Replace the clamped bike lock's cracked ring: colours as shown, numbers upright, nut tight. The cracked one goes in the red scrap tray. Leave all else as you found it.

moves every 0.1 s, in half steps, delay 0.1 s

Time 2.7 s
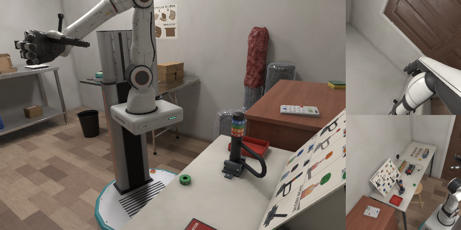C521 R415506434579506440441488420136t521485675i530648677m506649678r482650673l460647646e468465535

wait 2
Ri501500500m501500500r500485502l500497502
Ri503500500m502500500r501441491l502469509
Ri503500500m503500500r502417458l509424494
Rr503432425l510415454
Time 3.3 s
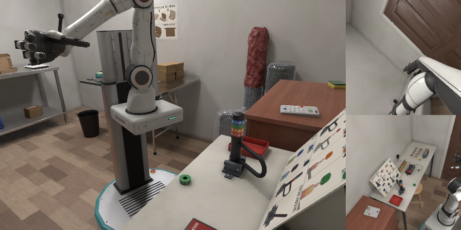C521 R415506434579506440441488420136t521485675i531648677m507649678r482624674l461637651e468465535

Rr502470436l506448436
Rl501487452
Rr501500492l500501482
Ri501498501r501500497l501502492
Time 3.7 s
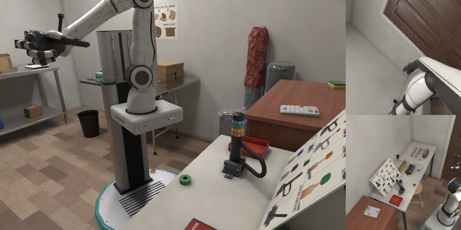C521 R415506434579507440440488421136t521484675i533648677m509649678r485557596l469554590e468465535

R502496488502500502500t500506501i501491501m500494500
R502492468504502504500t500511502i500486501m500488500l501501497
R504486446508504506500t500512501i500489500m500488500
R504480428512504508500t500512500i500490499m500488500
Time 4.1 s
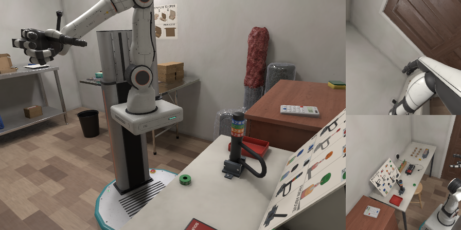C521 R415505429579509439440488421124t521493677i533636678m509640678r486557594l470556585e468465535

R507476414516506512500t500510500i500489500m500488500
R513476404518510516500t500511500i500488500m500488500
R523476398522512520500t500511500i500487500m500488500
R531478398526512522500t500510500i500488500m500488500
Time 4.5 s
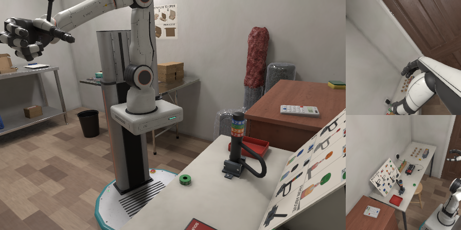C521 R418501410576524440439493421095t522507677i534622678m509625678r486557594l470556585e466464536

R543480406526512524500t500510500i500488500m500488500
R555486416524514524500t500510500i500488500m500488500
R568492432524514524500t500510500i500489500m500488500
R576498450522512522500t500510500i500495500m500495500
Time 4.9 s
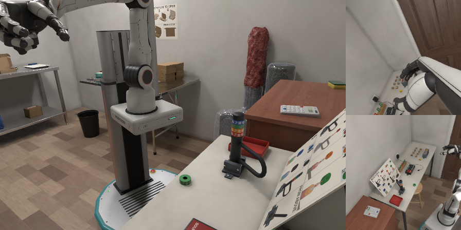C521 R425500393568545442436497423069t522518677i534608678m509611678r486557594l470556585e463464537

R578502464520510520500t500510500i500497500m500495500
R574506476518508518500t500503499i500497499m500497499l500500499
R570506484518506518500i500499500m500499500
R570510492518506516500t500501500m500499500
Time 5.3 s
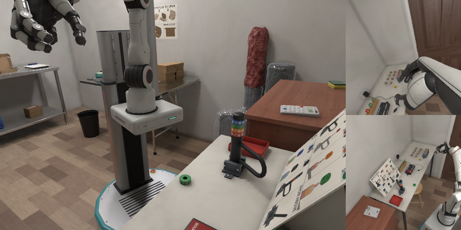C521 R442503384555565447431501428051t522529676i534600678m509602677r486557594l470556584e462465540

R570514496518506516500t501516498i499494499m500493499r500501498l500500498
R574518500520504516500t500501500i500501500m500498500r500501500l500500501
R578520502522504516500t500499500i500502500
R588524507522506516500t499494501
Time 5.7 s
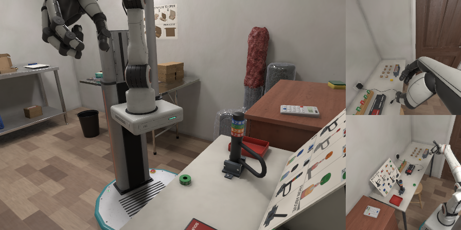C521 R455506384546576454428502431039t522538675i533597677m509598677r486557593l470556583e459465541

R598528513524508518500
R602532519526508518500
R602534521524508516500
R602538525522508514500
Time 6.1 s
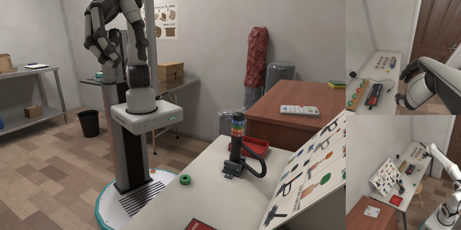C521 R474512387532588465423503437048t521532676i533601678m509601678r486558594l470556585e457464535

R600538527522508512500
R598538531522506510500
R598540533520506510500
R596542537518508510500
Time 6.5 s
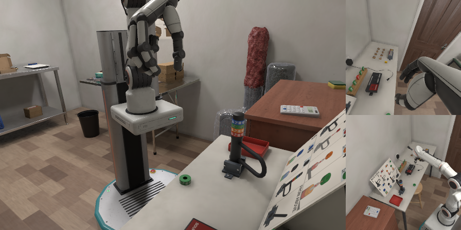C521 R495520393520595476418503443048t521532676i533601678m509601678r486558594l470556585e461464524

R594542539516508508500
R594542539516506508500
R592542541514506508500
R592542543514506506500
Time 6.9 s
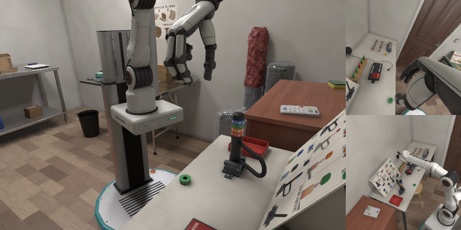C521 R515528402511598485414502449048t521532676i533601678m509601678r486558594l470556585e471466514

R590542543514506506500
R586540543514506508500
R580540542514506508500
R568534538512504504500
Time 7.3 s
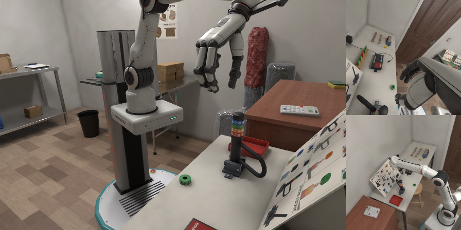C521 R537538412503600493411500455048t521532676i533601678m509601678r486558594l470556585e484471506

R556530532512502504500
R538524524510502502500
R522522514
R508514506504500500500
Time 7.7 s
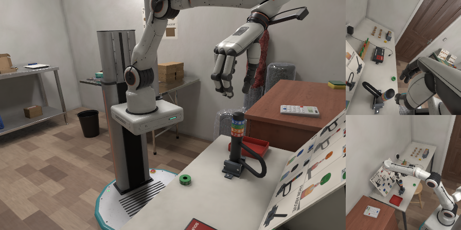C521 R548544419500600499410499457048t521532676i533601678m509601678r486558594l470556585e495477502

hold
hold
hold
R496498502
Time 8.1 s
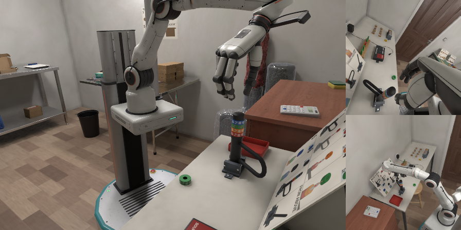C521 R549545419499600500410499457048t521532676i533601678m509601678r486558594l470556585e496478501

R498500502
R500512500
R502528498
R506542496
R506548494500500498500
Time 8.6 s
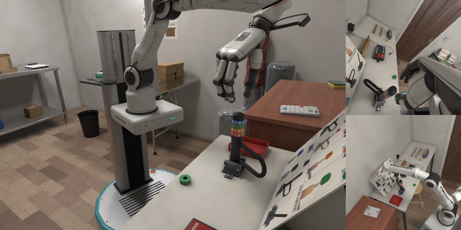C521 R550548419499600500410499457048t521532676i533601678m509601678r486558594l470556585e497478501

R504546496
R500538500
R498530502
R498524500
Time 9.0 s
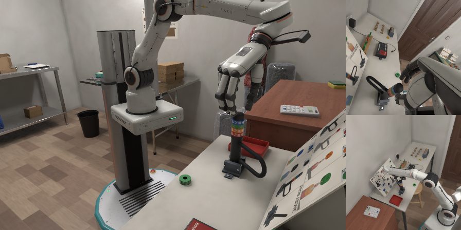C521 R551558418500600500410500457048t521532676i533601678m509601678r486558594l470556585e498480499

R496514502
R498504502
hold
R498498500
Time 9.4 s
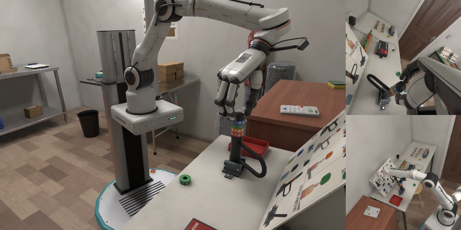C521 R551562418500600500410500457048t521532676i533601678m509601678r486558594l470556585e499480499

hold
hold
R496496500
R494496500
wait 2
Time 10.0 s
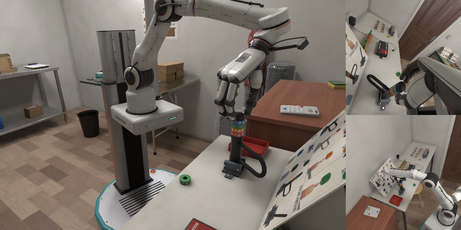C521 R551562418500600500410500457048t521532676i533601678m509601678r486558594l470556585e498480499

hold
Rt500505500i500497500m500496500
Ri500496500m500495500
Rt500505500i500496500
Rt500504500i500496500m500495500
Rt500503500i500496500m500495500
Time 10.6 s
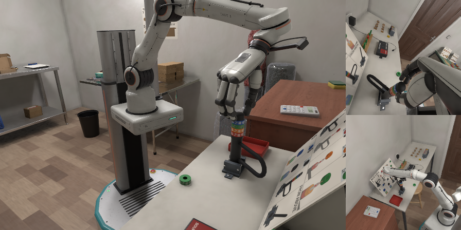C521 R551562418500600500410500457039t521536676i533597678m509596678r486558594l470556585e498480499

R498498500500498500500t500503500i500496500m500495500
Rt500503500i500496500m500495500
Rt500504500i500496500m500501500
R498498502500498500500t500499500i500499500
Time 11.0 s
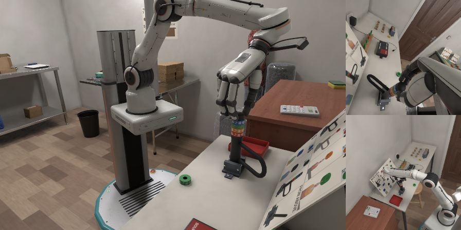C521 R551562418500600500410500456030t522540677i533592678m509591678r486558594l470556585e498480499

R498498502500494500500t501513496i499494498m500492497r499500498l501500498
R498498502500484500500t502525492i498488496m500486495r499500496l501500496
R498498500500472500500t501518495i499491497m500490496r500500496
R498496500500452498500t501520494i499490497m500490496r500500496l501501496
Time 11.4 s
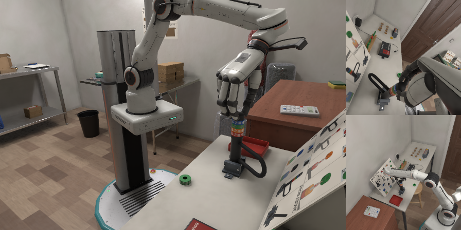C521 R551562418499600500414500449027t522542676i533591678m509590677r486557591l470556582e497479500

R498496500500434498500t501524493i499489497m499488496r500500496l501501496
R498496502498422498500t501528491i498487496m499486495r500501496
R500496502498412498500t502532489i498485496m499485494r500501496l500501497
R498496502498408496500t502535487i497483495m500483493r500501496l500501497
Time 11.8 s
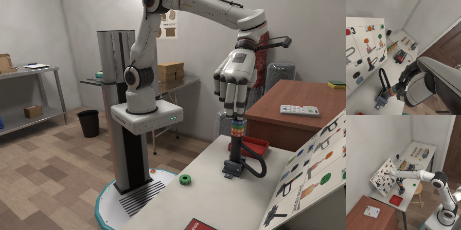C521 R550562418499600501451500413026t523543676i534590677m508590677r486558586l470557578e487472509

R498496500500410496500t502536486i497482494m500482492r500501496l500501497
R500496500498422496500r500501496l500501497
R500496502498432496500l500501497
R500494502500440496500i498483494r499502498
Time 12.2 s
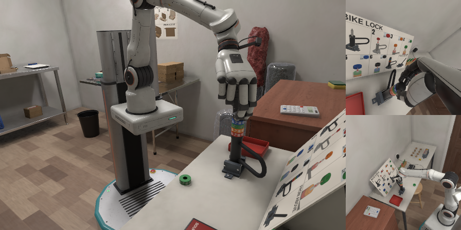C521 R550562418499600501506501400025t522543676i533590677m508589677r486559582l469558574e473466517

R500494500500450496500
R500494500500456496500
R500494500500460498500
R500494498500460498500
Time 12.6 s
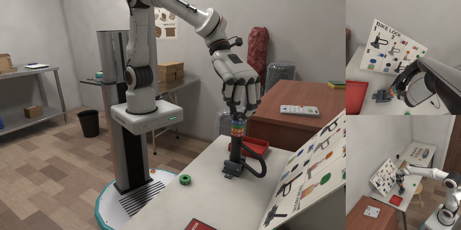C521 R550562418499600501548501413025t522543676i534590677m508589677r486560580l469559572e468465519

R500494498500460498500
R500494498500460498500
R500496498500460498500
R498496498500460498500
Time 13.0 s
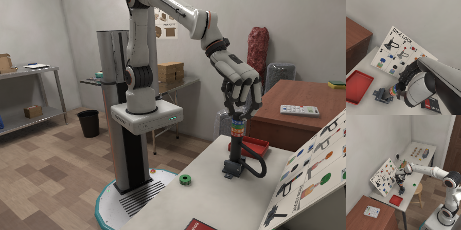C521 R550562418499600500570501429025t522543676i534589677m508589677r486560580l469559572e468465517

R500496498502458498500
R500496500502450498500
R500496500502444498500
R500496500502442498500
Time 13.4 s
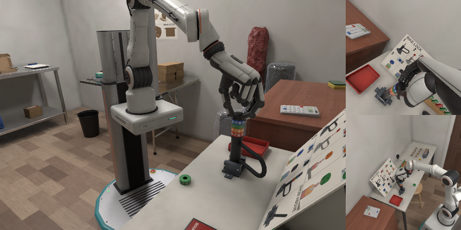C521 R550562418499600499592501461025t523543676i534590677m508589677r486560580l469559572e469466513

R500496500502434498500
R500496500502426500500
R500496500504418500500t500537486r500501499
R500498500504412500500
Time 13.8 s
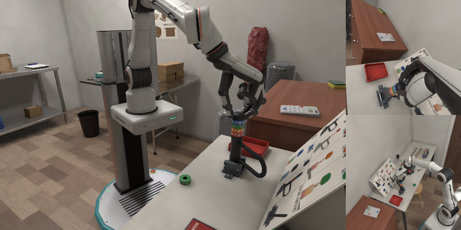C521 R550562418500600498600500504025t523543676i534590677m508589677r486560580l469559572e473470501

R500498500504412500500
R500498502504416502500
R500498502504432502500
R500498502504452504500
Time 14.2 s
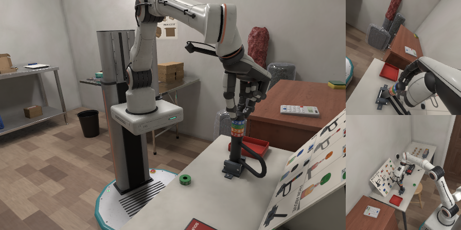C521 R550562418501600498577500564025t523543676i534590677m508589677r486561579l469559572e481481484

R500498502504472504500
R500498502504488504500
hold
hold
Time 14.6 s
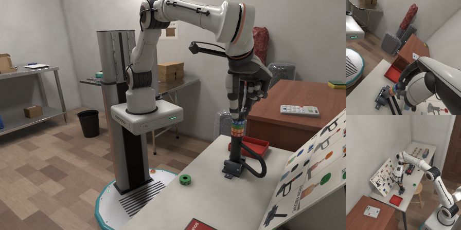C521 R551562417501600499559500580025t523543676i534590677m508589677r486561579l469559572e486486478

Rt499526491i498488496m500488495
Rt499508498i499496499m500496499
R500498502502504500500t500499500i500501500m500501500
R500498502502506500500t500499500i500501500m500501500
R498498502500516502500t500499500i500502500m500502500
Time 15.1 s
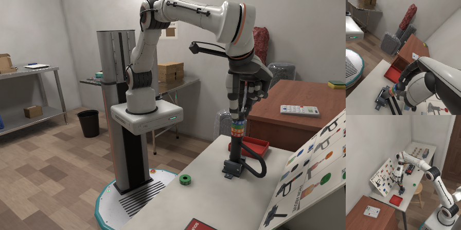C521 R551562418501600500560500580028t524541676i534591677m508590678r486561579l469559572e486487478

R498498502500530502500t499499500i500502500m500502500
R498498502500548500500t499496500i500504500m500505500r500499502l500499502
R496498502500566500500t499496500i499505500r500498506l501498505
R496496504500580500500t498497500i499502500m501503500r500498505l500498504
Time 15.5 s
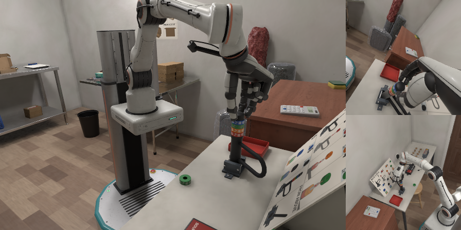C521 R551562417499600500580500560036t523538676i534595678m508594678r486560581l469558573e483483482

R496496504498588498500t499499500m501502500r500498509l501498507
R496496504498588498500t499500500l500499505
R494496504498584498500r500499506l501500504
R496496502496576498500r500500503l501500502
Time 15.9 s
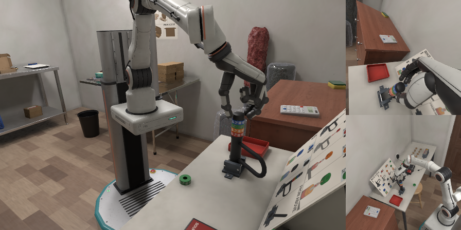C521 R551562418499600502600501501039t522536676i534596678m509597678r486557590l469556581e475472497

R496496504496564498500r500500503l501500502
R498498504496558500500l500500502
R498498504496554500500l500500502
R500498504498548500500
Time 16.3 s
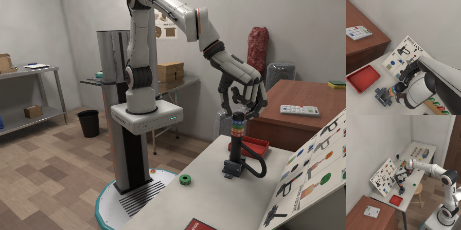C521 R551561417500600501589501455039t521536676i534596678m509597678r486557594l469556583e470467511

R498498504498542500500
R498500504498540502500
R500498504498542502500
R500498502498542502500
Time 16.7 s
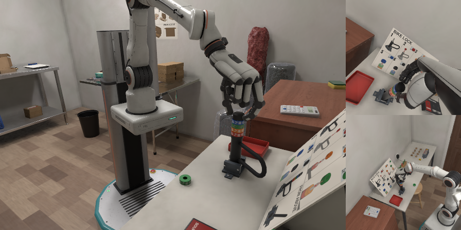C521 R551561418500600501569500428039t521536676i534596678m509597678r486557594l469556584e467465517

R500500502500540502500
R498500504500540500500
R498500502498540502500
R498498502498546502500
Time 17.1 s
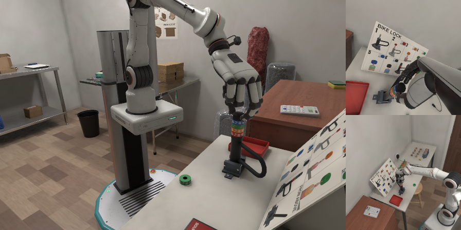C521 R551561418501600501544500410039t521536676i534596678m509597678r486557594l469556584e468465519

R500500502500554502500
R498500502500558502500
R498500500500566504500
R498500498500578504500
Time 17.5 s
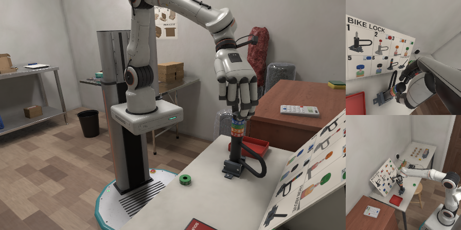C521 R551561418502600501505500400039t521536676i534596678m509597678r486557594l469556584e471466518

R500500498500590504500
R498500500500594504500
R498500500500592504500
R496502500502586504500
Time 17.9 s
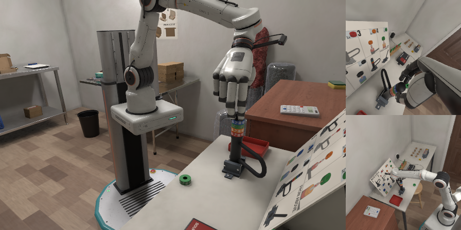C521 R551561418502600500443501418039t521536676i534596678m509597678r486557594l469556584e484470511

R496502500502572504500
R498502500502552504500
R498500500502534504500
R496500500502516502500
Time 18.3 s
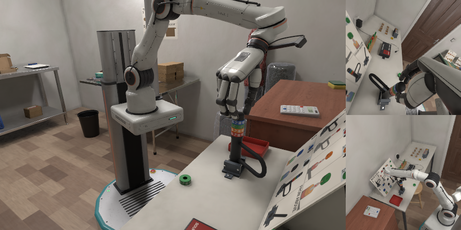C521 R551561418501600500412500453039t521536676i534596678m509597678r486557594l469556584e496478501

hold
hold
hold
Rt500504500i500497500m500495500
hold
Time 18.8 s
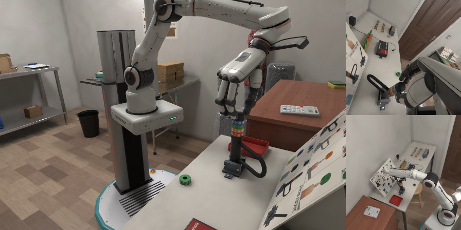C521 R551561418500600501410500457039t521536676i534596678m509597678r486557594l469556584e498480499

Rt500504500i500497500m500495500
Rt500504500i500497500m500495500
R498498500498498500500i500497500m500500501
Rt500499500i500497500m500501500
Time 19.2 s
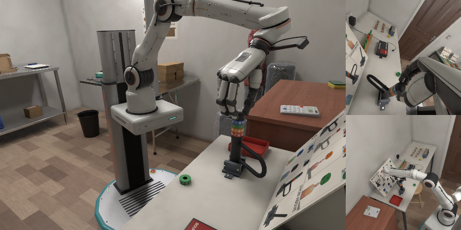C521 R551561418500600500410500457030t521541677i534592678m509591678r486557594l469556584e498480499

R498498502500498500500t500501500i500501500m500498499
R498498502500494500500t500507498i500498499m500494498r500500498l501500499
R498498502500484500500t501513497i499495499m500492498r500500496l501500496
R498498502500472500500r500500496
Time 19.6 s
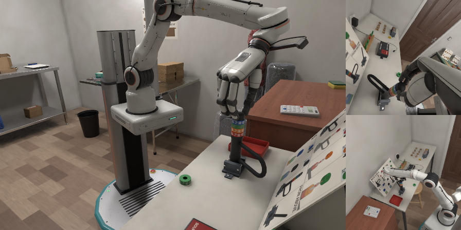C521 R551561418500600500412500453028t522542676i534592677m509591678r486557593l470556584e498479500

R498498500500452498500i499495499r500500496l501501496
R498498500500434498500t500512497m499493497r500500496l501501496
R498496502500420498500t501514497i499494499m499492497r500500496
R498496502500412498500t501516496i499494498m500492497r500501496l500501497
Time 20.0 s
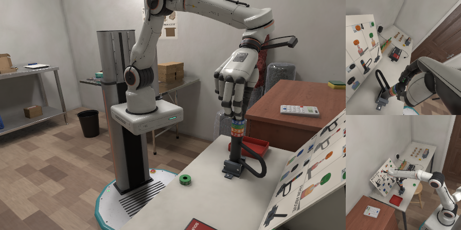C521 R551561418499600501437500422027t522542676i533591678m508590678r486557587l470557578e490474506

R498496502498410498500m500491497r500501496l500501497
R498496500498412496500i499493498r499501496l500501497
R498496500498422496500r499501496l500501497
R500496500500432496500
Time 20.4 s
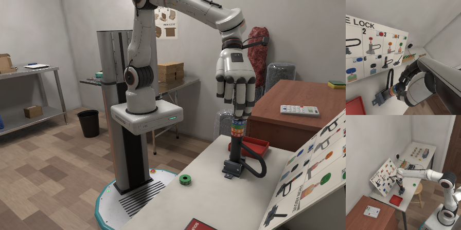C521 R550561418498600501499501400026t522543676i533591677m508590678r486558582l470558574e475467516

R500496500500440496500m500492497r500502498l500501498
R500496500498448496500
R498496500498456496500
R498496500500460496500i500495499r499502499
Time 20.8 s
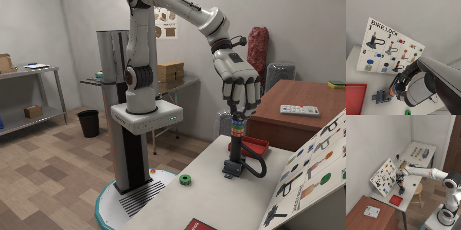C521 R550562418499600500542501409026t521542676i533590677m508590678r486560580l469560572e469465519

R498496498500460498500
R498496498500458498500
R500496498500458498500
R500496498502460498500t499516495i499494498
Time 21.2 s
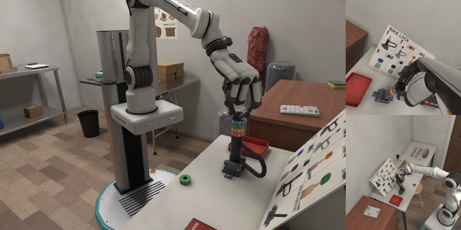C521 R550561418499600500568501427026t522542677i534590678m508589678r485561579l469560572e467465518

R500496498502460498500
R500498498500456498500
R498496498500450498500
R498496498502446498500
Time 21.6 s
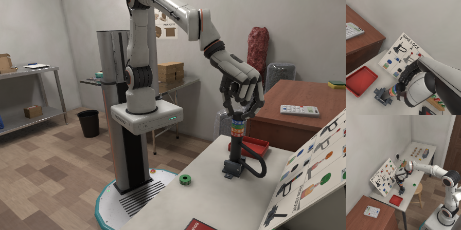C521 R551561418499600499588500452026t522542676i534590677m508589678r485561579l469560572e468466514

R500496498502442498500
R500498498502432500500
R500498498502422500500
R500498498504416500500
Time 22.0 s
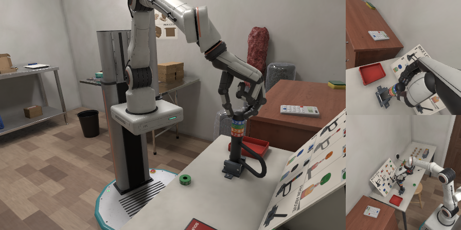C521 R551561418500600498600500498026t522542676i534590677m509589678r485561579l469560572e472469504

R500498498504412500500
R500498500504412502500
R500498500504418502500
R500498500504434502500
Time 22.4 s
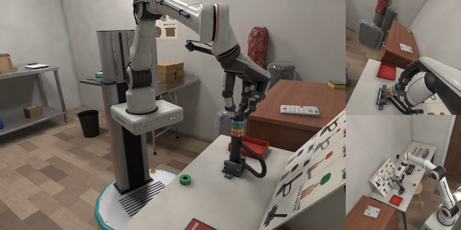C521 R551561418501600498581500559026t523542676i534590677m509589678r485561579l469560572e480478487

R500498500504452504500
R500498502504474504500
Rt497516496
hold
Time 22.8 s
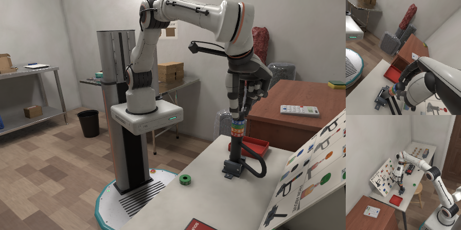C521 R551561417501600499560500580026t523542676i534591678m509589678r485561579l469560572e486486479

hold
R500498502500500502500t498510497i499496499m500495498
Rt500502500i500499500m500499500
R498498502500502502500t500499500i500501500m500501500
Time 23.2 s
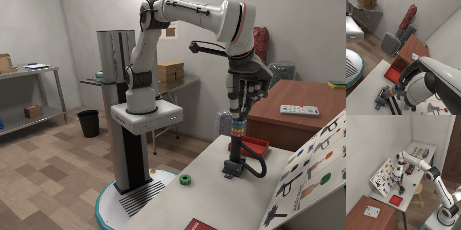C521 R551561417501600500560500580026t523542676i534591678m509589678r485561579l469560572e486487478

R498498502502506502500t500499500i500501500m500501500
R498500502502516502500t500498500i500502500m500502500
R498500502500528500500t500498500i500503500m500502500
R496498504500548500500t500497500i500504500m500504500
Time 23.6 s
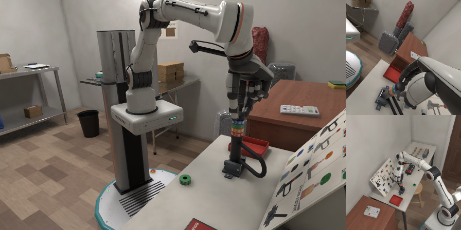C521 R551561417500600500566500575031t523540677i534593678m509592678r485561579l469560572e486486479

R496496504500566500500i500502500r500500501l500500501
R496496502498582500500t499499500m500503500r500498505l501498505
R496496502498590498500t499499500m500502500r501498505l500498504
R496496504498588498500r501497509l500497507
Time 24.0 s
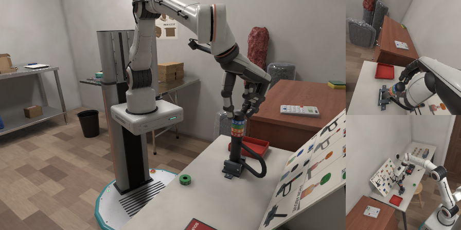C521 R551561417499600501591501540037t523537677i534596678m509595678r486560581l469559574e479477489

R496496504496584498500t499499500i499501500l500500505
R498496504496574498500r500499506l500501504
R498496504496564498500l501500502
R498498504496558500500r499500503l501500502
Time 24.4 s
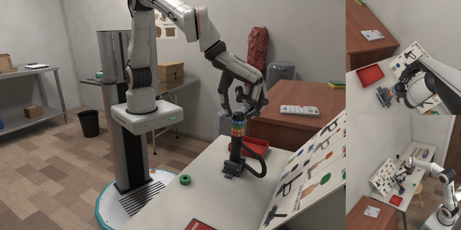C521 R551561418499600502598501480039t522536677i533597678m509596678r487557590l469557581e471469505

R498498504496552500500
R498496504496546500500l500499502
R498496502498544500500r500500501
R500498504498542500500
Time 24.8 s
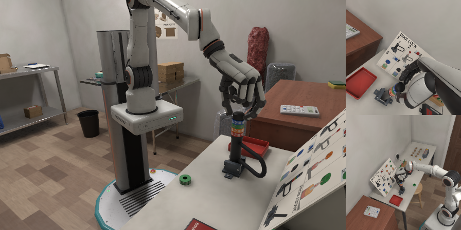C521 R550561418500600501582500443039t522536677i533597678m509596678r486557593l469557583e468466515

R500500504498540502500l501499501
R500498504498540502500
R500498502500542502500
R500498504500542502500
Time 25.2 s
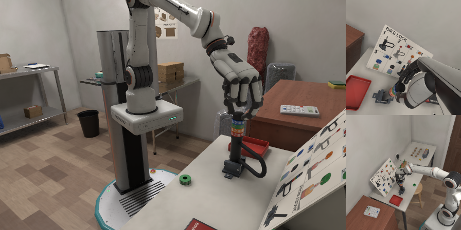C521 R551561418501600501557500418039t522536677i533597678m509596678r486557594l470555584e467465519

R500500502498542502500
R498500502498546502500
R498500502500554502500
R498500502500560502500
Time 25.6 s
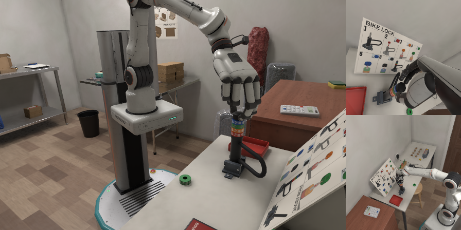C521 R551561418501600501526500404039t522536677i533597678m509596678r486557594l470555585e468465519

R498500500500570504500
R498500500500584504500
R500500498500590504500
R500500500500592504500
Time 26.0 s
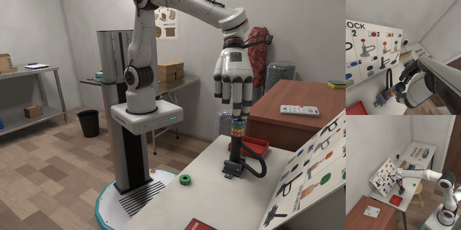C521 R551561418502600501470501404039t522536677i533597678m509596678r486557594l470555585e476467515

R498500500500590504500
R498500500500584504500
R498502500502568504500
R498502500502550504500
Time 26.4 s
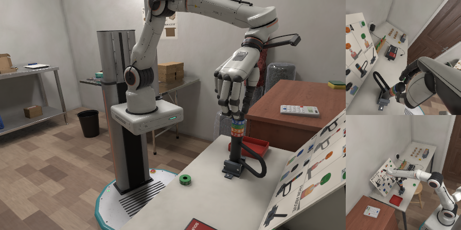C521 R551561418501600499419501441039t522536677i533597678m509596678r486557594l470555585e492475505

R496500500502530502500
hold
hold
R496498500500500502500
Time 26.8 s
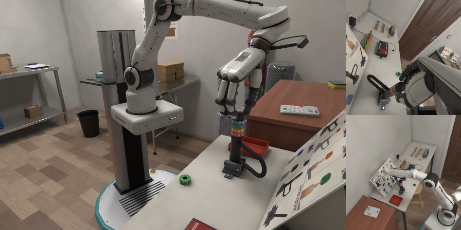C521 R551561418501600500410501457039t522536677i533597678m509596678r486557594l470555585e498480499

hold
Rt500501500m500499500
Rt500505500i500496500m500495500
hold
Rt500505500i500496500m500494500
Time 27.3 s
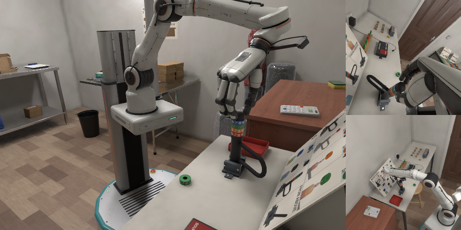C521 R551561418500600500410500457038t522537677i533597678m509596678r486557594l470555585e498480499

Rt500504500i500496500m500494500
R498498500500498500500t500499500i500496500m500499499
Rt500501500i501500500m500498499
R498500502500498500500t500508498i500498499m500495498r500500498l500500499
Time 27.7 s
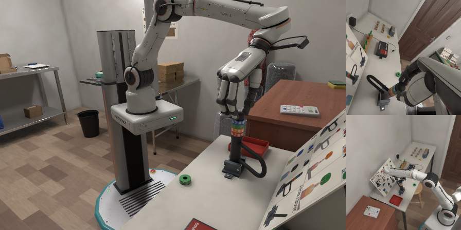C521 R551561418500600500410500456030t522540677i533591678m509591678r486557594l470555585e498480499

R498500502500496498500t501515496i499495498m500492497r500500496l501500496
R498498502500488498500t501519495i499493498m500490497r500500496l501501496
R498498500500478500500t501517495i499493498r500500496l501501496
R498498500500462500500t500514496i499494498m500492497r500500496l501501496
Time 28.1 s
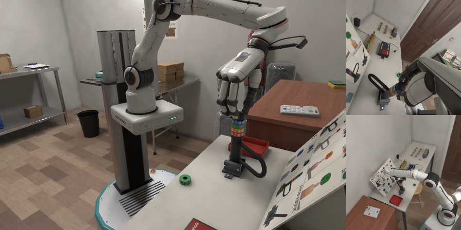C521 R551561418500600500413500450026t522543676i534591678m509590678r486557590l470556581e497479500

R498498500500442500500t500511497i499495499m500493497r500501496
R498496502500426498500t501512497m500492497r500501496l500501497
R498496502498414498500t501515496i499495499r500501496l500501497
R498496502498408496500t501516496i499494499m500491497r500501496l500501497
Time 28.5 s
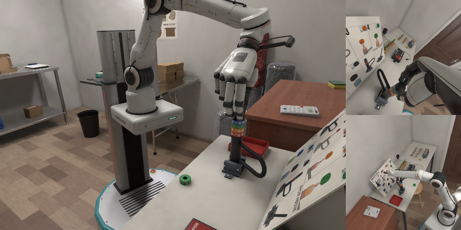C521 R550561418499600501444500417027t522542676i534591678m509590678r486558585l470557576e488473507

R500496502500406496500t501517495i499494498r500501496l500501497
R500496502498416496500r499501497
R498496502498430496500r499502498l500501498
R498496502500438496500
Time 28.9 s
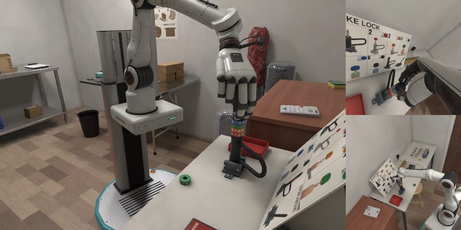C521 R550561418498600500507501400026t521543676i533590677m509590678r486559581l469559573e473466517

R500496500500444496500
R500496500500454496500m500490496r500502499
R498494500500458496500
R498496498500460498500
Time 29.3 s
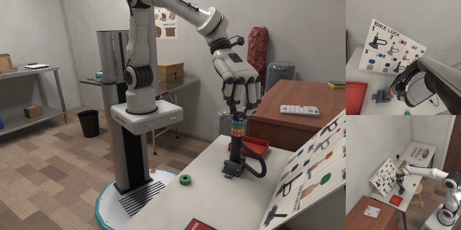C521 R550561418499600500546501411026t521542676i533590677m509590678r486561579l469559572e468465519

R498496498500460498500
R498496500500458498500
R498496500500458498500
R498496498500460498500
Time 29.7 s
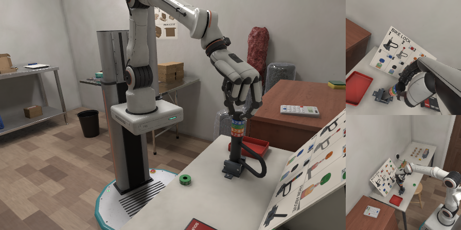C521 R550561418499600500571501430026t522542676i533590677m509590678r486561579l469559572e467465518

R498496498502458498500
R498496500502452498500
R500496500502446498500
R500496500502444498500
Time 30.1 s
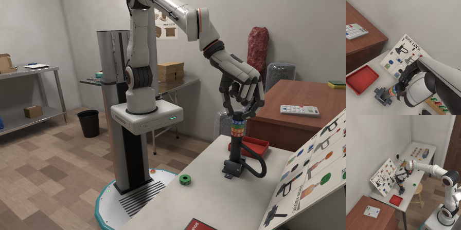C521 R550561418499600499591500458026t523542676i533590677m509589678r486561579l469559572e469466513

R498496498502438500500
R498496500502428500500
R500498500504418500500
R500498500504412500500
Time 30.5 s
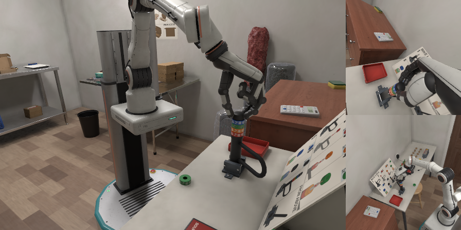C521 R551561418500600498600500507026t523542676i534590677m509589678r486561579l469559572e473470502

R498498500504412502500
R498498500504416502500
R498498500504428502500
R498498502504446502500
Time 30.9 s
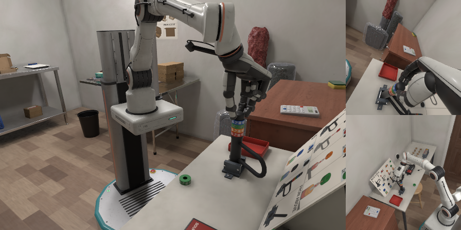C521 R551561417501600498576500566026t524542676i534591677m509589678r486561579l469559572e481480485

R498498502504466504500
R500498502504484504500
hold
R498498502
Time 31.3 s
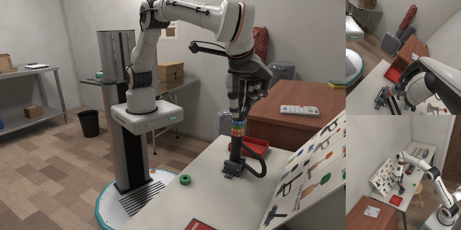C521 R551561417501600499559500581026t524542676i534591677m509589678r486561579l469559572e486486478

hold
Rt499510497i499496499m500495498
Rt500502500i500499500m500499500
R498498502500502502500t500499500i500501500m500501500
R498498502500504502500t500499500i500502500m500501500
R498498502500508502500t500498500i500502500m500502500
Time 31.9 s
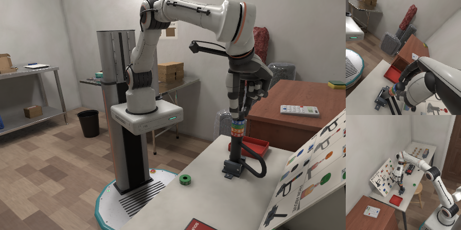C521 R551561417501600500560500580029t524541676i534592678m509590678r486561579l469559572e486487478

R496498502500518500500t500498500i500503500m500503500
R496498502500534500500t500497500m500503500
R496498502500554500500t499498500i500501500m500504500r500499502l500499502
R498498502500572500500
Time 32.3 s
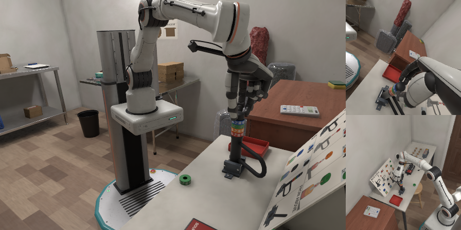C521 R551561417500600500570500571035t524538676i534595678m509593678r486561579l469559572e484484481

R496496502498584498500t498499500i500501500r500497508l500499506
R496496502498590498500r500498505l502496506
R496496504498588498500r500496506l501498508
R498496504496580498500r500497505
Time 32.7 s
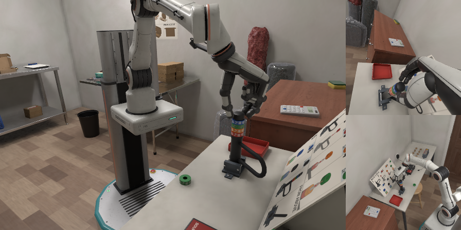C521 R551561417499600501598501519038t522537676i534596678m509596678r486558586l469557578e476473495

R498496504496570498500l500501504
R498496504496562498500r500500503l501500502
R498498504496556500500r500501502
R498498502496552500500r500501502l501499501
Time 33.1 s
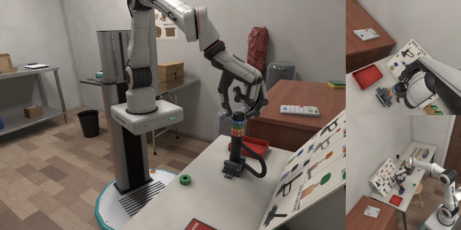C521 R551561418500600502594501466038t522536676i534596678m509596678r486555591l469556584e470467509

R498498502496546500500r500501502l500500501
R498496504498542500500
R500498504498542500500
R500498504498542502500
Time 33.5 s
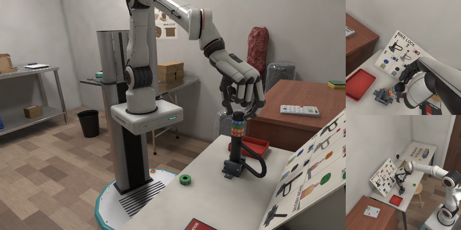C521 R550561418500600501576500435038t522536676i534596678m509596678r486556594l470556585e468466516

R500498502498540502500
R500498502498542502500
R500500504500542502500
R500500502500542502500
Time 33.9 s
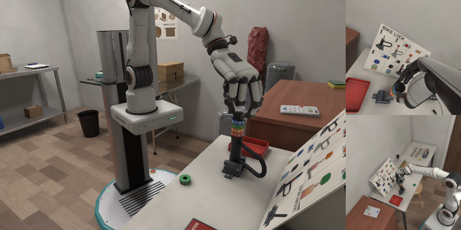C521 R551561418500600501552500414038t522536676i534596678m509596678r486557594l470556585e467465519

R498500502500548502500
R498500502498558502500
R500498500498562502500
R500498500500574504500
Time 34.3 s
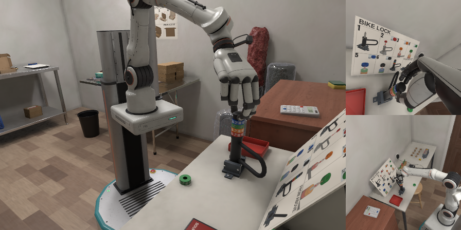C521 R550561418501600501517501401038t522536676i534596678m509596678r486557594l470556585e470466519

R498500500500586504500
R500502500500592504500
R498502500500592504500
R498502500500586504500
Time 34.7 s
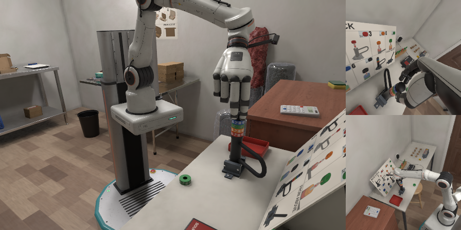C521 R551561418502600500457501410038t522536676i534596678m509596678r486557594l470556585e482469512

R498500500502580504500
R498500500502562504500
R498502500502544502500
R496502502502524502500
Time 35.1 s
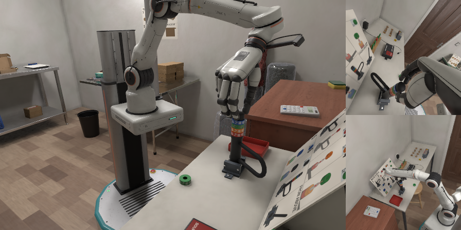C521 R551561418501600499415500448038t522536676i534596678m509596678r486557594l470556585e496478502

R496500500
hold
R498498500500500500500
hold
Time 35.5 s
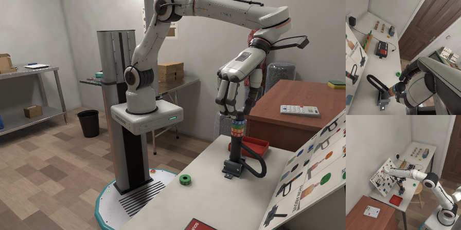C521 R551561418500600500410500457038t522536676i534596678m509596678r486557594l470556585e498480499

Rt500502500i500499500m500497499
Rt500504500i500496500m500494499
R496498500t499504500m500495500
Rt499504500i500496500m500501500
R498498502500498500500t500504500i500496500
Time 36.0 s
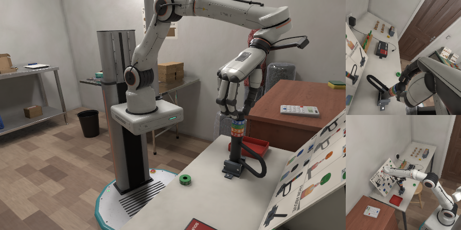C521 R551561418500600500410500457031t521540677i534593678m509592678r486557594l470556585e498480499

R498498502t500499500
Rt500503499i499500500m500497500
R498498500500498500500t500509498i499497499m499494499r500501497l501500497
R498498500500494500500t501516496i499494498m499492498r500500496
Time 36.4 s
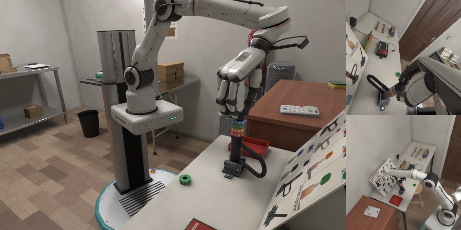C521 R551561418500600500410500456030t522541676i534592678m509593678r486557594l470556585e498480499

R498498502500486498500r500500496l501501496
R496498502500474498500t500511497r500500496l501501496
R496496502500454500500r500500496
R498496500500436500500t500512497r500501496l500501497
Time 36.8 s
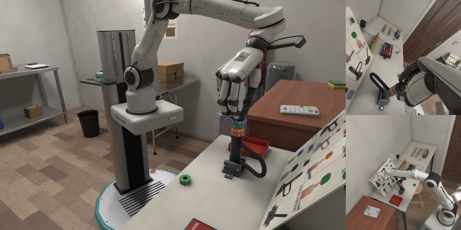C521 R551561418500600500418500443028t522542676i534591678m508591678r486557588l470557580e496478502

R498496502500422498500t500514497i499493499m500494498r500501496l500501497
R498496502498412498500t501516496i499493498m500493497r499501496l500501497
R498496502498408496500i499492498r499501496l500501497
R498494502498408496500l500501497
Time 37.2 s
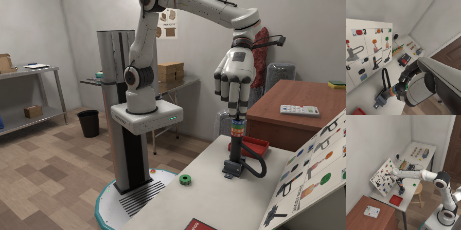C521 R551561418499600501465500406027t521542676i534591678m508591677r486558583l470558576e483470511

R498494502498418496500r500502498l500501497
R498494500498432496500
R498494500500438496500r500502498
R498494500500446496500
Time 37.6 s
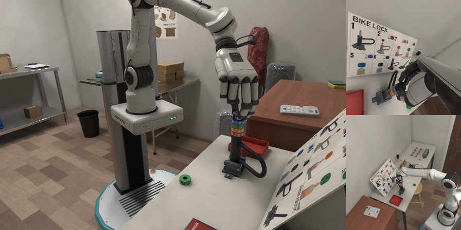C521 R550561418499600501522501402027t521542676i534590678m508591677r486560581l469559572e471466518

R498494500498454496500
R498494498498458498500
R498494498500460498500
R498494498500460498500
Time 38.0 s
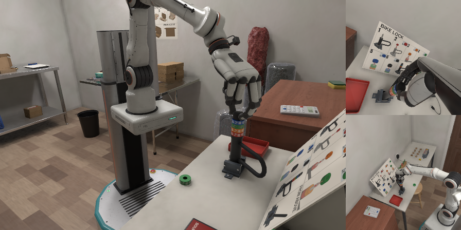C521 R550561418499600500551501414027t521542676i534590678m508591677r486560579l469559572e467465519

R498494498500458498500
R498494498500458498500
R498494498500460498500
R498494498500458498500
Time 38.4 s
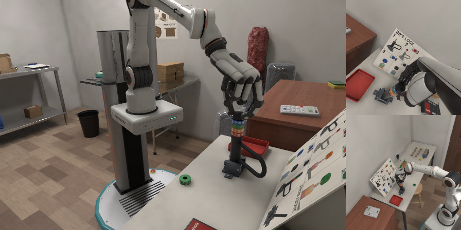C521 R550561418499600500578501437027t522542677i534590678m509591677r486560579l469559572e467466517

R498494498502452498500
R498494496502444498500
R500494498502440498500
R500494498502434498500
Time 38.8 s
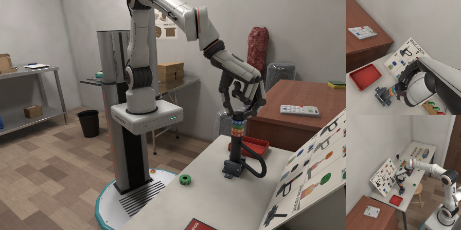C521 R550561418499600499596500471027t522542677i534590678m509590677r486560579l469559572e469467510

R500494498504426500500t499517495m500495499r499501500
R500496498504418500500
R500496500504412500500
R500496500504412500500
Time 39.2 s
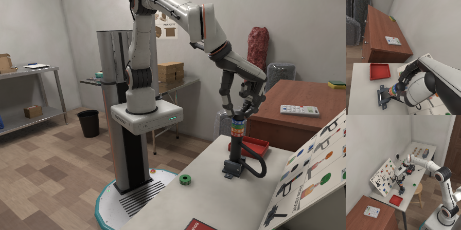C521 R550561418500600498596500528027t522542676i534591678m509590677r485561580l469559572e475473496

R500496500504416502500
R500496500504432502500
R500496502504452502500
R500496502504472504500
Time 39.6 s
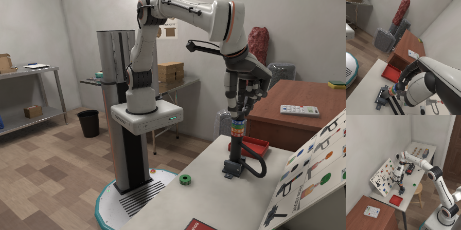C521 R550560417501600499569500572027t522542676i534591678m509591678r485561580l469559572e483483481

R500496502502490504500
hold
hold
Rt498515496
Rt499507498i499496499m500497499
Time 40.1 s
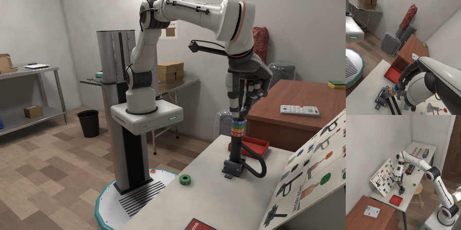C521 R550560417501600500560500580027t522542676i534591678m509591678r485561580l469559572e486487478

Rt501500500i500501500m500501500
R500496502500502502500t500499500
R500496502500506502500t500499500i500502500m500502500
R498496502500516500500t500498500i500502500m500502500
R498498502502528500500t500497500i500503500m500504500
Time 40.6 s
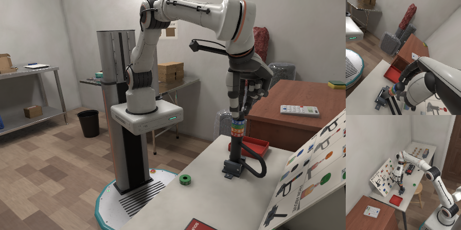C521 R551560417500600500561500579031t522540677i534593678m509592678r485561580l469559572e486486478

R496498502500548500500t500497500i500503500
R498498502500566500500t499498500r500499502l501498504
R496496504498582500500m500501500r501497509l500498504
R496498502498590498500r501499507l500497508
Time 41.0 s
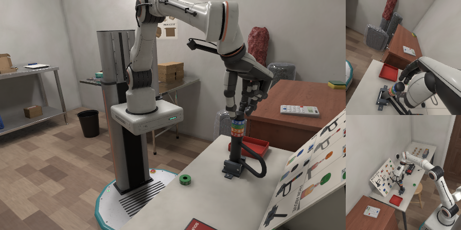C521 R551560417499600501584500555038t522537677i534596678m509596678r485561580l469559573e481480485

R496496502498588498500i499500500r501499503l500499505
R496498502496582498500r499500503l501500504
R498498504496574498500l501500502
R498496504496564498500r499501504l501500502
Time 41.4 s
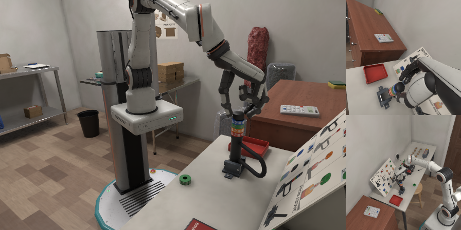C521 R551560417499600502600501493038t522537677i534596678m509596678r486558587l469556580e473470502

R498496504496558500500r500500503l500500502
R498498504496554500500r500500503l501500502
R498498504496548500500r500499502
R498498502498542500500l501499501
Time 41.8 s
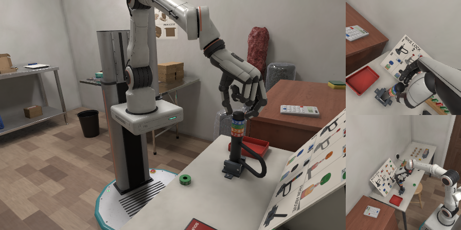C521 R551560418500600501587501450038t522537677i533596678m509596678r486558592l469556583e469466513

R498498504498540500500r500499501
R500498504498540500500
R500500504498542502500
R500500502500542502500
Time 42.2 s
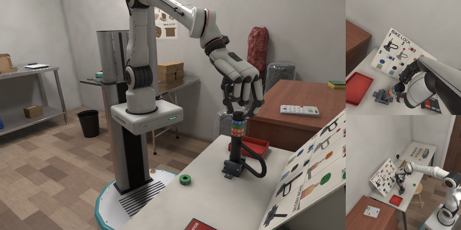C521 R550560418501600501567500426038t522537677i533596678m509596678r486557593l470555584e467465518

R500500502500542502500
R500500502498542502500
R500500502498546502500
R498500502500554502500
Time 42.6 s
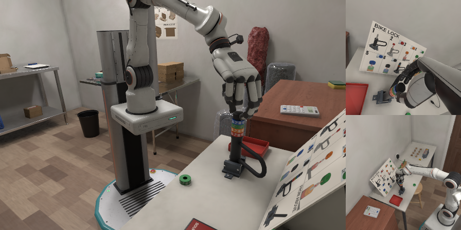C521 R551560418501600501540500408038t522537677i533596678m509596678r486557594l470555584e468465520

R498500502500560502500
R498500500500570504500
R498502500500582504500
R500502500500590504500
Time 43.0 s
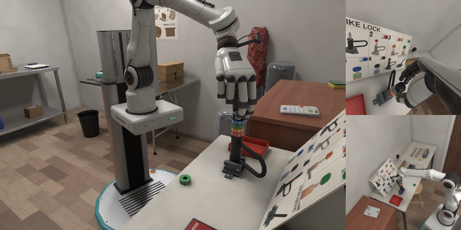C521 R550560418501600501495501400038t522537677i533596678m509596678r486557594l470555584e473466517

R500502500500594504500
R498502500500590504500
R498502500502584504500
R498502500502568504500
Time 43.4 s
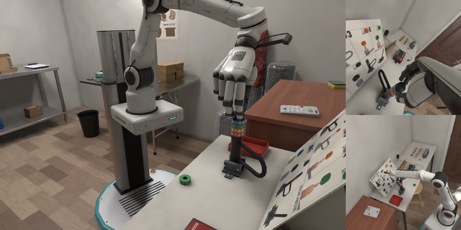C521 R551560418502600499434501425038t522537677i533596678m509596678r486557594l470555584e488472508

R498502500502548504500
R496500500502530502500
R496500500
hold
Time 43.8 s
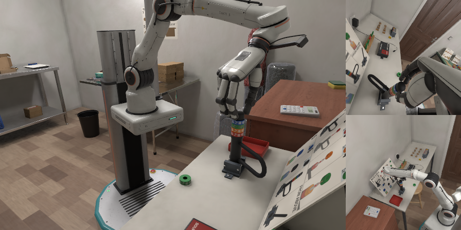C521 R551561418501600500411500454038t522537677i533596678m509596678r486557594l470555584e498479500

hold
Rt500501500
Rt500505500i500495500m500495500
hold
Rt500505500i500495500m500495500
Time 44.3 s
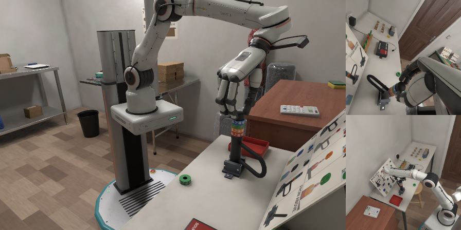C521 R551561418500600500410500457036t522538677i533595678m509595678r486557594l470555584e498480499

R496498500500498500500t499500500i500499500m500499500
Rt500506498i500497499m500497499r500500499l500500499
R498498502t501513496i499494498m500495497r500500496l501500496
R498498502500498500500t501518495i499492498m500492497r500500496
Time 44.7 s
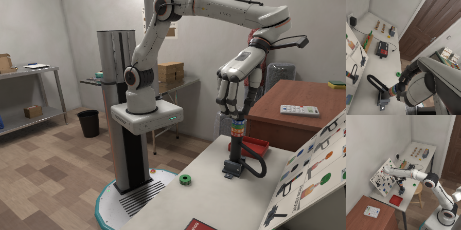C521 R551561418500600500410500456029t522541676i534592678m509592678r486557593l470555584e498480499

R498498500500494500500r500500496l501501496
R498498500500484500500i499492498r500500496l501501496
R498498502500472500500r500501496
R498496502498452498500r500501496l500501497
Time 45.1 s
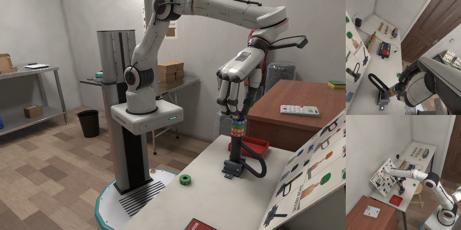C521 R551561418500600501414500449027t521542676i534591678m509591678r486557587l470556578e497479500

R498496500498436498500r500501496l500501497
R498496502500420498500
R498496500500412498500t502516496r500501496l500501497
R498494502498408498500
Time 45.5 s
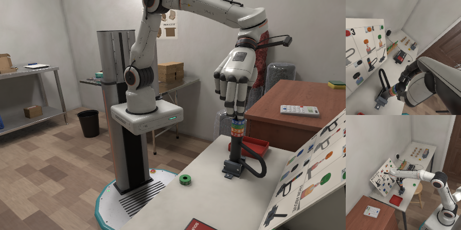C521 R551561418499600501451500413027t521542676i534591678m509591678r486558583l470557575e487472509

R498494502498410496500
R498494500498420496500r499502499l500501499
R498494500498432496500
R500494500500440496500
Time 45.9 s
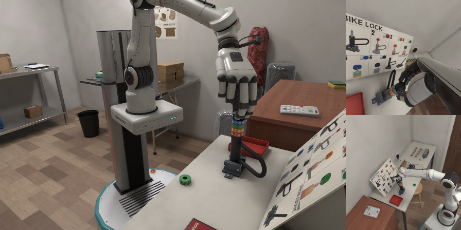C521 R550561418498600500512501401027t521542676i534591678m509591678r486560580l469559572e472466517

R500494500500448496500
R498494500498454496500
R498494498498458496500
R498494498500460498500
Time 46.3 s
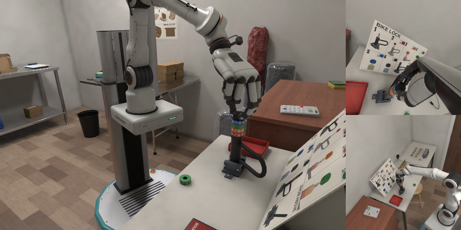C521 R550561418499600500545501411027t521542676i533590678m509591678r486560580l469559572e468465519

R498494498500460498500
R498494498500460498500
R498494498500458498500
R500494498502458498500
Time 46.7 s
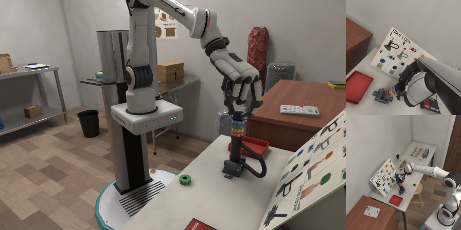C521 R550561418499600499573500432027t522542676i534591678m509590678r486560580l469559572e467465518

R500494498502456498500
R498494498502450498500
R500494498502444498500
R500494498502442498500
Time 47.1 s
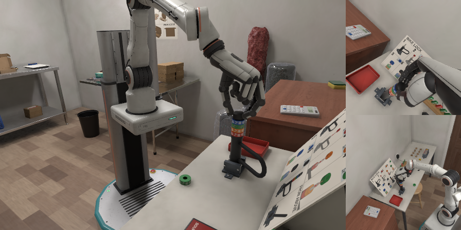C521 R550561418499600499593500462027t523541677i534591678m509590678r486560580l469559572e469466512

R500494500502434500500
R500494500502424500500
R500496500504416500500
R500496500504412500500
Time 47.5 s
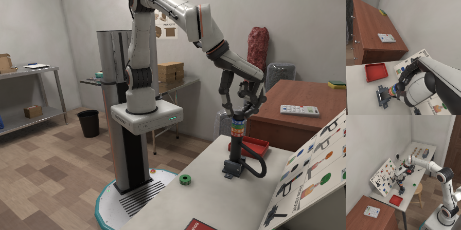C521 R550561418500600498599501514027t523541677i534591678m509590677r486560580l469559572e473471500

R500496500504412500500
R500496502504418502500
R500496502504436504500
R500496502504454504500
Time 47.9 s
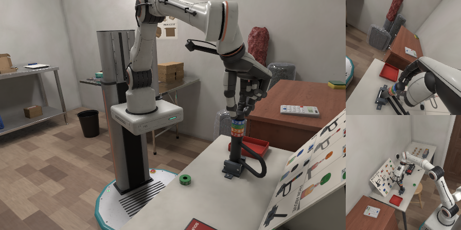C521 R551560417501600498572501569027t524542677i534591678m509590677r486560580l469559572e482481484

R500496502504474502500
R498496502504490502500
Rt498516496m500495498r500501499
hold
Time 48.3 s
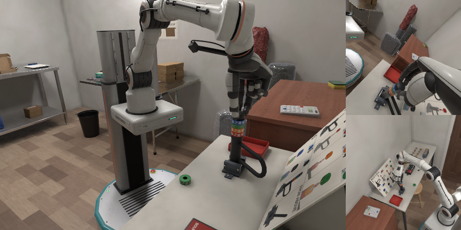C521 R551560417502600499559500581027t524542676i534592678m509590678r486560580l469559572e486486478

Rt498515496
Rt500506498i499496499m500497499
Rt501500500i500501500m500499500r500499500
R500496502500502502500t501499500m500501500
R498496502500504502500t500499500i500502500m500502500
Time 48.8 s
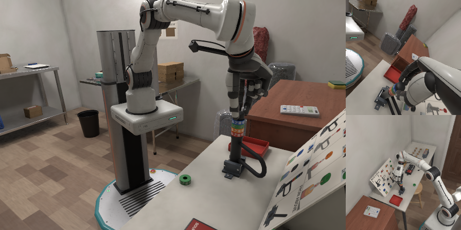C521 R551560417501600500559500580029t523541677i534592678m509591678r486561579l469559572e486487478

R498496504502514502500t500498500i500502500m500503500
R498498504502524500500t500497500i500504500m500504500
R496498502500542500500t500497500i500503500
R496498502498560500500
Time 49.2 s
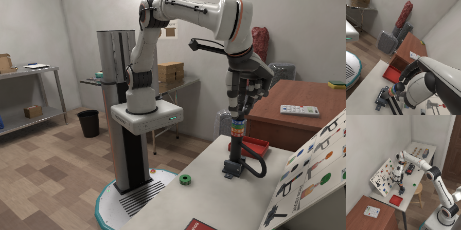C521 R551560418500600500567500574035t524538677i534595678m509594678r486560580l469559572e485485480

R496498502498576500500t499499500m500501500r500497504l501498505
R496498502498588498500t498500500r500498509
R496496502498590498500r500499507l501497508
R496496504496586498500t499500500r500500504
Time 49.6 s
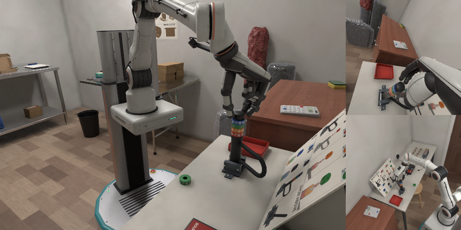C521 R551560417499600501595501530039t523536677i534597678m509596678r486557584l469557576e477475492

R498496504496578498500r500500503l500500504
R498496504496566498500r500500503l501500503
R498498502496558498500r500500503
R498498502496554500500r500500503l501500502
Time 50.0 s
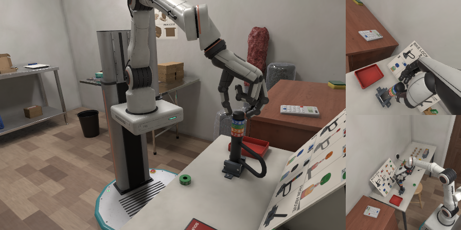C521 R551560418499600502597501477039t522536677i534597678m509596678r486558589l469556582e470468508

R498498504498550500500r500500503l500500502
R498498504498544500500
R498498504498542502500
R500498502498542502500
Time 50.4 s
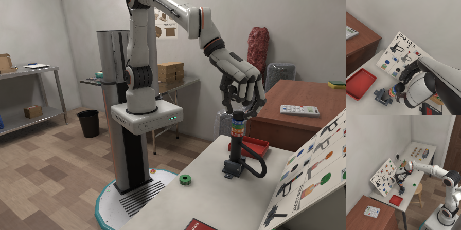C521 R551560418500600501579501438039t522536677i534597678m509596678r486558594l470556585e468466516

R500500504498540500500
R500500502498540500500
R500498502498542502500
R500500502498542502500
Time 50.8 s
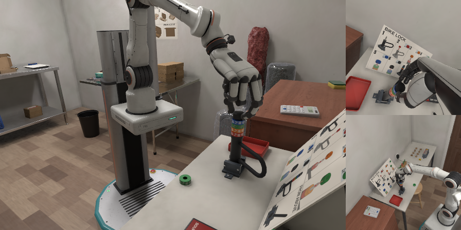C521 R550560418501600501559500419039t522536677i534597678m509596678r486558594l470556585e467465519

R500500502498544502500
R498500502500552504500
R498500502500558504500
R500500500500566502500
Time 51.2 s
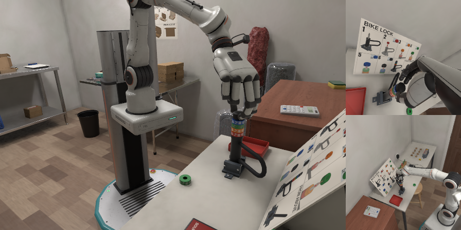C521 R551560418501600501529500404039t522536677i534597678m509596678r486558594l470556585e469465519

R500502500500580502500
R498502500500588504500
R498502500500592506500
R498500500500592504500
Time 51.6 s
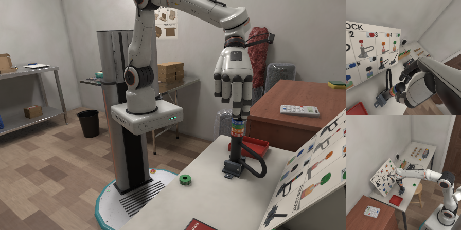C521 R551560418502600500467501405039t522536677i534597678m509596678r486558594l470556585e479468514

R498502500500586504500
R498502500502574504500
R498502500502554504500
R498502500502536502500
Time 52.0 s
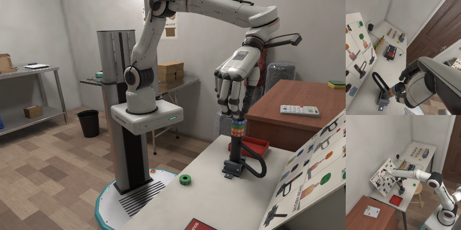C521 R551560418501600499418500443039t522536677i534597678m509596678r486558594l470556585e494476503

hold
R496500500
hold
hold
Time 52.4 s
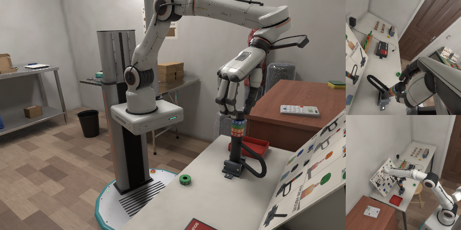C521 R551561418500600500410500457039t522536677i534597678m509596678r486558594l470556585e498480499

Rt500505500i500495500m500496500
Ri500494500m500495500
Rt499505500i500494500m500495500
Rt499501500i500494500m500495500
Rt500506498i499497499m500498499r500500499l500500499
R498498502500498500500t501513497i499495498m500495498r500500496l501500496
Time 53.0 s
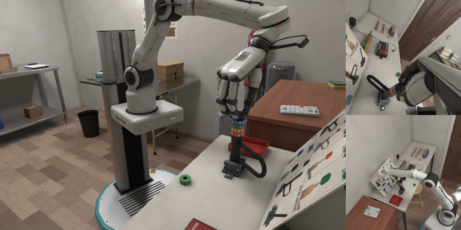C521 R551561418500600500410500457030t521540677i534591679m509592678r486558594l470556585e498480499

R498498502500496500500t502519495i498493497m500493497
R498498502500494500500t501517495r500500496l501501496
R498498500500486500500t501517496i499490498m499491497r500500496l501501496
R496496500500474500500r500500496
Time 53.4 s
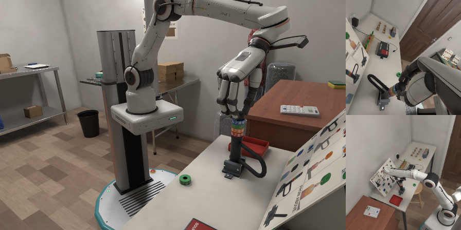C521 R551561418500600500411500454027t522543676i534592678m509592678r486557589l470556581e498479500

R496496500500456500500t501517496r500501496l500501497
R498496502500438498500t501517495r500501496l500501497
R498496502500424498500
R498496502498416498500r499501496l500501497
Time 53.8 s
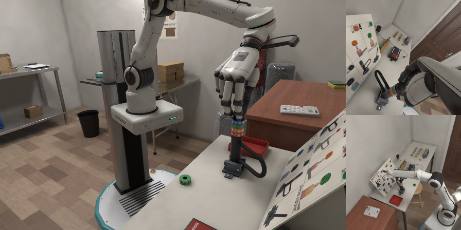C521 R551561418499600501430500429026t522542677i534590678m508590678r486558584l470558576e491474506

R498494502498414498500
R498494502498414496500
R498494500498420496500t500517495r500502498l500501498
R498494500500426496500
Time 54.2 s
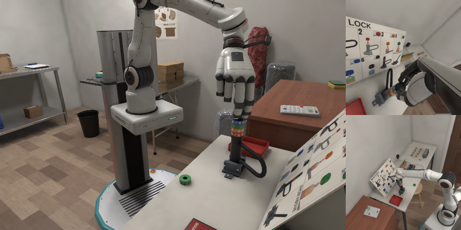C521 R550561418499600501494501400026t522542676i534590678m508590678r486559581l469559573e476467515

R498492500500436496500
R498492500498446496500
R498494500498454496500
R498496498500456496500
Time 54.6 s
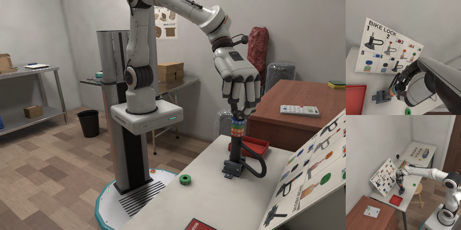C521 R551560418498600501535501406026t522542676i534590678m508591678r486560579l469560572e469465519

R498496498500456498500
R498498498500458498500
R498498498500458498500
R496498498500458498500
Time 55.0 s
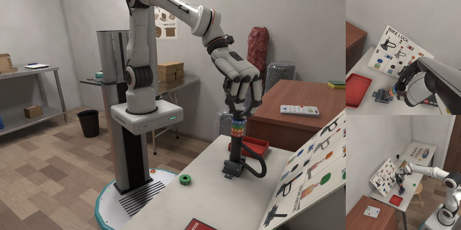C521 R551560418498600500567501425026t522542676i534590678m508590678r486560579l469560572e467465519

R498496498500458498500
R498498498502454498500
R498498498502450498500
R498498498502454496500
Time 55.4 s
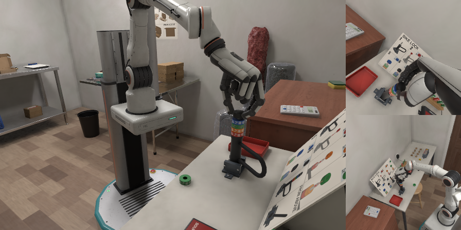C521 R550560418498600499585501448026t522542676i534590678m508590678r486560579l469560572e468466515

R498498498502462496500
R500498498502474498500
hold
hold
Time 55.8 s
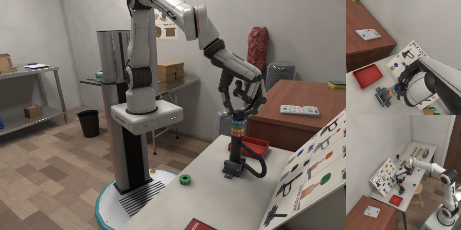C521 R551560418500600499597500474026t522542676i534590678m508590678r486560579l469560572e470468509

R498494500
R498486498
R498476494
R496480484
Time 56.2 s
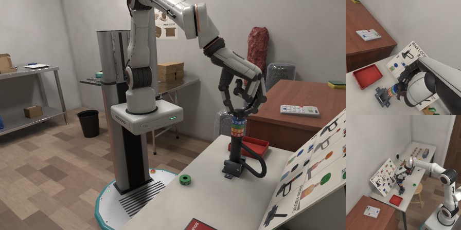C521 R550558417500600500597500475026t522542676i534590678m508590678r486560579l469560572e470468508

R492490468500502500500
R488506452500506500500
R486516436500508500500
R484532424500510500500
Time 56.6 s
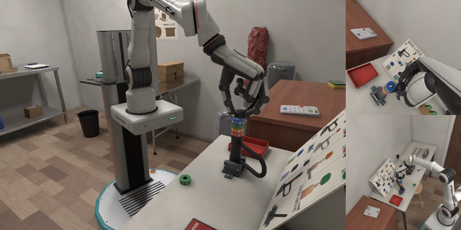C521 R549558409500600500596500472026t522542676i534590678m508590678r486560579l469560572e471469504

R483544416500510500500
R481556416498512500500
R482564420498514498500
R484574428498516498500
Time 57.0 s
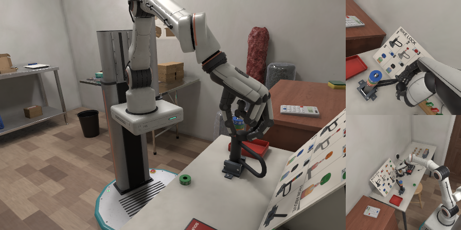C521 R546566393499600501594501466026t522542676i534590678m508590678r486560579l469560572e475475491

R486580436496514500500t499517495i498491497m501493497r499501500
R490590450496514500500
R492596464496514500500
R496596480496512500500
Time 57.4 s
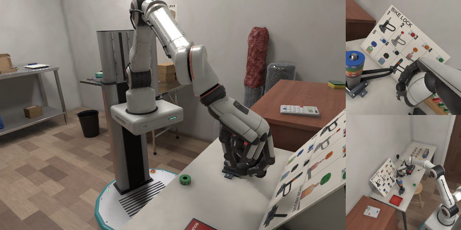C521 R543586378500600502589501455026t521542676i534590678m509591678r485561579l469560572e478484478

R498588492496510500500
R500574502496508498500
R500560506498506498500
R500540504
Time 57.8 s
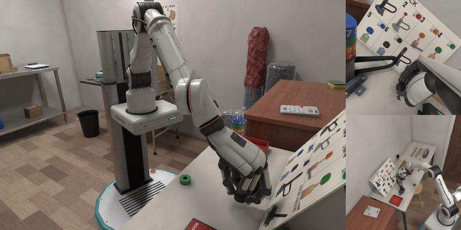C521 R543605376500600501586500449026t521542676i534590678m509591678r485561579l469560572e480490472

R500528504
R500512502
R500502502498500500500
Rt502517495
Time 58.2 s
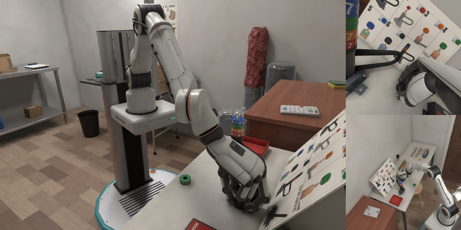C521 R543609376500600500586500448026t521542676i534589678m509591678r485561579l469560572e481491470

hold
Rt501513497i498494498m500494498
Rt500504499i499498499m500498499
R498500502t500499500i500501500m500501500
Rt500499500m500501500
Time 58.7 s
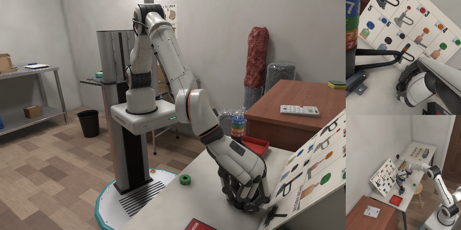C521 R543609376500600500586500448027t521541676i534590678m509591677r485561579l469560572e481491470

Rt500498500i500502500m500502500
R498498502t500498500i500502500m500502500
R500496502t500494500i500507500m500506500r500499502l500499502
R500480502t500489500i500511500m500510500
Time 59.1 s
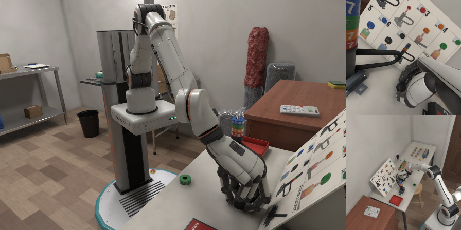C521 R543610376500600500586500448032t521539676i534592678m509593678r485561579l469560572e481491471

R500462502502500498500t500492500i500508500m500507500r500497508l501497507
R500448504506506494500t500496500r500498505l501499504
R500446506508512490500r501496506l501498507
R504446512510514486500r501498505l501499506
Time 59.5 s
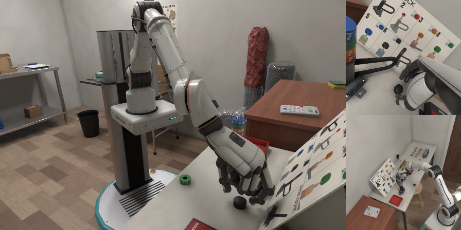C521 R544602377503600503584499446050t521530676i534602678m509602678r486558586l469557578e480489473

R506450518512514484500
R506460526512514486500t500501500r500500503
R506470528510510490500r499501502l500500501
R504482518r499501502
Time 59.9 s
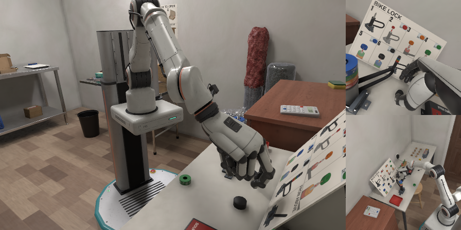C521 R546592381514599509578495437050t521530676i534602678m509602678r487556592l470556584e477484477

R500492506502502498500
Rr500501501
hold
hold
hold
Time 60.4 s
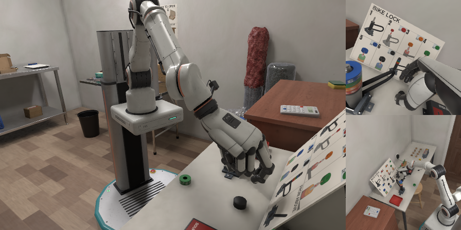C521 R546591383516598511577495436050t521531676i534602678m509602678r486557594l469556584e476483479

R500498502
hold
R500498504
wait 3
Rt500499501i499503501m500499500
Rt500489502i497514503m499489495
Rt500473502i495529502m498466467
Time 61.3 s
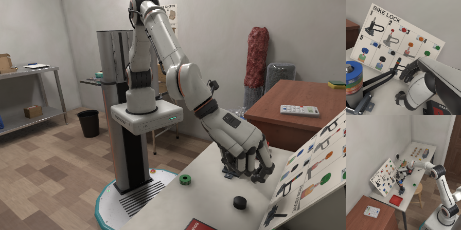C521 R546591383516598511577495436050t521530677i534602678m509602678r486557594l469556584e476483479

Rt500462499i493538498m499465446
Rt501469498i492526497m500479446
Rt501480497i493516496m501493469
Rm501496487
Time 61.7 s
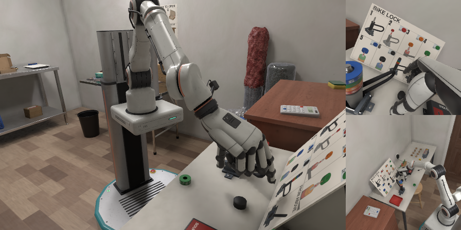C521 R546591383516598511577495436089t521493677i526643678m508564623r486557594l469556584e476483479

Rt500497499m501499491
hold
R496490504502502498500t499506501i499494501
R492474512504506496500t500512501i499488501
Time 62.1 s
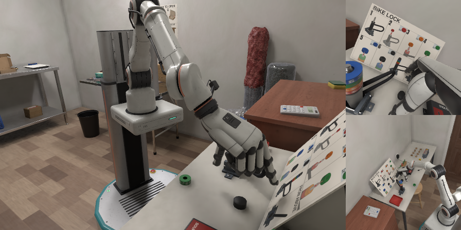C521 R546591383516598511577495436098t521485675i522646677m509562606r486557594l469556584e476483479

R486458520508510492500t500516501i500490500
R484446526510512486500t500513500i500493499
R482442530512516484500t500512500i500493499
R482440532516520482500t500513500i500489500
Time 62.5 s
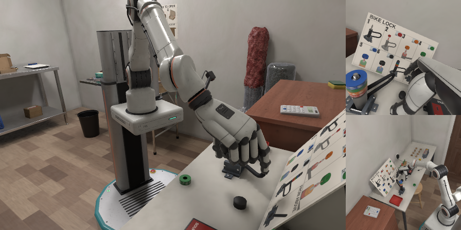C521 R544583387523596514572493431074t521501677i521632678m509562605r486557594l469556584e473479484

R482442534518520480500t500513500i500489500
R486444538518520478500t500511500i500488500
R488448542518520480500t500510500i500488500
R492454546518520480500t500509500i500488500
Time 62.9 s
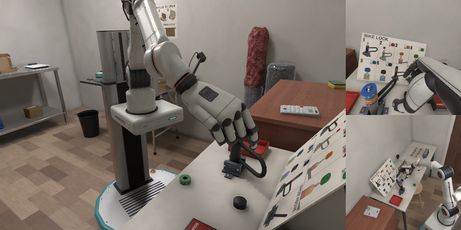C521 R542570394540590520559492420052t521517677i521618678m509562605r486557594l469556584e468472494

R498460552518520480500t500509500i500489500
R504466558518520480500t500507500i500495500
R510478560518520480500t500502500i500496500
R516492560516516484500t500498500i500499500
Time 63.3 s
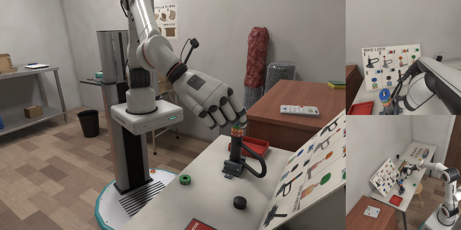C521 R542562404554581523546495411036t521527677i521606678m509562605r486557594l469556584e464468506

R520508552512512488500t500503499i500493499m500500499r500500499
R522518538508508490500t500502500i500499500m500500501r500500501
R518526524506506494500t500505499i500495499m500500499r500500499l501500500
R514526512t500500501i500502500m500500501r500500501
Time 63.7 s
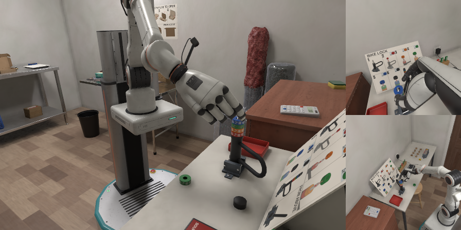C521 R547561416567571524534499406030t521529676i522601678m509562605r486557593l469556584e463466514

R510518506
hold
hold
hold
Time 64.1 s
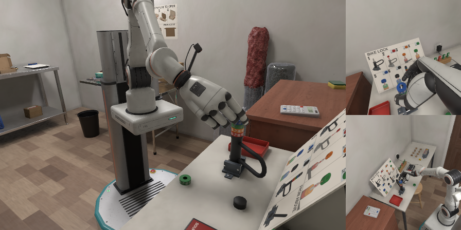C521 R549565418567570524533500406031t521529677i522603678m509562606r486557594l470556584e464466513

R500500500t500507499i500496500
R504502500
hold
Rt500503500i499496500
hold
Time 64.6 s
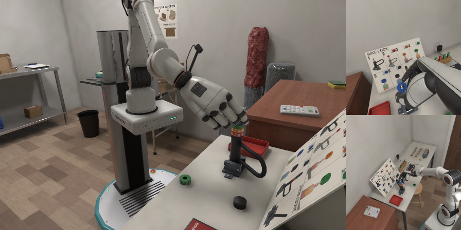C521 R550566418567570524533500406023t522536676i522599678m509562606r486557594l470556584e465466512

Rt500502500i500496500
Rt500503500i500496500
Rt500503500i500496500
Rt500503500i500495500
Ri500496499m500500499r500500499
Rt500507498i501492498m500500496r500500496l500500497
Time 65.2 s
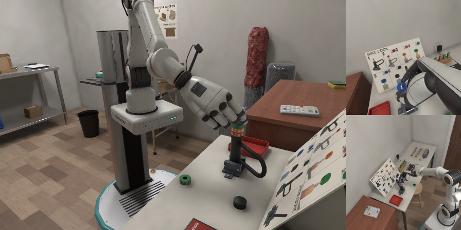C521 R550566418567570524533500406018t522539677i522595678m509562606r486557594l470556584e465466512

R500496502t501512497i502489497m500499495l501500496
R500482502m500500495r500500496l501501496
R498466500t501512497i501488497m500500495r500500496l501501496
R496462498m500500495r500500496
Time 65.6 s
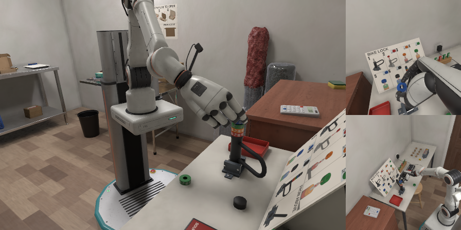C521 R550564418567570524533500406016t522540676i522593678m509561601r486557590l470556581e464466513

R492468494m500500496r500501496l500501497
R480482486m500500496r500501496l500501497
R468494474500502498500m500500496r500501496l500501497
R460514464500504498500m500500496r499501496l500501497
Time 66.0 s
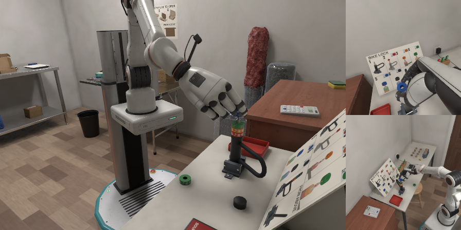C521 R548558416567570524533500406016t522540676i522593678m509562595r486558585l470558576e463465515

R456536460500506500500
R458560460500508500500m500502498r499502498l500501498
R460576462500508500500
R468588466500510500500
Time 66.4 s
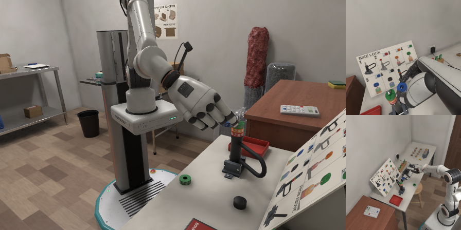C521 R539565407569570521529500404016t522540676i521593678m509562591r486559581l469559573e463467508

R474594472500512500500m500501499r500502499
R480598478500512502500
R482598482498510502500
R488594486498510500500
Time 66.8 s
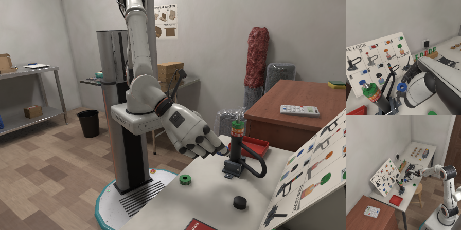C521 R534585400570570517523501403017t522540676i521593678m510564589r486561580l469559572e465472493

R492586492498508500500
R496570496500506502500
R498556498500506502500
R500538500
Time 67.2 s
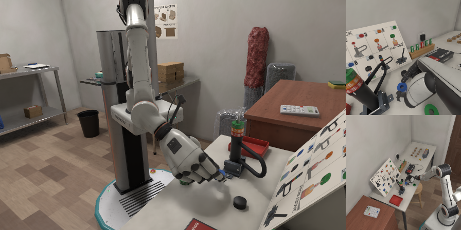C521 R532604397571570513518500402017t522540676i521593678m510564589r486561580l469559572e467480480

R500526502
R498510502
hold
R500502504
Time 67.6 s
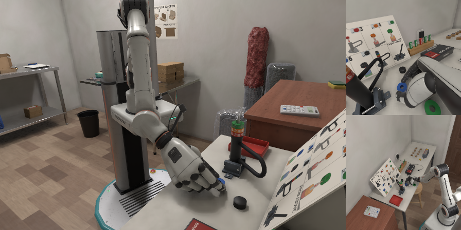C521 R532610396571570512516500401017t522540676i522593678m510564589r486561580l469559572e468483476

hold
Rt500509498i501491498
Rt500503499i500497499
R500502502500498500500t500499500i500501500
R500500502t500499500
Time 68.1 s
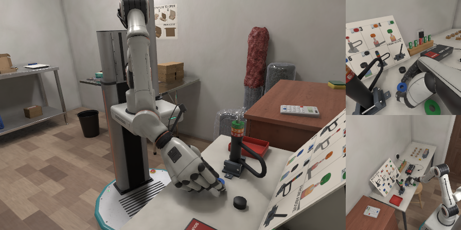C521 R532610396571570511516500401018t522540676i522593678m510564589r486561580l469559572e468483477

Rt500499500i500502500
Rt500498500i500503500
R500496502t500494500i500507500m500499502r500499502l500499502
R500480502t499491500i500510500m500499508r500500505
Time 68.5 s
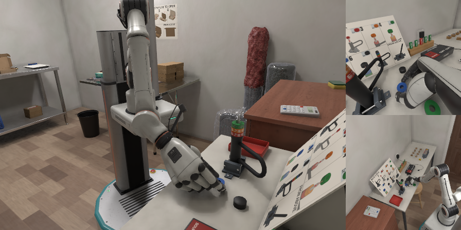C521 R532610396571570512517500401021t522537676i522595677m509564589r486561580l469559572e468483476

R500458504t499494500m499499508r500499506l501497507
R500438508500496500500i500502500m499500509r500495506l501499504
R500424514500494500500m500499508r500496506l501498507
R502414524500492500500m500499507r500499507l501499506
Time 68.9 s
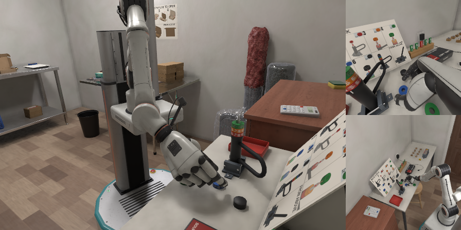C521 R532602397571570513518500402032t521530676i522604677m509563598r486559586l469557578e467479482

R506406534500490500500m500500503
R514406542500488500500m500500502r500500503
R524410546500486500500r500500501l500500501
R534420548500486500500
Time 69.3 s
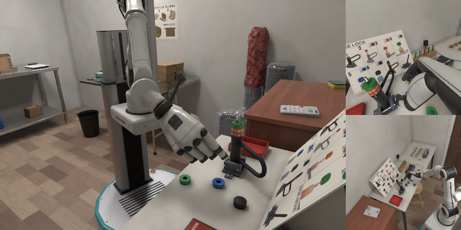C521 R534584404569570517524500403032t521529676i522603678m509562604r486557593l470556584e464471497

R542432546502488498500
R548448540502490498500
R548464530
R540480520500494500500
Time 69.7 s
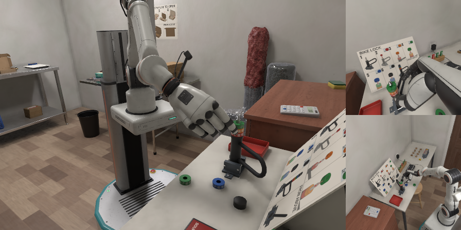C521 R542569414568570522531500405032t521529676i522603678m509562605r486557594l469556585e464467510

R528494512
R520508508
R514516506
R506512504
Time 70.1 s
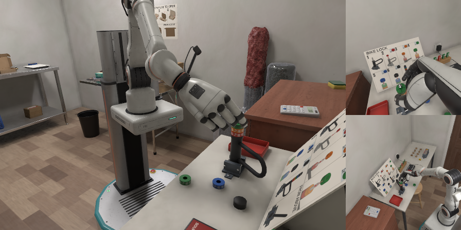C521 R549567417567570524533500406032t521529676i522603678m509562605r486557594l469556585e465466511

hold
hold
Rt500502500i499499500
Rt500504500i499497500
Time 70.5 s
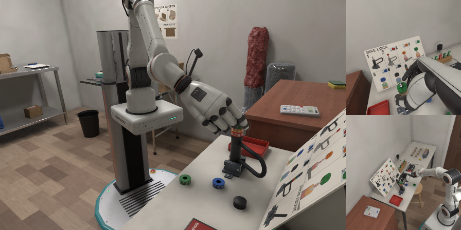C521 R550569418567570524533500406032t521529676i522603678m509562605r486557594l469556585e465467510

hold
Rt500504500i500496500
Ri500496500
Rt500503500
Rt500503500i500496500
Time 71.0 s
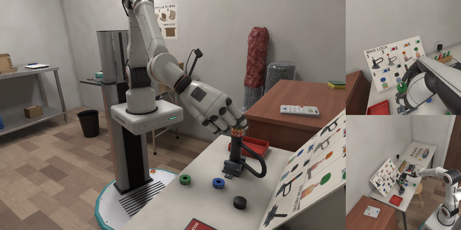C521 R550569418567570524533500406024t521535676i521599678m509562605r486557594l469556585e465467510

Ri500496500
Rt500503500i500496500
Rt500503500i500496500
Rt500503500i500496500
Rt499500500i500499500
Rt500504499i500496499m500500498r500500498l501500498
Rt500508498i501492498m500499495r500500496l501501496
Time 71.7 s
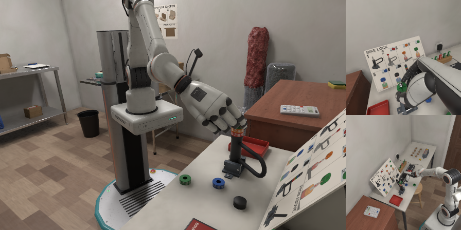C521 R550569418567570524533500406018t522538677i522595678m509562605r486557594l469556585e465467510

R498496500t501509498i501491498r500500496
R500480500t501509498i501490498m500500495r500500496l501501496
R500462500m500500495r500500496l501501497
R498452500i501491498r500501496l501501497
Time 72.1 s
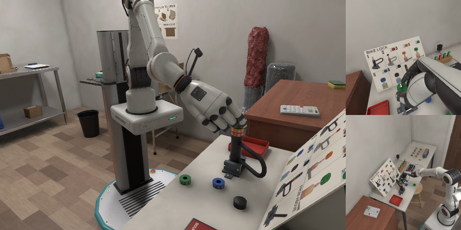C521 R550569417567570524533500406016t521539676i522593678m509561601r486557590l470556581e465466511

R498450502m500500496r500501496l500501497
R504456508498496500500m500500496r500501496l500500497
R512462518496492504500m500500496r500501496l500501497
R524472534494486508500m500501496r499501496l500501497
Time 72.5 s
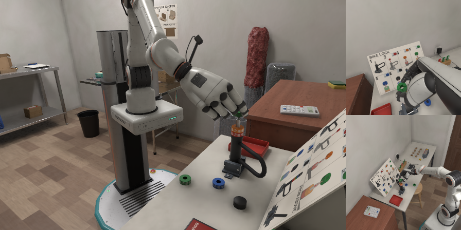C521 R550559418567570524533500406016t521539676i522593678m509561595r486558585l470558576e463465516

R536478548492480510500
R542494558490476510500m500502498r499502498l500501498
R544510562488474512500
R544524560488472514500
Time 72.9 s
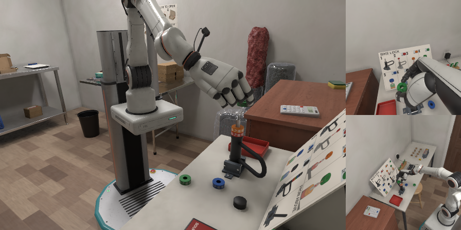C521 R557555428558576528546497411017t521539676i522593678m510563590r486559580l469559573e462465521

R542534552486470514500
R536542546486470514500
R532548540488470514500
R528554534488470514500
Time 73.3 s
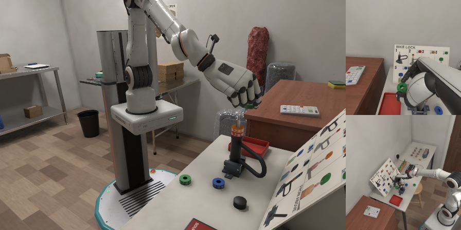C521 R564561438545584530562494422018t521539676i522593678m510564590r486560580l469560572e465465520

R526562530488470516500
R522566526486472514500
R520570524486474512500
R516574520488476512500
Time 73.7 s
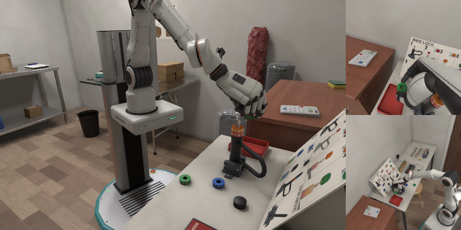C521 R570576446525592529580496441018t521539676i522593678m510564590r486560580l469560572e471467513

R512574514490478512500
R506564508492482508500
R502550504494488504500
R498526502
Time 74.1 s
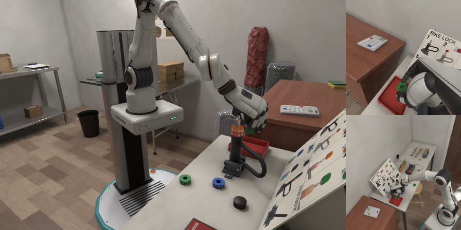C521 R573592449512596525590500455017t521539676i522593678m510564590r486560580l469560572e479470506

R498506502498500500500
hold
hold
R498516500
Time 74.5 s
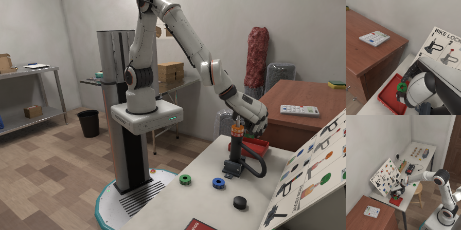C521 R573596449511597523591500458017t521539676i522593678m510564590r486560580l469560572e481471504

R500534498
R500546498
R500542498
R498536500
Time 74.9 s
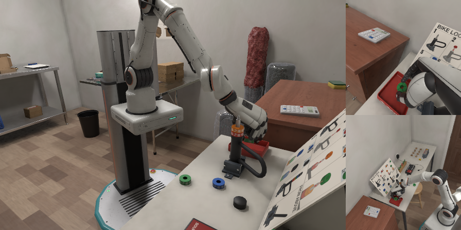C521 R573602449511597523591500457017t521539676i522593678m510564590r486560580l469560572e484473501

R496526500
hold
R498502502
hold
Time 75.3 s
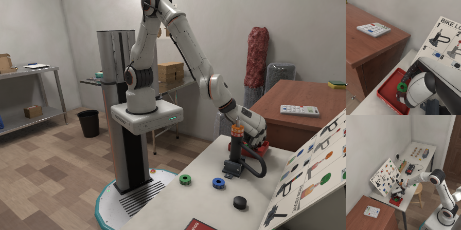C521 R573608448511597523591500457017t521540676i522593678m510564590r486560580l469560572e486475498

Rt501505499i500494498m500501499r500501499
Rt501503499i500497499m499500500r500501500
Rt500501500i500499500m500499500
R498498500500498500500t499500500i501500500m500499501r500499500
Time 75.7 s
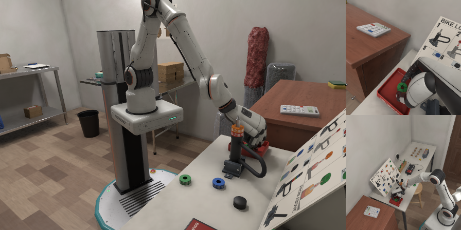C521 R573608448511597523590500457018t522539676i521593677m509564589r486560579l469560572e486475498

Rt500499500i501501500
Rt500499500i500502500
R498496502t500498500i500503500
R498492502t500495500i500506500m500500502r500500502l500499502
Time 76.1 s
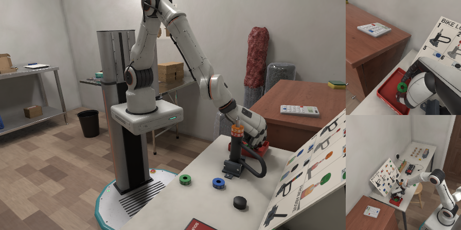C521 R573608448511597523591500458020t521538676i522595678m509563590r486560580l469560572e486475498

R498478500t500493500i500507500m500499508r500499505
R498460500m500498510l501497507
R498444500500502500500m500499510r500498509l501498504
R498436500502504498500m499500507l501498507
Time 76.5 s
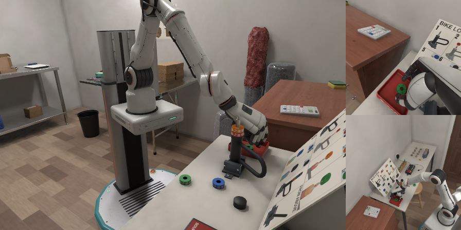C521 R573605448511597523591500458028t521532676i522602678m509562595r486559583l469558574e485474500

R494426496502508496500r500499506l501499506
R488416490504514494500m500500502r500500503l501499505
R478406484506520492500r500500503
R470402476506522490500m500500501l500500501
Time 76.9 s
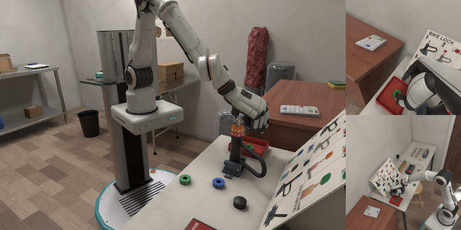C521 R572588447515596524588498452030t521530676i522603678m509561604r486557592l470555583e477469508

R460406468506524490500
R450414462508526490500
R440424452508528488500
R430434446508530488500
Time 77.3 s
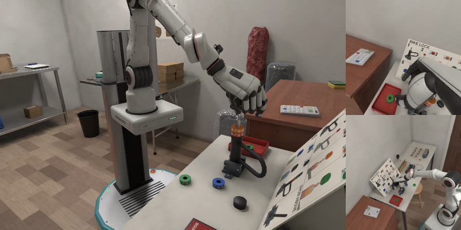C521 R565569441527593524577494436030t521530676i522603678m509561605r486557594l470555584e467465518

R422454442508530488500
R416470441508532488500
R410490441510532488500
R408510443510532488500
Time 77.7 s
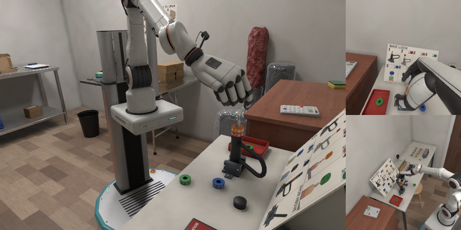C521 R550557429542588521559491420030t521530676i522603678m509561605r486557594l470555584e461464524

R408530447508532488500
R410546453508532488500
R414558461508532488500
R418570464508532490500
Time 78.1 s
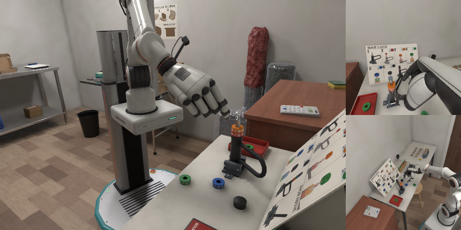C521 R532562417555582516538492408030t521530676i522603678m509561605r486557594l470555584e460464522

R424578470506532490500
R426584474506530490500
R430588480506528492500
R436588482506528492500
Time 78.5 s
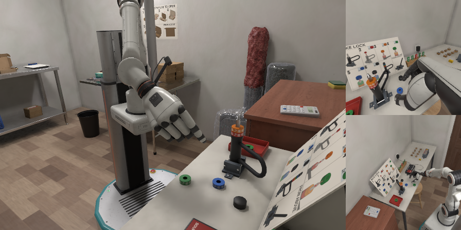C521 R518575410564576508519495402030t521530676i522603678m509561605r486557594l470555584e459466513

R442584486506524492500
R448578488504520494500
R456564490504516496500
R468550494502512498500
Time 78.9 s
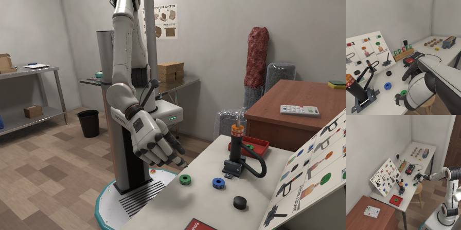C521 R504594404571570498499499400030t521530676i522603678m509561605r486557594l470555584e457470499

R482528498
hold
hold
R500500502
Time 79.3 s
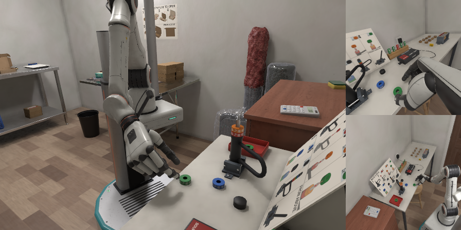C521 R499600403572569495494500400030t521530676i522603678m509561605r486557594l470555584e455472493

R502502502
R514508500
R524516500
R530526500
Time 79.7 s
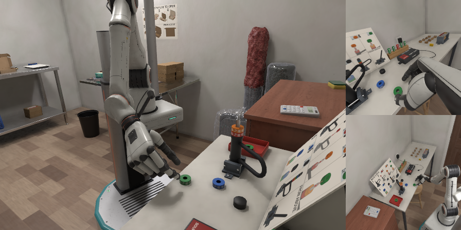C521 R500601403571570495494500400030t521530676i522603678m509561605r486557594l470555584e456473492

R528532500
R518532502
R506526502
R500514502
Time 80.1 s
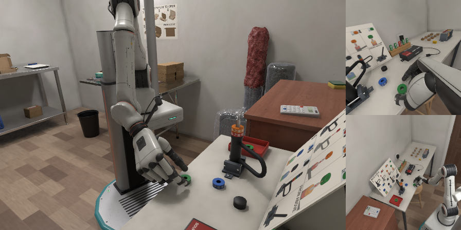C521 R506608403571570496494500400030t521530676i522603678m509561605r486557594l470555584e458476486

hold
hold
Rt499504500i499496500
hold
Ri500496500
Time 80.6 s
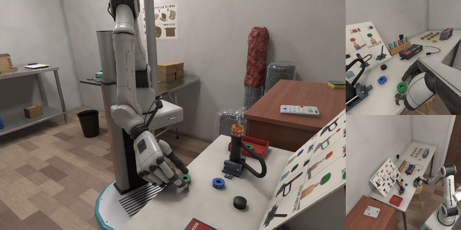C521 R506610403571570495494500400030t522531676i522603678m509561605r486557594l470555584e458477485

Rt500503500i500495500
Rt500503500i500495500
Ri500495500
Rt500503500i500495500
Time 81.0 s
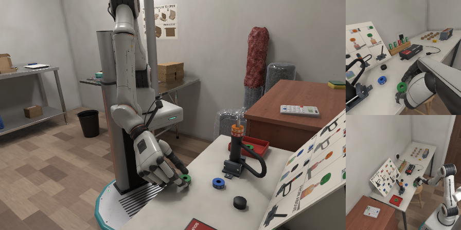C521 R506610403571570495494500400024t522535676i522598678m509561605r486557594l470555584e458477485

Rt499503500i499495500
Rt499503500i499495500
Rt500499500i500498499
Rt501504499i501494498m500501499r500500499l501500499
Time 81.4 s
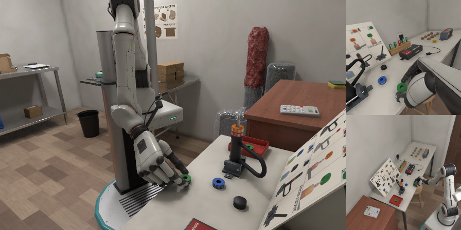C521 R506610403571570495494499400018t521538676i521594679m509561605r486557594l470555584e458477485

Rt501510498i502489497m500500496r500500496l501501496
Rt500508498i501493498m500500495
Rt499506499i500495499m500500495r500500496l501501496
R500488500m500500495r500500496l501501497
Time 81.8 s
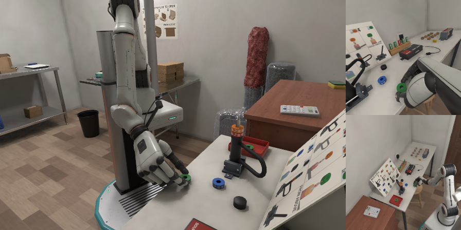C521 R506610403571570495494500400017t522538676i522591678m509562601r486557590l470556581e458477485

R502472500500498500500t500506499m500500496r500500496l500501497
R508452500500496500500m500500496r500501496l500501497
R516436502500494500500i501494499m500500496r500501496l500501497
R528424504500490500500t501508498i501492498m500500496r500501496l500501497
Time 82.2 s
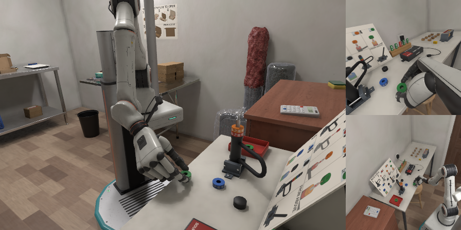C521 R507604403572570496495500400018t521538676i522592678m509562596r486557586l470557577e458474489

R538414506500486500500t501510498i501491498m500501496r499501496l500501497
R546412508500482500500t501511497i501489497m500501497r499501497
R552412508500480500500t501512498i501488497m500502498r499502498l500501498
R556416510500480498500t502514497i502486496
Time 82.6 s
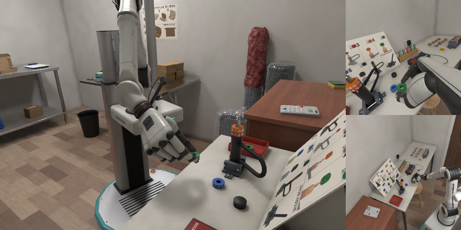C521 R515587405571570503504500400017t521539676i522592678m509563591r486558581l469559573e460468503

R560416512500480498500m500501499r500502499
R562420516500480498500i502485496r500502499
R568424518500480498500t501514497
R572432522500482498500
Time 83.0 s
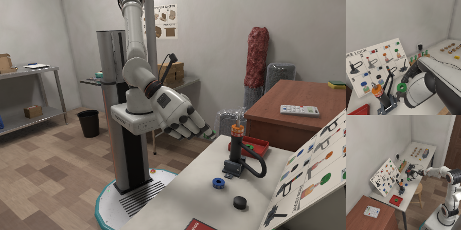C521 R527570408570570513518500402018t522539676i522591678m509564589r486560580l469560572e461466512

R572444524500484500500
R570460524500486500500
R560478524500490498500
R546494522500494498500
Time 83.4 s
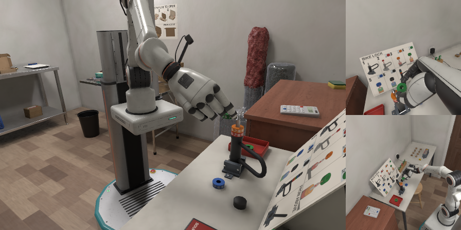C521 R543558413568571521530500405018t522539676i521591678m509564589r486561579l469560572e462465516

R530504516500496498500
R514508508t501513497i502488497
R504506504t501511498i502490498
Rt501506499i501494499
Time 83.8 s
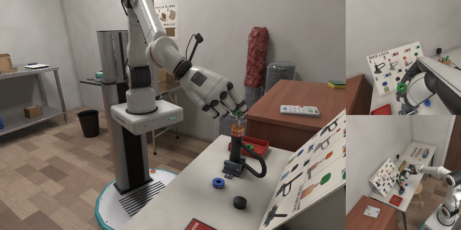C521 R550558417567570524533500406018t522539676i521591678m509564589r486561579l469560572e463465516

Rt500506499
Rm500500501l500500501
R498502502r500500501
R500508502
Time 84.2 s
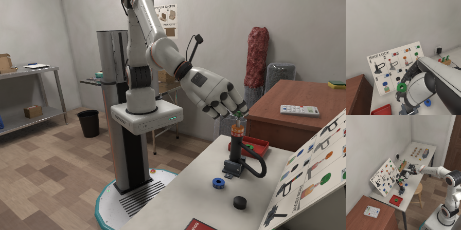C521 R550559417567570524533500406018t522538677i522592678m509564589r486561579l469560572e463465516

R500512502
R498516502
R498516502
R498516502
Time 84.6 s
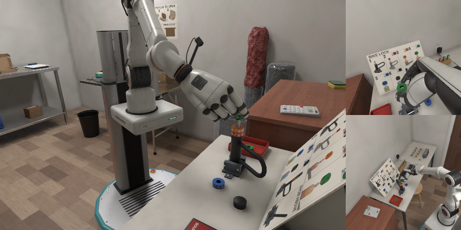C521 R550561417567570524533500406018t521538677i522592678m509564590r486561580l468560573e464466514

R498520502
R498526502
R500528500
R500524500t501507498i501492498l501499500
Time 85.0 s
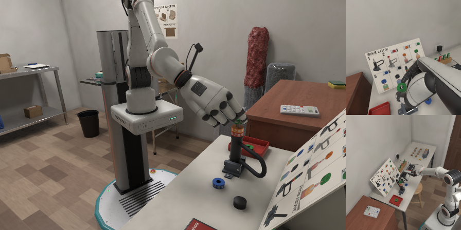C521 R550566417567570524533500406018t521538677i522592678m509564590r486561580l468560573e465466512

R498516502
Ri501494499
hold
Rt501508499i501492498r499500499
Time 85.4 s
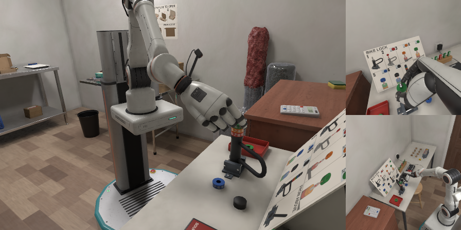C521 R550569417568570524533500406018t522539676i522592678m509564590r486561580l469559573e465467510

Rt501509498i501490497
Rt500504499i500495499
R500500502500498500500t499500500i500500501r501500500
Rt500499500i500502501
Rt500498500i500502500
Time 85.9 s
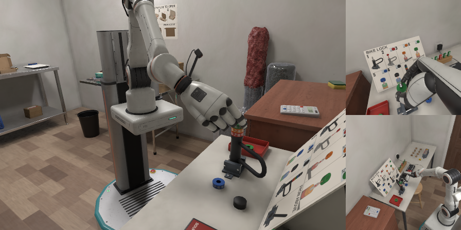C521 R550569417568570524534500406019t522538676i522593679m509564590r486561580l469559573e465467510

R500498500t500498500i500502499
Rt500497500i500503500
R498492502t500493500i500509500m500498504r499500504l500499502
R494482502m500499508r499499505l501497508
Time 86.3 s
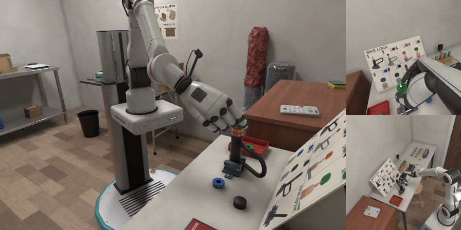C521 R550569417567570524534500406023t522536676i522596678m509564590r486561580l469559573e465467509

R484482498m500500508l501498507
R472496494500502500500m499500509r500496506l501499503
R458514488500504500500t499500500m499499507r500498505l500500502
R450532478500506500500m500500503r500499507l500500502
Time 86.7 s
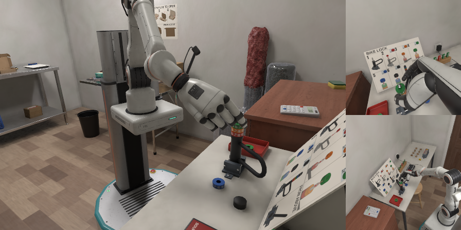C521 R547567417567570524533500406032t522530676i522604678m509563600r486559587l469556580e464466511

R446548470500508500500m500500503r500500503l501500502
R446562462500510500500i499499499r500500503l501500502
R450572458500512500500l501500502
R454578456500514500500l500500502
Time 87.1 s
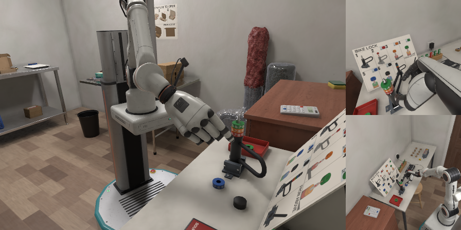C521 R538575411569570520529500404032t521530676i522604678m509562604r486557592l469556582e464468504

R460576456500514500500
R466568460500512502500
R472560466500508502500
R478548472498506500500
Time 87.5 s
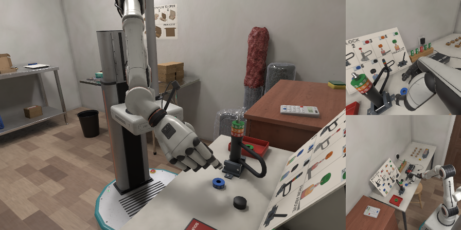C521 R528592401571569515520500402031t521530676i521603678m509562605r486557594l469556584e464475489

R484530482498506500500
R492512494
hold
R500498502
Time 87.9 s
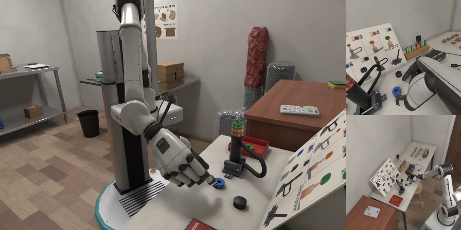C521 R524601395571569512517500401031t521530676i521603678m509562605r486557594l469556584e463479482

hold
hold
hold
R502496502
hold
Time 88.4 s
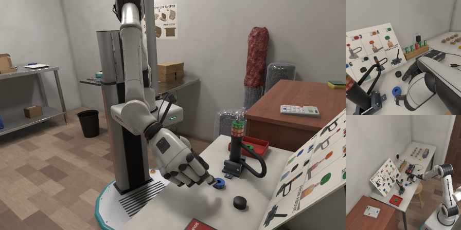C521 R524601395571570511516500401031t521530676i521603678m509562605r486557594l469556584e463478482

hold
hold
R514506504
R528514506
R534524508
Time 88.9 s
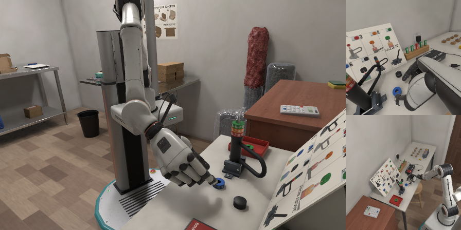C521 R525601395571570511516500401031t521530676i521603678m509562605r486557594l469556584e464479482

R530530508
R520532508
R508526504
R500514502500500500500
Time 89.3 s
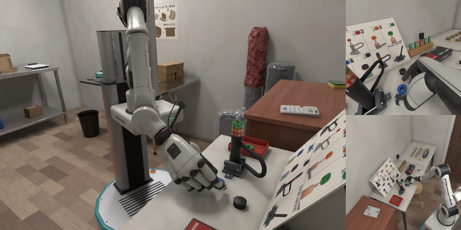C521 R532607396571570512516500401031t521530676i521603678m509562605r486557594l469556584e467482478

hold
hold
hold
Rt500504500i500497500
hold
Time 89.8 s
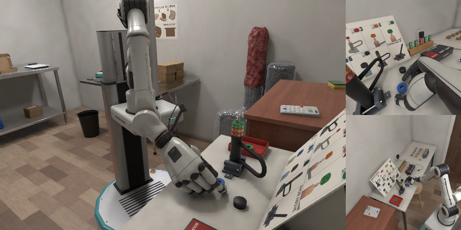C521 R532609396571570512516500401031t521530676i521603678m509562605r486557594l469556584e468483477

Ri500497500
Rt500503500i500496500
hold
Rt500503500i500496500
Rt500503500i500496500
hold
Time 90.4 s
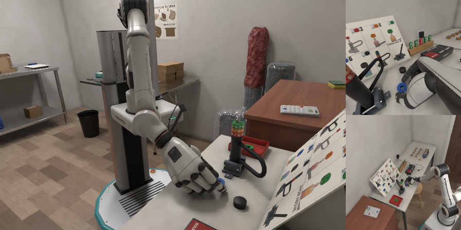C521 R532609396571570512516500401022t521536676i522598678m509562605r486557594l469556584e468483477

Rt500503500i500496500
Rt500503500i500496500
Rt500503500
hold
Rt500507498i500492498m500500496r500500497l501500498
Rt501513496i501487496r500500496l501501496
R500488502i502487496m500500495r500500496
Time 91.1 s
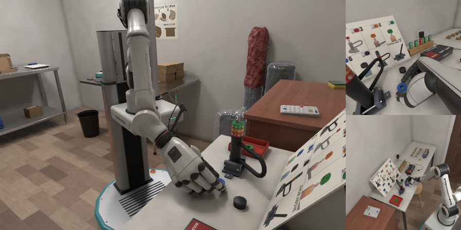C521 R532609396571570512516500401018t522539676i522594678m509562604r486557593l469556584e468483477

R500470502t501514497i502486497m500500495r500500496l501501496
R504446500500498500500r500500496l501501497
R508428500500496500500i501487497m500500496r500501496l501501497
R512414504500494500500m500500496r500501496l500501497
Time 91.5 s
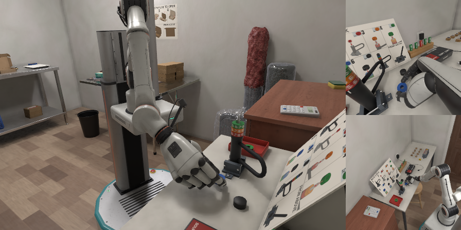C521 R532604397571570512517500401016t521540676i522593678m509562598r486557587l470557578e467480481

R516404508500492500500
R520400512498490500500m500500496r500501496l500501497
R524398516500488500500m500500496r500501496l500501497
R528398522500488500500
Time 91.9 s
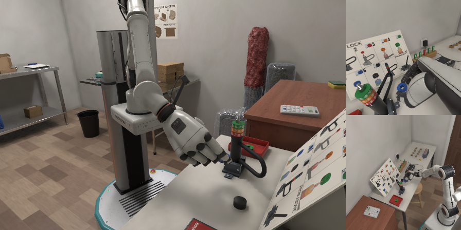C521 R536584398570570515521500402016t521540676i522593678m509562593r486558583l469559575e466472493

R532400530500488500500t502514497m500501497r499502498
R534412540500490500500
R536426546500490498500
R536446550500492498500
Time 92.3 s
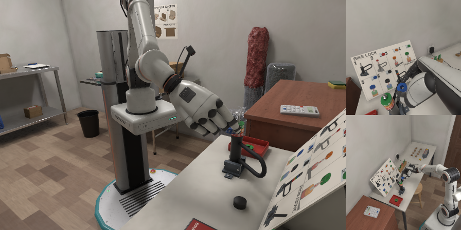C521 R542564405568570520528500404017t521540676i522593678m509563589r486560580l469559573e464467507

R532470550502494500500
R524490542
R516506526500496498500
R508512514
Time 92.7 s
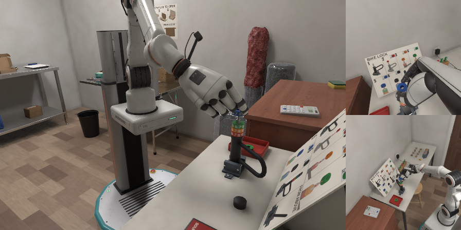C521 R549557414567570523532500405017t521540676i522593678m509563589r486560580l469559573e463465516

R502506506
hold
hold
hold
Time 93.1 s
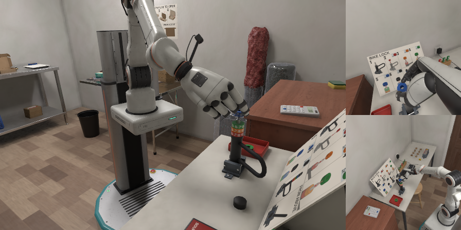C521 R550558417568570524533500406017t521540676i521593678m509563589r486560580l469559573e463465516

R500504504
R500508506
R500514504
R498516502
R498518502
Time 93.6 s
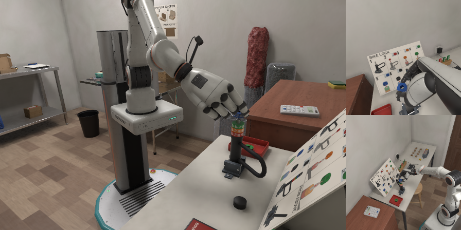C521 R551560417568570524533500406017t521540676i521593678m509563589r486560580l469559573e464465515

R498518500
R498518500
R500516500
R500510502
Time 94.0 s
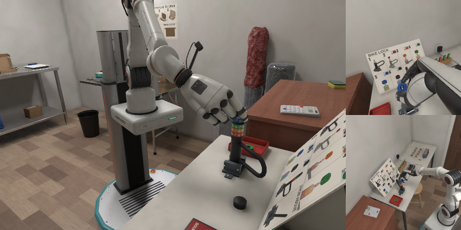C521 R550564417568570524533500406017t521540676i521593678m509563589r486560580l469559573e464466513

hold
hold
Rt500511498i501490498
R500498502500498500500t500504499i500497499
Rt500499500i500501500
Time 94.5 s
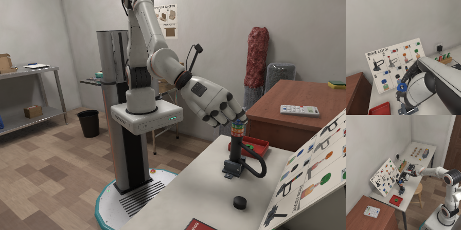C521 R550565417568570524533500406017t522540676i521593678m509563589r486560580l469559573e465466512

Rt500498500i500501500
R500498500t500498500i500501500
R500494500t500498500i500502500
R500482500t500494500i500505500m500499503r500499502l500499502
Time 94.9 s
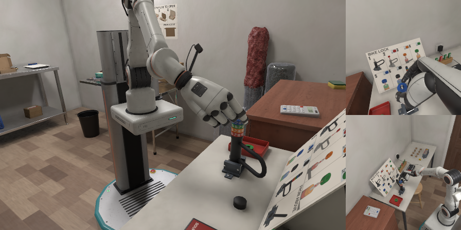C521 R550565418567570524534500406020t521538676i521595678m509563589r486560580l469559573e465466512

R498468500498500502500t500493500i500507500m500499508r501496504l500500504
R496462492496496504500i500506500m500499512r500498508l501497507
R494464484494492506500m500499510r500499506l500499504
R490474470494490510500m500500507r500500504l501498506
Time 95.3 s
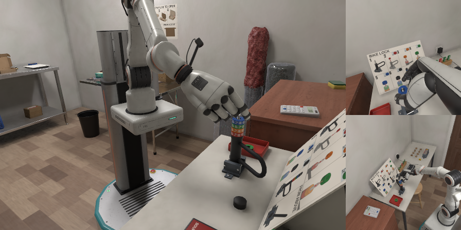C521 R550561417567570524534499406029t521531676i521601678m509562594r486557583l469559576e464466514

R486484460492488512500r500500503l501498504
R486494456492488510500m500500503r500500503l501498504
R486502458492492508500r500500503l500500502
R492502476494496504500r500500503l500500502
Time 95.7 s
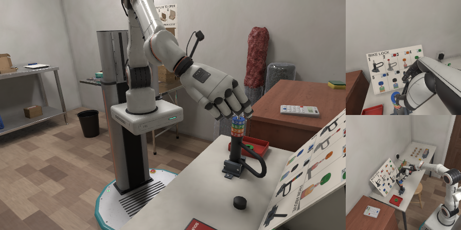C521 R547557409558577525543497410031t521530676i521603678m509562604r486557590l470555583e465467509

Rr500500503
R498498502
R498498502500500500500l501500500
hold
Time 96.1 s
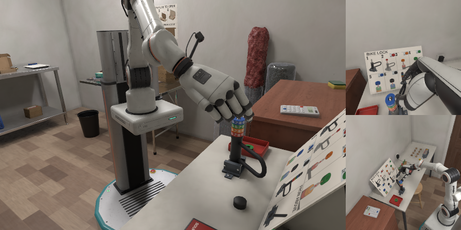C521 R546558406556579524545496411031t521530676i521603678m509561605r486557594l469555585e465468507

hold
hold
Rt500495501i501507501m499500506
Rt500481503i503517503m498507531
Rt500470502i507533502m497538561
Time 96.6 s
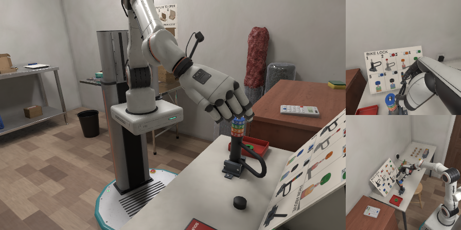C521 R546558406556579525545496411036t521527677i522608679m509561609r486557594l470555585e465468506

Rt501467499i510535498m499571562
Rt500473496i509524496m502570536
Rm503548509
Rm502523500
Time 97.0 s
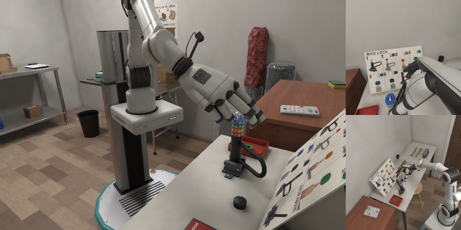C521 R546558406556579525545496411131t521488676i533646678m508634678r486557594l470555585e465468506

hold
R500500498t500502501i500498500m500496500
R498512488496496504500t500508501i500492500m500488500
R494526478494492508500t500512502i500490500m500488500
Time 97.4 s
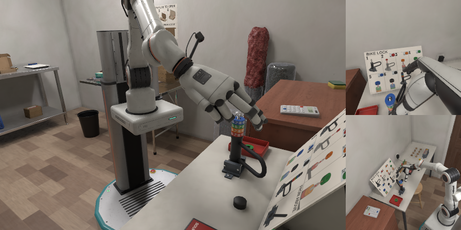C521 R546558405556579525545496411136t521485675i533642679m509645678r486557594l470555585e465468506

R492536468490488512500t500513501m500488500
R492540462488484514500i501492499m500488500
R494544462486482518500i501490499m500488500
R494546460482480520500t500504499i500489500m500488500
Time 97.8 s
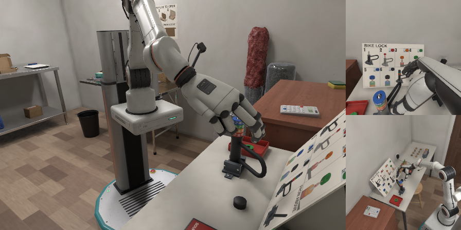C521 R545567398545586524555494417107t521500678i534630678m509628678r486557594l470555585e468471498

R496546462480480520500t500509500i500488500m500488500
R496544464482480520500t500510500i500487500m500488500
R498544466482480520500t500509500i500488500m500488500
R500546468480480522500t500509500i500488500m500488500
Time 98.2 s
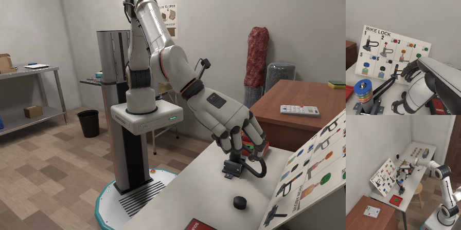C521 R543578389528594518568494427083t521509677i534614678m509612678r486557594l470555585e471476488

R500548470480480522500t500510500i500490500m500495500
R502550470482478520500t500510500i500495500m500496500
R504554470482480518500t500510500i500497500
R508554474484484516500t500511500
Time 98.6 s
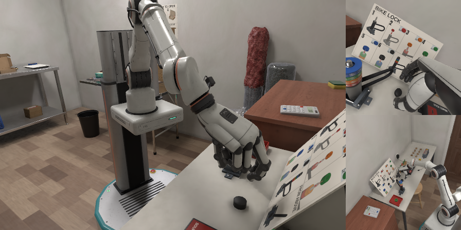C521 R542589381510599509580497440061t521521677i534603678m509603678r486557594l470555585e475482480

R508548478486486514500t500503499i500497499m500497499r500500499l500500499
R506540484490490510500t500501500i500499500m500499500r499500500l500500499
R504524492494494504500t500502500l500501500
R500506498t501509499i500498500m500498499r500500498l500500499
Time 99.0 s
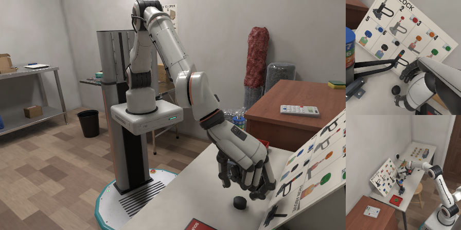C521 R543600376500600501586501448053t521527677i534601678m509601678r486557593l470555584e479488474

Rt500503500i500501500m500501500r501500500l500500501
Ri500501500r500500501
R500500502l501500501
R500514500
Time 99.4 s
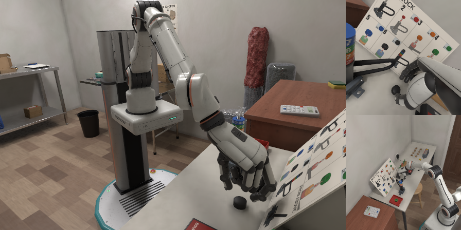C521 R543600375500600500586500449049t521531677i534602678m509602678r486557594l469555585e480488473

R498526500
R498530498
R498526500
R498524502
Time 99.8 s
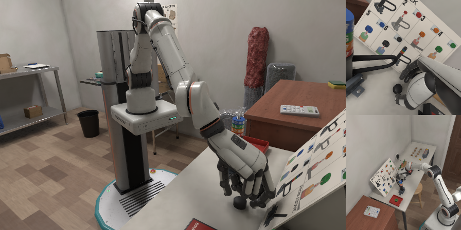C521 R543604375500600500586500449050t521531677i534602678m509602678r486557594l470556585e480490471

R498520502
hold
R500502502
hold
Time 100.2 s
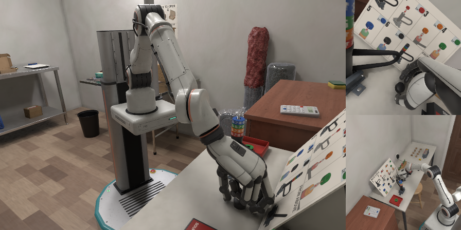C521 R543609375500600500586500449050t521531677i534602678m509602678r486557594l470556585e481492470

hold
Rt500504500i500498500m500497500
R500498504t500506500i500496500m500495500
Rt500506500i500496500m500495500
Rt500505500i500496500m500495500
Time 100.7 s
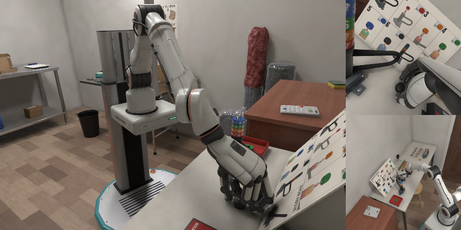C521 R544609375500600500586500449044t521534677i534600678m509599678r486557594l470556585e481492470

Rt500504500i500496500m500495500
Rt500504500i500496500m500495500
Rt500505500i500496500m500495500
Rt500505500i500496500m500495500
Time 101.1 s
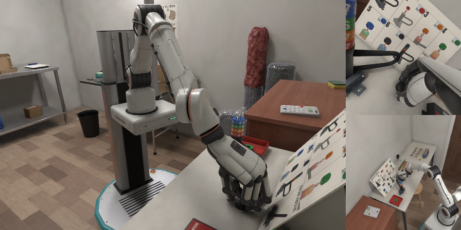C521 R544609375500600500586500449031t522540677i534594678m509592678r486557594l470556585e481492470

Rt500500499i500496500m500500499
Rt500504499i500499500m500498499
Rt500510497i499498499m500496498r500501497l500500497
R500496502t501516496i499496498m500493498r500500496l501500496
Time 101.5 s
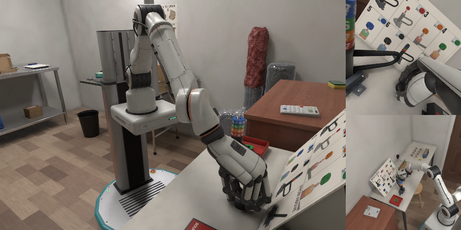C521 R544609375500600500586500449029t522541677i534592678m509591678r486557594l470556585e481492470

R500478500500496500500t501511497m500495498r500500496
R500456498500492500500m500494498r500500496l501501496
R500438494498484500500t500510498r500500496
R500428494500476500500r500501496l501501497
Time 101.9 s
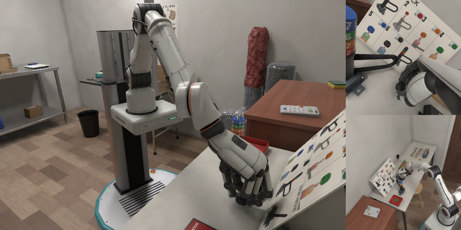C521 R544603375500600500588500452027t522543676i534592677m509591678r486557588l470556580e480491471

R500424498502468500500t500512497i499494499m499493498r500501496l500501497
R500424500502466500500t500514497r500501496l500501497
R502428504500464500500t500515496r500501496l500501497
R502430510502464500500i499494498m500493497r500501496l500501497
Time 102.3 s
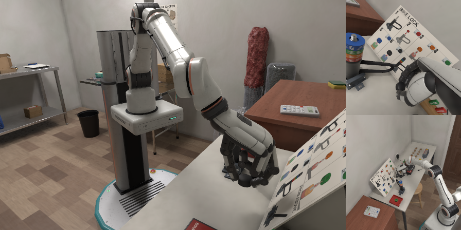C521 R544587374500600499597500474027t522543677i534592678m508591678r486558584l470558576e479490471

R502434514502464500500i499493498l500501497
R504436518502464500500t500514496r499502498l500501498
R506438522502464500500
R506442526502464500500
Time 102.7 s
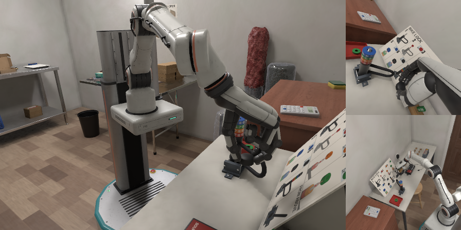C521 R545573378500600499600500501027t522543676i534592678m509591678r486559580l469559572e479492469

R504448530502464502500
R506450536504464502500
R506452542504464500500
R506456546502464500500
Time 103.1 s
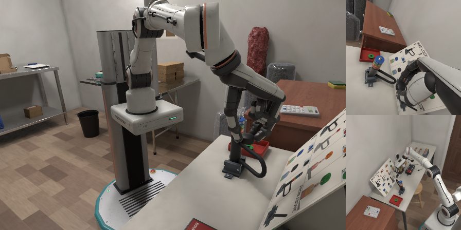C521 R546562384500600499596500528027t522543676i534592678m509591678r486560580l469559572e480494468

R508460550502464502500
R510466556504462502500
R510472562504462502500
R508478568504464502500
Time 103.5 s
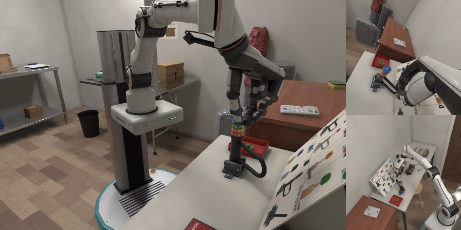C521 R548554395501600498585500553027t522543676i534592678m509591678r486560580l469559572e483494469

R508486574504464502500
R508496574502466502500
R508508570502470502500
R508516562504476502500
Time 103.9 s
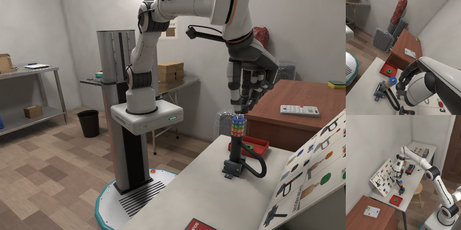C521 R550552410501600498569501572027t522543676i534592678m509591678r486560580l469559572e485489475

R504526542504482502500
R502528524504488500500
R500520512502494500500
hold
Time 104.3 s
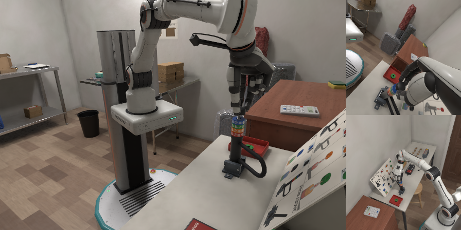C521 R551557417500600500560500580027t522543676i534592678m509591678r486560580l469559572e486487478

hold
hold
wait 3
R496498502
hold
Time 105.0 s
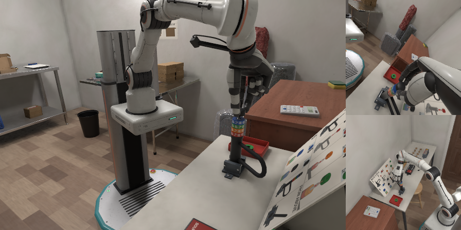C521 R551558418500600500560500580027t522543676i534592678m509591678r486560580l469559572e486487478

hold
hold
R500502498
R498506496
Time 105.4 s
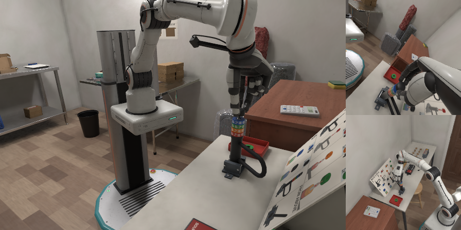C521 R551558418500600500560500580027t522543676i534592678m509591678r486560580l469559572e486487478

R498508496
R498508500
R498512500t499512497i499494499m500493498r500501499
R498512500t499513496i499493498
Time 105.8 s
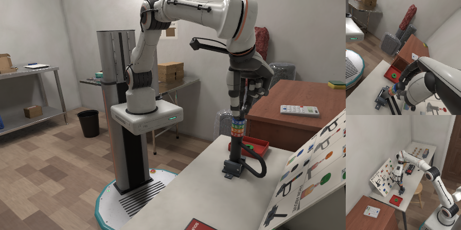C521 R551559417500600500560500580027t522544676i534592678m509591678r486560580l469559572e487487478

R500506500
hold
hold
R500504502500512500500t498515496
R500504504500528500500t498516496i499492498m500492497
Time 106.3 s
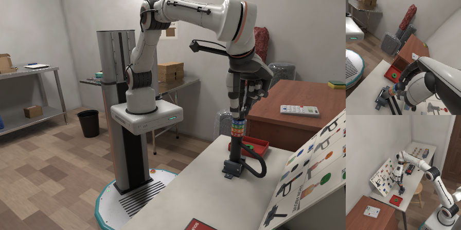C521 R551561417500600500560500580027t522543676i534592677m509590678r486561579l469559572e487487477

R500502504500548500500
R500502504498566500500
R500502504498580498500
R498502502498590498500
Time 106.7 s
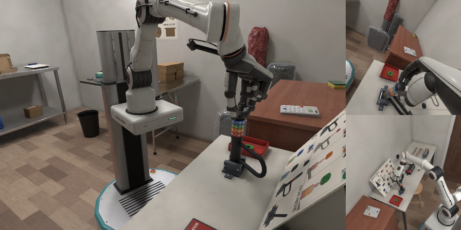C521 R551561418499600501582501557026t521542676i534591677m509590677r486561579l469559572e481480485

R498502502498590498500
R500502502496584498500t501518495i498494499
R500500502496576498500
R500500502496566498500
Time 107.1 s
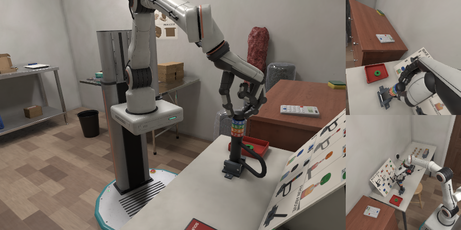C521 R550561418499600502600501503026t520542676i534590677m509590677r486561579l469559572e473470501

R500500502496560498500
R500500502496556500500
R500500502496548500500
R502500502496544500500
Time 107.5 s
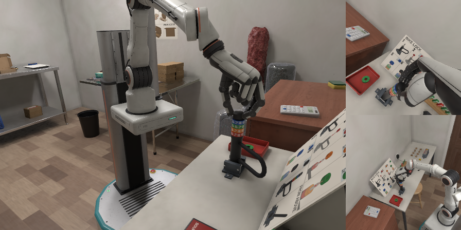C521 R550561418500600502587501451027t520542676i533591678m509590677r486561579l469559572e469466513

R502500502498542500500t503518495
R502500502498542502500
R502500500498542502500
R502500502498542500500
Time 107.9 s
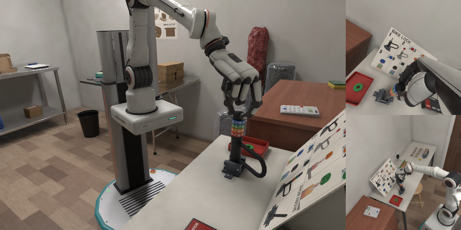C521 R550561418500600501567501426027t520542676i533591678m509590677r486561579l469559572e467465518

R502500502498540500500
R502500502500540502500
R504500502500546502500
R504502502500554502500
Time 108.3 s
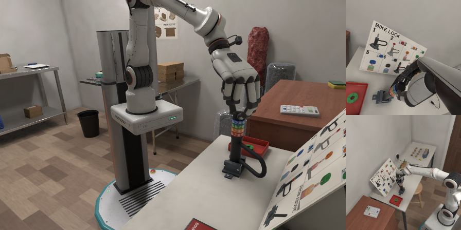C521 R550561418500600501544500410027t520542676i533591678m509590677r486561579l469559572e468465520

R502500502498558502500
R502502502498568502500
R502502502500582502500
R502502500502590502500
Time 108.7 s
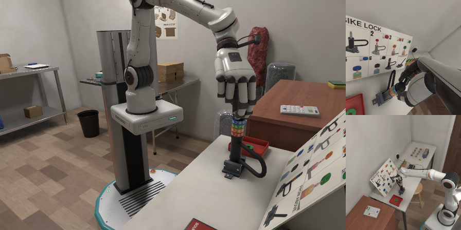C521 R550561418501600500505500400027t520543676i533591678m509590677r486561579l469559572e473466517

R502502500502594504500
R502502500500590504500
R500502500500584504500
R500502500502570502500
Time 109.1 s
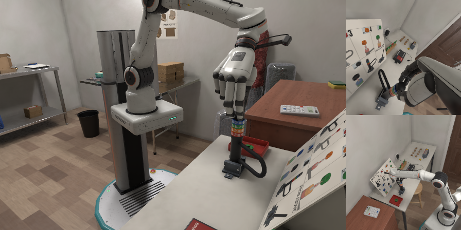C521 R551561418501600499435500424027t520543676i533591678m509590677r486561579l469559572e488472508

R500502500502552502500t504517496i499493498
R498502502502530502500
R498502502502512500500
hold
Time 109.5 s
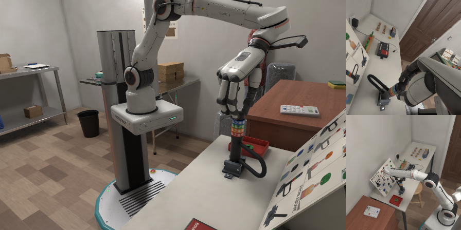C521 R551561418500600499411500454026t521543676i533591678m509591678r486561579l469559572e498479500

hold
R498502500t501508498i499496499m500496499
Rt499500500i500499500m500499500
R498502500500498500500t500499500i500501500m500501500
R498502500500496500500t500499500i500502500m500502500
R498500502500486500500t500499500i500503500m500503500
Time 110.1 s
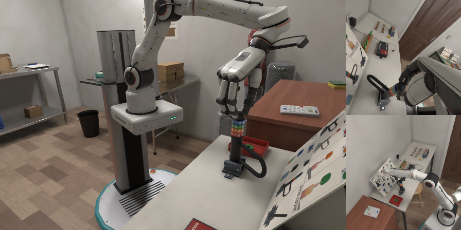C521 R551561418500600500410500456029t522541677i534592678m509591678r486561579l469559572e498480500

R498498502500472500500t500498500i500503500m500503500
R498496502500452500500t500496500m500504500
R498496502500434498500m500502500r500499502l500499502
R498496502500420498500m500501500r500495505l501496504
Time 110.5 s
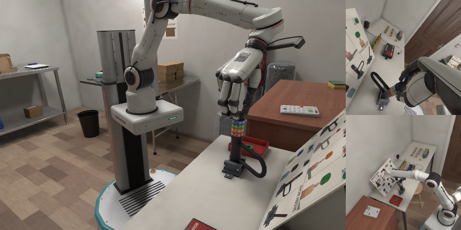C521 R551561418499600500422500438035t522539677i534596678m509595678r486561579l469559572e494476503

R496496502500412498500t500499500r500498509l500499506
R496494502498408496500r500499505l501499504
R496494502498410496500r500500503l500501505
R498494502498422496500r500500503
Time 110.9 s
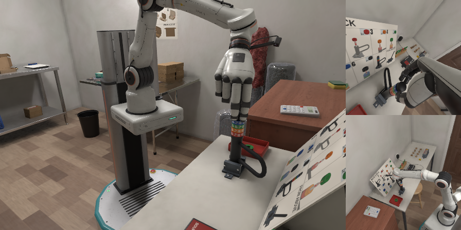C521 R551562418498600501466501406038t522537677i534596678m509596678r486557586l469557577e479468513

R498496500498432496500r500500503l500500502
R496496500498440496500r500500503l501500502
R494494500498446496500r500500503
R496494498500454496500r500500503l501500502
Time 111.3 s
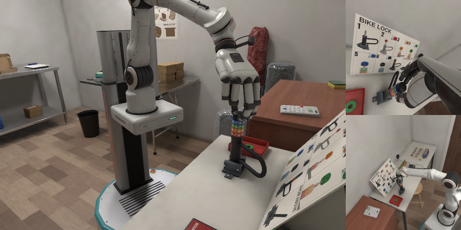C521 R551562418498600501528501404038t522537677i534596678m509596678r486557590l469557581e470465519

R496496498500458498500l500499501
R496498498500460498500l500499501
R496498500500460498500r500500501
R496496498500458498500l501499501
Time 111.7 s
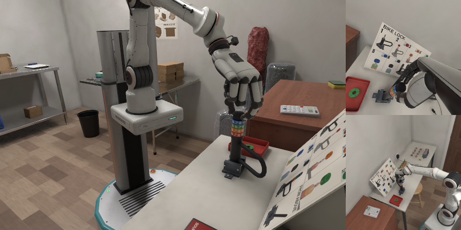C521 R551561418498600500555501417038t522537677i534596678m509596678r486557593l469556583e467465519

R496498498500458498500
R498498498502458498500
R498498500502458498500
R498498500502452498500
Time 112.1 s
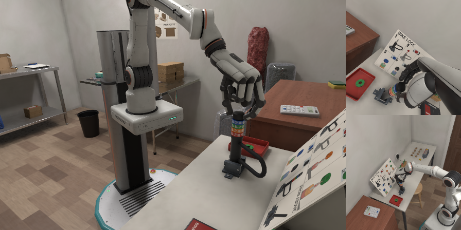C521 R551561418499600499578501438038t522537677i534596678m509596678r486557594l470555584e468466516

R498498500502444498500
R500498500502440498500
R498498500502432498500
R498498500504424498500
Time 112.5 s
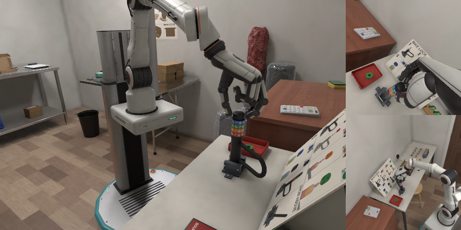C521 R551561418499600499596501472038t522537677i534596678m509596678r486557594l470555584e471468508

R500500500504418500500
R500500500504412500500
R498500500504412500500
R498500500504416502500
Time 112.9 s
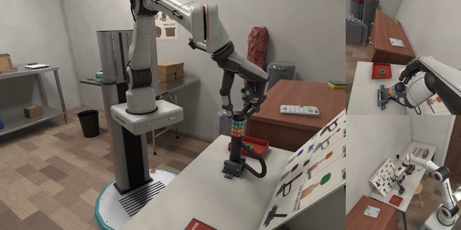C521 R551561418500600498596501529038t522537677i534596678m509596678r486557594l470555584e477475492

R500500502504434502500
R500500502504454502500
R498500502504474502500
hold
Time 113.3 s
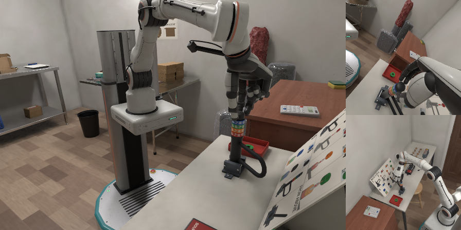C521 R551561418501600499563500578038t522537677i534596678m509596678r486557594l470555584e485485480

R498498502502498502500
hold
Rt500501500i500499500m500499500
Rt500505500i500495500m500495500
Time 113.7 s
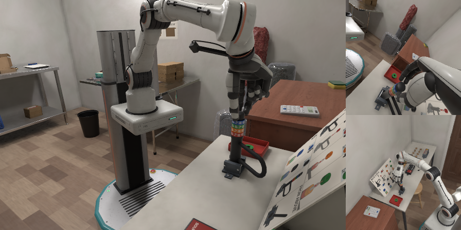C521 R551561418500600500559500580038t522537677i534596678m509596678r486557594l470555584e486487478

hold
Rt500505500i500495500m500495500
R498498502500502500500t500499500i500495500m500495500
Ri500499500m500495500
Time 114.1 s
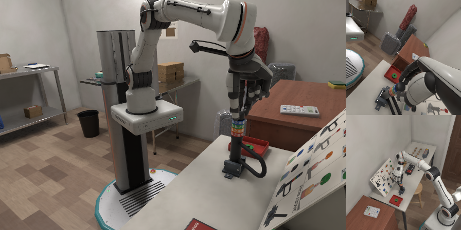C521 R551561418500600500560500580030t522540677i534592678m509591678r486557594l470555584e486487478

Rt500506498i499498499m500499499
R498500500500502500500t501514497i499495498m500497498r500501496l500501497
R498498500500504500500t502520495i499492498m500494497r500500496l501500496
R500498502500512500500i499491498m500492497r500500496l501501496
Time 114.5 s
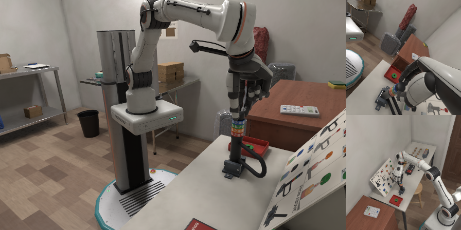C521 R551561418500600500561500580028t521541676i534591678m509590678r486557593l470556584e486487478

R500498502500524500500r500500496l501501496
R498498502500542500500r500500496
R498498502498560500500r500501496l500501497
R498496502498576498500r500501496l500501497
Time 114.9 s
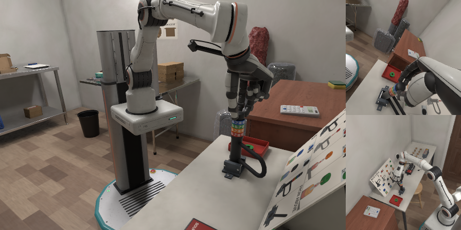C521 R551561418499600501574500567027t521542676i534590678m509589678r486557587l470557578e483483482

R498496502498588498500
R498496502496590498500t502518495r499501496l500501497
R498496502496584498500
R498496502496578498500
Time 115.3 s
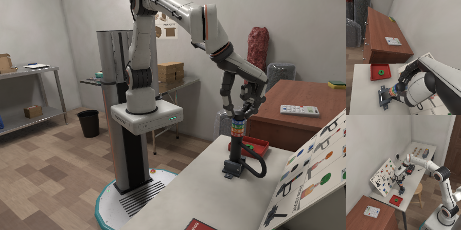C521 R551561418499600502598501520027t521541677i534590678m509589677r486558583l470558575e475472497

R498496502496568498500r500502498l500501498
R500496504496560500500
R500496504496556500500
R500496504496548500500
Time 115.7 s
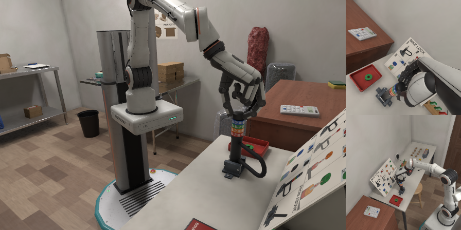C521 R551561418500600502592501461027t521541676i534590678m509589678r486560580l469560572e470467510

R500496502496544500500
R500496502496542500500
R502494502498540500500
R502496502498540502500
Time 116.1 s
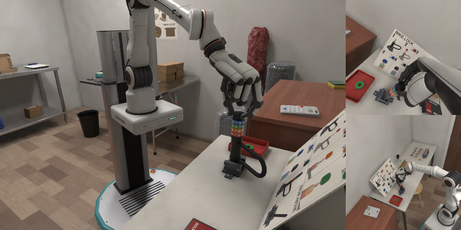C521 R550561418500600501573500431027t521542676i534590678m509589678r486560580l469560572e467465517

R502496504498542502500
R502496504498542502500
R502496502500540502500
R502496504500544502500
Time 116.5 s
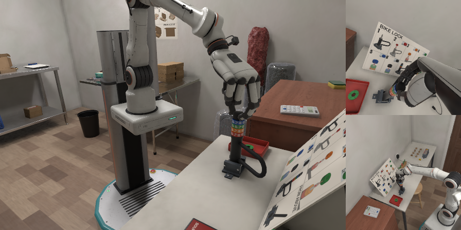C521 R550561418500600501548500412027t520542676i534590678m509590678r486560580l469560572e467465519

R502496504500552502500
R502496504498560502500
R504496502498568502500t505517496i498491497r499501499
R502498502500578502500
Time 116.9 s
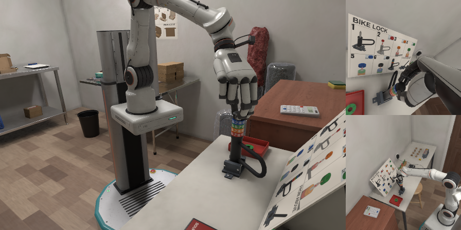C521 R550561418501600501511501401027t520542676i534590678m509590678r486560580l469560572e471466518

R502498502500588504500
R502498502500594504500
R502498500502590504500
R502498500502582502500
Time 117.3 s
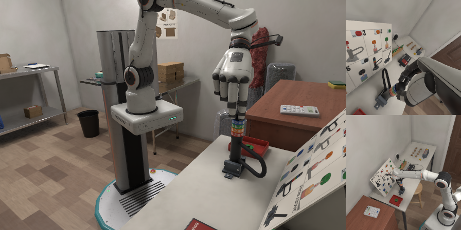C521 R550561418501600499449500414027t522542677i534591678m509590678r485561579l469560572e484470511

R502498500502572502500
R500498500502554502500
R500498500502532502500
R500498500502514502500
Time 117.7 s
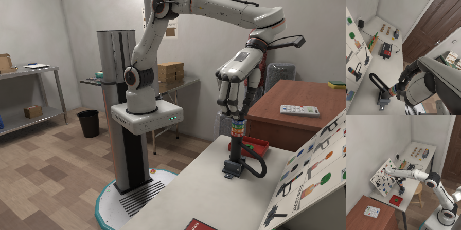C521 R551561418501600499414500448027t522543677i534591678m509590678r485561579l469560572e497478501

hold
hold
Rt501513497i499492498m499493498
R498498500500498500500t500505499i500497499m500497499
Rt500499500i500501500m500501500
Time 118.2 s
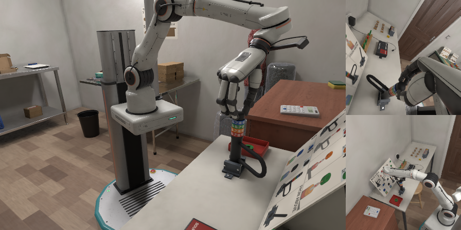C521 R551561418500600500410500457027t522543677i534591678m509590678r485561579l469560572e499480499

R498498502500494500500t500499500
R500498502500484500500t500498500i500502500m500502500
R498498502500472498500t500498500i500502500m500502500
R498496500500452498500t500496500i500504500m500505500r500499501l500499501
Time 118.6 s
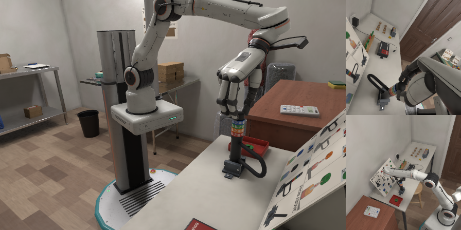C521 R551561418499600500412500452031t522541677i534593678m509592678r485561579l469560572e497479500

R498496500500436498500r500498506l501498505
R498496502498420498500i500502500r500498505l500498504
R496496502498412498500t499499500r500498509l501498507
R496494504498408498500l500500505
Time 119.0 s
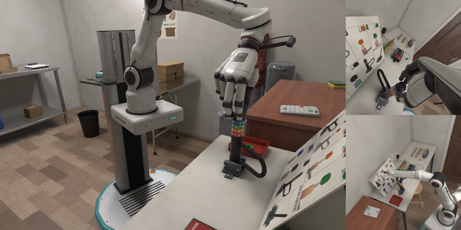C521 R551561418499600501443500418039t522537677i534597678m509597678r486559584l469558576e487472508

R496496502498410498500r500499506l500501504
R496494502498420496500l501500502
R496494500500432496500r500500503l501500502
R496496500500440496500
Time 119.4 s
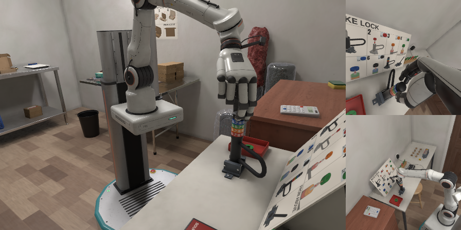C521 R551561418499600501505501400039t521537677i534597678m509597678r486557591l469558581e473466517

R496496498498448496500r500500502l500499501
R496496498498456496500l500499501
R496496498500458498500
R496498498500458498500l501499501
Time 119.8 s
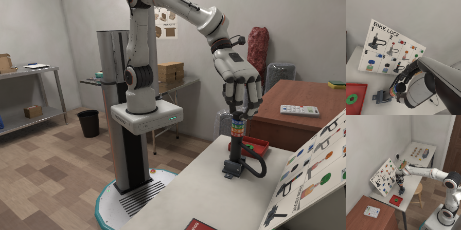C521 R551561418499600500541501409039t521537677i534597678m509597678r486557594l469557583e468465519

R496498498500458498500
R496498500500460498500l501499501
R496498500500460498500
R496498498502458498500
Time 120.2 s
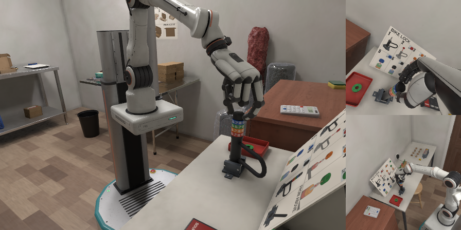C521 R551561418499600500568501426039t521537677i534597678m509597678r486557594l470556584e467465518

R498500498502456498500
R498500500502450498500
R498498500502446498500
R498498500502442498500
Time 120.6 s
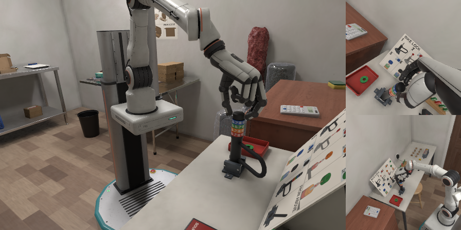C521 R551561418499600499590501457039t521537677i534597678m509597678r486557594l470555585e469466512

R498500500502432500500
R498500500502422500500
R500500500504416500500
R498500500504410500500
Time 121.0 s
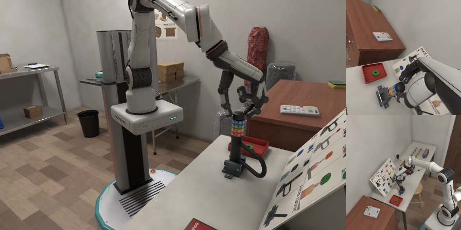C521 R551561418499600498600501505039t521537677i534597678m509597678r486557594l470555585e473471501

R498502500504412500500
R498502500504418502500
R500500502504434502500
R500500502504452502500
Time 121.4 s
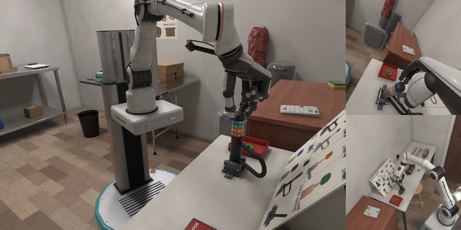C521 R551561418501600498576501565039t521537677i534597678m509597678r486557594l470555585e482481484

R498500502504474502500
hold
R498498502
R498498502502500502500
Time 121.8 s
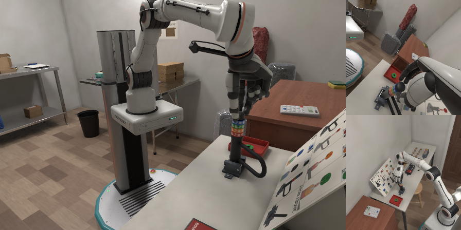C521 R551561418501600499560500580039t521537677i534597678m509597678r486557594l470555585e486486478

hold
hold
Rt500502500i500498500m500498500
Rt500505500i500494500m500494500
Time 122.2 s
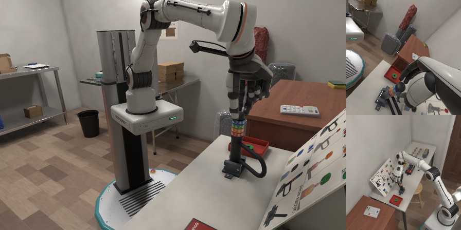C521 R551561418500600500560500580039t521537677i534597678m509597678r486557594l470555585e486487478

Rt500505500i500494500
Rt500505500i500494500m500494500
R498500502500502500500t500499500i500494500m500494500
Ri500499500m500498500
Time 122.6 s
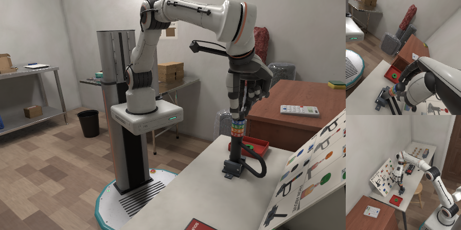C521 R551561418500600500560500580029t521540677i534591679m509591679r486557594l470555585e486487478

R498498500500502500500t501508498i499496498m500497498r500500499l500500499
R498498500500506500500t502517496i498494498m500495497r500500496l501500496
R498498500500516500500t502521494i498491497m500492496
R498498502498528500500t502519495r500500496l501501496
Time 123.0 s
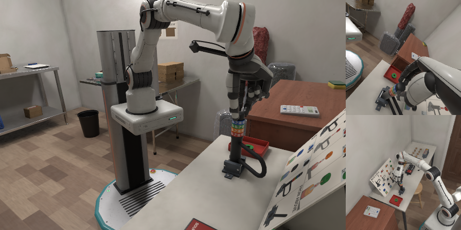C521 R551561418500600501563500578027t521541677i534590678m509590678r486557592l470555582e486487478

R498498502498548500500i499490497r500500496l501501496
R498496502498566498500r500500496
R498496502498580498500t501518495r500501496l500501497
R498496502498588498500r500501496l500501497
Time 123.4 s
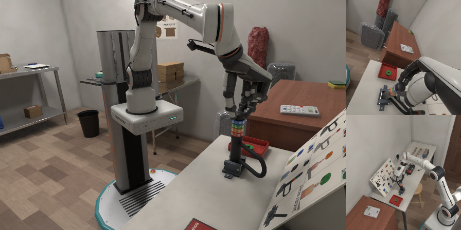C521 R551561418499600501584501554026t522541676i534590678m509589677r486556587l470556578e481480486

R498496502498588498500
R498496502496584498500r500501496l500501497
R498496502494574498500
R498494502494564498500
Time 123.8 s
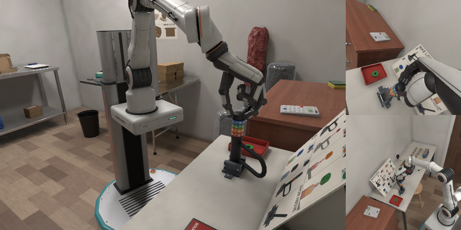C521 R551561418499600502599501485026t521541676i535589678m509589677r486558582l469558574e473470502

R500496502496560500500t502518495r499502498l500501499
R500496502498556500500
R500494502496546500500
R500494502496542500500r500502499
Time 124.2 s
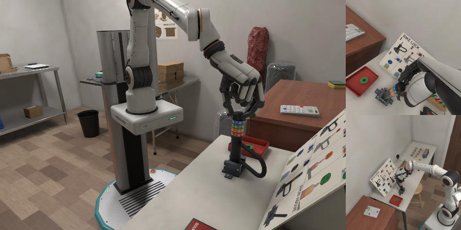C521 R550562418500600502584501445026t521541676i535589678m509589677r486559580l469559572e469466513

R500494502498542500500
R502494504498542500500
R502496504498540500500
R502494504498540502500
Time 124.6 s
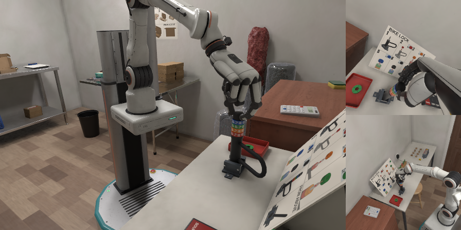C521 R550562418500600501562501422026t520541676i534589678m509590677r486561579l469559572e467465518

R502494504498542502500
R502496502498542502500
R502496504500546502500
R502496504500554502500
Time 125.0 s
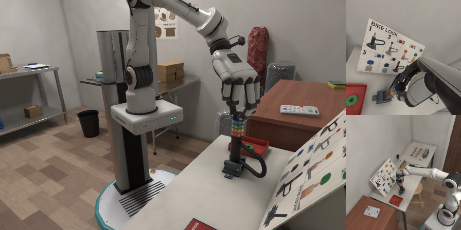C521 R550562418500600501535501406026t520542676i534589678m509590678r486561579l469559572e468465519

R502496504498562502500t505518495m499491497
R502496502498572502500
R502496502500584502500
R502498502500590504500
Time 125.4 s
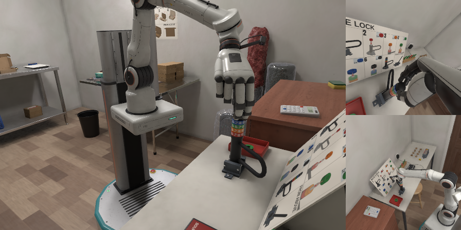C521 R550561418501600500485500401026t521542676i534590678m509590678r486561579l469559572e474466517

R502498502500590504500
R502496502502586502500
R502498500502582502500
R502498500502566502500
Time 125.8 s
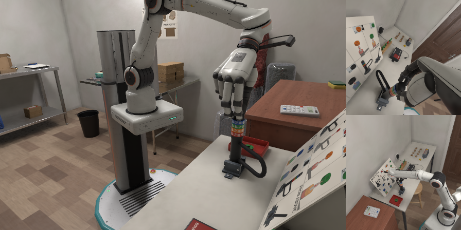C521 R550561418501600499432500426026t522542676i535590678m508590678r486561579l469559572e489473507

R500498502502548502500
R500498502502528502500
hold
hold
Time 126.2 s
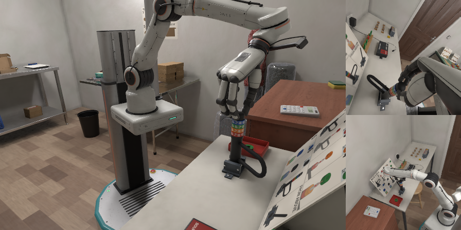C521 R551561418500600499410500457026t522542676i535590678m508590678r486561579l469559572e498480500

Rt502515496m500493497
Rt501507499i499496499m500497499
R500496500500498500500t500499500i500501500m500501500
R500496500500494500500i500501500
R498498502500484498500t500498500i500501500m500501500
R498498502500472498500t500498500i500502500m500502500
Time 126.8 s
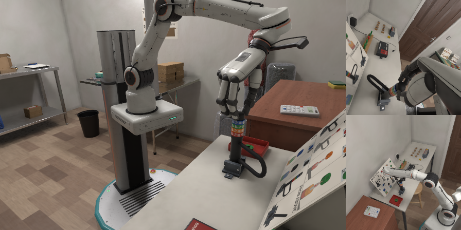C521 R551561418500600500410499456029t522541677i535592678m508591678r486561579l469559572e498480500

R498496502500454500500t500496500i500504500m500504500
R500496502500434500500i500505500m500505500r500498506l501497504
R498496502500420498500i499503500r500498505l501496505
R496496502500410498500t500499500r500497510l500499506
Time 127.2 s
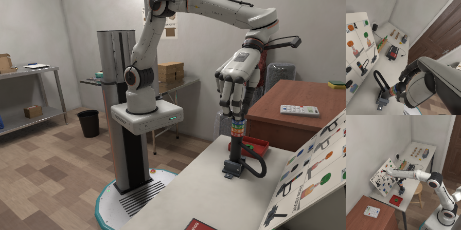C521 R551561418499600501430500428037t522537676i535596678m508596678r486560581l469558573e491474506

R496496502498408498500l500499504
R496496502498410496500r500500505
R496494502498420496500r500500503l501500502
R496494500498432496500r500500503l501500502
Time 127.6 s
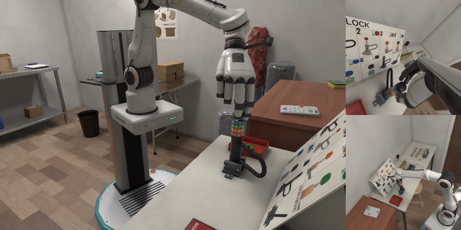C521 R551562418499600501491501400039t522536676i534597678m508597678r486557590l469556580e475467515

R496496500500438496500l501500502
R496496500500448496500l500500503
R496496498498456496500r500500501
R496496498498460498500l500500502
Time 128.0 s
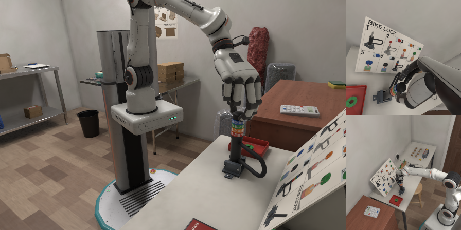C521 R551561418499600501537501407039t522536676i534597678m508597678r486557593l470556583e469465519

R494498498500460498500
R496498498500458498500
R496498498500458498500
R496498500502460498500
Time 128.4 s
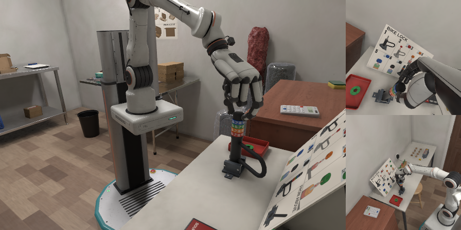C521 R551561418499600500564500424039t522536676i534597678m508597678r486557594l469556584e467465518

R496498500502460498500
R498500500502456498500
R498500500502450498500
R498498498502444498500
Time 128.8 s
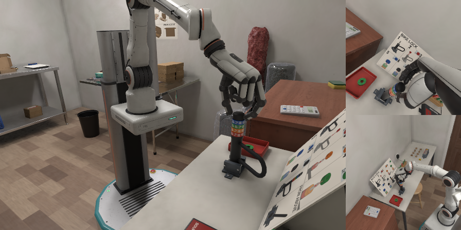C521 R551561418499600500585500447039t522536676i534597678m508597678r486557594l469556584e468466514

R500498500502440498500
R500500500502432500500
R498500500502424500500
R498500500504416500500
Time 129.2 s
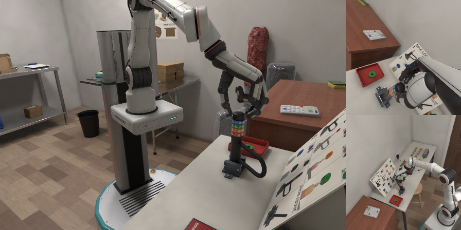C521 R551561418499600499600500490039t522536676i534597678m508597678r486557594l469556584e472469504

R498502500504410500500
R498502500504412500500
R498500502504418502500
R500500502504434502500
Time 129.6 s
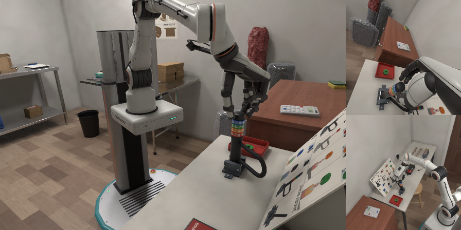C521 R551561418501600498585500552039t522536676i534597678m508597678r486557594l469556584e479478488

R500500502504452502500
R498500502504474502500
R500500502504490502500
hold
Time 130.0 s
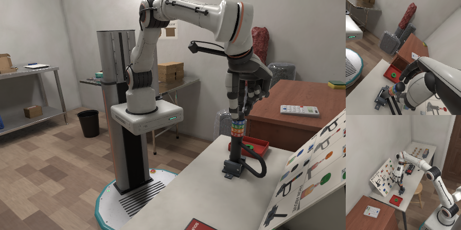C521 R551561418501600499560500580039t522536676i534597678m508597678r486557594l469556584e486486479

hold
Ri500498500m501498500
Rt500504500i500494500m501495500
Ri500494500m500495500
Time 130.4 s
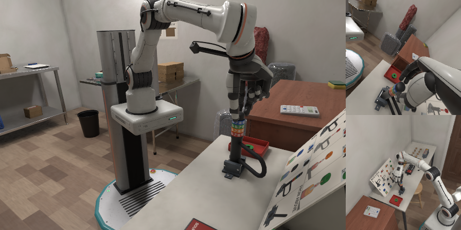C521 R551561418500600500560500580039t522536676i534597678m508597678r486557594l469556584e486487478

R496498502500502500500i500494500m500494500
Rt499499500i500493500m500494500
Ri500499500m500494500
R498498500500502500500t501504499i499497499m500498499
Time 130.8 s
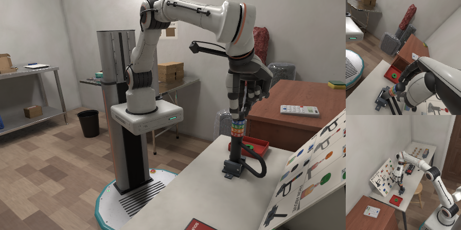C521 R551561418500600500560500580030t521539677i534590679m509590679r486557594l469556584e486487478

R498498500498506500500t501512498i499495498m500497498r500500497l501500498
R498498500498516500500t502518496i499491497m499494496r500500496l501501496
R498498500500528500500t502518496i499490497m499492497r500500496
R498496500500548500500i498489497m499491497r500500496l501501496
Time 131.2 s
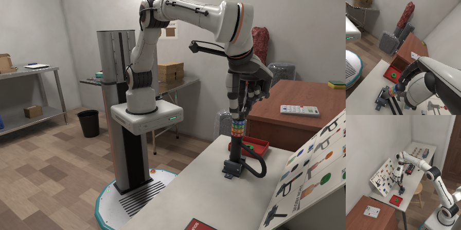C521 R551561418500600500565500576027t521540676i534590678m509589678r486557592l470556582e485485479

R498496500498566500500r500500496l501501497
R498496502498580498500r500500496l501501497
R496496502498588498500t501518495r500501496l500501497
R496496502496586498500
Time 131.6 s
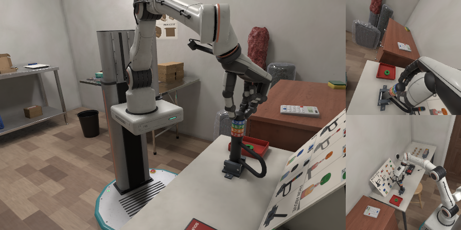C521 R551561418499600501592501539026t522540677i534589678m508588678r486557587l470557578e478477489

R496496502496582498500r499501496l500501497
R498496502496574498500
R498496502496566498500r499501497l500501497
R498496502496560500500
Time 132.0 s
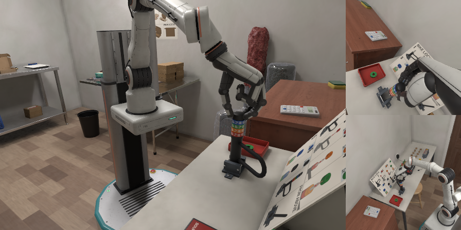C521 R551562418499600502599501486026t521541676i534589678m508588678r486558583l470559575e471469505

R498496502496554500500r500502498
R498494504496546500500
R500494504496542500500
R500496502498542500500
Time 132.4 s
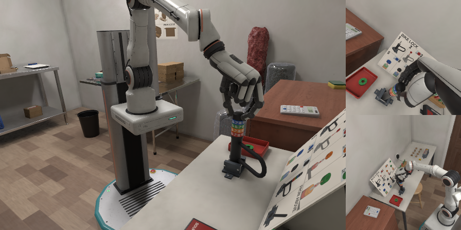C521 R551562418500600501584501445026t521541676i534589678m508588678r486559580l469559572e468466515

R500496504498540502500
R500496504498540502500
R500496504498542502500
R502496504498542502500
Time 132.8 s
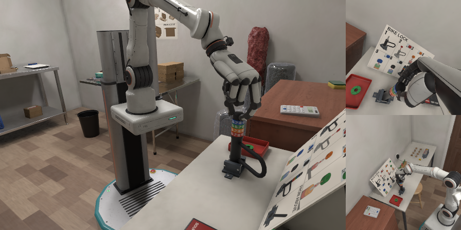C521 R550562418500600501559501419026t520541676i534589678m508589678r486560580l469559572e467465519

R502496504500542502500
R502496504500546502500t504517496r500502499
R502496504500554502500
R502496504498560502500
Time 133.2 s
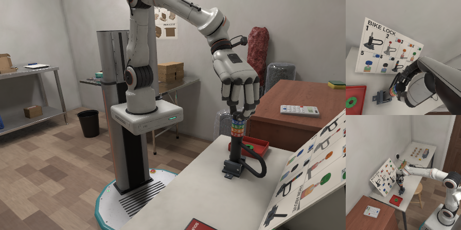C521 R550562418500600501530501404026t519541676i534589678m508589678r486560580l469559572e469465519

R502496504500572502500
R502498504500584502500
R502498502500590504500
R502498502500592504500
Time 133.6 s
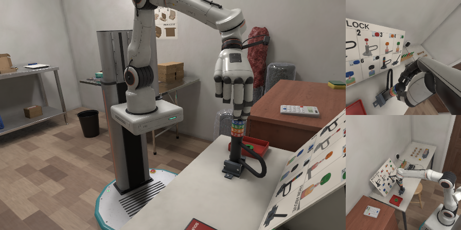C521 R550562418502600500476500403026t520541676i534589679m508589678r486562579l469559572e477467515

R502498502502588504500
R502498502502580502500
R502498502502566502500
R500498502502548502500
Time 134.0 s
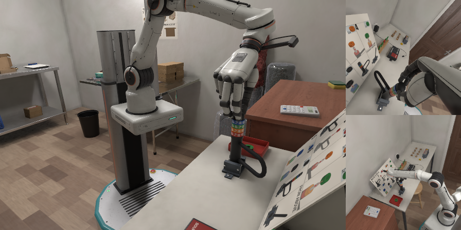C521 R550561418501600499422500437026t521541676i534589679m508589678r486562579l469559572e493475504

R500498502502528502500
hold
hold
Rt503515496i498490497m500492497
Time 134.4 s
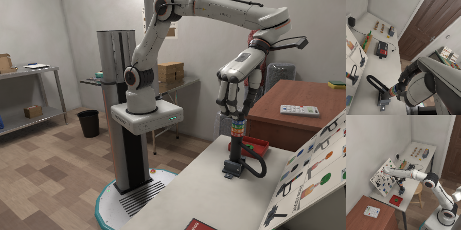C521 R551561418500600499410500457026t521542676i534589679m508589678r486562579l469559572e498480499

Rt501507499i499495499m500496499
R500498502502496500500t500499500i500501500m500501500
R500498502500494500500
R500498502500486500500t500498500i500501500m500502500
R500498502500472500500t500498500i500501500m500502500
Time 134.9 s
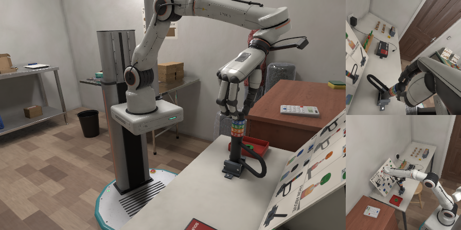C521 R551561418500600500411500455030t521540677i534591679m508591679r486562579l469559572e498480500

R498498502500452498500t500496500i500503500m500503500
R498496502500434498500i499507499m500506499r500497506l501498505
R498494502500420498500i500505499m501506499r500498505l500498504
R498496502500410498500i500502499m501502499r500497509l501497508
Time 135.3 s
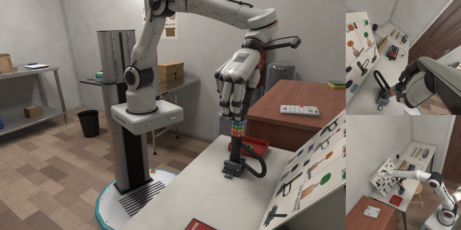C521 R551562418500600500430500428037t521537677i534595679m508595678r486561581l469559573e491474506

R496496502498408498500i500499500r500499506l500499505
R496496502498410496500r499500505l500500504
R496494502498422496500r500500503l500500502
R496494502498434496500r500500503l501499503
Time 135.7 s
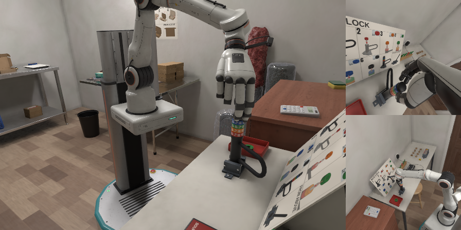C521 R551562418499600501491501400040t521536677i534597678m509597678r486558590l469556581e475467515

R496496502500440496500l501500502
R496496498498446498500r500499502l501500502
R496496496498454498500
R494496498500458498500
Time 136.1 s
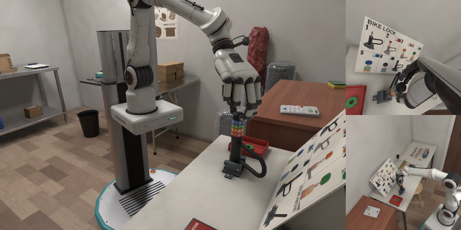C521 R551562418499600500537501407039t521536677i534597678m509597678r486558593l470556584e469465519

R494498500500460496500
R496498500500458496500
R496498498500458498500
R496498498500460500500
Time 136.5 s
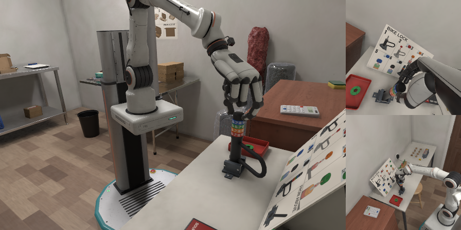C521 R551562418499600500564500424039t521536677i534597678m509597678r486557594l470556584e467465518

R496498500502460498500
R498498500502456498500
R498500498502450498500
R498500500502444498500
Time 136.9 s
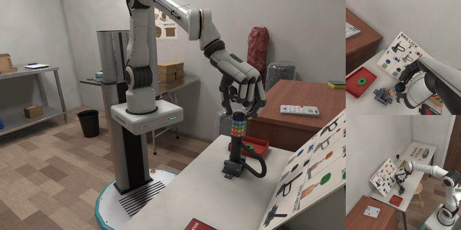C521 R551561418499600499583500444039t521536677i534597678m509597678r486557594l470556584e468466514

R498500500502440498500
R498498500502432500500
R498500500502424500500
R500500500504416500500
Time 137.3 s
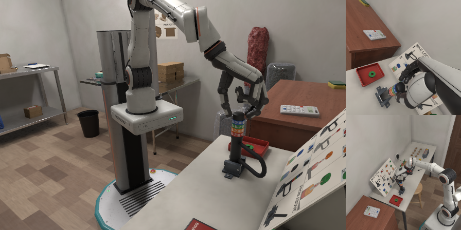C521 R551561418500600499600500491039t521536677i534597678m509597678r486557594l470556584e472469504

R498500500504410500500
R498502500504412502500
R498502502504418502500
R500500502504434502500
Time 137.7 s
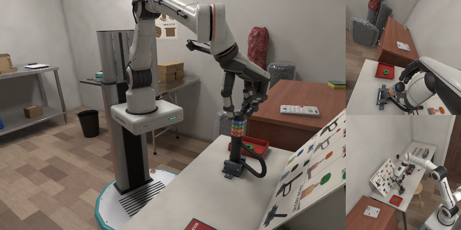C521 R551561418501600498589500546039t521536677i534597678m509597678r486557594l470556584e480478488

R500500502504454502500
R498500502504474502500
hold
R498498502502498502500
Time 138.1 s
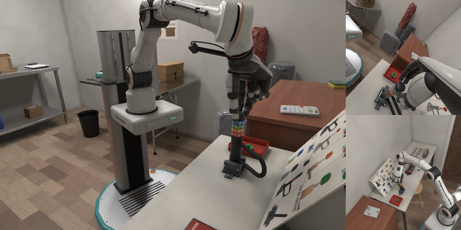C521 R551561418501600499560500580039t521536677i534597678m509597678r486557594l470556584e486486479

hold
Rt500501500i500499500
Rt500505500i500495500m500496500
Ri500495500
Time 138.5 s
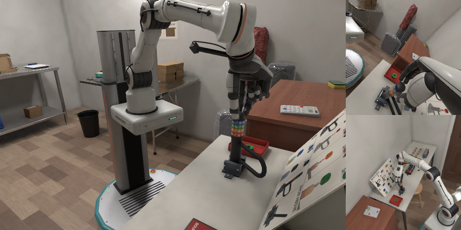C521 R551561418500600500559500580039t521536677i534596678m509597678r486557594l470556584e486487478

Rt500505500i500495500m500496500
R498498500500502500500t500499500i500495500m500496500
Ri500499500m500496501
Rm500496501
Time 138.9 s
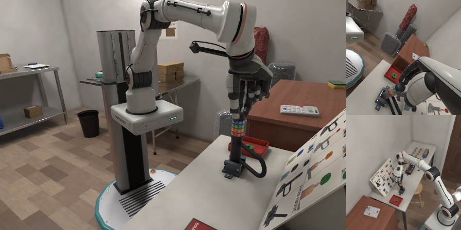C521 R551561418500600500560500580031t521540677i534592678m509593678r486557594l470556584e486487478

R498500502500502500500m500499500
R498500502500504500500t501507499i499495499m500498499r500500499l500500499
R498498500500512500500t501513497i499492498m499495497r500500496l500500496
R498498500500524500500t501514497i499492498l501500496
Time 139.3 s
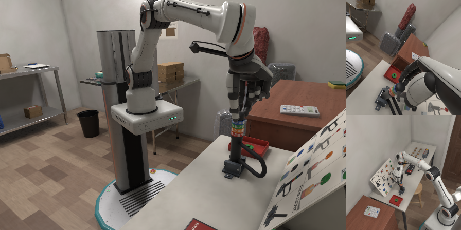C521 R551561418500600500561500579030t521539677i534591678m509590678r486557593l470556584e486486478

R496498502500542500500i499492498m500494498r500500496l501501496
R498496502498560500500t502513497i499491498m500494498r500500496l501501496
R498496502498576498500t503515496i499490497r500500496
R496496502498588498500t503517495i498490497m500493497r500501496l500501497
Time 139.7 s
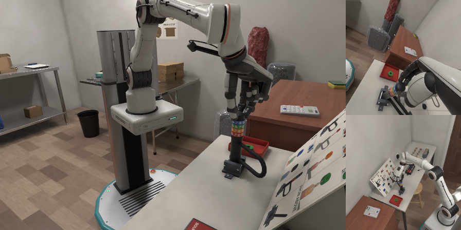C521 R551562418499600501578500563027t520541676i534590678m509589678r486557589l470556580e482481484

R496496502498590498500t503518495r500501496l500501497
R496496502496586498500t503517496r499501496l500501497
R498494502496576498500r499501496l500501497
R498494504496566498500
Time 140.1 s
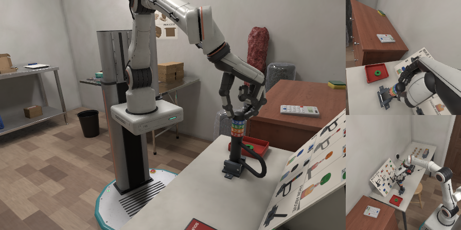C521 R551562418499600502600501496027t520541676i534589678m509589677r486558583l470558575e473470501

R498496504496560500500r500502498l500501498
R498496504496556500500
R500494504496550500500
R500494504496544500500t504517495r499502499
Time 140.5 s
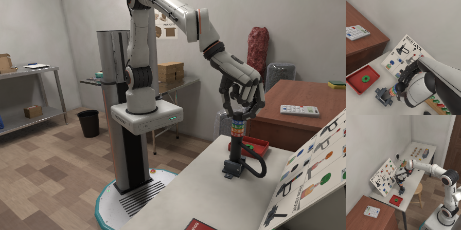C521 R551562418500600502587501451027t520541676i534589678m509589677r486559580l469559572e469466512

R500494504498540502500
R500494504498540502500
R502494504498542500500
R502494504498540500500
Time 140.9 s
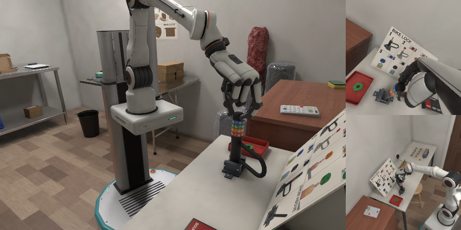C521 R550562418500600501567501426027t520541676i534589678m509589677r485561579l469559572e467465518

R502494506498540502500
R502494506498542502500t505517496
R502496504500546502500
R504496504500552502500
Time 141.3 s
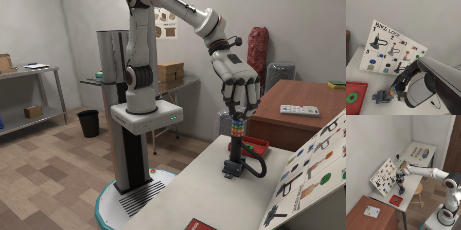C521 R550562418500600500541500409027t519541676i534589678m509589677r485561579l469559572e468465519

R504496504500558502500
R504496504500568502500
R504496504500580502500
R504496504500588504500
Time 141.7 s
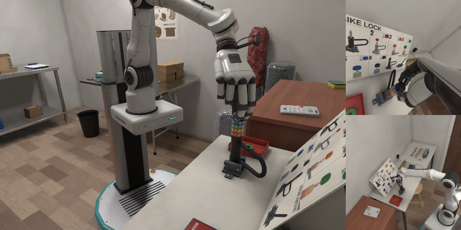C521 R550562418501600501498501400027t519541676i534590678m509590677r485561579l469559572e473466517

R504496502500592504500t506517496i498488497
R504498502500590504500
R502498502502584502500
R502498502502570502500
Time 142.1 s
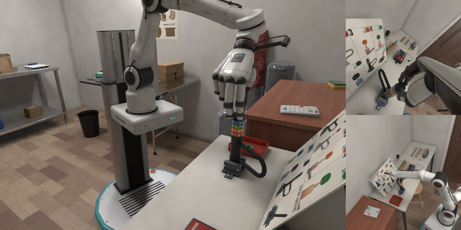C521 R550562418501600499436500423027t520541676i534590679m509589677r485561579l469559572e488472508

R502498500502552502500
R502498500502534502500
hold
hold
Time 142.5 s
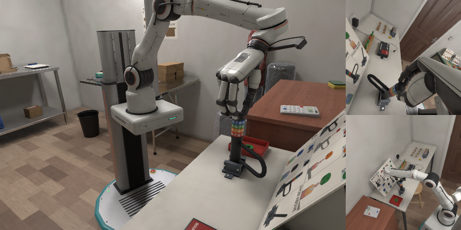C521 R550562418500600499410500456027t521542676i534590679m509590678r485561579l469559572e498479500

hold
Rt503509498i499493498m500496499
Rt500501500i500499500m500499500
R500498500500498500500t500499500i500501500m500501500
R500498500500494500500t500499500i500501500m500501500
R500498502500484498500t500498500i500502500m500502500
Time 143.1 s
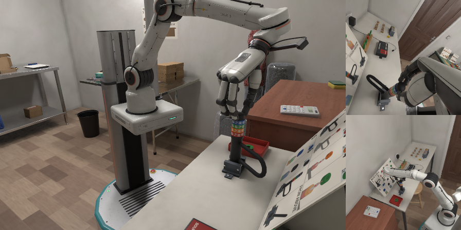C521 R550562418500600500410500457029t520541677i534591679m509590678r485561579l469559572e498480499

R500498502500472498500t501497500i500502500m500502500
R498496502500452500500t501496500i499506499m500505499r500499502l500499502
R498496502500434500500t501498500i499504499m500505499r500497509l501497508
R498496502500422498500r500499507l501498505
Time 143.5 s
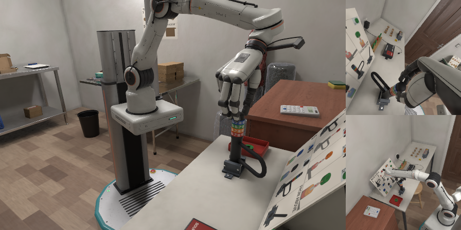C521 R551562418499600500422500438036t521537677i534595679m509594678r485561580l469559572e494476503

R498496502500412498500m500501500r500499504l502497505
R496494502498406498500i500499500m500499501r501497505l501498504
R496494502498410496500r500497505l501498504
R496494502498422496500m500499500
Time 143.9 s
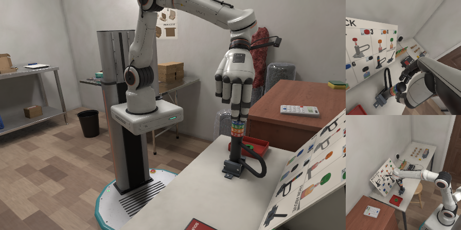C521 R551562418499600501466501406040t521536677i533597678m509598677r486558587l470555579e479468513

R496496502498432496500r500501502l500500502
R496496500500438496500r500501502l500501502
R496496498500448496500r500501502
R496496498498456496500
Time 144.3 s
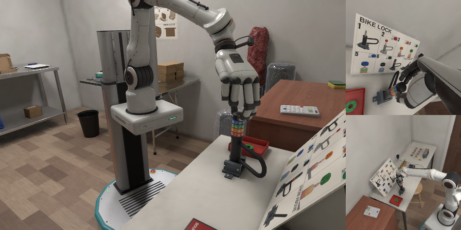C521 R551562418499600501528501404039t521536677i533596678m509596678r486557592l469555584e470466519

R494496500498460498500
R494496498500460498500
R496498498500460498500
R496500498500460498500
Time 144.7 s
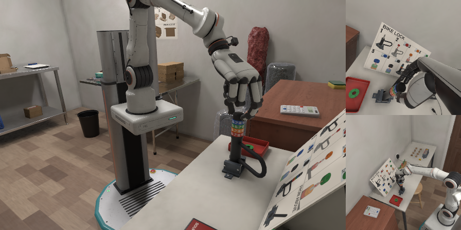C521 R551562418499600500554500416039t521536677i533596678m509596678r486557593l469555584e467465519

R496498500502460498500
R498498500502460498500
R498498500502458498500
R498500500502452500500
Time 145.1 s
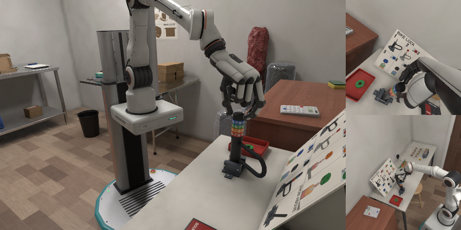C521 R551562418499600500580500439039t521536677i533596678m509596678r486557594l469555584e468466516

R498498498502446498500
R500500500502444498500
R498500500502436498500
R498500500502426500500
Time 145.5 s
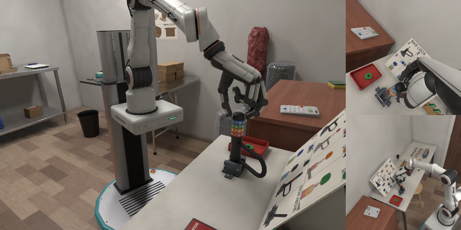C521 R551561418500600499597500474039t521536677i533596678m509597678r486557594l469555584e470468508

R498500500502418500500
R500500500504412500500
R498500500504410500500
R498500500504416502500
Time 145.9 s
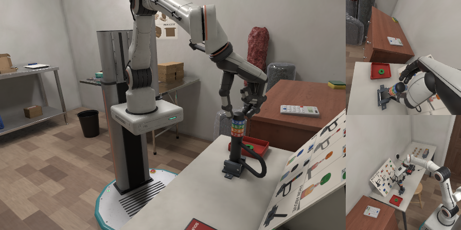C521 R551561418500600498594501533039t521536677i533596678m509597678r486557594l469555584e477474493

R498500502504430502500
R500500502504448502500
R500500502504466502500
hold
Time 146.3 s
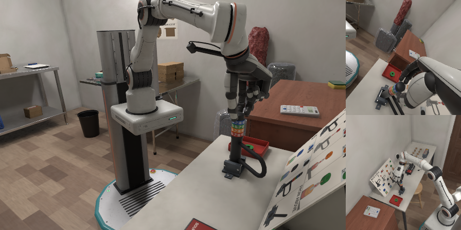C521 R551561417501600498565500576039t521536677i533596678m509597678r486557594l469555584e485484480

hold
R498500502502500502500
hold
R498498502
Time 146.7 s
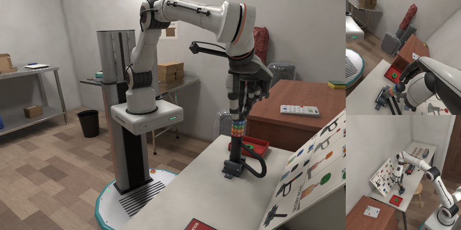C521 R551561418501600499560500580039t521536677i533596678m509597678r486557594l469555584e486487478

Rt500505500i500495500m500495500
hold
Rt500505500i500495500m500495500
R498498502500502500500t500499500i500495500m500495500
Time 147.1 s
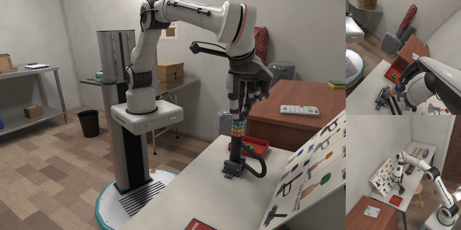C521 R551562418500600500560500580034t521539677i533594678m509594678r486557594l469555584e486487478

Ri500499500m500495500
Rt501514497i499494498m500495498r500500499l501501499
R498498500500502500500t503530491i498488496m499490495r500500496l501501497
R498498500500504500500t504535488i498485495m499487493l501501496
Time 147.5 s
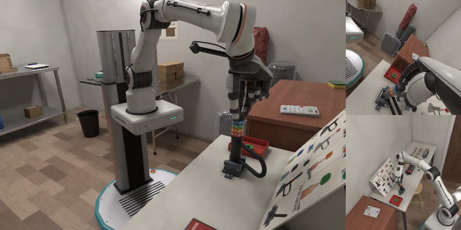C521 R551562418500600500560500580029t521539677i533590678m509589678r486557593l470555584e486487478

R498498502500510500500t503529491i498487496m499489495r500500496l501501496
R500496502500518500500i498486496m500488495r500500496l501501496
R500496502500534500500r500501496
R498496502498552498500t504531490i498485495r500501496l500501497
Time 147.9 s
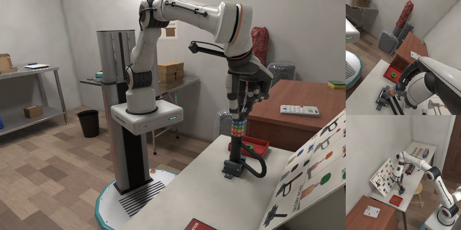C521 R551562418499600500566500575026t520542676i534590678m508589677r486557588l470557579e485485479

R498496502498568498500t505533489i497484495m499487495r500501496l500501497
R498496502498580498500t505537487i497482494m499485494r500501496l500501497
R498496502498586498500t506540485i497481494m499483493r499501496l500501497
R500496502496586498500i497480493r499501497
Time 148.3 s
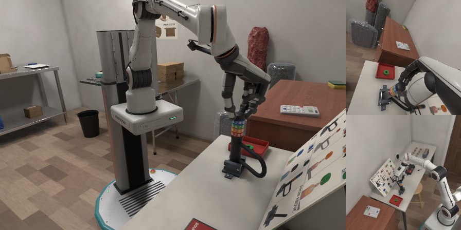C521 R551562418499600501593501536026t520542676i534590678m508589677r486558583l470558575e478476490

R500496502496582498500r499502498l500501498
R500494502496572498500t507540484
R500494502496566498500
R500494502496558500500
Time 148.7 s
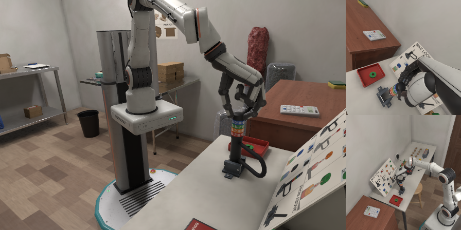C521 R551562418500600502597501477025t519542676i535588678m508589677r485560580l469560572e471468506

R500494502496550500500
R500494500496546500500t510539485r500501499
R500494500496544502500
R502494500498544502500
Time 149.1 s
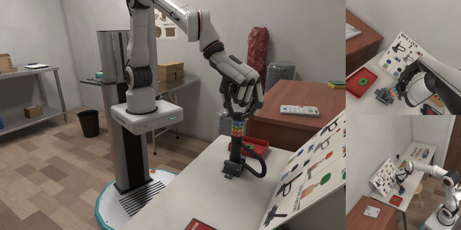C521 R550562418500600501581501441024t517543676i535588678m508589677r485560580l469560572e468466515

R502494500498542500500t512539485m500482492
R502494502498540500500
R502494502498542502500
R502494502498544502500
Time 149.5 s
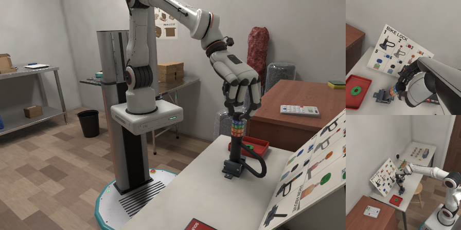C521 R550562418501600501558501419024t517543676i535588677m509590677r486561579l469560572e467465519

R502494502498546502500t514539485
R500496502500548502500
R500496500500550502500t516539485m498479491
R500496500498552502500
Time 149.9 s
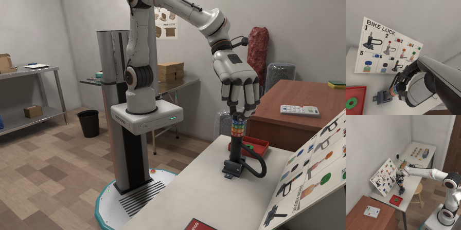C521 R551562418501600501528501404024t516544676i535587677m510591678r486561579l469560572e469465519

R500496500498548502500t517539485
R498496500500544502500
R498496500500540502500t518539485i495483494
R498496502500536502500
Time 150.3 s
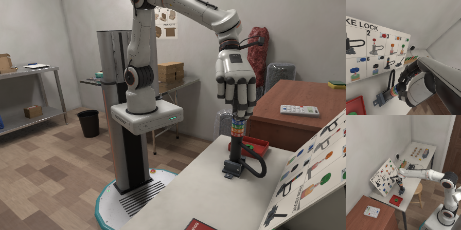C521 R551562418501600500494500400024t516544676i535586677m509591678r486561579l469560572e474466517

R496496502502532502500t519540484
R494496502502524502500
Rt500530488m499475489
Rt489513495i498487495m499480492
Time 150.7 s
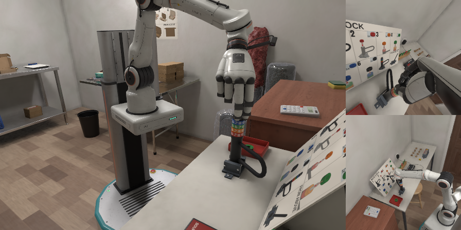C521 R552562417501600500473500404000t538566668i532583677m509591678r486561579l469560572e479468514

Rt488509497i498484494m499479491
Rt488510496
R490500510500508502500t489510496i498483494m499478491
R490500510502518502500t489511496i498482494m499477491
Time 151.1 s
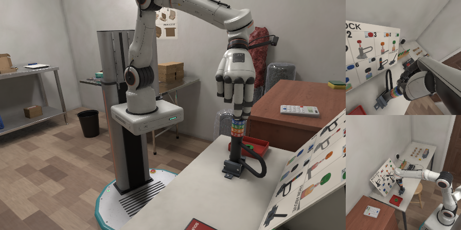C521 R552561417501600500472500404000t538572667i532583677m509589678r486561579l469560572e479468513

R490500512502528502500m499477490
R490502512502534502500t489513494i497481493m499476489
R490502512502538502500t489514494m498475489
R490502514504536502500
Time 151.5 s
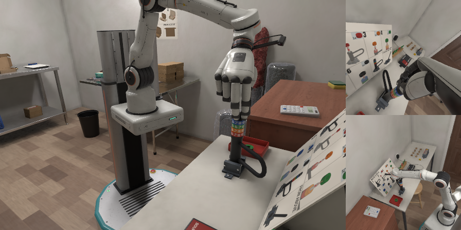C521 R552561416501600499456499410000t538571668i533582677m510590679r486561579l469560572e483470511

R490502516504532504500i498481493
R492504514504528504500t489516493m497474489
R496506514504520502500i497479492m498476489
Rm499476489
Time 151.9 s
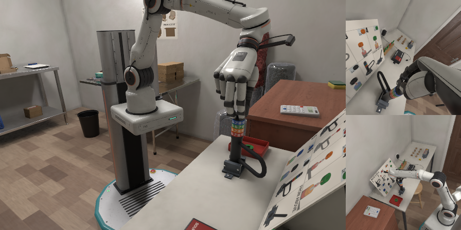C521 R551561416501600498435499424000t538572668i534583678m508586679r486561579l469560572e488472508

hold
Rt488515493
Ri496478492
R502506516504506500500
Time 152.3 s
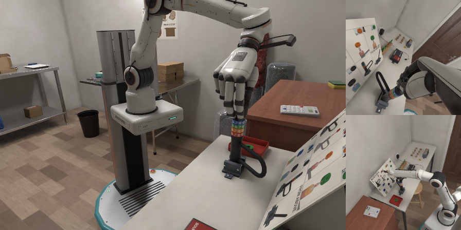C521 R550561416500600498434499425000t538573668i534584678m511585679r486561579l469560572e489473507

R502506516504516500500
R502508516504528500500m497477489
R502508516504536502500t489515493i496477491
R504508518504536502500
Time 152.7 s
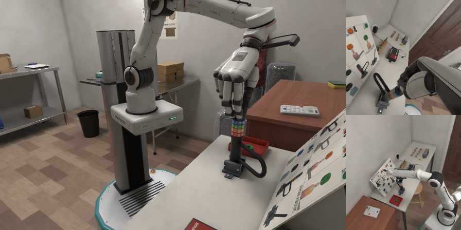C521 R550560416501600498426499433000t537573668i533584679m511585679r486561579l469560572e491474505

R504508518504534500500
R504508518504530500500
R506508516504526500500i497476491
R510510514506518500500
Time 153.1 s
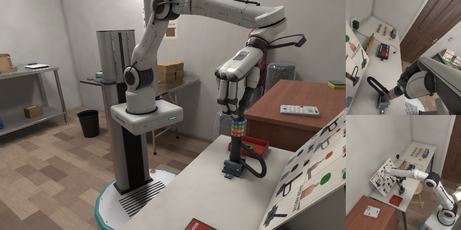C521 R549560416500600498412499453000t536574668i532584679m510583678r486561579l469560572e497478501

Rt490515492
hold
hold
Rt494510495i497479492m497482491r500500501l501499501
R510510514t490492503i499492496m498494496r500498506l502497503
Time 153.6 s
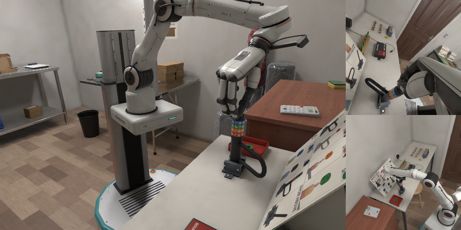C521 R549560416499600499408499460000t536574668i533584679m510583678r486561579l469560572e499480499

R510510514502498498500t486471507i501507498m499509499r500497512l501497506
R510510514502494498500t486465509i501513500m500514501r500499508l501497511
R508508514504484500500t484460510i501511500m500514501r500499504
R504512514506470500500t483454511m500508501r500500503
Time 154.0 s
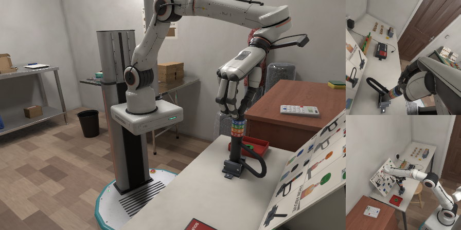C521 R550560416500600498410499457001t534571667i534594678m509593678r486558590l470555581e498480499

R504514516504450498500t481448510i500501500m500502500
R502520512504430500500t484451507m500499500r500500503
R500518506502414500500t495479502r500499502
R498496502500406498500t505510500
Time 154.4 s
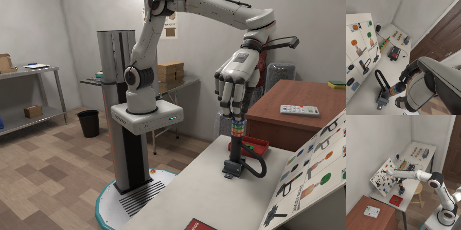C521 R551562418499600501435500424058t514518677i534597678m509597678r486558593l470555584e491474505

R496494504500402498500t507519500
R496496502498404498500
R496496502498414496500
R496496502498426496500t501503500
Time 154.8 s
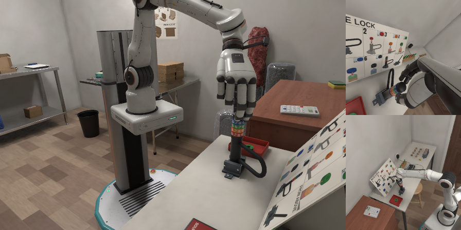C521 R551562418498600501500501400041t520534677i534597678m509597678r486557594l470555584e476467515

R496496500498440496500
R496496500498452496500
R496496498498470496500
hold
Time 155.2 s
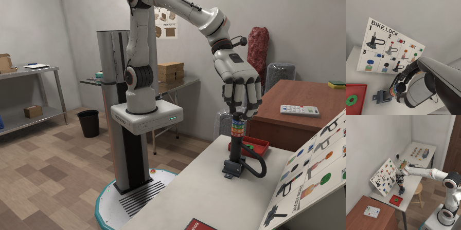C521 R551562418499600500540501408039t521536677i534597678m509597678r486557594l470555584e469465519

R498498500500496498500
hold
hold
hold
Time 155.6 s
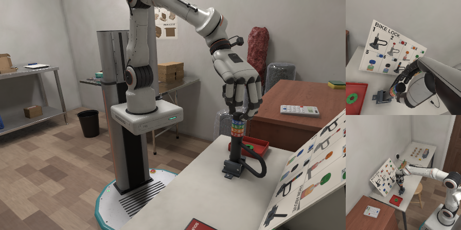C521 R551562418500600500543500410039t521536677i534597678m509597678r486557594l470555584e468465519

Rt501507500i500494500m500495500
R498498500500502500500
Rt500507500i500494500m500494500
Rt500501499i500494500m500495500
Rt500500499i500494500m500499500
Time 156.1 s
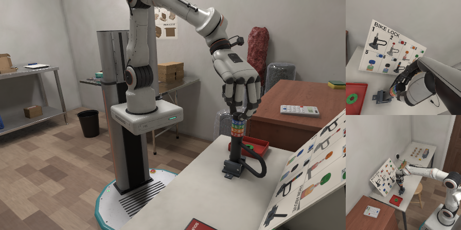C521 R551561418500600500542500409030t521540678i534590678m509592678r486557594l470555584e468465519

R498500500500502500500t501512497i499496499m500496498r500500499
R498500502500504500500t502529492i498491496m500490495r500501496l500501497
R498498502500506500500t503535489i498488495m500487494r500500496l501500496
R498498500500514500500t503532490r500500496l501501496
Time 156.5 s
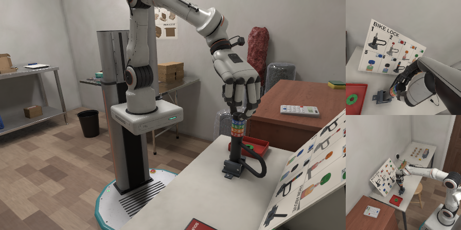C521 R551562418500600500541500409026t521542677i534588678m509591678r486557591l470556583e468465519

R498498500500524500500t504535488i497485495m499484494r500500496l501501496
R498498500500534500500t505538486i497484495m499482493r500500496
R498498500500540500500r500501496l500501497
R496498500500540502500m499481492r500501496l500501497
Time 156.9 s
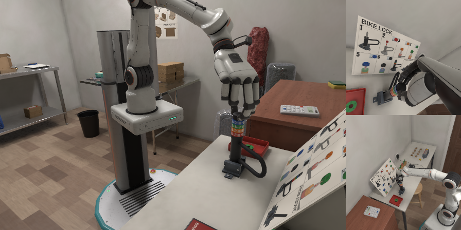C521 R551562418501600500522500402025t517543677i535587678m509592678r486557586l470557578e469465519

R496498500500536502500t511541484i496484494m498478491r500501496l500501497
R496498500500532502500t513541484r499501496l500501497
R496498500500526502500t515541484m499478490l500501497
R496498500500516502500t516541484i496483493r499502498l500501498
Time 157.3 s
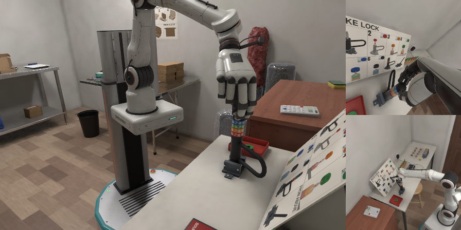C521 R551562418500600500497500400023t513544676i535586677m508592678r486558581l469558574e473466517

hold
Rt518541484i496484494r500502499
hold
Rt515532490i496488496m499483493
Rt505511498i499496499m500494498
R494498500502502500500t500499500i500501500m500501500r500499500
Rt500499500m500501500
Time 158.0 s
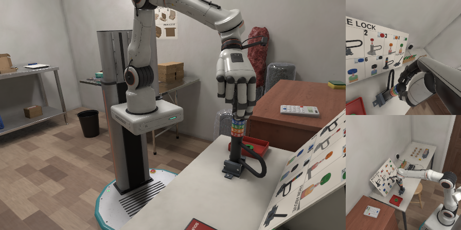C521 R551562418500600499493499400024t513543676i535586677m509592678r486561580l469559572e474467516

R496498502t500499500i500502500m500502500
R498496502500500500500t500499500i500502500m500502500
R498494502t502494500i500505500m500505500r500500502l500499502
R496478502500500498500t506488500i500512500m500510500r500499502
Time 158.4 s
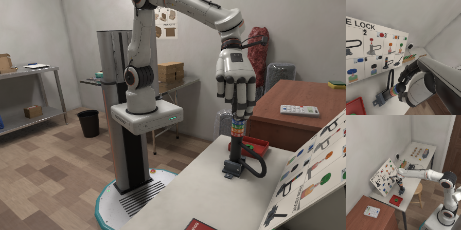C521 R551561418500600500492500400029t513541676i535589678m509594678r486560580l469559572e474467516

R496460502500500496500t506486500i499516500m500514500r500498508l501498507
R488442508498500488500t505485500i499518500m500516499l501498505
R480438516498500478500t503485500i499517500m499516499
R472436524498500470500t502483500i499517500m499516500r500500503l501498504
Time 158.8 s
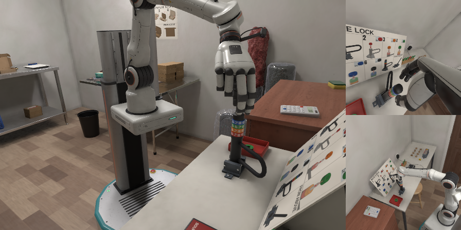C521 R550554418504600499492500400061t519526676i535607678m510610678r486557587l469557578e471466519

R466440530498500468500t501485500i499515500m500514500r500500503
R462448536498500466500m500508500r500500503l501499503
R458454540498502466500m500502500r500500503l500500502
R458464540498502468500r500500503
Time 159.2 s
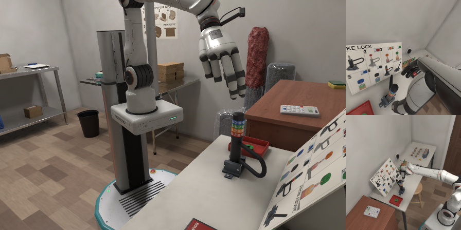C521 R545542425527596497493499400098t521507677i533626678m509628678r486557591l470555582e455464533

R460470540500500472500l500501502
R464478538500500478500
R470482532500500486500
R482490518500500494500
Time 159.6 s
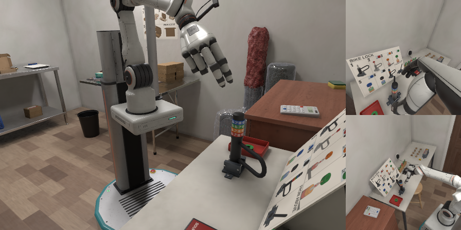C521 R538535433547588496492499400100t521506676i533627678m509627678r486557594l470555585e443467550

hold
R500500500502500500500
hold
hold
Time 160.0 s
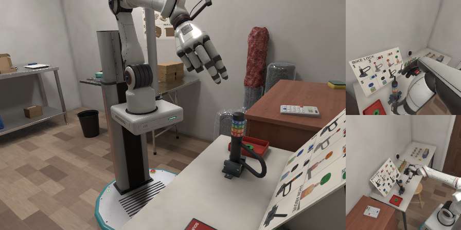C521 R536533436550587496492500400100t521506676i533627678m509627678r486557594l470556585e441469554

hold
hold
hold
hold
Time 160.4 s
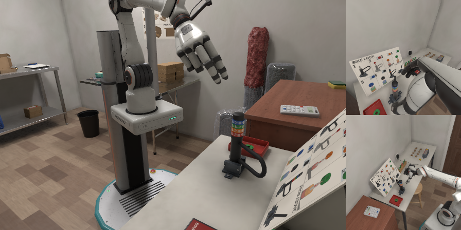C521 R536533436550587496492500400100t521506676i533627678m509627678r486557594l470556585e441469554

hold
hold
hold
hold
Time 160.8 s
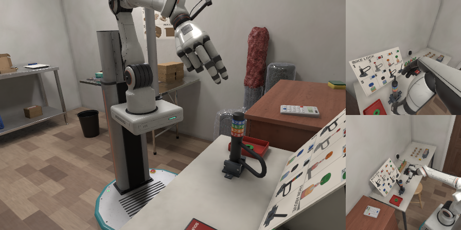C521 R536533436550587496492500400100t521506676i533627678m509627678r486557594l470556585e441469554

done
